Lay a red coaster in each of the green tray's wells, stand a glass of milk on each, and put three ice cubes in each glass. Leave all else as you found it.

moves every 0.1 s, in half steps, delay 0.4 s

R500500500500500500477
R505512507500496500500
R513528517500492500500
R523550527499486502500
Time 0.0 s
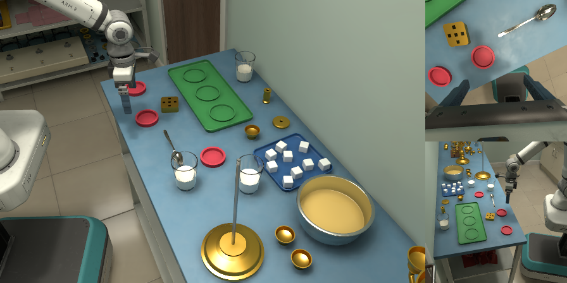C545 R439685480500600501503501400110e368573453

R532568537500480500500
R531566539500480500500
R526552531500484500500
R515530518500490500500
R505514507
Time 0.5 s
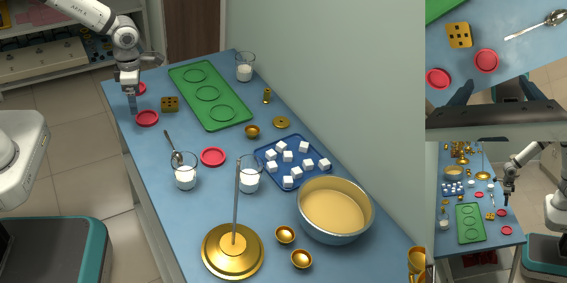C545 R442692484500600500510500400087e374575456

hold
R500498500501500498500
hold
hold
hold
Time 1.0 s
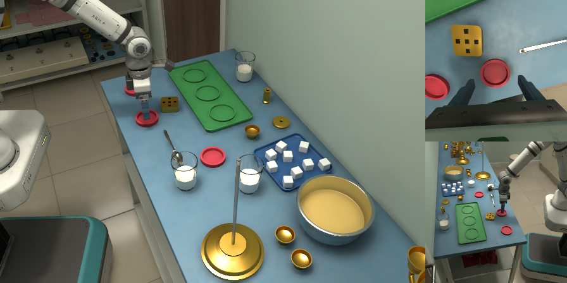C545 R447702490499600500520500402087e385581462

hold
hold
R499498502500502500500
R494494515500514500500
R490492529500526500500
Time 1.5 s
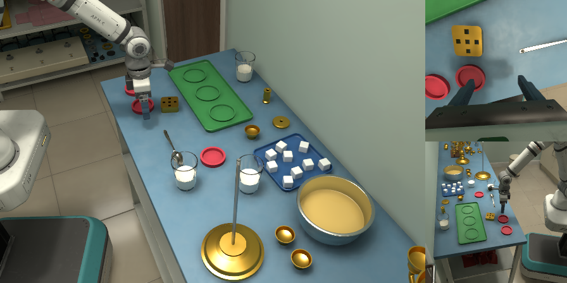C545 R447702490500600500520500402087e384581462

R487490539500534500500
R488492541500536500500
R488494541500536500500
R486496540500536500500
R486502540500536500500
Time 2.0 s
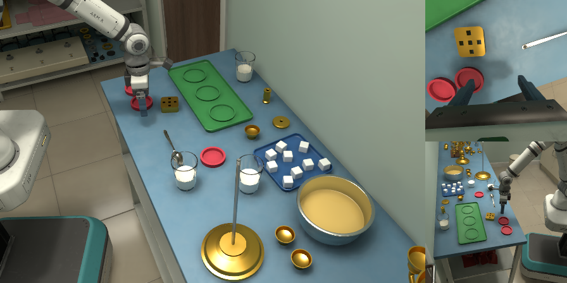C545 R446701492500600500511500401087e383581463

R487508539500538500500
R489520535500538500500
R491530527500536500500
R494540515500528500500
R497544505501518498500
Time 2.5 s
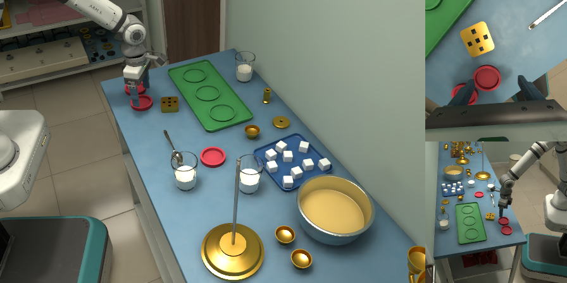C545 R442700504500600500476500403087e382581467

R500542500
R500532500500502500500
R500518500
hold
hold
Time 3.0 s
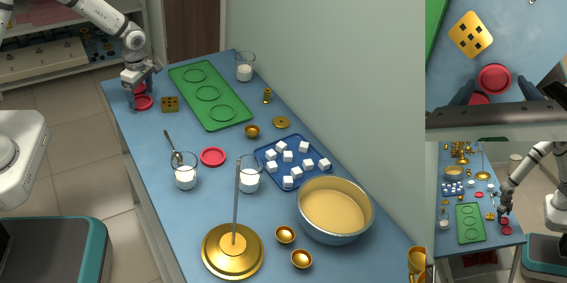C545 R441709509500600500453500412087e385585473

R498500503
R496500507500500500475
R496500507
hold
hold
hold
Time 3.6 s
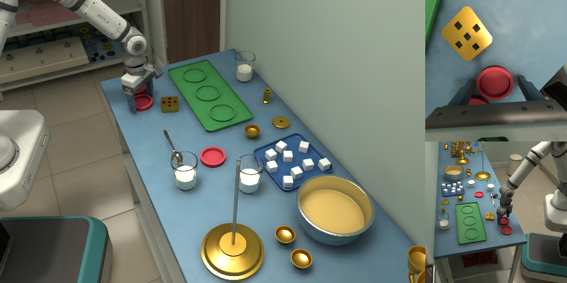C545 R441712509500600500452500412087e388586474

hold
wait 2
R500472500
R497444498
R480418486
R461414475
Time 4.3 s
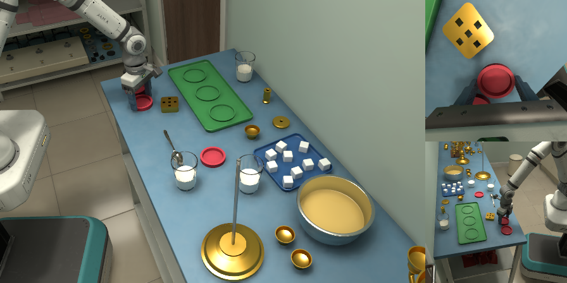C545 R440712510500600500452500412073e387586475

R455430469
R459456471
R475482483
hold
hold
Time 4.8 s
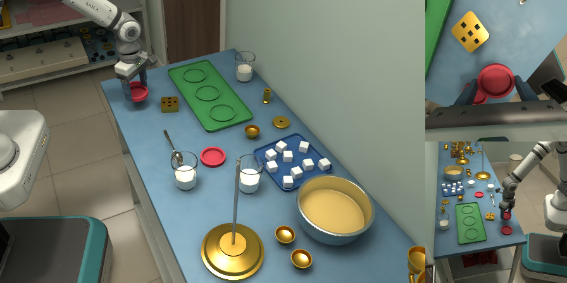C545 R436698507500600500452500412073e378580468

hold
B500500499
B497500492
B492500479
R498498499 B486500460
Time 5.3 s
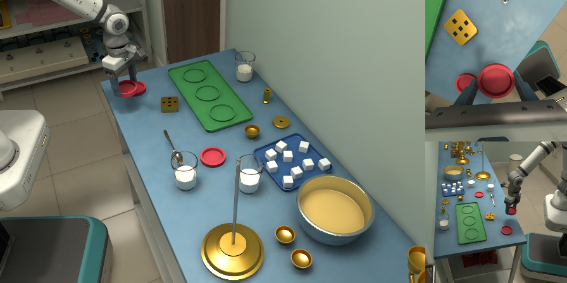C545 R431693504500600500452500412073e371576464

R499498497 B480500442
R502500497 B475501424
B471501408
R501500498 B469501397
B468501391
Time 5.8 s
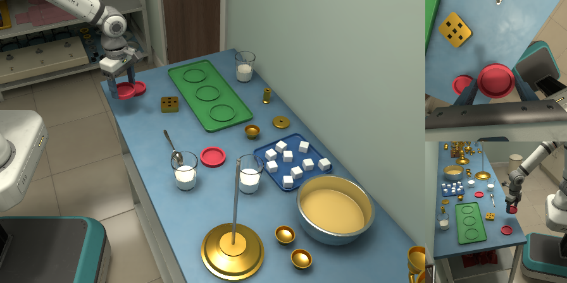C545 R429692499500600500449500414073e369576463

R500500500500502500500 B469501388
B471501388
B475501393
B480501402
B485501418
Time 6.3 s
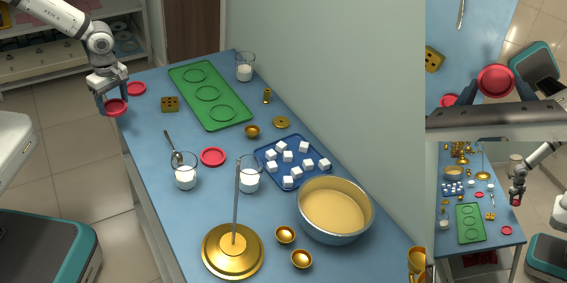C545 R425692478500600500432500427073e358576455

B491501438
R501500503 B498500458
B508500466
R502500501500498500500 B520500463
B532500455
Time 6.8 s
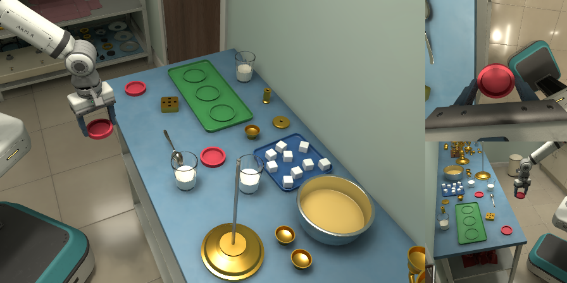C545 R419693455500600500417500444073e348576447

B541500447
B545500439
B546499434
B542498434
R498500499 B535498441
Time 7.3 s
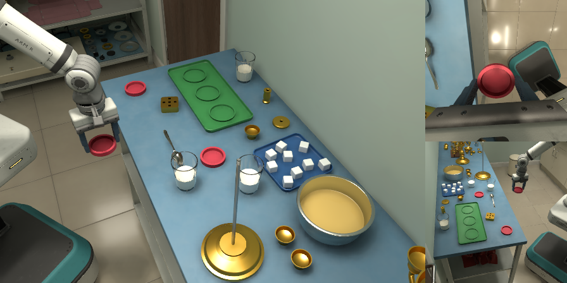C545 R426692437500600500412500452073e353576438

B525496454
B512495476
R500498504 B504493496
B503492509
B506492520
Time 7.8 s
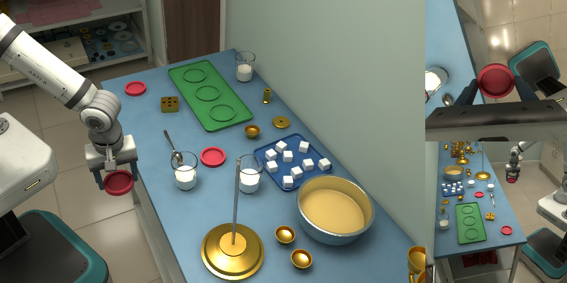C545 R441693407500600500406500467073e370576418

B508492534
R499500502 B509493550
R500498504 B511494564
R501500503 B514495578
R501500503 B517496592
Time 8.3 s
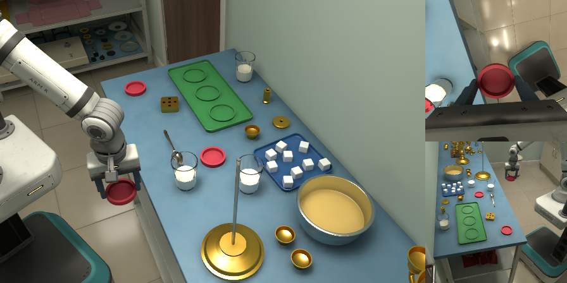C545 R444693400500600500405500470073e373576414

B518497606
B520498616
B522501624
R501500503 B526503630
B526503635
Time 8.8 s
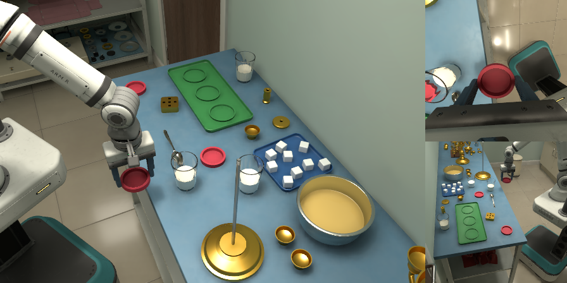C545 R452693412500600500409500458073e379576415

B528506638
B530510635
B529508627
B526507621
B527513608
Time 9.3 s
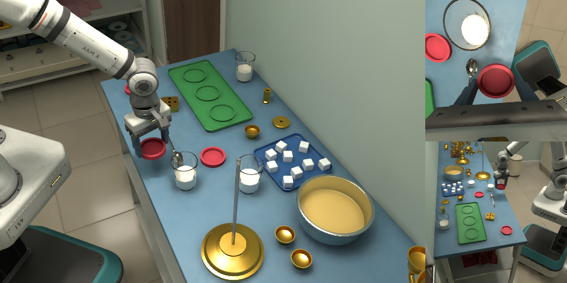C545 R459692441500600500425500434073e389576422

B524512597
R499498495 B520510586
R497492494 B521517568
B519516561
B515515556
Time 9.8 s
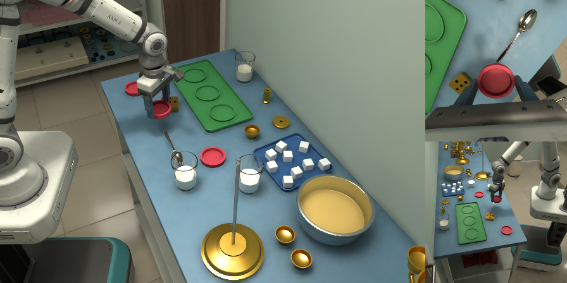C545 R459694482499600499454499411073e399576438

R497494494 B515518547
B511518542
B508518537
B507520525
R502502504 B503521515
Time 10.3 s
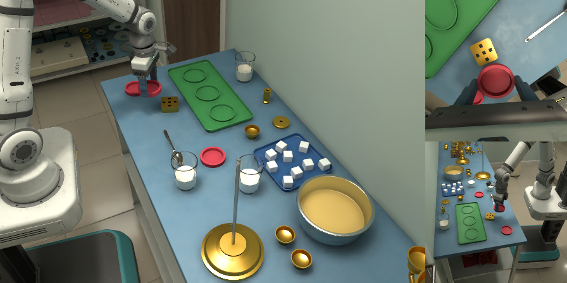C545 R450692505500600500478501402073e403576449

B500521507
R500498496
hold
hold
R500498500
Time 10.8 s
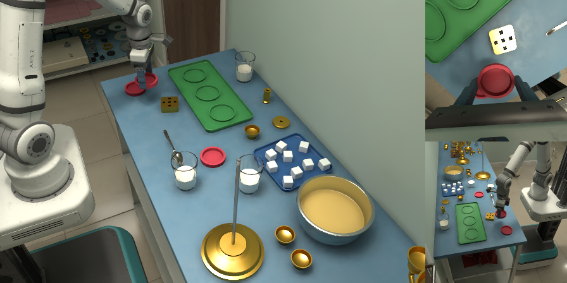C545 R446693514500600500488500401073e405576455

hold
hold
R503500502 B500500500
R517502514
R535508532
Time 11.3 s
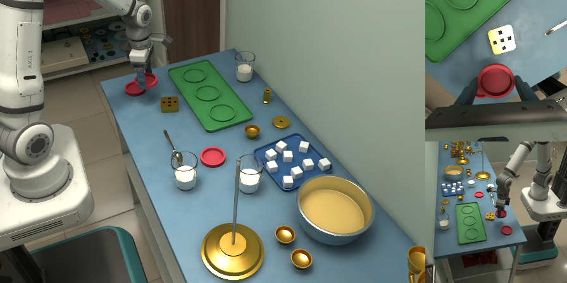C545 R445693514500600500488500401073e405576455

R557512549
R571514562
R579516567
R578516568
R578514568
R578514568
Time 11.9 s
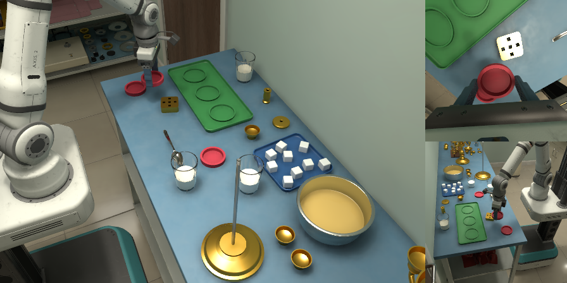C545 R452694520500600500488500401073e409579460

R578516568
R573516565
R559512553
R543508537
R522502518
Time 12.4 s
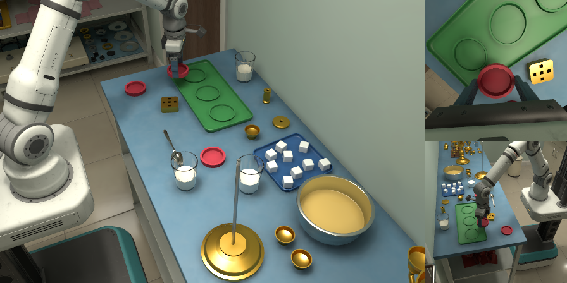C545 R472697537500600500488500401073e423592475

R508500507
hold
hold
R493514500
R486530501
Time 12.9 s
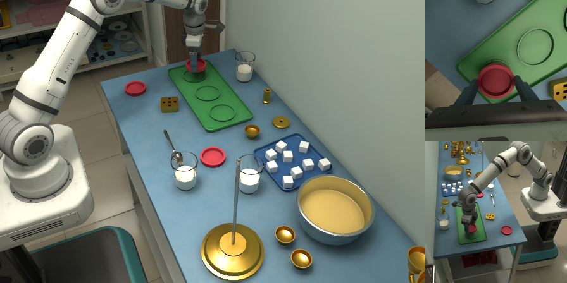C545 R485700549500600500488500401073e432604484

R487540499
R494538499
R498530499
R500522500
R500512500
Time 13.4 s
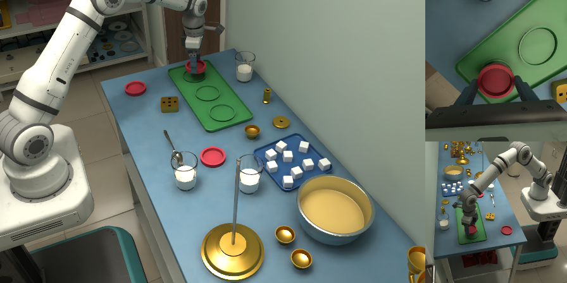C545 R484703549500600500488500401073e432605484

R500506500500500500513
hold
hold
hold
hold
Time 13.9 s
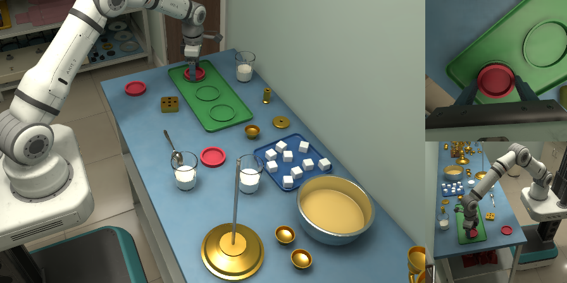C545 R484710549500600500488500401073e433607486

hold
R498474499
R497448498
R483430493
R466436487
R437454477
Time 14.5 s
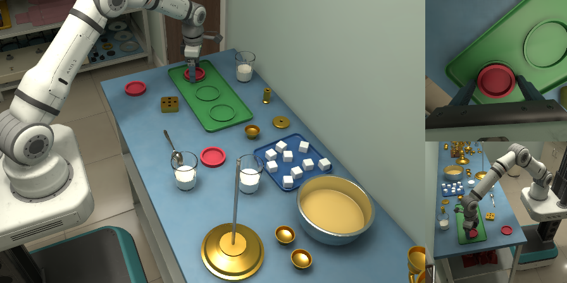C545 R484711549500600500488500401086e433608486

R412476468
R398500461
R396512460
R397520459
R397520459
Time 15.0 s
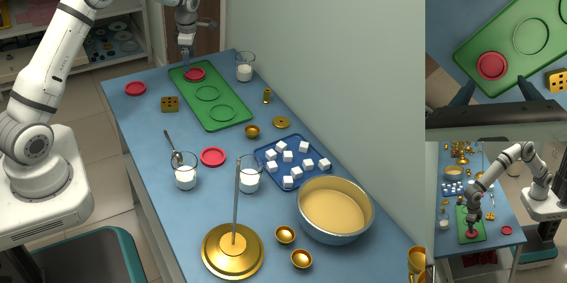C545 R477697547500600500488500401086e426598481

R396522460
R401520463
R419516469
R441512478
R470506487
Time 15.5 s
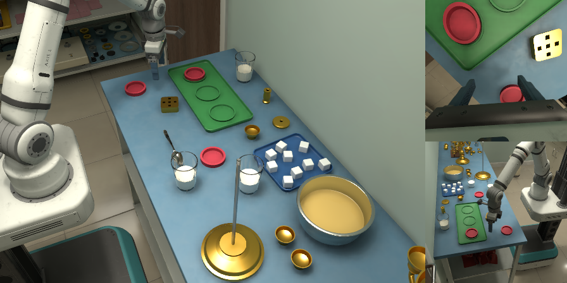C545 R453699538500600500488500401086e412586473

R489502496
hold
hold
R500520500
R498540499
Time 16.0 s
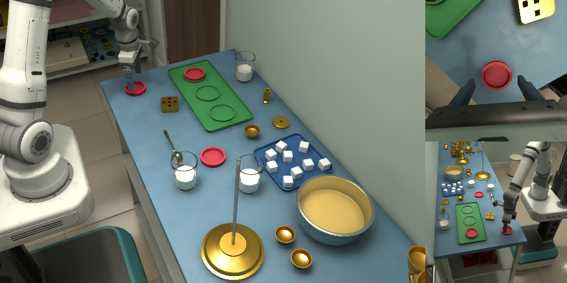C545 R432704530500600500488500401086e404582469

R500546500
R500534500
R500518500
hold
hold
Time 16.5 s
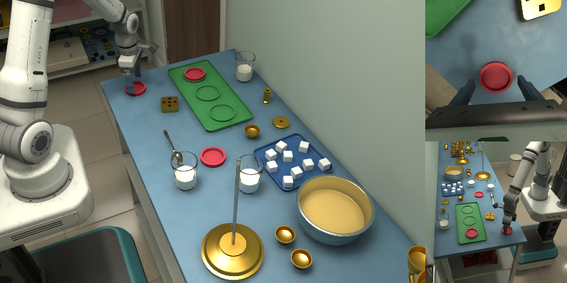C545 R432709530500600500488500401086e405583471

hold
R500498500500500500476
hold
hold
hold
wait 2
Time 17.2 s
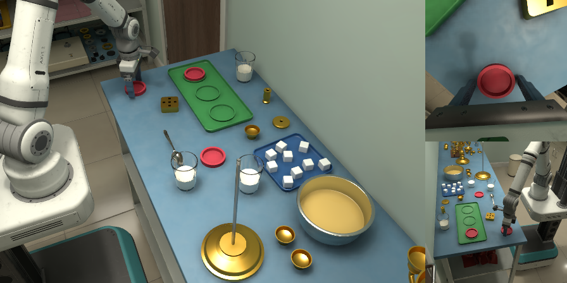C545 R432712530500600500488500401086e406585474

R500486500500500500490
R500462500
R507438500
R518424497
R542434495
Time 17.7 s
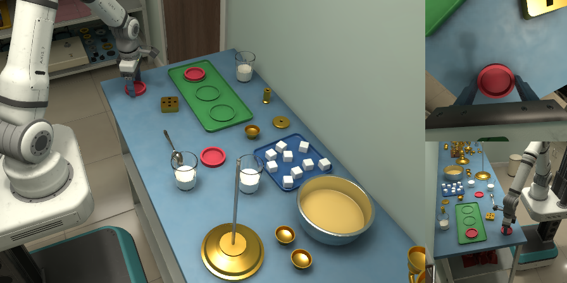C545 R432712530500600500488500401073e406585474

R571454493
R596482491
R607502491
R608514489
R608518489
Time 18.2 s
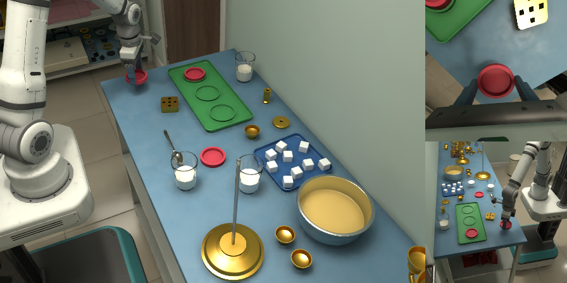C545 R436698529500600500488500401073e404580466

R609520487
R611520488
R609520487
R608520489
R596518491
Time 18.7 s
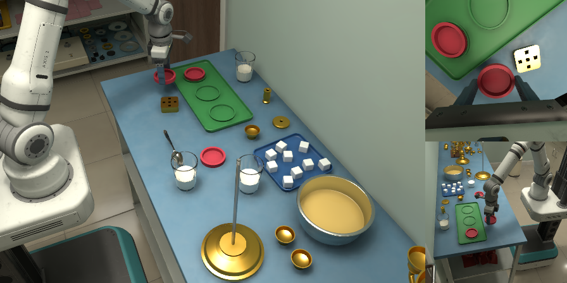C545 R462698527499600500488500401073e417585468

R576514493
R547508495
R520502498
hold
hold
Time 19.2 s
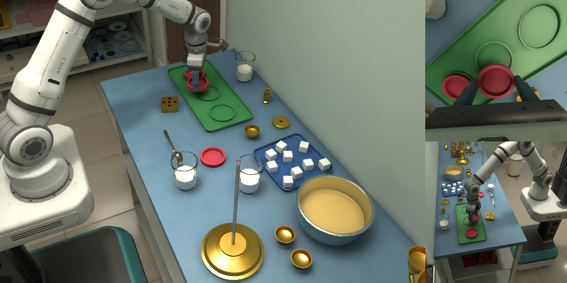C545 R489703524500600500488500401073e433595470

hold
hold
R500514500
R501530498
R501534498
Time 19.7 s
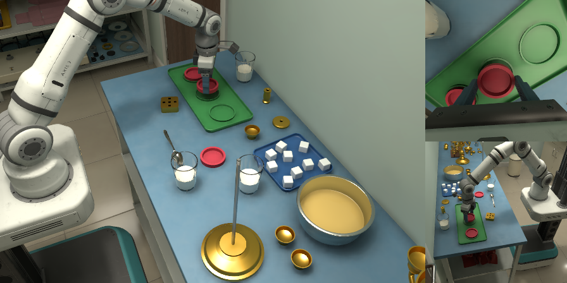C545 R496704523500600500488500401073e436598471

R500526500
R500514500
R500508500500500500513
hold
hold
hold
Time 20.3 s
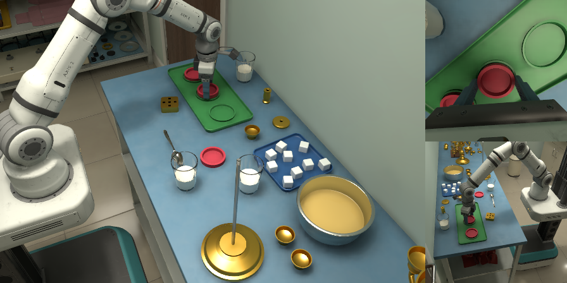C545 R496710523500600500488500401073e438600472

hold
hold
hold
hold
R500474500
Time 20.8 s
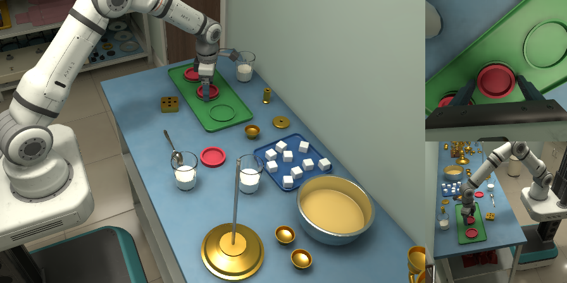C545 R496711523500600500488500401086e438600473

R499448497
R500430484
R500434463
R503450435
R504470410
R506492395
R508506391
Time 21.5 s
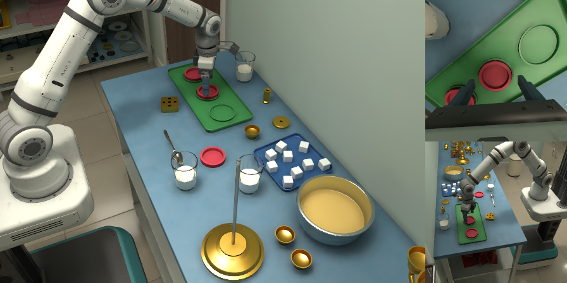C545 R496702522500600500488500401086e436597470

R506514390
R506514390
R504514389
R506514390
R505516392
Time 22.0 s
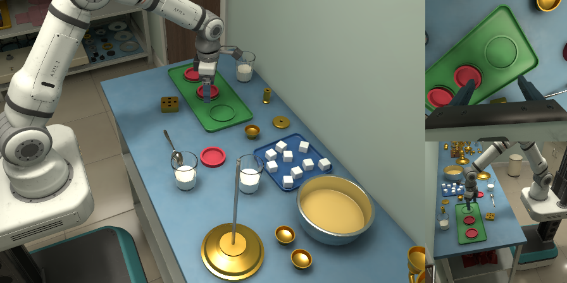C545 R497696500500600500488500401086e432588457

R505516392
R505514392
R506514395
R504512414
R503508439
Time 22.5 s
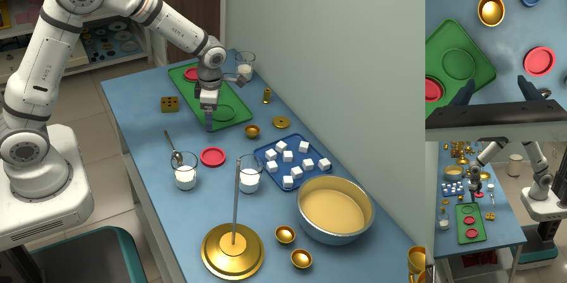C545 R498700475500600500488500401086e432583444

R500504468
hold
hold
R502498501
R502502501
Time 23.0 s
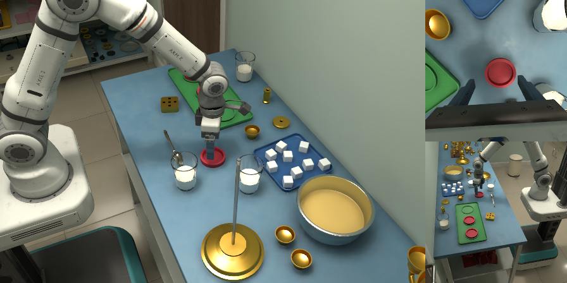C545 R500704449500600500488500401086e433582435

R502520501
R502538501
R503542499
R500534500
R500518500
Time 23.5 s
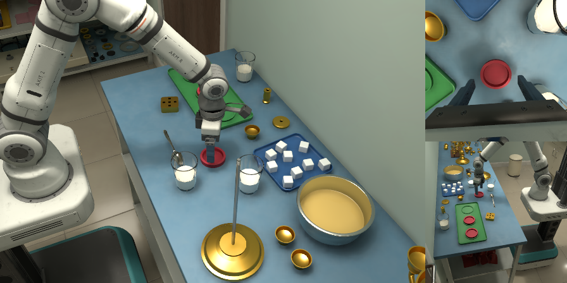C545 R500704447500600500488500401086e433582434

hold
hold
hold
hold
R500500500502500501476
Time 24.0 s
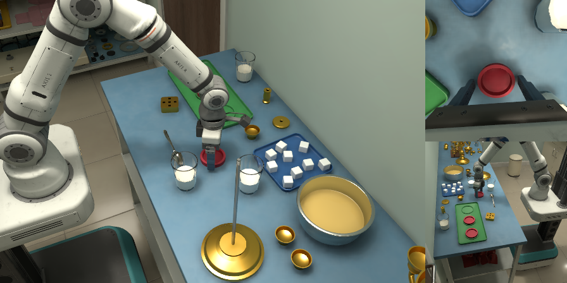C545 R500712447500600500488500401086e439586435

hold
R500500500500500500500
hold
hold
hold
R500496500500500500490
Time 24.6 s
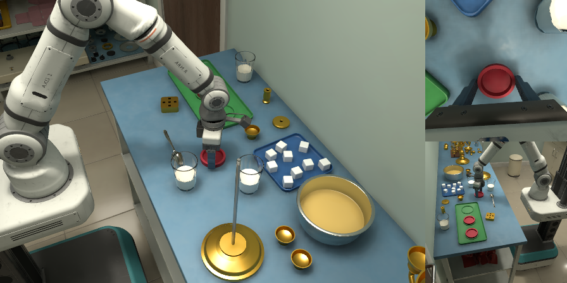C545 R500712447500600500488500401075e439586435

R500478500
R501460505
R505454528
R508464558
R513478589
R516490609
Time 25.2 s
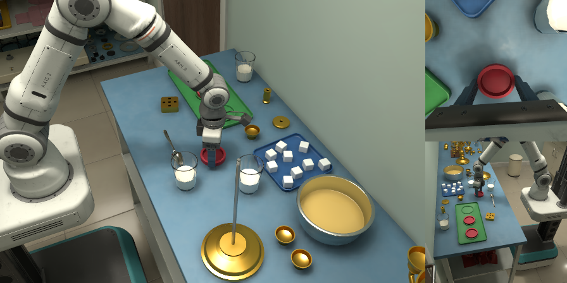C545 R500709447500600500488500401072e438585435

R520498618
R519502619
R518504617
R517504614
R514504596
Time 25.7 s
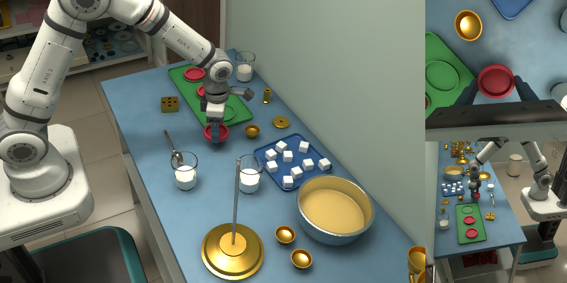C545 R503703467500600500488500401072e436585441

R510502571
R507500536
hold
R500500500
hold
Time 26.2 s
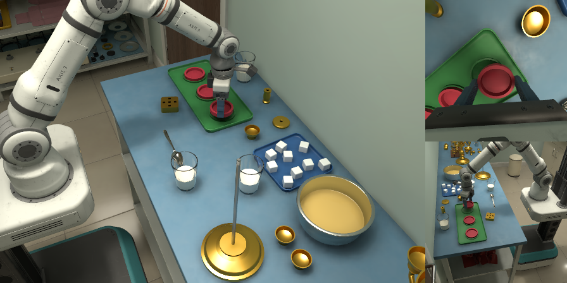C545 R507704494500600500488500401072e441593456

R500502500
R500516500
R500532500
R498534499
R501524498
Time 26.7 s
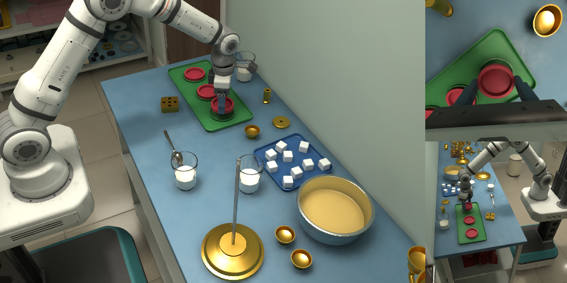C545 R508704497500600500488500401072e441594458

R499514497
R500508500500500500514
R500504500
hold
hold
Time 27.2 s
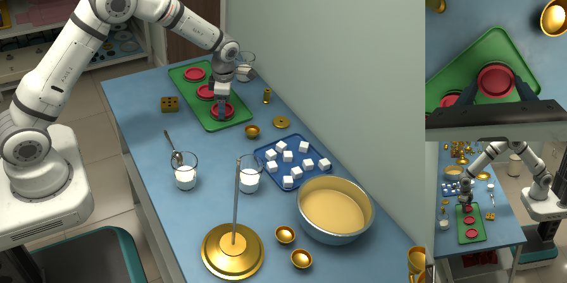C545 R508710497500600500488500401072e444597459

hold
hold
R500472500
R500440500
R497410494
R494402483
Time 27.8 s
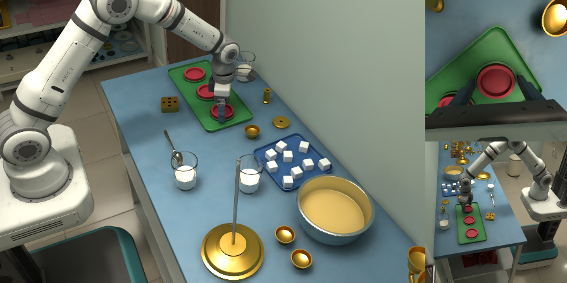C545 R508711497500600500488500401086e444597459

R485412454
R474432425
R467458402
R463478393
R460490389
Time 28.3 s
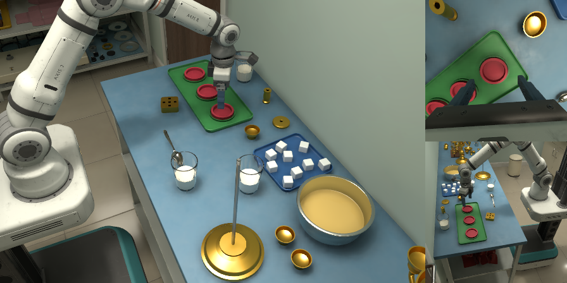C545 R507693495500600500488500401086e438591455

R459492388
R459492388
R459494388
R460494386
R460494386
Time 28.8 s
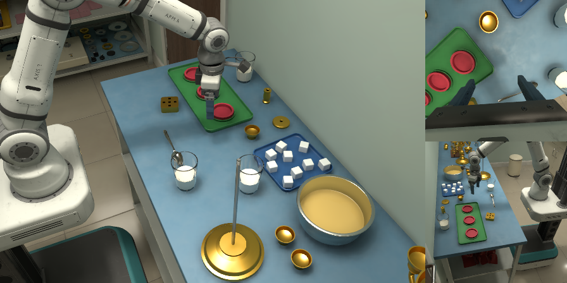C545 R498685469500600501488501401086e426580441

R461494387
R461494392
R469494410
R476496433
R489498463
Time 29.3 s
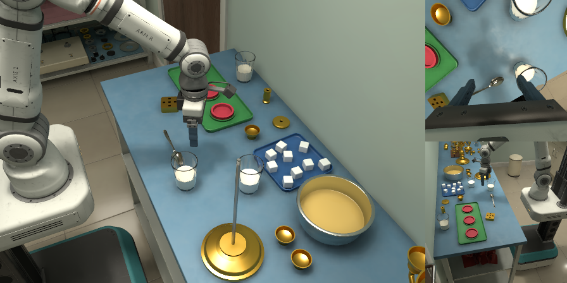C545 R488684440500600501488501401086e414573429

hold
hold
hold
R500500500
R500502500
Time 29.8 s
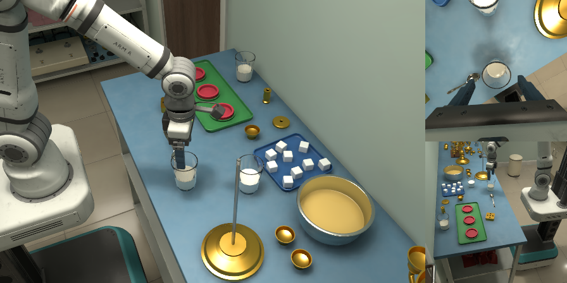C545 R482683423500600500488500401086e406571424

R500516500
R498534499
R497552501
R497556501
R500548500
R500534500
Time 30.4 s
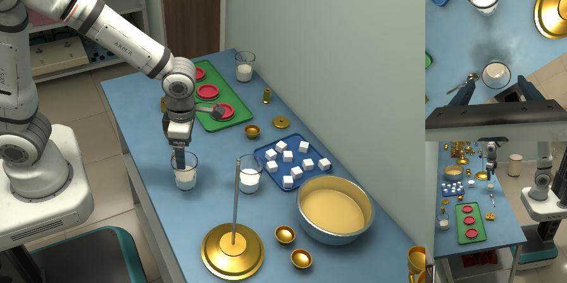C545 R482684423500600500488500401086e407571424

R500518500
hold
hold
hold
R500498500500500500472
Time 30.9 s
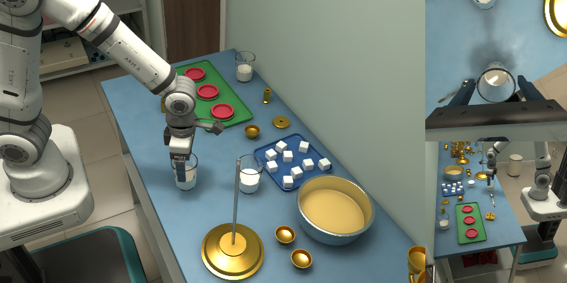C545 R481696423500600500488500401086e415573424

hold
hold
hold
hold
hold
R500488500500500500490
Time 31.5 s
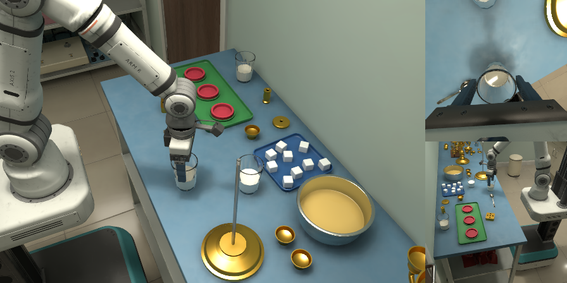C545 R481697423500600500488500401074e415574424

R500468500
R500448507
R500440521
R502446545
R503458574
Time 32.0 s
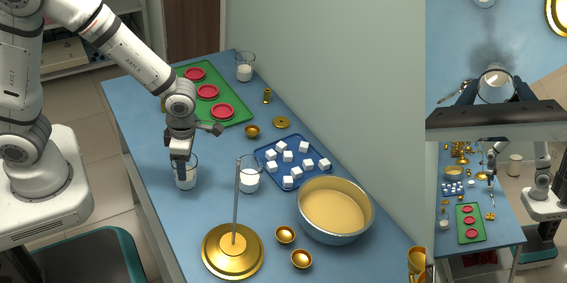C545 R481696423500600500488500401070e415573424

R503474599
R502488612
R501498618
R501502621
R501504621
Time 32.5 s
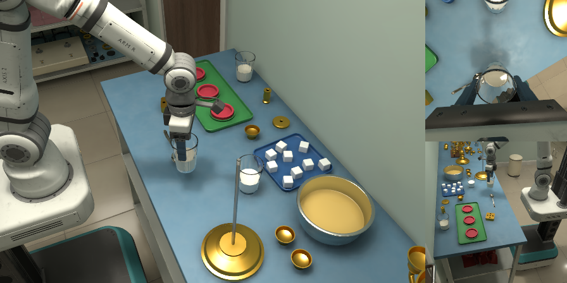C545 R482684432500600500488500401070e407571426

R502504619
R502504619
R502502619
R502502619
R502502619
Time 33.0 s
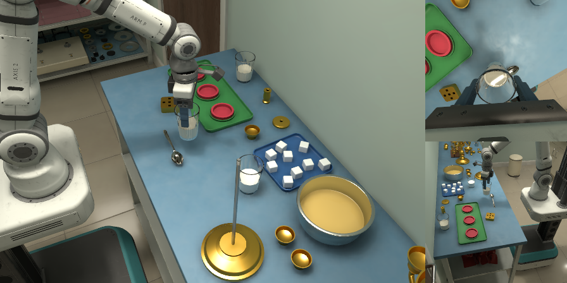C545 R482683461500600500488500401070e410573434

R502504619
R502504619
R502504619
R504502620501500498500
R504502620
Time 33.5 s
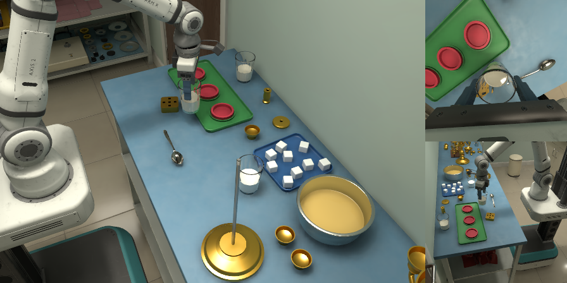C545 R483683491500600500488500401070e417577447

R502502619
R503504615
R501502609
R502502592
R500500567
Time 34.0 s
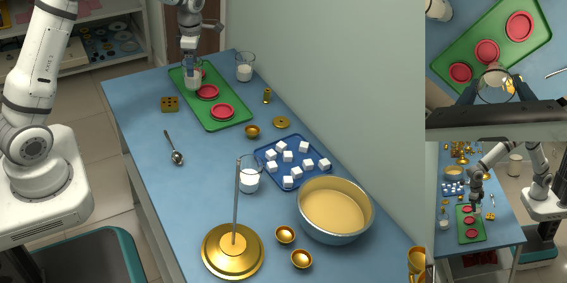C545 R483684519500600500488500401070e424586464

R500500539
R500498516
hold
hold
hold
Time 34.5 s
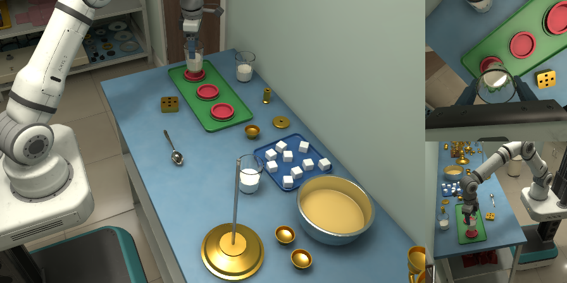C545 R484685547500600500488500401070e428598479

hold
R500512500
R500524500
R498532499
R498528499
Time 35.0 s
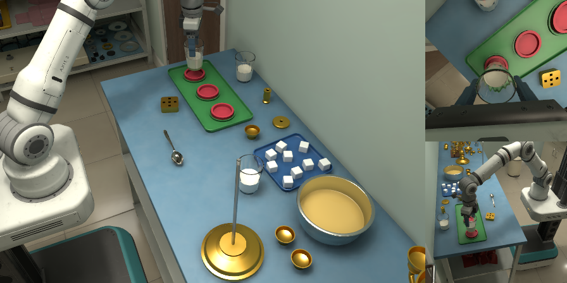C545 R484685549500600500488500401070e428599480

R498522499
R500516500
R500510500
R499506497500500500517
hold
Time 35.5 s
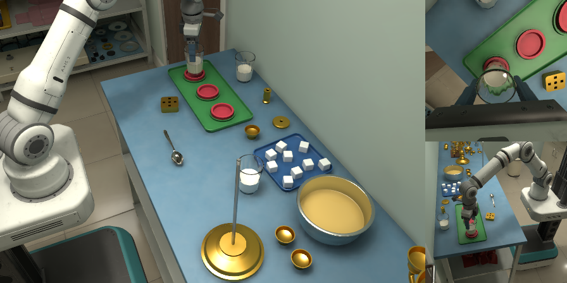C545 R484691549500600500488500401070e429601481

R500502500
R500502500
hold
hold
hold
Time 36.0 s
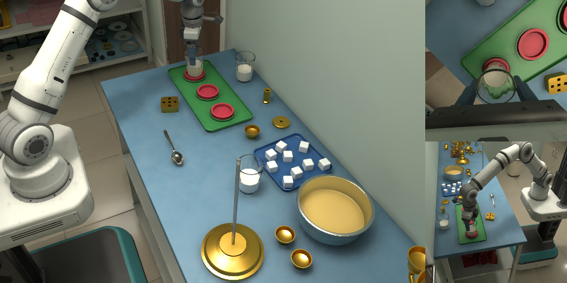C545 R484694549500600500488500401071e430601482

hold
R500472500
R502442501
R506412501500500496500
R514406504498500492500
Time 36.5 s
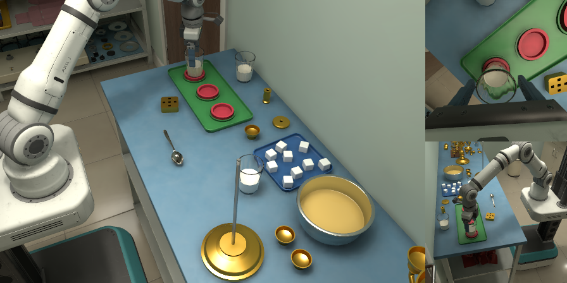C545 R484694549500600500488500401087e430602482

R532420512499500490500
R555450520499500490500
R583488528497500489500
R601514526498500487500
R612530510499500486500
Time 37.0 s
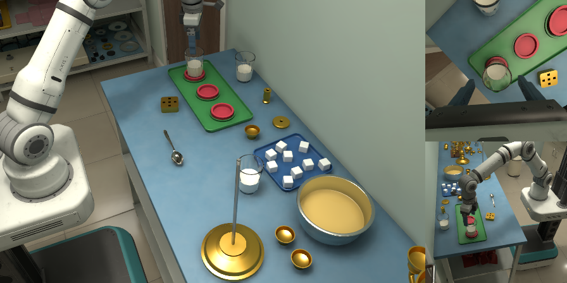C545 R485679549503600500488500401087e428598480

R613532489499500486500
R610532469499500486500
R602530460499500486500
R582524458498500487500
R557516466499500490500
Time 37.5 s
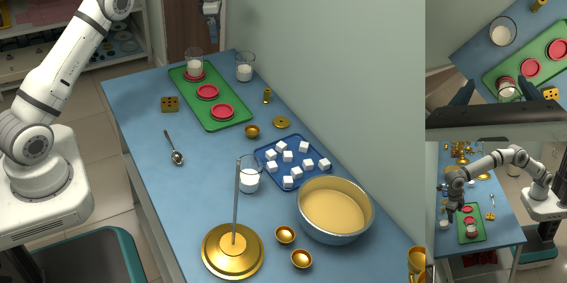C545 R506675555513599498488500401087e437611486

R529508482
hold
hold
R500500500
R500502500
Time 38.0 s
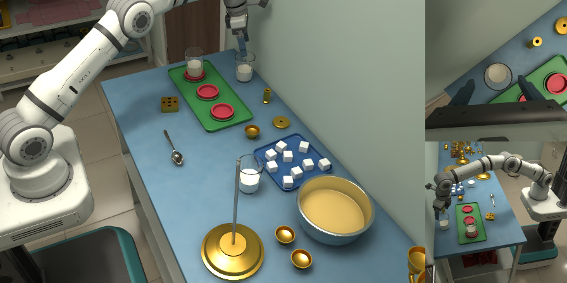C545 R529682546523597497488500401087e448621484

R498516499
R496534502
R496548502
R497554501
R498548499
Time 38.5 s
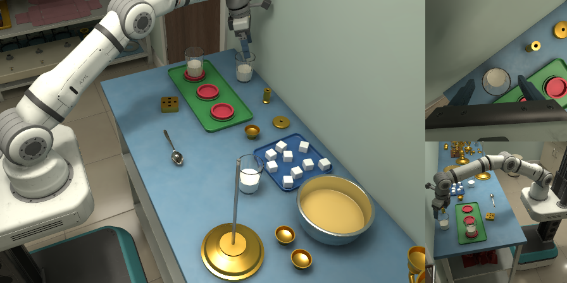C545 R530682545524597497488500401087e448621484

R498532499
R500516500
hold
hold
hold
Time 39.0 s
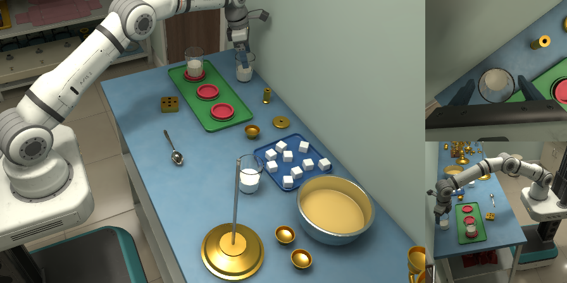C545 R530694545524597497488500401087e449623485

hold
R500498500500500500472
hold
hold
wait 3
R498496499500500500490
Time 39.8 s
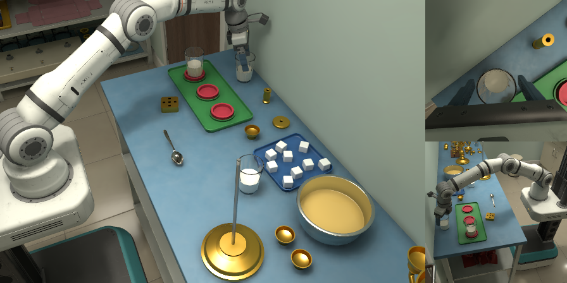C545 R530696545524597497488500401087e449623485

R498480499500500500490
R497458498
R488444493
R475444483
R452456467
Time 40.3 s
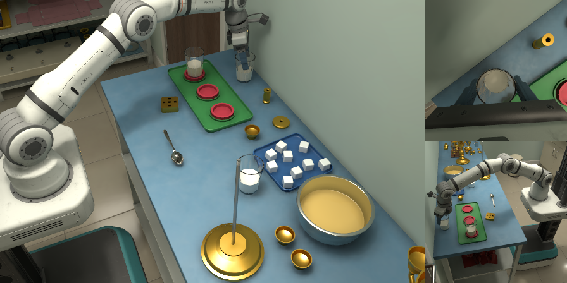C545 R530696545524597497488500401070e449623485

R430468453
R412484440
R408496435
R412504437
R419506444
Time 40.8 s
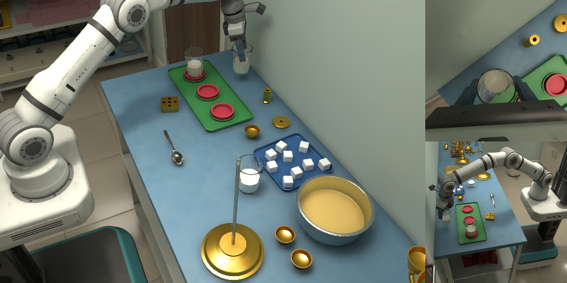C545 R525685542524597497488500401070e444613481

R436504458
R457502470
R479500485
hold
hold
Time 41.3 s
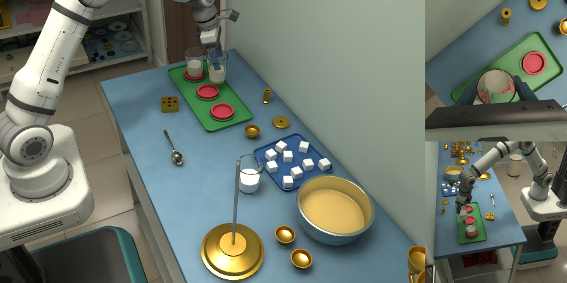C545 R503684527524597497488500401070e429591469

hold
R501512498
R501526498
R501532498
R498528499
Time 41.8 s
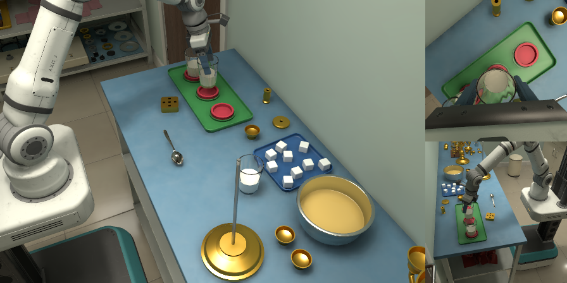C545 R497685523524597497488500401070e425588466

R498522499
R500516500
R500508500
R498506499500500500517
hold
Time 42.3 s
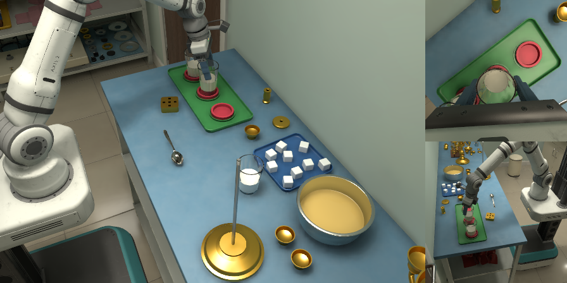C545 R498691523524597497488500401070e426589467

hold
R500500500
hold
hold
R500472500
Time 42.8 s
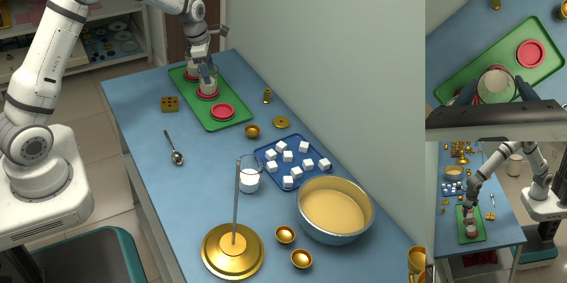C545 R497694523524597497488500401080e427590468

R501440498
R503410495502500501500
R506402485501500503500
R519414463501500505500
R533436436500500507500
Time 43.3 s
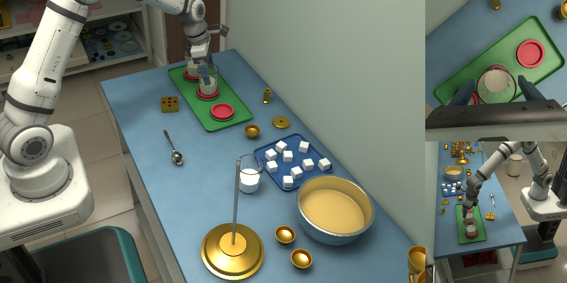C545 R498692523524597497488500401087e427590468

R545466410500500507500
R549486399500500507500
R549500392500500507500
R549502392500500507500
R545504390499500506500
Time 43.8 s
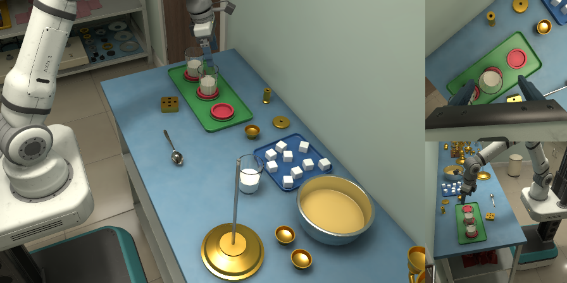C545 R501671516521598498488500401087e423584459

R539504389499500506500
R536504387500500507500
R532504385500500507500
R528504384499500506500
R522506383499502506500
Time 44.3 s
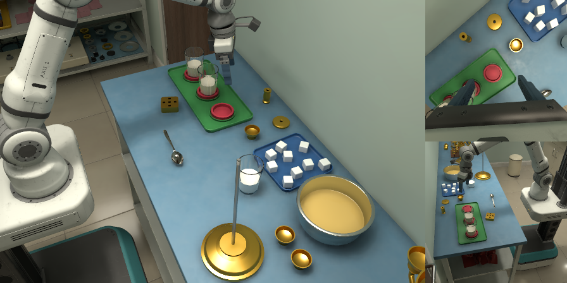C545 R513670489515599499488500401087e428582448

R517504383500502507500
R514504381500500507500
R511506381500500507500
R507510384499500506500
R507522388499500506500
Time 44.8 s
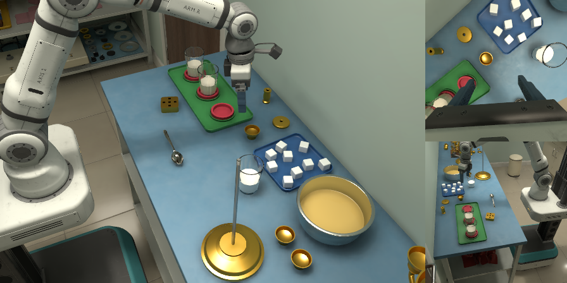C545 R521671460509600499488500401087e432582437

R504536401500500504500
R501548431501500505500
R500548463
R500532488499500502500
hold
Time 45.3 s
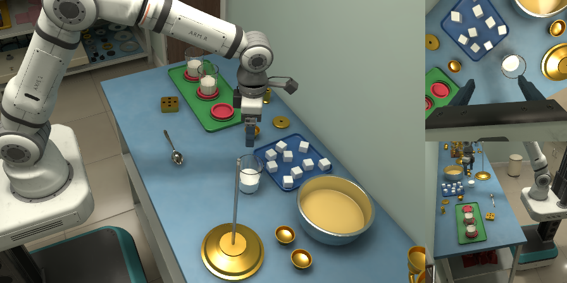C545 R524674430503600500488500401087e436583426

R498500499
hold
R500502500
R500516500
R500534500
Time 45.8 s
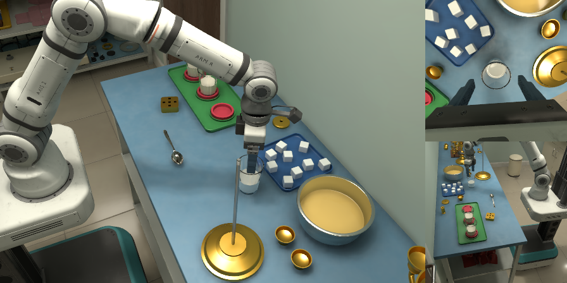C545 R524683420500600500488500401087e440586422

R500550500
R498554499
R498546499
R498534499
R500516500
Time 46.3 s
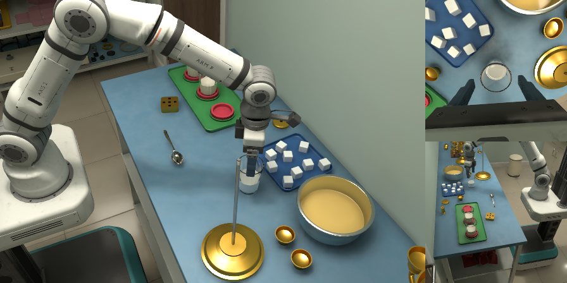C545 R524688420500600500488500401087e441587422

hold
hold
hold
R500500500500500500471
hold
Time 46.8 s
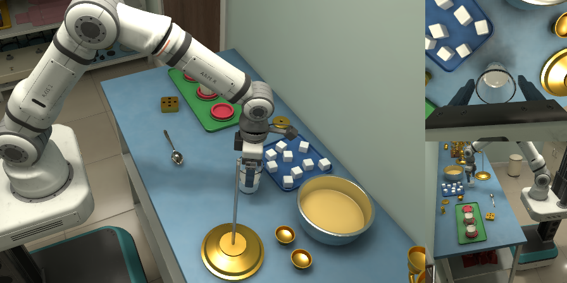C545 R524696420500600500488500401087e445590422

hold
hold
hold
hold
R500496500500500500490
R500480500
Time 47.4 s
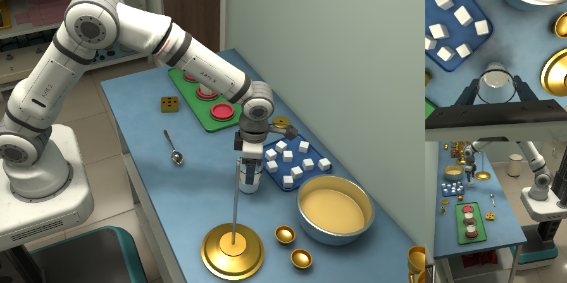C545 R524696420500600500488500401070e445590422

R499460502
R495446509500498500500
R490442522500496500500
R478450543500496500500
R467464564500496500500
R456480583500494500500
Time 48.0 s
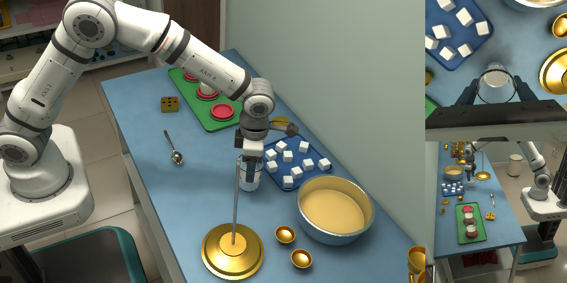C545 R524693420500600500488500401070e444589422

R453492593500494500500
R454500598500494500500
R460502601502494501500
R469504605502492501500
R474502608
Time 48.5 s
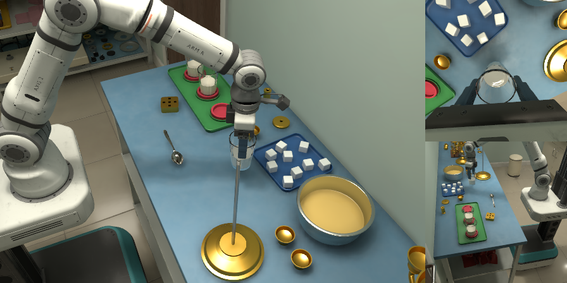C545 R518683432500600500492500400070e435583427

R481502609500494500500
R488502609500494500500
R497504609500492500500
R502504608500494500500
R505504602502494501500
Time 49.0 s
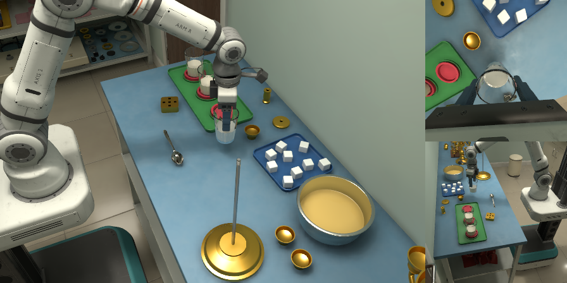C545 R508684459500600500498500400070e430581437

R505502591503494499500
R505500570
R503500546500498500500
R503498523500498500500
R500498507
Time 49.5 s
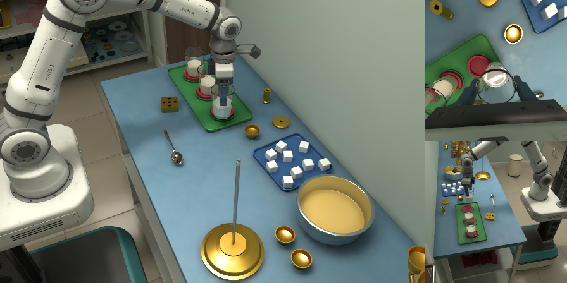C545 R507685486500600499503499400070e433586449

hold
R498498499
R500502500
R498512499
R498524499
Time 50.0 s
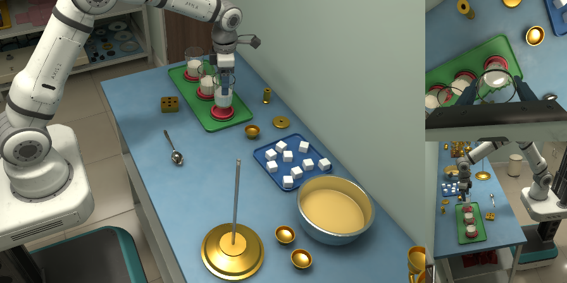C545 R508685497500600500506500400070e436589454

R498528499
R498526499
R498520499
R498516499
R500510500
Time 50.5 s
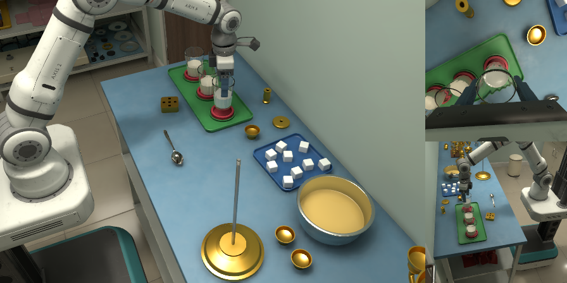C545 R508688497500600500506500400070e436589455

R500508500500500500517
hold
hold
hold
hold
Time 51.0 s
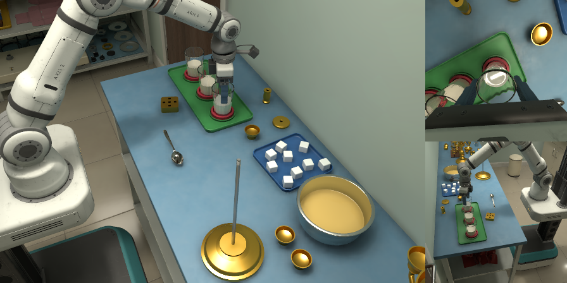C545 R508693497500600500506500400070e438591456

hold
R500472500
R500442500
R500408500
R501398498500502500500
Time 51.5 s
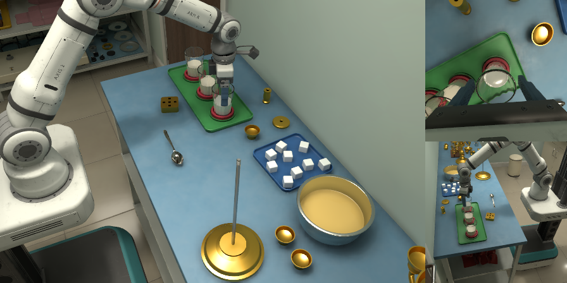C545 R508694497500600500506500400087e438591456

R508406486
R518430469500502500460
R533466443500502500460
R546498420499504502460
R551524407499502502460
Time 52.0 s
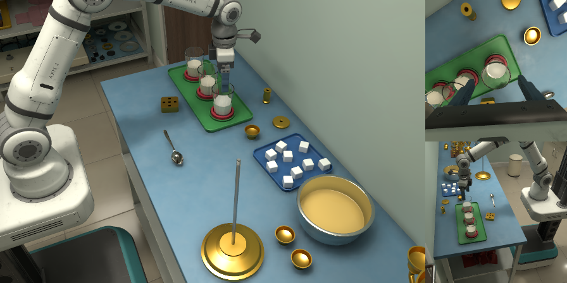C545 R508678497500600500505500400087e433587453

R555538405500502500462
R552544406
R552546406500504500500
R554546407
R554546407
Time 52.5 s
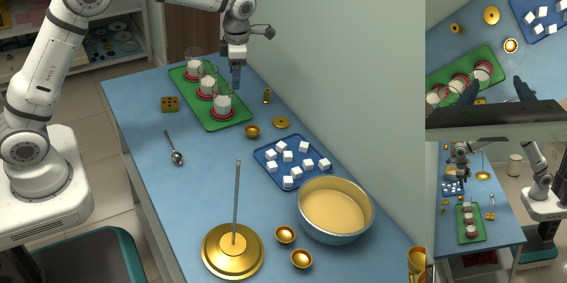C545 R517671482500600500503500400064e436586447

R551546407498502499500
R551546407
R553546408498504499500
R554546407
R552546406500502500500
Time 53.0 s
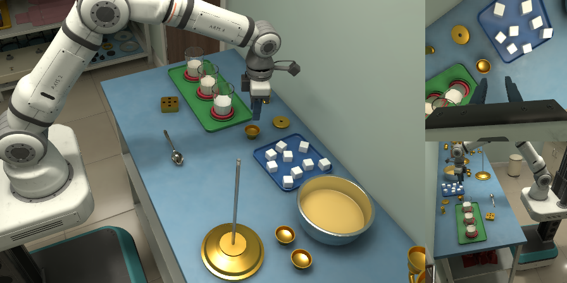C545 R529681460500600500501500400035e446592438

R550544409500502500500
R541536425
R531526446
R516512472
R506504490
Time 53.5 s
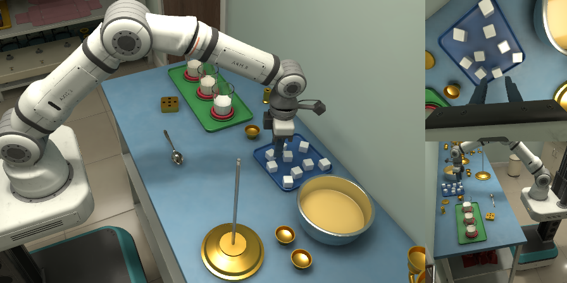C545 R544694434500600500499500400035e458602429

hold
hold
hold
R502520501
R502540501500498500500
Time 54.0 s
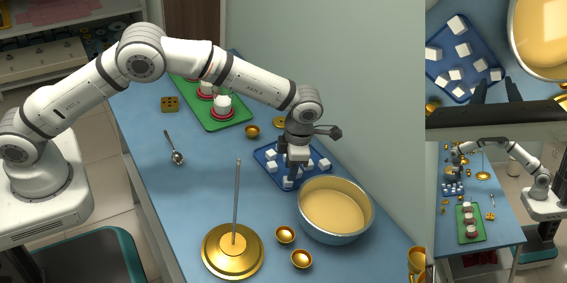C545 R551700422499600500498500400035e465610423

R500548500
R499536502500498500500
R500518500
R500506500
hold
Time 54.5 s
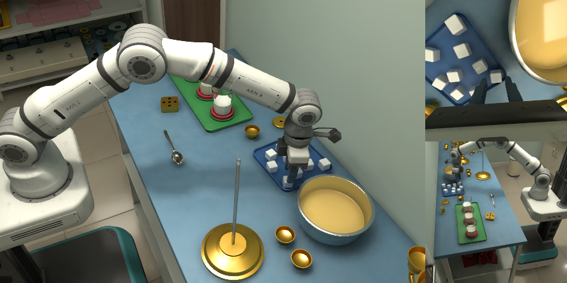C545 R551704422500600500499500400035e466611423

hold
R500498500501500498478
hold
R500500500500500500500
R500500500
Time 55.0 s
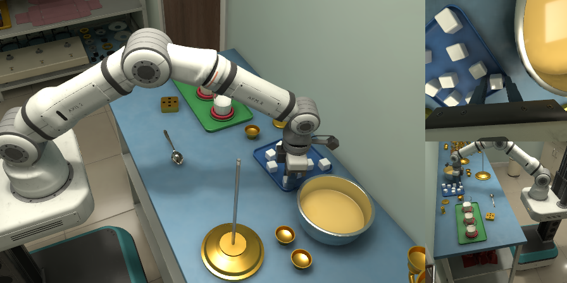C545 R551709422500600500500500400035e467613423

R500496500500500500490
R500474500500500500490
R499448502
R492426514500498500500
R482422531500496500500
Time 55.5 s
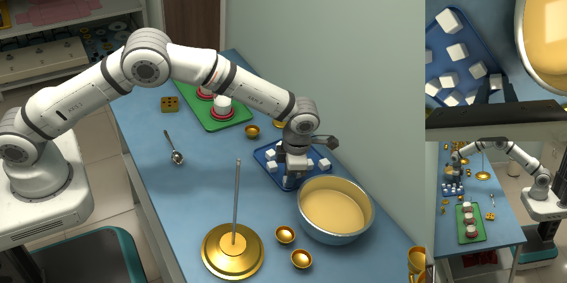C545 R551709422500600500500500400024e467613423

R467428557500494500500
R456442576500494500500
R448456590
R446466593499496502500
R445472595499494502500
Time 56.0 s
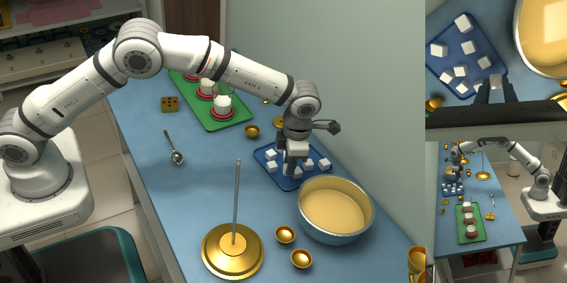C545 R550696425500600500501500400024e462607424

R445474595502492501500
R445472595502494501500
R443472594502494501500
R445474595500494500500
R445474595500494500500
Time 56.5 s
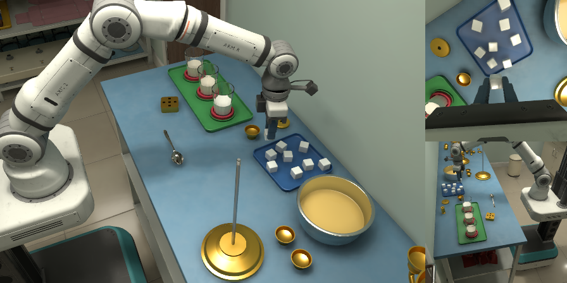C545 R537685447500600499506499400024e451595434

R445474595500494500500
R445474595502494501500
R445484595502494501500
R447496592
R458520573500496500500
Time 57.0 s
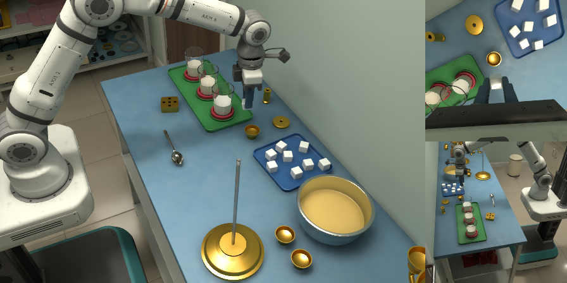C545 R523678471500600499511499401024e440589443

R472542548500496500500
R484568523
R495580509
R500568500
R501546498500498500510
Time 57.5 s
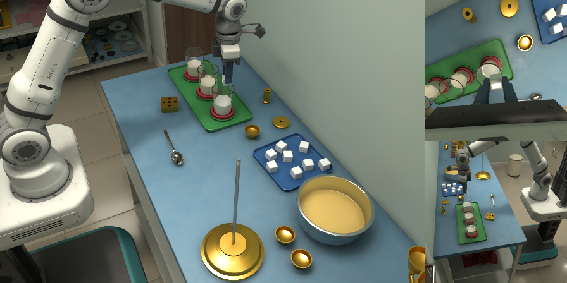C545 R510676494500600500515500401024e434587452

R498522499500498500505
hold
hold
hold
hold
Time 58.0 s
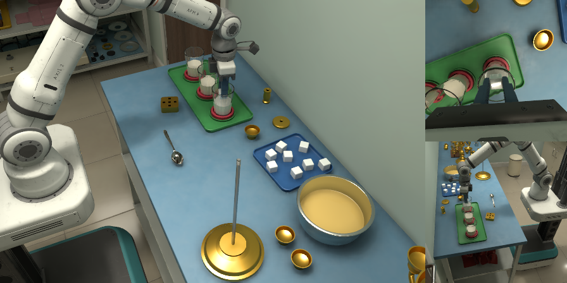C545 R508692497500600500517500401024e438591456

hold
hold
hold
hold
R500472500
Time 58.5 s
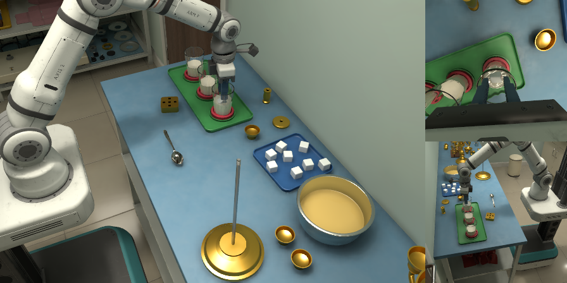C545 R508693497500600500517500402029e438591456

R501442498
R505416496
R511414488
R531434470
R551464448500500500506
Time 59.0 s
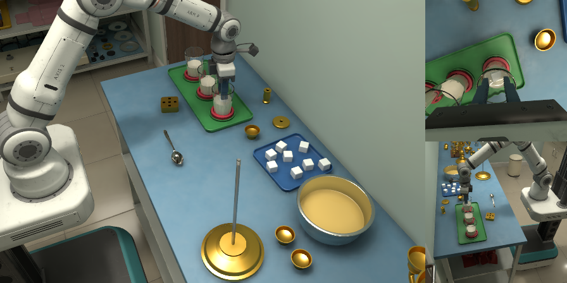C545 R508692497500600499517500402029e437590456

R568500431
R576522424
R578536421
R578540421
R578542421
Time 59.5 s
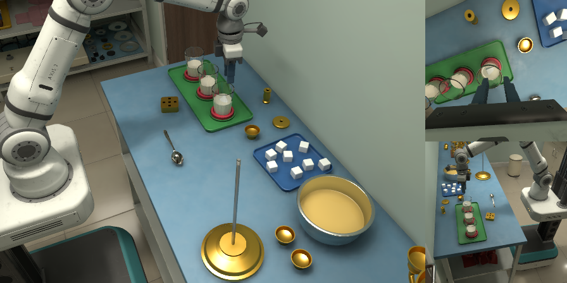C545 R513675491500600500517500402029e436587451

R577540422500498500500
R577540422
R577540422
R578540421
R578540421
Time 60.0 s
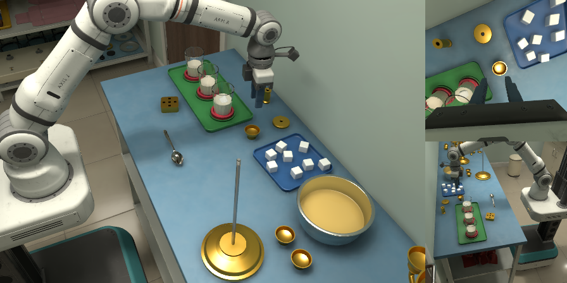C545 R533683472500600500517500402035e449596445

R577540422
R574540425
R561534438
R545524454
R524510475
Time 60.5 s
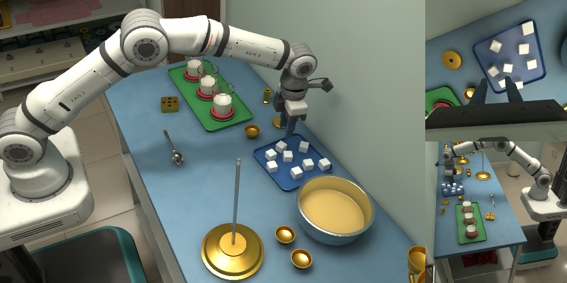C545 R553693451499600500518500402035e465612437

hold
hold
R499500502
hold
hold
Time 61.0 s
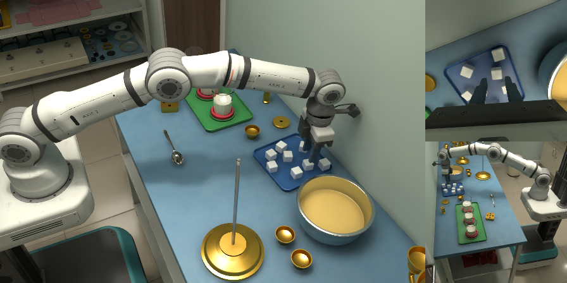C545 R567700438499600500518500402035e476630431

R502520501500496500500
R503540502500494500500
R503548502
R502534501
R500516500
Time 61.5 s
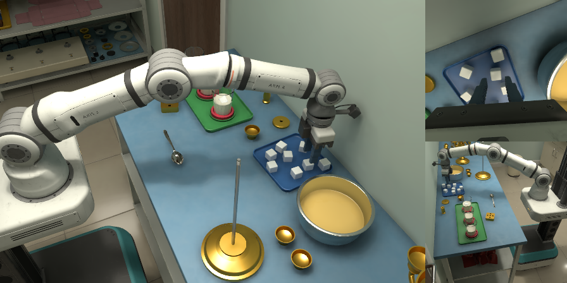C545 R567700438500600500518500402035e476630431

R498506499
hold
hold
R500500500
hold
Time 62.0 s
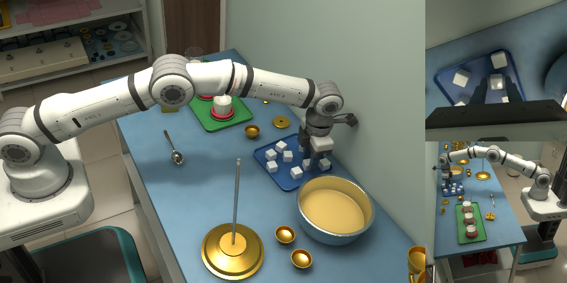C545 R568709438500600500521500402035e477633431

R500500500500500500478
hold
hold
hold
hold
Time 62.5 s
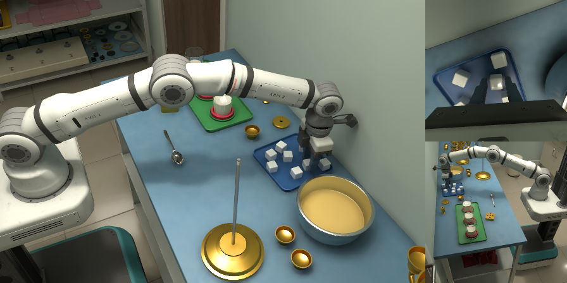C545 R568709438500600500521500402035e477633431

hold
R500486500500500500490
R500462500
R494436506500498500500
R484422516500496500500
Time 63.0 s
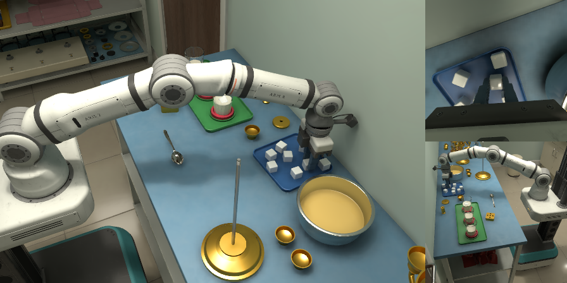C545 R568709438500600500521500402024e477633431

R467422534500496500500
R447434552500494500500
R431448567500494500500
R426460572500494500500
R424468576500494500500
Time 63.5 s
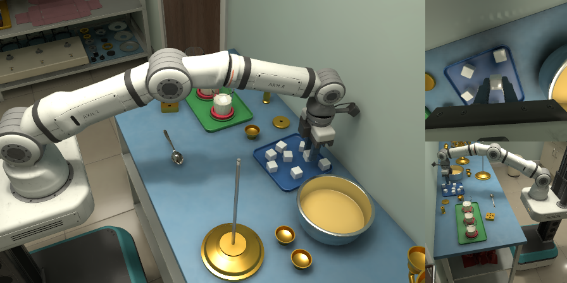C545 R567700438500600500522500402024e475628432

R424472576502494501500
R422472575502494501500
R422472575500494500500
R423472578500494500500
R423472578499494502500
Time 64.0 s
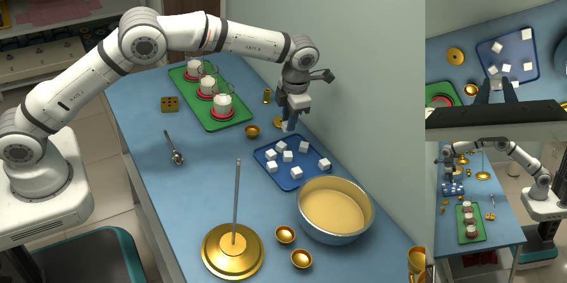C545 R550686455501600500527499404024e461607439

R424472576501494503500
R422474575502494501500
R422480575500494500500
R423488573500496500500
R435508564500496500500
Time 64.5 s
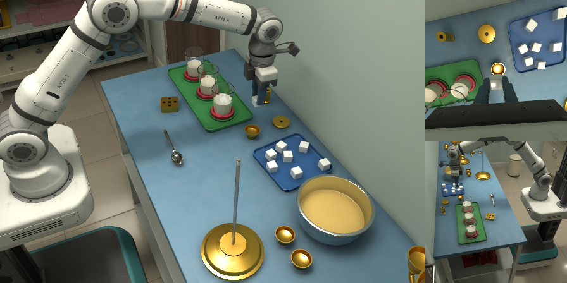C545 R530679475501600500532499405024e446594446

R452532546502496501500
R472556528501496503500
R489576512
R498574503
R499558497
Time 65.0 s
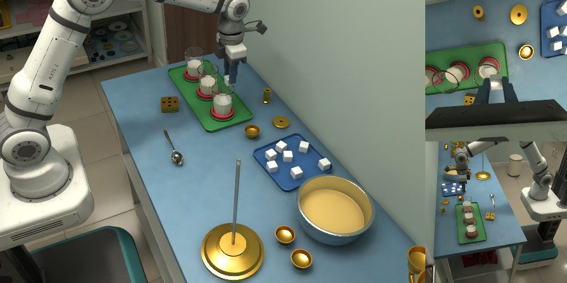C545 R511676493501600500536499407024e434587452

R501532498501500498510
R498514499501500498505
hold
hold
hold
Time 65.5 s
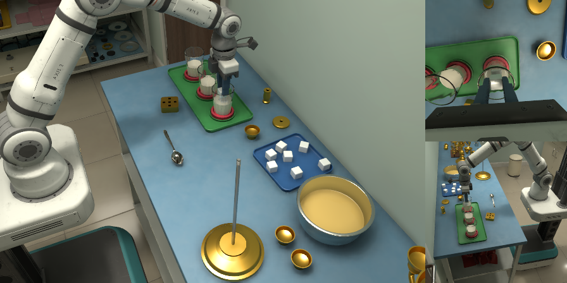C545 R508691497499600500538500407024e437590456

hold
hold
R500472500
R503444499
R505418496
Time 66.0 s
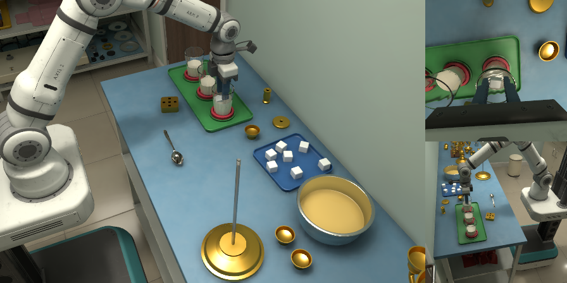C545 R508693497500600500538500407029e438591456

R510412487
R524426467
R541450445500500500506
R558484425
R565504415
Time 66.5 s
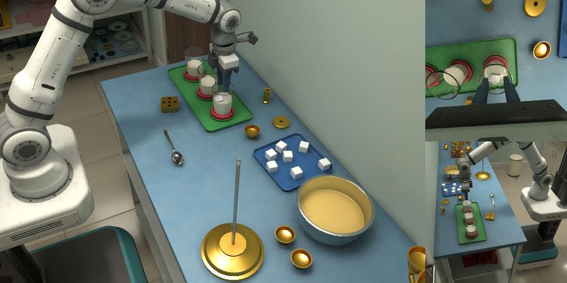C545 R508684497500600500538500407029e435588454

R566518411
R566520411
R567524412
R568524410
R567524409
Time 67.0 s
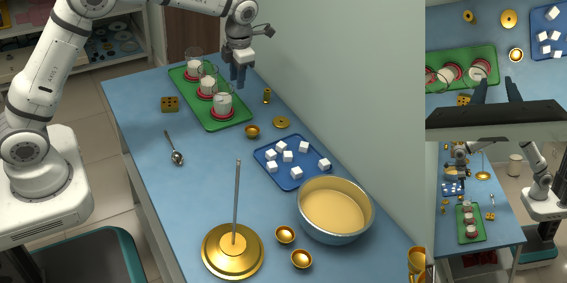C545 R519674482500600501538500407035e438588447

R566522411
R567524412
R567526412
R565532413
R561542420
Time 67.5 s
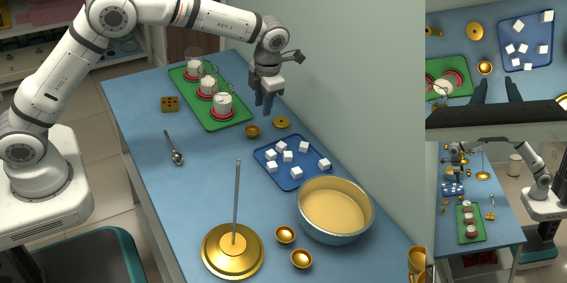C545 R536679459500600501538500407035e450595439

R551560432
R540578447
R523584469
R507582488500498500500
R500562500
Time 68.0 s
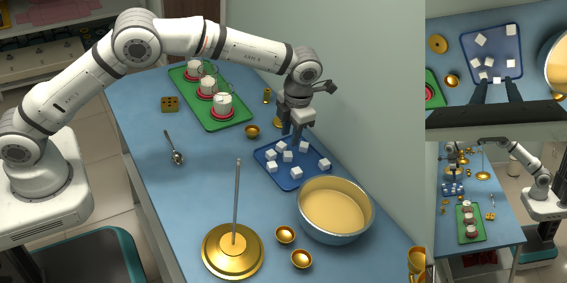C545 R553687437500600500538500407035e463608430

R499542502
R500518500
hold
hold
hold
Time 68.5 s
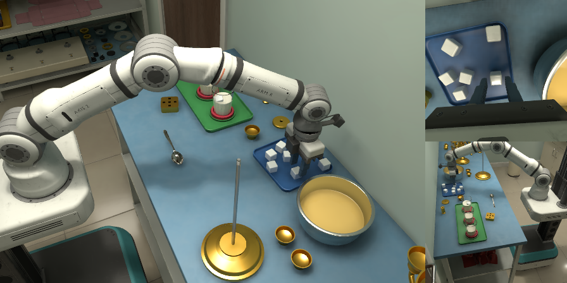C545 R558706430500600500539501408035e470619427

hold
hold
R500500500500500500478
hold
hold
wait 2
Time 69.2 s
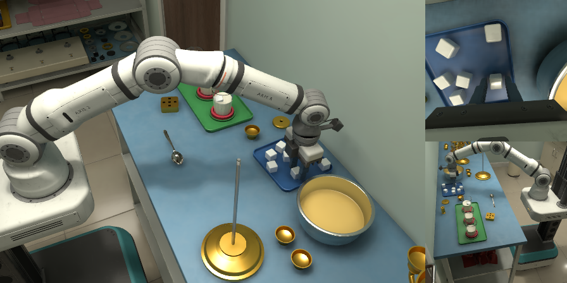C545 R558709430500600500539500408035e471620427

hold
R498484499500500500490
R500456500
R492432509500504500500
R481420524500508500500
R464426546500510500500
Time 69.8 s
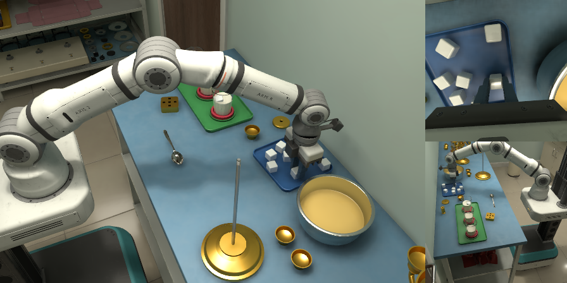C545 R558709430500600500539500408024e471620427

R448438569500512500500
R435456587499512502500
R430468593499512502500
R430476593500512500500
R430478593500514500500
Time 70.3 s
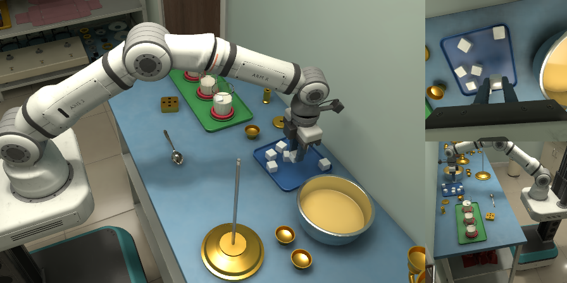C545 R556695433500600500535500406024e465611429

R430476593500514500500
R430476593500512500500
R428476592502512501500
R428478592502512501500
R430480593500514500500
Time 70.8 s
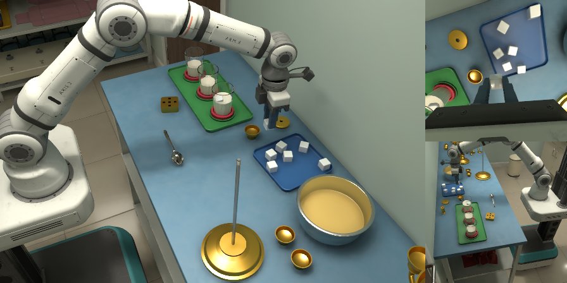C545 R538685458500600500524500403024e452597439

R429482595500514500500
R435492587500512500500
R445506570502510501500
R464528546
R482550522
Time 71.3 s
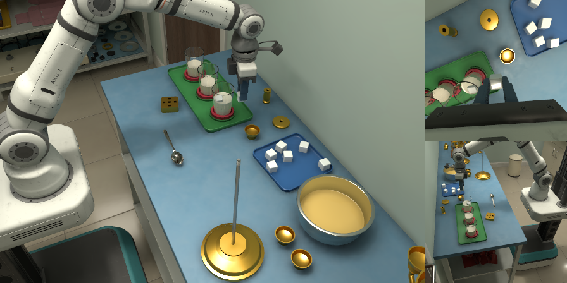C545 R519680481501600500512500401024e439589448

R496560507500502500500
R500554500
R498534499500500500510
R499514497500500500505
hold
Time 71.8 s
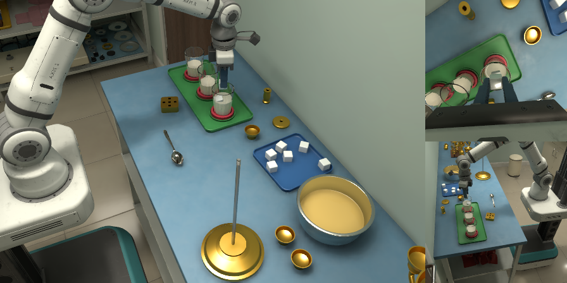C545 R508684497500600500505500400024e435588454

R500500500500500500500
hold
hold
hold
hold
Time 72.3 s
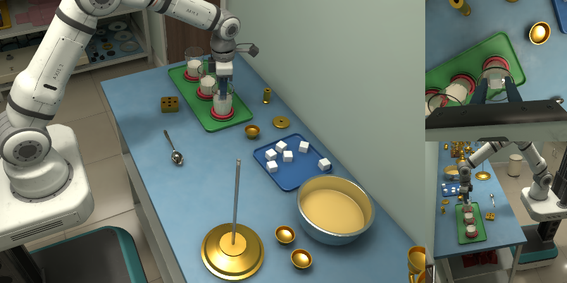C545 R508692497500600500504500400030e437590456

hold
hold
R500474500
R503450499
R515444495500502500500
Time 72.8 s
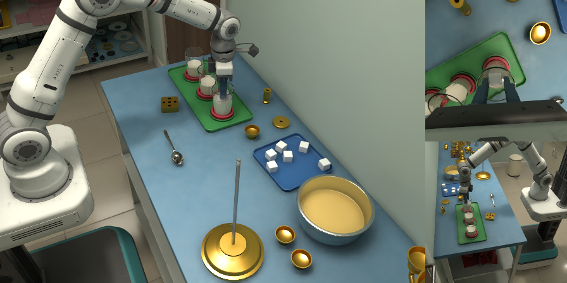C545 R508692497500600500504500400029e437590456

R534458490500506500500
R568482479500510500500
R594498469500514500506
R608512461500516500500
R610518458500516500500
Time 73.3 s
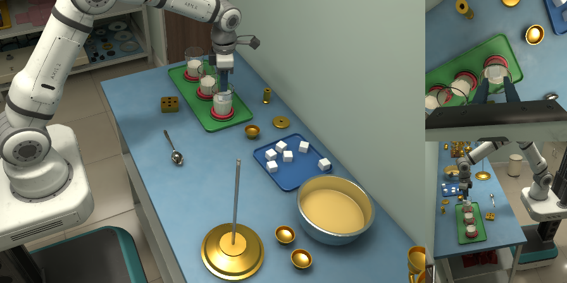C545 R508684497500600500504500400029e436589454

R605520450500516500500
R601522441500516500500
R596522431501516498500
R588520424499516497500
R581520415499516497500
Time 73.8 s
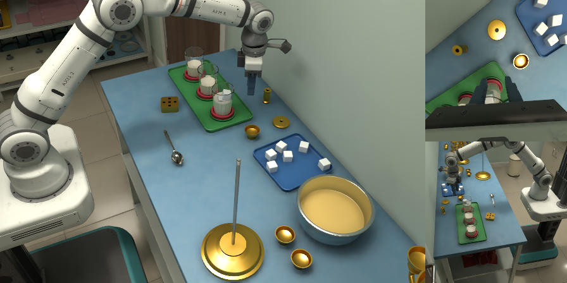C545 R528683490500600500494500400035e450600453

R575526414500516500500
R568540415500514500500
R559554426500514500500
R538568450498512499500
R520574474499508497500
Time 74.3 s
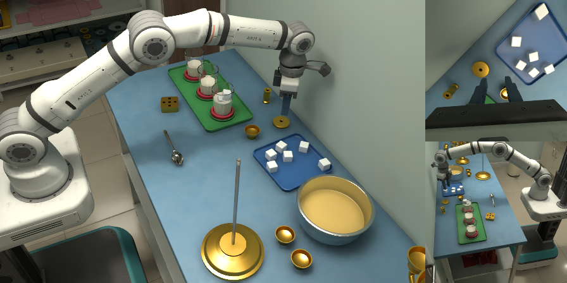C545 R555689471500600500478500402035e466617447

R506562494499504497500
R501542498
R500522500500500500500
hold
hold
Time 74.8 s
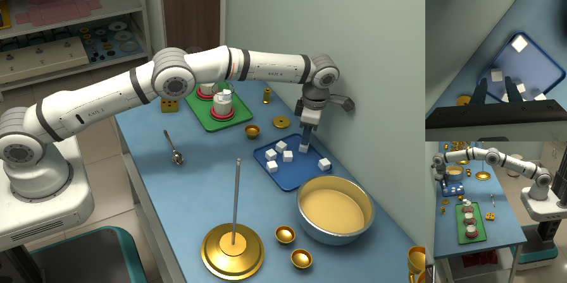C545 R567703455500600500468500405035e477635440

hold
hold
R498498499500500500478
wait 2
R500500500
hold
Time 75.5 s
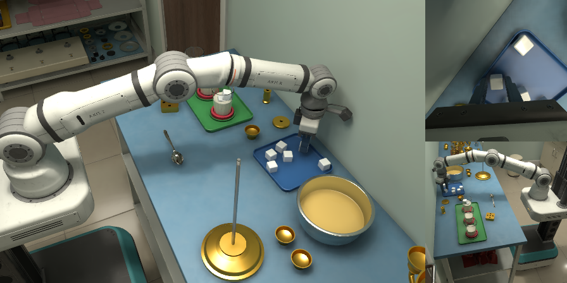C545 R568709455500600500467500406035e477637440

hold
R500496500500500500490
R500474500
R499444502
R493416508500502500500
R481406517500504500500
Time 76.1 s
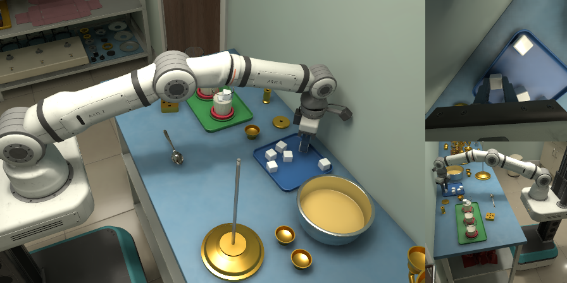C545 R568709455500600500467500406024e477637440

R460414537500506500500
R439432557500506500500
R424454571
R418470577500504500500
R417480579500506500500
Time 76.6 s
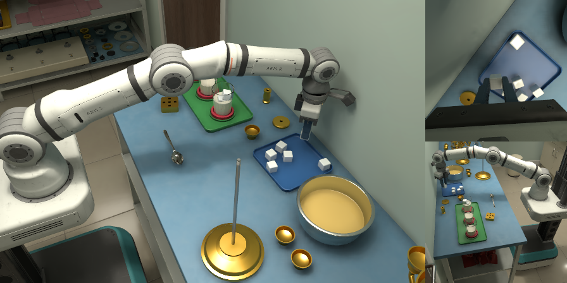C545 R567697456500600500466500406024e475631440

R417484579499506502500
R415484578501506503500
R415484578502506501500
R415482578
R417482579500504500500
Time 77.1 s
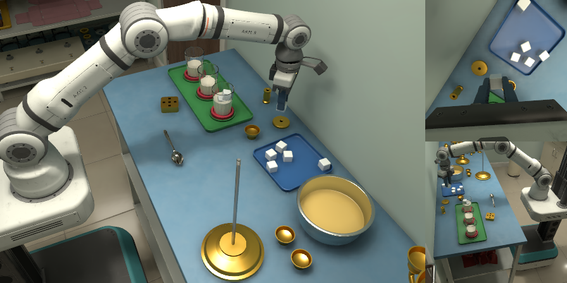C545 R548683474501600500461500408024e460609448

R417484579500506500500
R417484579500506500500
R415484578500506500500
R415484578
R417490579502504501500
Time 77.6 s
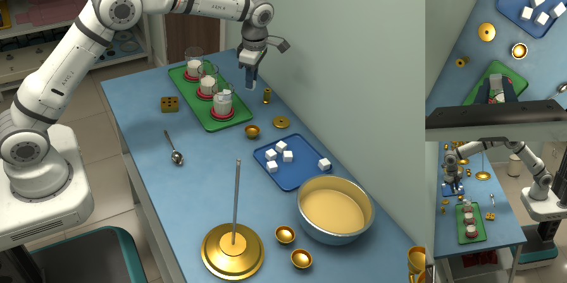C545 R526679494500600500457500410024e446597455

R422496575502506501500
R439510557
R461520535
R482518515
hold
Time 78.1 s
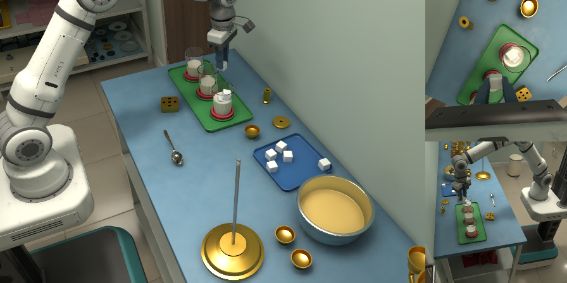C545 R505676514501600500453500412024e434591462

hold
hold
hold
hold
R500518500
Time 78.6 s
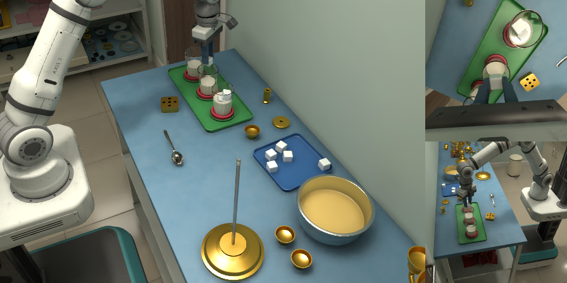C545 R496679523500600500451500413024e430590465

R499538502
R499558502
R500560500
R500550500
R500536500500502500510
R500518500500502500505
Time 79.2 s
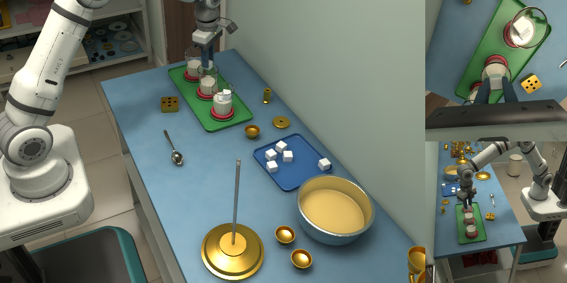C545 R496684523500600500451500413024e431591466

R500506500500500500500
hold
hold
hold
hold
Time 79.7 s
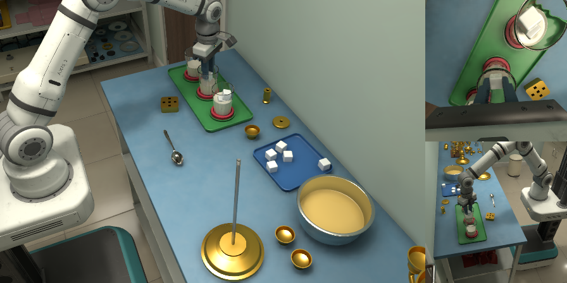C545 R496693523500600500451500413029e434594468

hold
R500472500
R501442498
R504414493500502500500
R511410485500506500500
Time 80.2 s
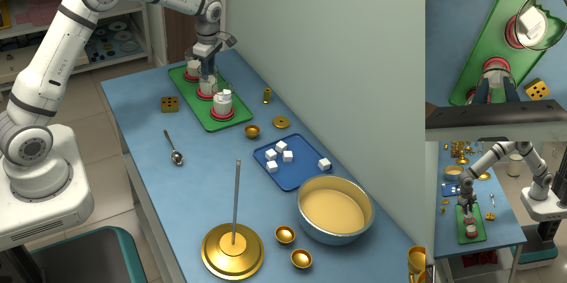C545 R496693523500600500451500413029e434594468

R529428466500508500500
R547454444500508500506
R561484422500508500500
R568502415500508500500
R571516409500508500500
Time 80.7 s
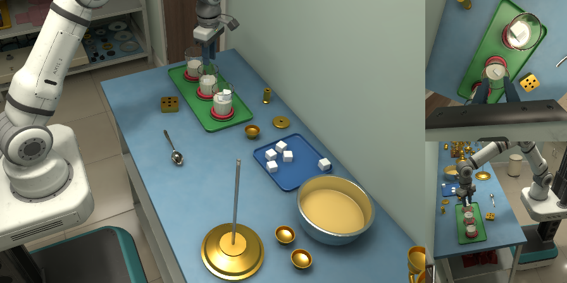C545 R498677521500600500449500414029e431590465

R573522410500508500500
R573524410498508499500
R572524412498508499500
R572522412500510500500
R571524409500510500500
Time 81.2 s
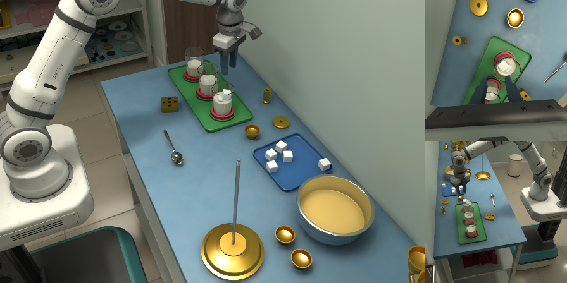C545 R514675501500600501443500418035e436590457

R571522409500508500500
R570524411498508499500
R569532413498510499500
R566542418498510499500
R557558429500508500500
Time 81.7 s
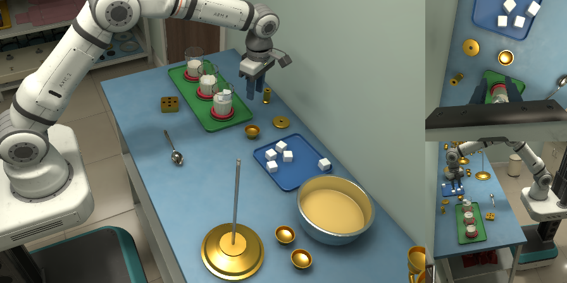C545 R532681478500600500437500423035e448596449

R544576444500508500500
R524586467
R508584486499504497500
R501564498
R499542502
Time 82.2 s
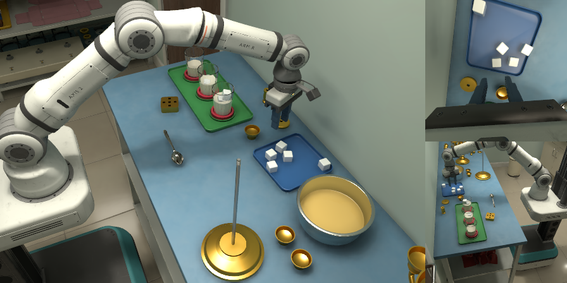C545 R549692458499600500431500428035e461607441

R499520502500500500500
hold
hold
hold
hold
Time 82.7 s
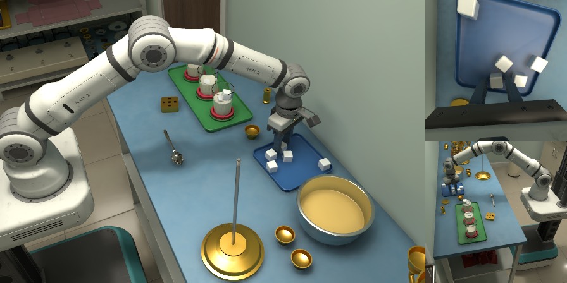C545 R551708455500600500429500430035e466615440

R500498500500500500478
hold
hold
hold
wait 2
R500486500500500500490
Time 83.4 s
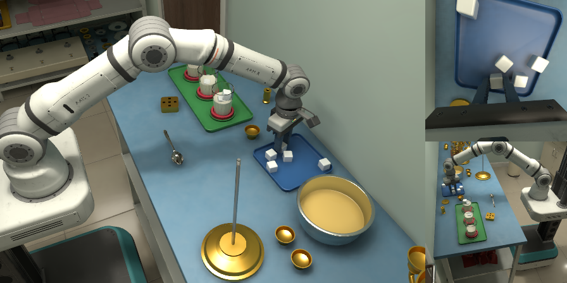C545 R551709455500600500429500430025e467615440

R500460500
R495428504500498500500
R490408510500494500500
R477408531500490500500
R458422552500490500500
R442442573500490500500
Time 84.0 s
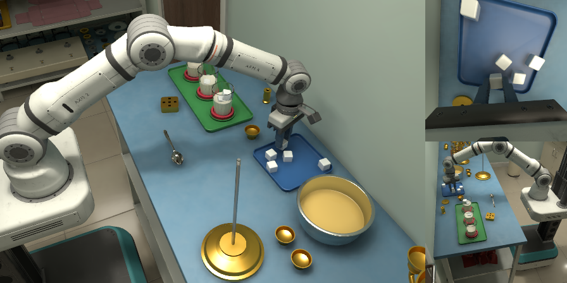C545 R551704455500600500429500430024e466614440

R431458583500488500500
R428472588499488502500
R428478588501488503500
R430480589502490501500
R430478589502490501500
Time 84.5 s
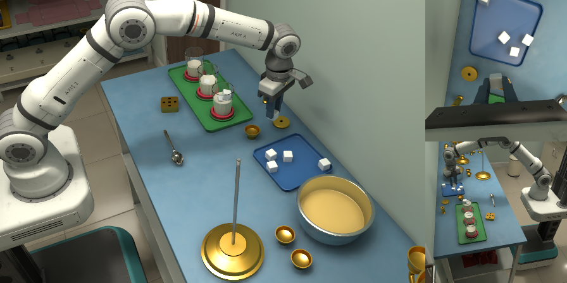C545 R541684467501600500435500424024e456602443

R427478590500488500500
R427478590500488500500
R428478588500488500500
R428480588502490501500
R428486588502490501500
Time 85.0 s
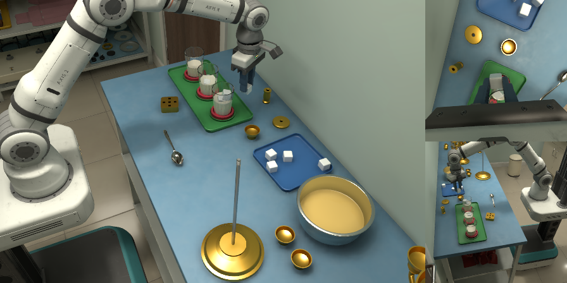C545 R523679490500600500443500418024e444594451

R428494588500488500500
R438510579500488500500
R451534560500490500500
R471558534
R488578514
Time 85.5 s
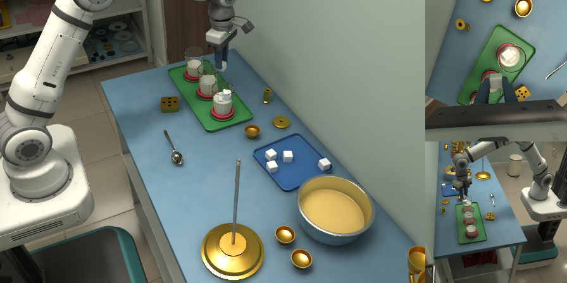C545 R504674512500600500451500413024e434590459

R498576503502498501500
R501558498
R499534497500500500510
R498514499500500500505
hold
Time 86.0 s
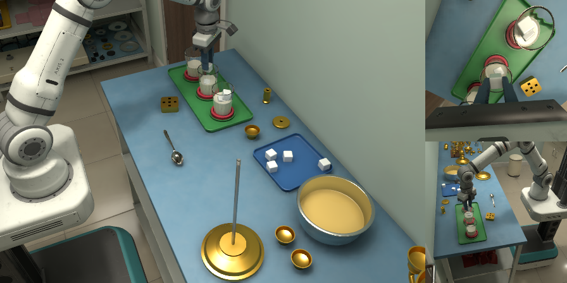C545 R496687523500600500457500410024e431592467

hold
hold
hold
hold
hold
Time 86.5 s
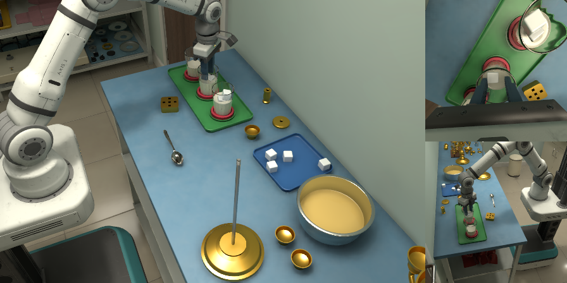C545 R496693523500600500457500410030e434594468

R500472500
R501444498
R505416496500496500500
R510412487500494500500
R526426467500492500500
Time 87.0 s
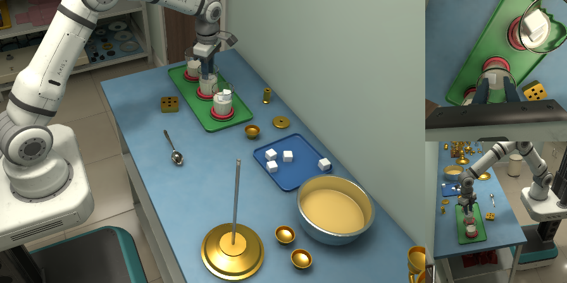C545 R496693523500600500457500410029e434594468

R542450443500490500506
R559480423500488500500
R565500415500488500500
R567514409499488502500
R568518410500488500500
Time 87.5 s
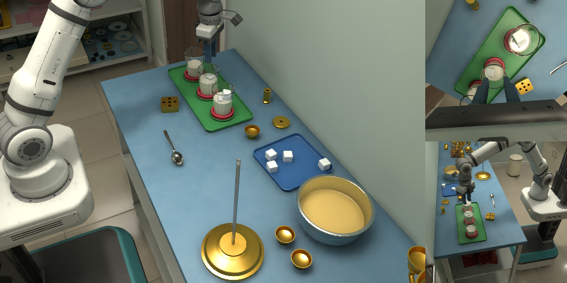C545 R499674519500600500462500408029e430589463

R569520408498488499500
R567520409498488499500
R567522409500488500500
R568520410500488500500
R567520409500488500500
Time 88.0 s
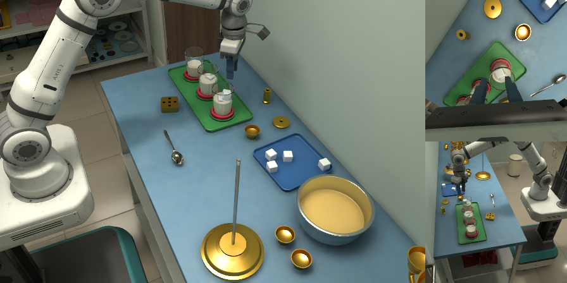C545 R516675497500600501472501404035e437590455

R567520409498488499500
R567522409498488499500
R568522410500488500500
R566528414500488500500
R563538416500488500500
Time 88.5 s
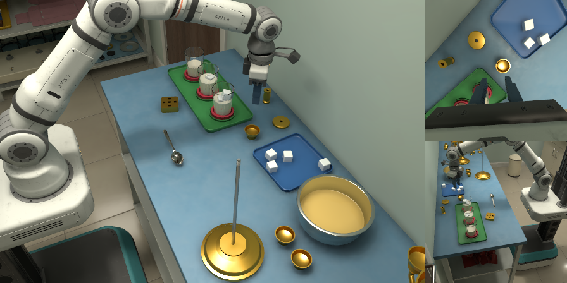C545 R533681474499600500482500402035e448595447

R553558429498488499500
R539576444498488499500
R523584469501490498500
R510582487501494498500
R501564498
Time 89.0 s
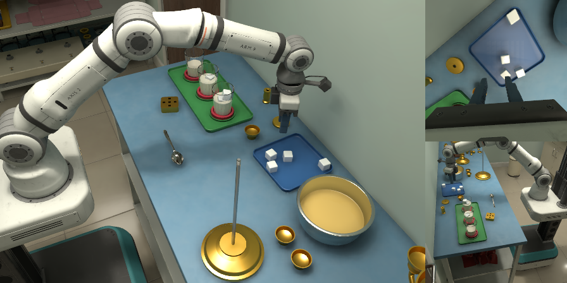C545 R550688451499600500493500400035e460606438

R497542501
R499518502
hold
R500500500
hold
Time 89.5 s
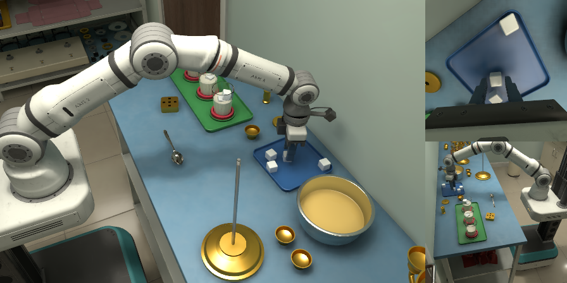C545 R554707446500600500499500400035e468616435

R498498499500500500478
hold
hold
hold
hold
hold
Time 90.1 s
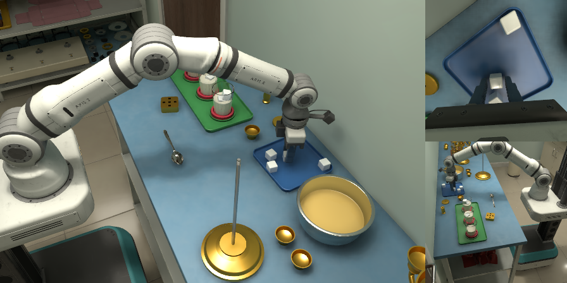C545 R554709446500600500499500400035e469617435

R500494500500500500490
R500474500
R500446500500498500500
R496420507500496500500
R487406518500492500500
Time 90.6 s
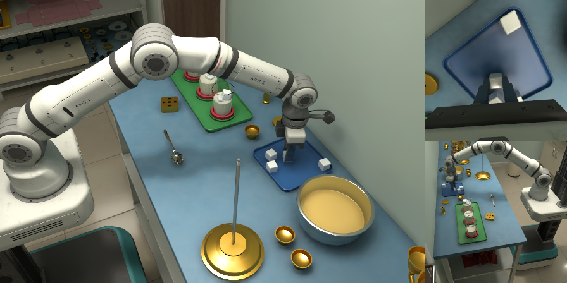C545 R554709446500600500499500400024e469617435

R470414540500490500500
R453430561500490500500
R440452579500490500500
R436468586499490502500
R435478587499490502500
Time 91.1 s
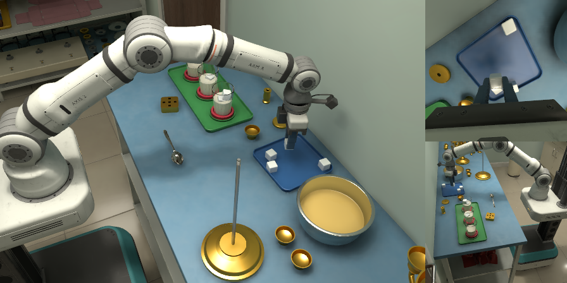C545 R553695447500600500502500400024e465611435

R434480589500490500500
R433480588502490501500
R433480588502490501500
R433482588500490500500
R432482590500490500500
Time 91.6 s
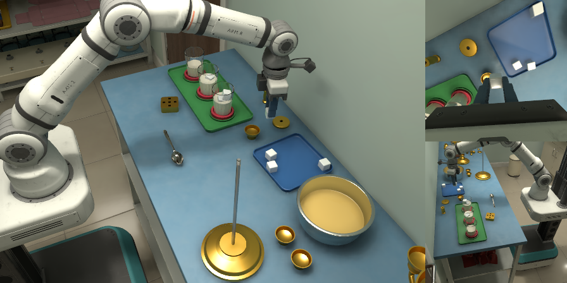C545 R539683466500600499511499401024e453599443

R432480590500490500500
R434482589502490501500
R434482589502490501500
R433484588500490500500
R433490588500490500500
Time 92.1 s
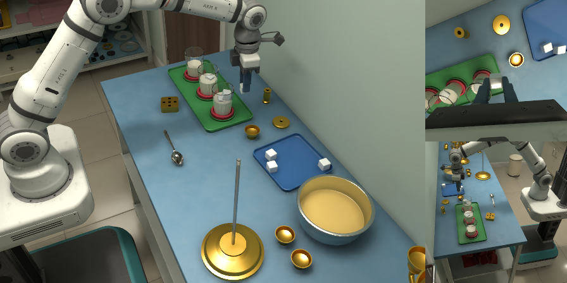C545 R522678489501600500520499402024e442592451

R434500586500490500500
R447520571502492501500
R461542551502492501500
R479564527
R491574511
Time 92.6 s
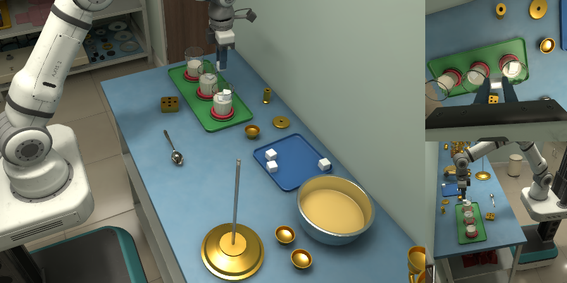C545 R504674512501600500528499404024e433589460

R499566502
R501544498500500500510
R499522497500500500505
hold
R500500500
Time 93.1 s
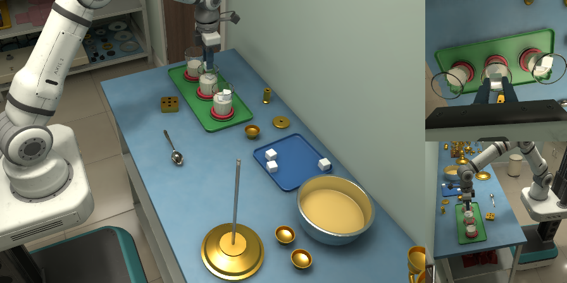C545 R496686523500600500533500406024e432592467

hold
hold
hold
R500474500
R500446500
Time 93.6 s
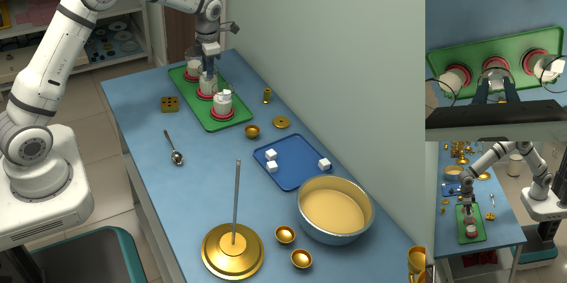C545 R496692523500600500533500406029e433594468

R503422495500496500500
R509420484
R524436463500494500500
R535460439500494500506
R548490421500494500500
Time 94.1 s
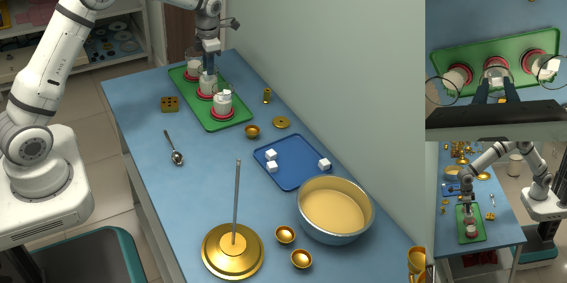C545 R496687523500600500533500406029e432592467

R554512411500494500500
R556526408499492502500
R556530408499492502500
R555530409498492499500
R555530409498492499500
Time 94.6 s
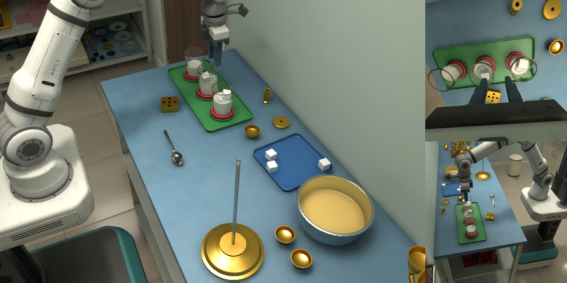C545 R503674512500600500538500407035e432588459

R553528408500492500500
R556530408500494500500
R556530408500494500500
R555530409498492499500
R555532409498492499500
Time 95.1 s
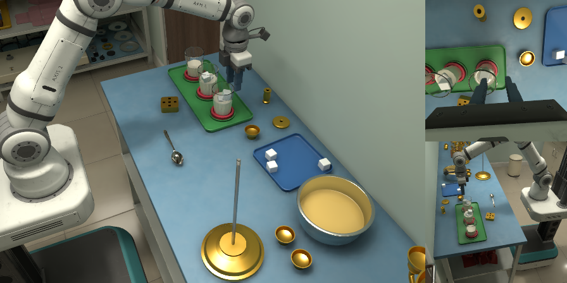C545 R517681489500600500544500410035e439590451

R555532409501492498500
R552536410501494498500
R549540415500494500500
R536542438498494499500
R524540463
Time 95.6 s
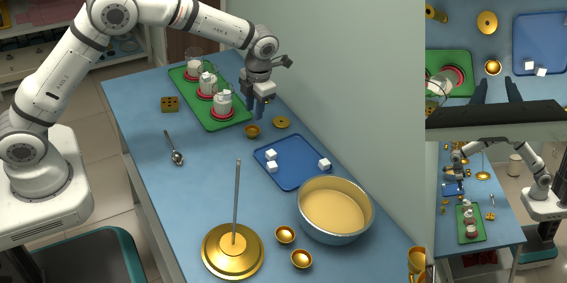C545 R531689466500600500550500413035e449595442

R509524484500498500500
R503508495
hold
hold
hold
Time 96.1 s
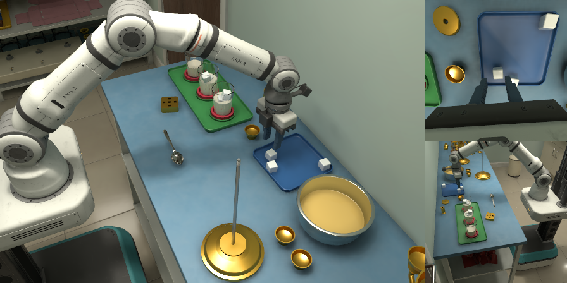C545 R541698448500600500554500416035e458603435

hold
R501520503
R501540503498502499500
R499548502
R500534500500502500500
R498518499
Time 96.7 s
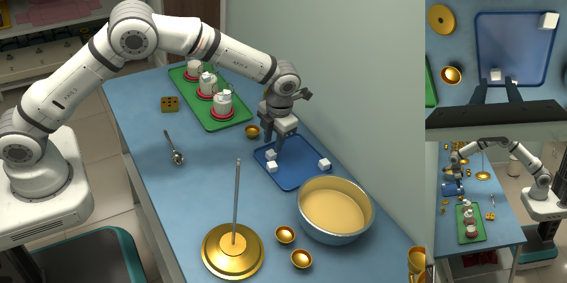C545 R542700447500600500555500416035e459604435

hold
R500500500
hold
R500500500500500500478
hold
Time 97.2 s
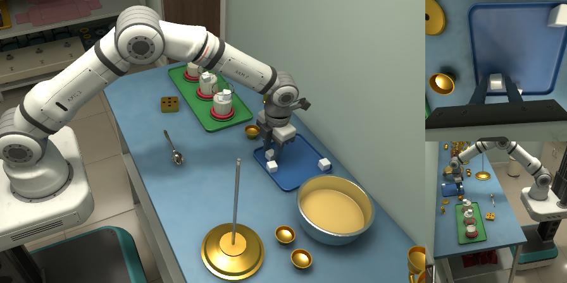C545 R542709447500600500554500416035e462607435

hold
hold
hold
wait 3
R500494500500500500490
R500472500
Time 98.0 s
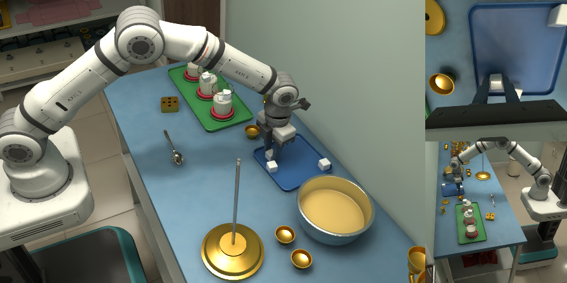C545 R542709447500600500554500416025e462607435

R499444502
R495418509501502498500
R488408521
R474414545500504500500
R463430568499504502500
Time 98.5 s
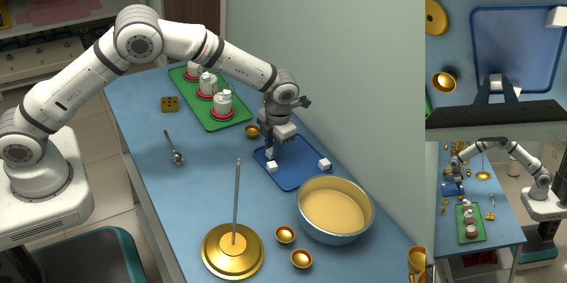C545 R542705447500600500554500416024e461606435

R452452588499504502500
R446466593500504500500
R442476596500504500500
R444478597500504500500
R446480598502504501500
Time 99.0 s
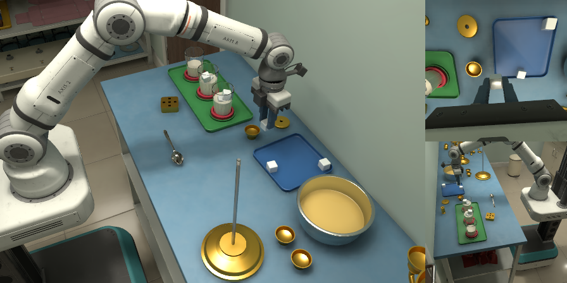C545 R536685458500600500551500414024e452597438

R444480597502504501500
R444480597500504500500
R443480599500504500500
R445480600500504500500
R444478597502504501500
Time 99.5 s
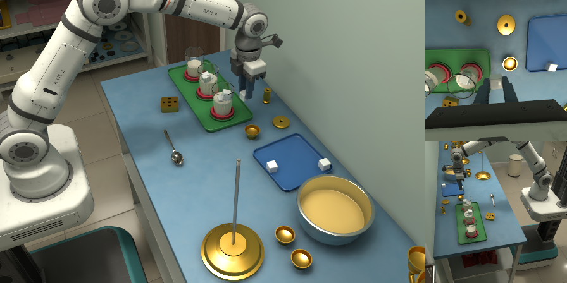C545 R522680483500600500548500412024e443591448

R444478597502504501500
R444480597500504500500
R445480600500504500500
R443482599500504500500
R443482599502504501500
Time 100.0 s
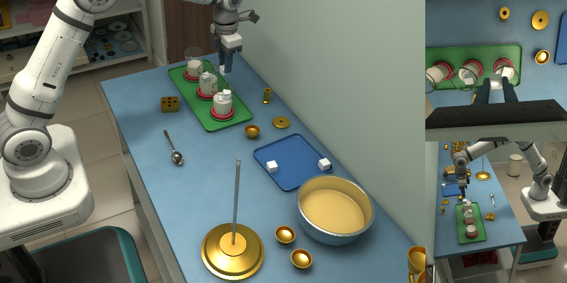C545 R508674508500600500545500411024e435589457

R444486597502504501500
R446500593500504500500
R451520585500504500500
R464548562500504500500
R479570536502504501500
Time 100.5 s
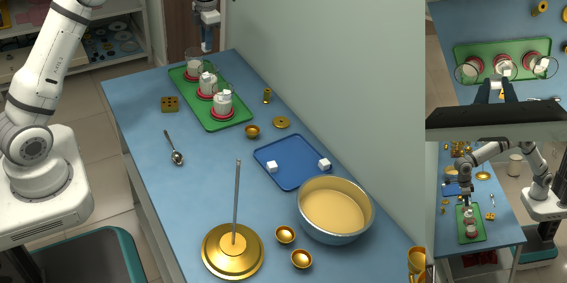C545 R493670533500600500542500409024e429591468

R491586516
R497588505
R500572500
R498546499501500498510
R498522499501500498505
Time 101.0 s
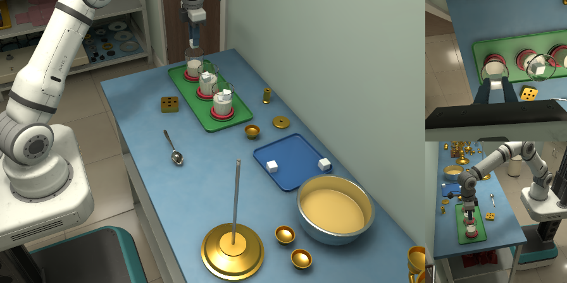C545 R484680549500600500538500408024e428598479

hold
hold
hold
hold
hold
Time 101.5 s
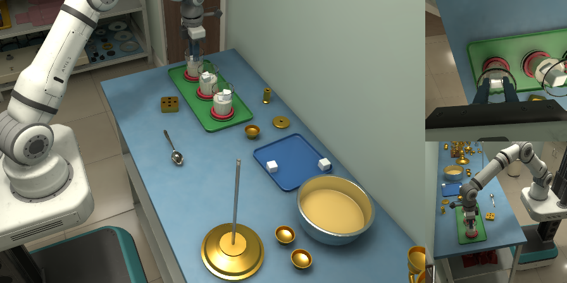C545 R484693549500600500538500408029e430601482

hold
hold
R500470500
R501440498
R504414493
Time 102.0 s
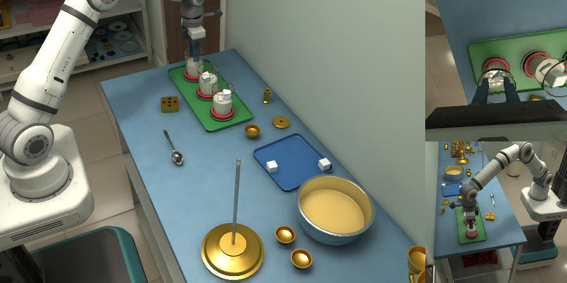C545 R484693549500600500538500408029e430601482

R510410483500502500500
R523424456
R537448429500502500500
R547478407499504502500
R552500398499504502506
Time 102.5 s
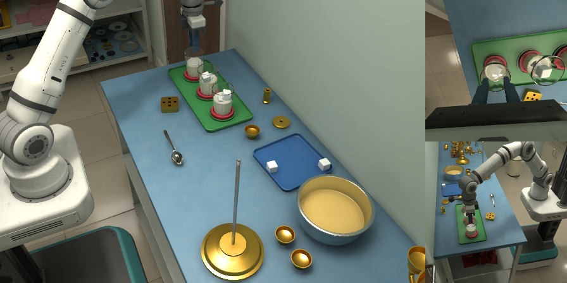C545 R484681548500600500538500408029e428599480

R554512395
R552514394500502500500
R552516394
R552516394498502499500
R554516395498502499500
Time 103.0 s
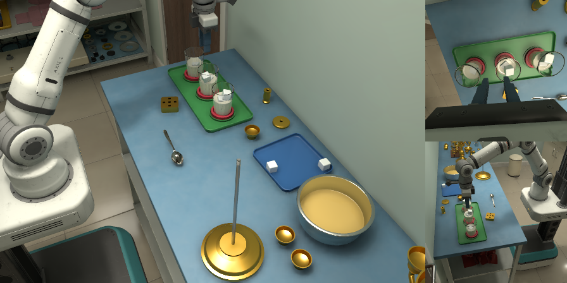C545 R495673528500600500536500407029e429591468

R554516395498504499500
R554516395
R552516394500502500500
R552516394500502500500
R554516395
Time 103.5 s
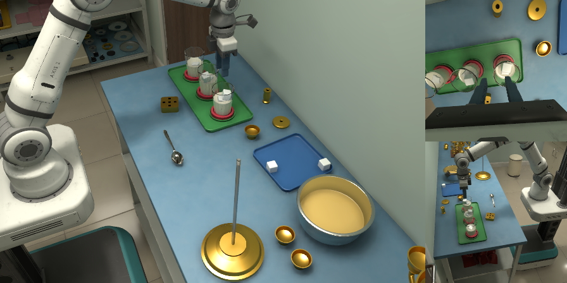C545 R508677501500600500534500406035e434588456

R554516395498504499500
R554516395
R552516394500504500500
R552518394
R553522397
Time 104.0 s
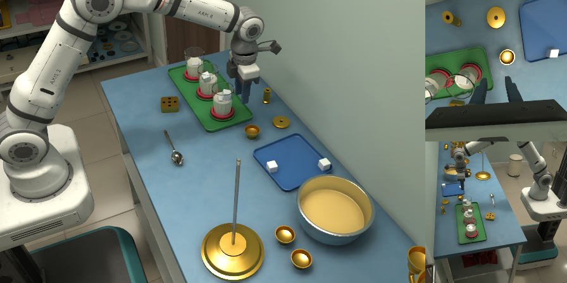C545 R522681474500600500532500405035e440589446

R550532402498502499500
R542552416
R534572434500502500500
R520584461500502500500
R507584483
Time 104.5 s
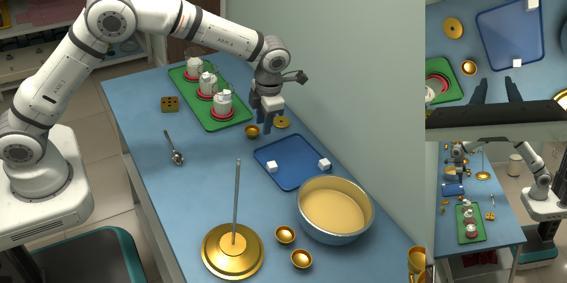C545 R536686448500600501530501405035e449594435

R499566497
R500542500
R500520500
hold
hold
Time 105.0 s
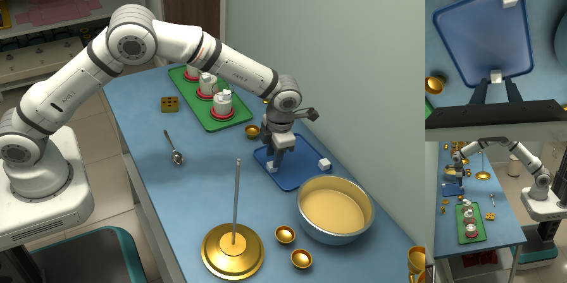C545 R542705436500600500528500404035e459603430

hold
R500500500500500500478
hold
hold
hold
R500494500500500500490
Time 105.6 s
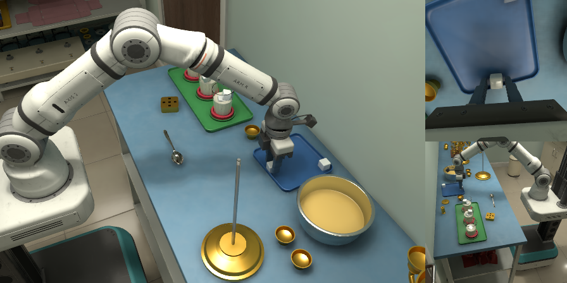C545 R542709436500600500528500404035e461606430

R500470500500500500490
R499442502
R496414511
R491406527
R484416555
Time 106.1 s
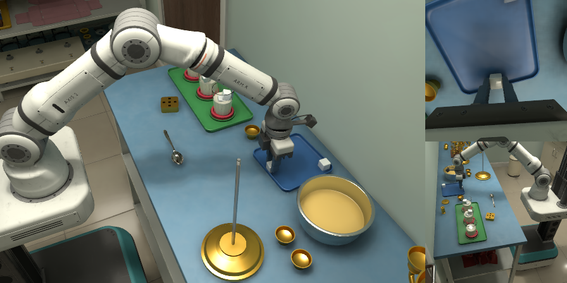C545 R542709436500600500528500404024e461606430

R475436583
R469460602
R465474612
R463482612
R463484612
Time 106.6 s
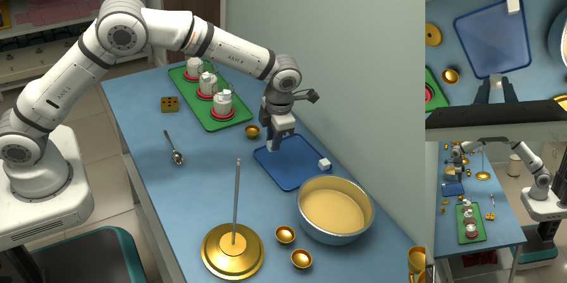C545 R541691439500600500528500404024e454598432

R459486610
R456486611
R453484609
R451484608
R448484606
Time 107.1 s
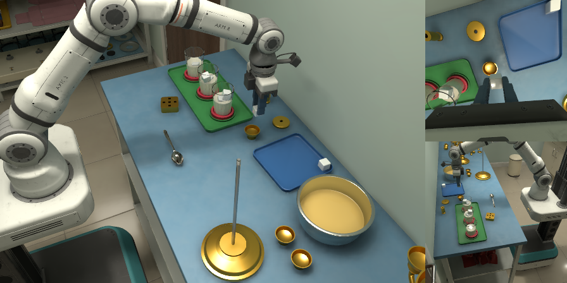C545 R531682469500600500528500404024e448594443

R444486604500500500500
R443486603
R441486602
R437484600
R434484598
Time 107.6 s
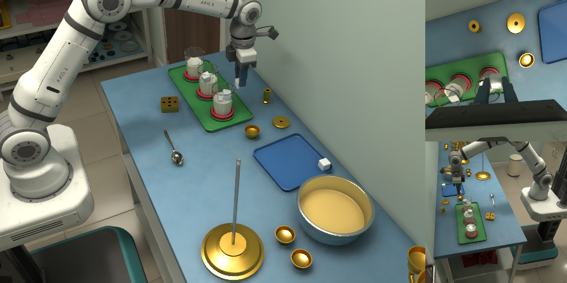C545 R519679497500600500528500404024e441593455

R432486597
R430488596
R430494593
R432504590
R443526574
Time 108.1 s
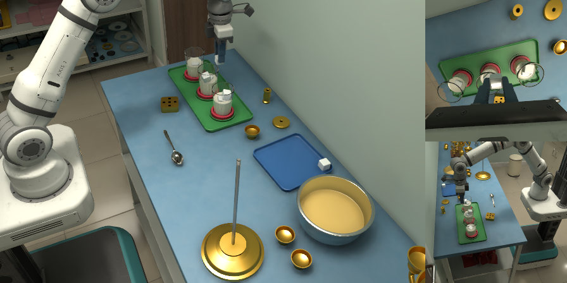C545 R505675520500600500528500404024e434593466

R459548555
R478570526
R492582509
R498570499
R500548500501500498510
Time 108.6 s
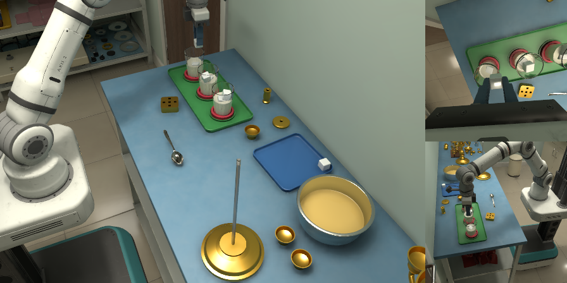C545 R487675545500600500528500404024e428596477

R498522499501500498505
R500508500
hold
hold
hold
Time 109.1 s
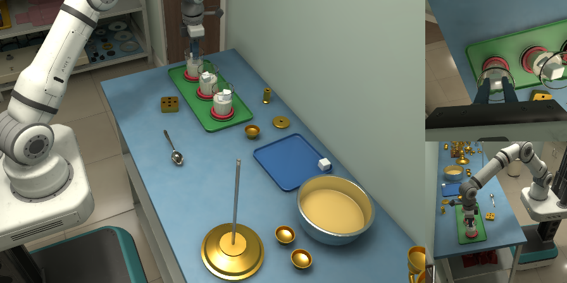C545 R484692549500600500528500404024e430601482

hold
hold
hold
hold
R500472500
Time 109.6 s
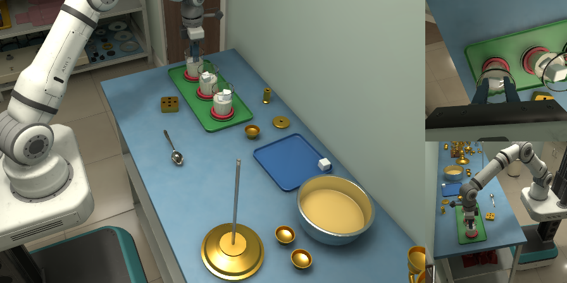C545 R484693549500600500528500404029e430601482

R501442498
R505414496501500498500
R512410486
R532428465500498496500
R550454441
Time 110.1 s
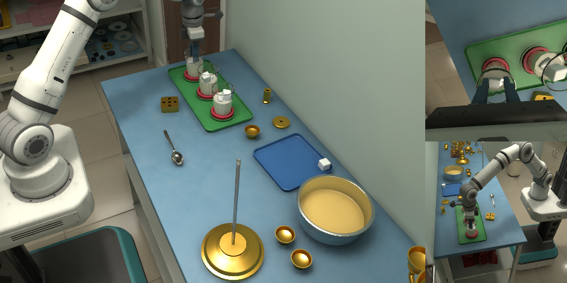C545 R484692549500600500528500404029e430601482

R565484424500496496500
R572504415502496497506
R575518411501496494500
R575522411501498494500
R574524413501498494500
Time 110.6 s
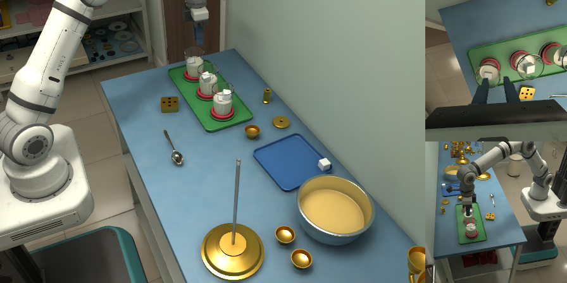C545 R490674543503600501529500404029e428595475

R575524411500498496500
R575524411500496496500
R574524413501496494500
R575522414
R576522412503498495500
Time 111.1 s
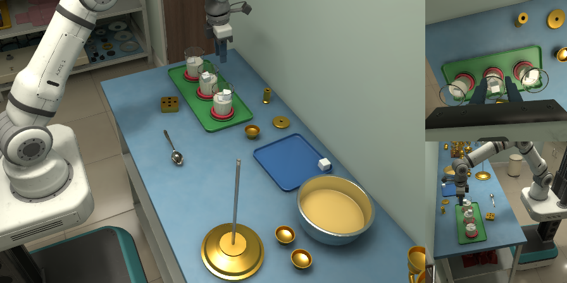C545 R508677521507600502532500405035e435593464

R576524412503496495500
R575524411501496494500
R574522413501498494500
R574524413501498494500
R575524411501498494500
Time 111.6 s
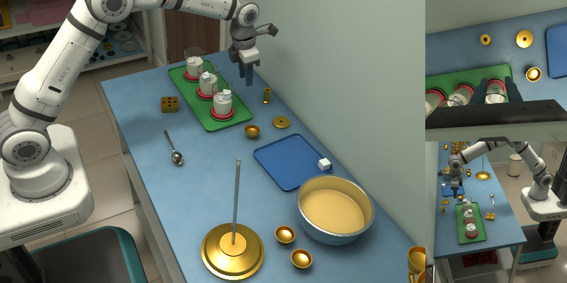C545 R528683498511599504534500406035e444595455

R575524411500496496500
R575522414500496496500
R575522414503496495500
R574522413503498495500
R575524411501498494500
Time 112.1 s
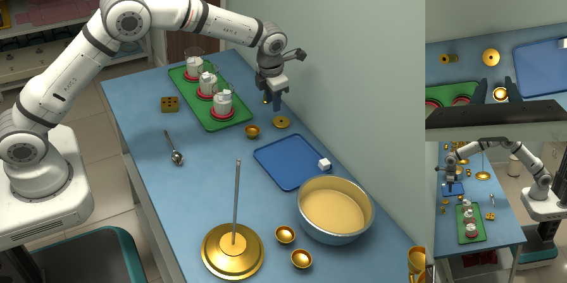C545 R545689478515599506537500407035e454601446

R575524414501498494500
R571524417501498494500
R560520428503498495500
R543514449
R522506474
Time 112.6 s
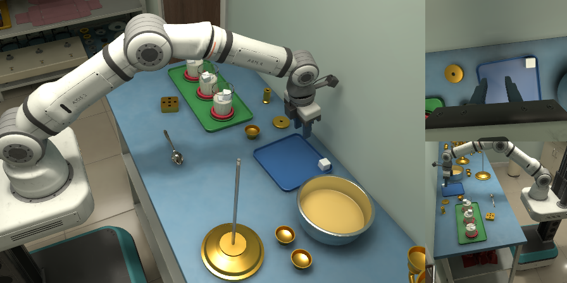C545 R564695456518598508539500408035e466614436

R508500491
hold
hold
R500524500498502499500
R501544503498504499500
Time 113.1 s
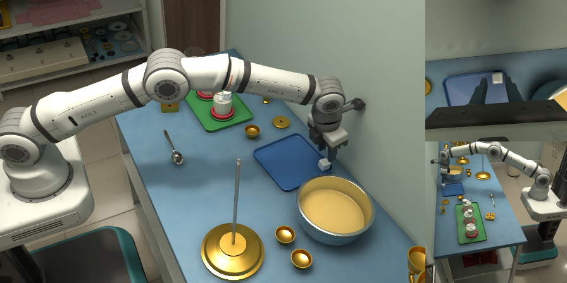C545 R579700438522597510541501409035e475628428

R501550503
R500536500
R498520499
hold
hold
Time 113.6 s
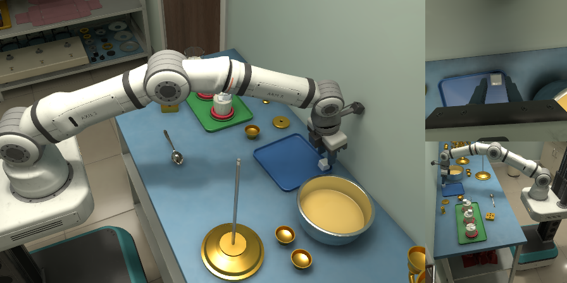C545 R579704438522597509540500408035e476629428

hold
hold
hold
R500500500500500500478
hold
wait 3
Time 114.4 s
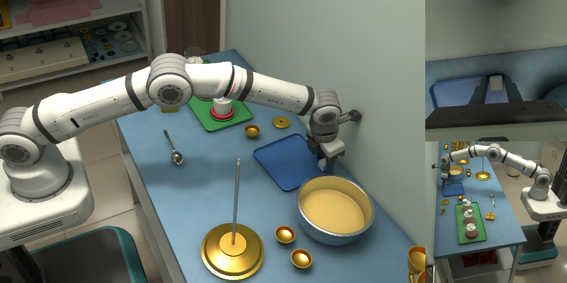C545 R580709438522597509539500408035e476631428

hold
R498484499500500500490
R500460500
R494436506
R484426519501500503500
R467428537500500504500
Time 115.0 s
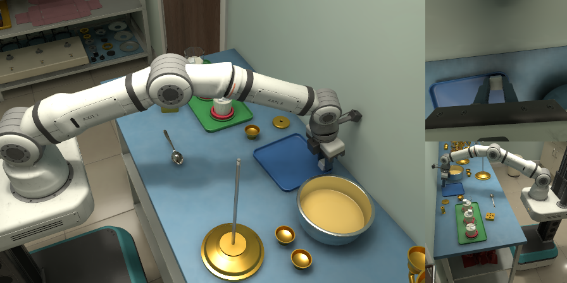C545 R580709438522597509539500408024e476631428

R450440559497500505500
R434458575497500505500
R428470585
R426480584500500504500
R426482584499500506500
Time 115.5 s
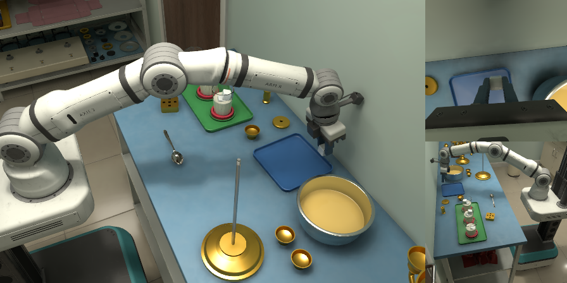C545 R576695442521597509539500408024e473623430

R426482584497500505500
R428482585497500505500
R428482585499500506500
R426484584499500506500
R426482584499500506500
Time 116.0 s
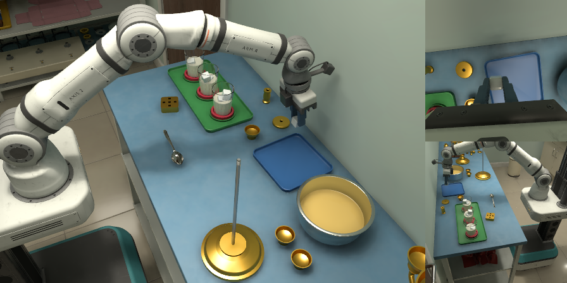C545 R561688460518598508539500408024e461607440

R426482584
R428482585497500505500
R428484585497498505500
R428482585499498506500
R426482584500500504500
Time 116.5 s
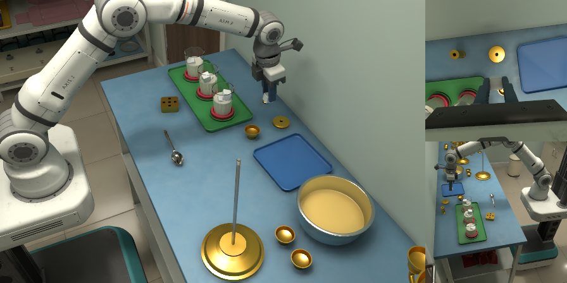C545 R540683484513599505539500408024e450598449

R426482584500500504500
R426484584497500505500
R428484585499500506500
R428484585499500506500
R428482585500500504500
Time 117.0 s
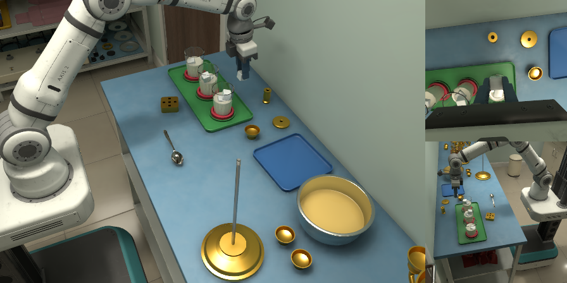C545 R523679503509599504540500408024e440593458

R428484585498500503500
R426488584497500505500
R428496585499500506500
R435512576500500504500
R447532559500500504500
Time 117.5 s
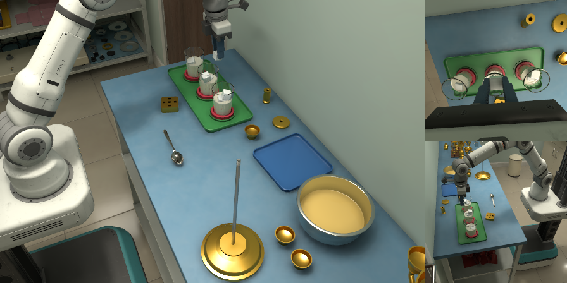C545 R503674527505600502539500408024e432593467

R466554538
R484572516
R496572502
R498554499
R500532500500500500510
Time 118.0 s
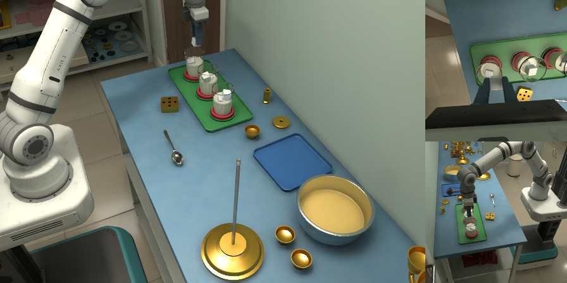C545 R487675546502600500539500408024e428596477

R500514500500500500505
hold
hold
hold
hold
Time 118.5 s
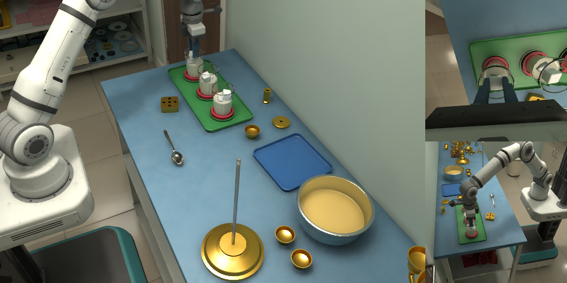C545 R483690549500600500539500408024e429600481

hold
R500474500
R499446497500500500540
R495416493500500500540
R488406484500500500540
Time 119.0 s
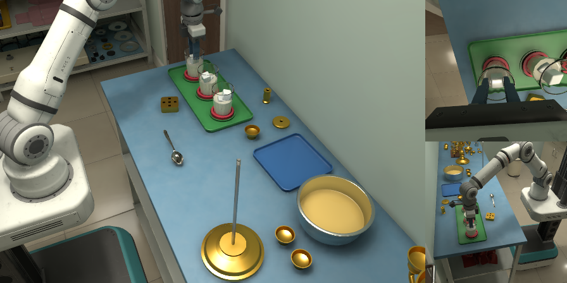C545 R484691549500600500539500408029e429601481

R474408469500500500540
R459422451500500500540
R458446448499500502538
R467468458
R483488478
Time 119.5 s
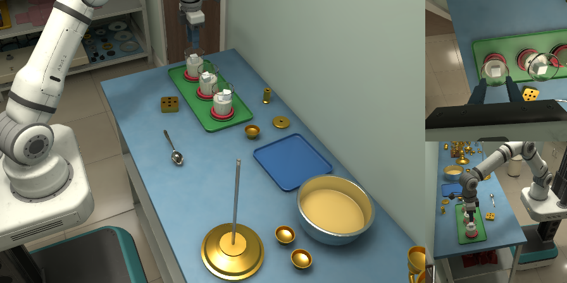C545 R483677548500600500539500408043e426596478

R493496492
hold
hold
hold
hold
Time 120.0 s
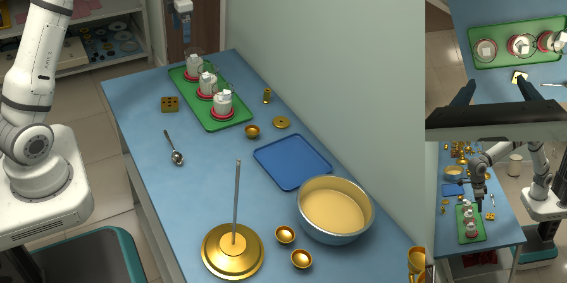C545 R474664537500600500539500408088e418585467

hold
hold
hold
hold
hold
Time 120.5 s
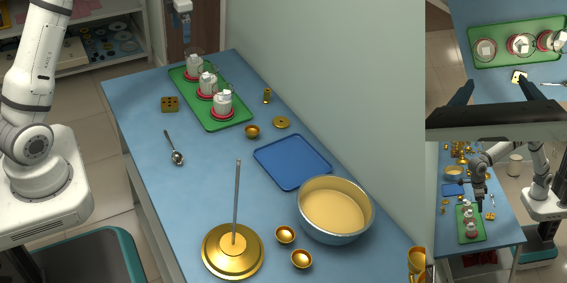C545 R474664537500600500539500408090e418585467

hold
hold
hold
hold
hold
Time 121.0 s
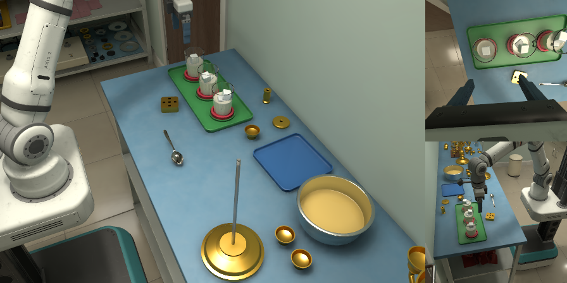C545 R474664537500600500539500408090e418585467

done
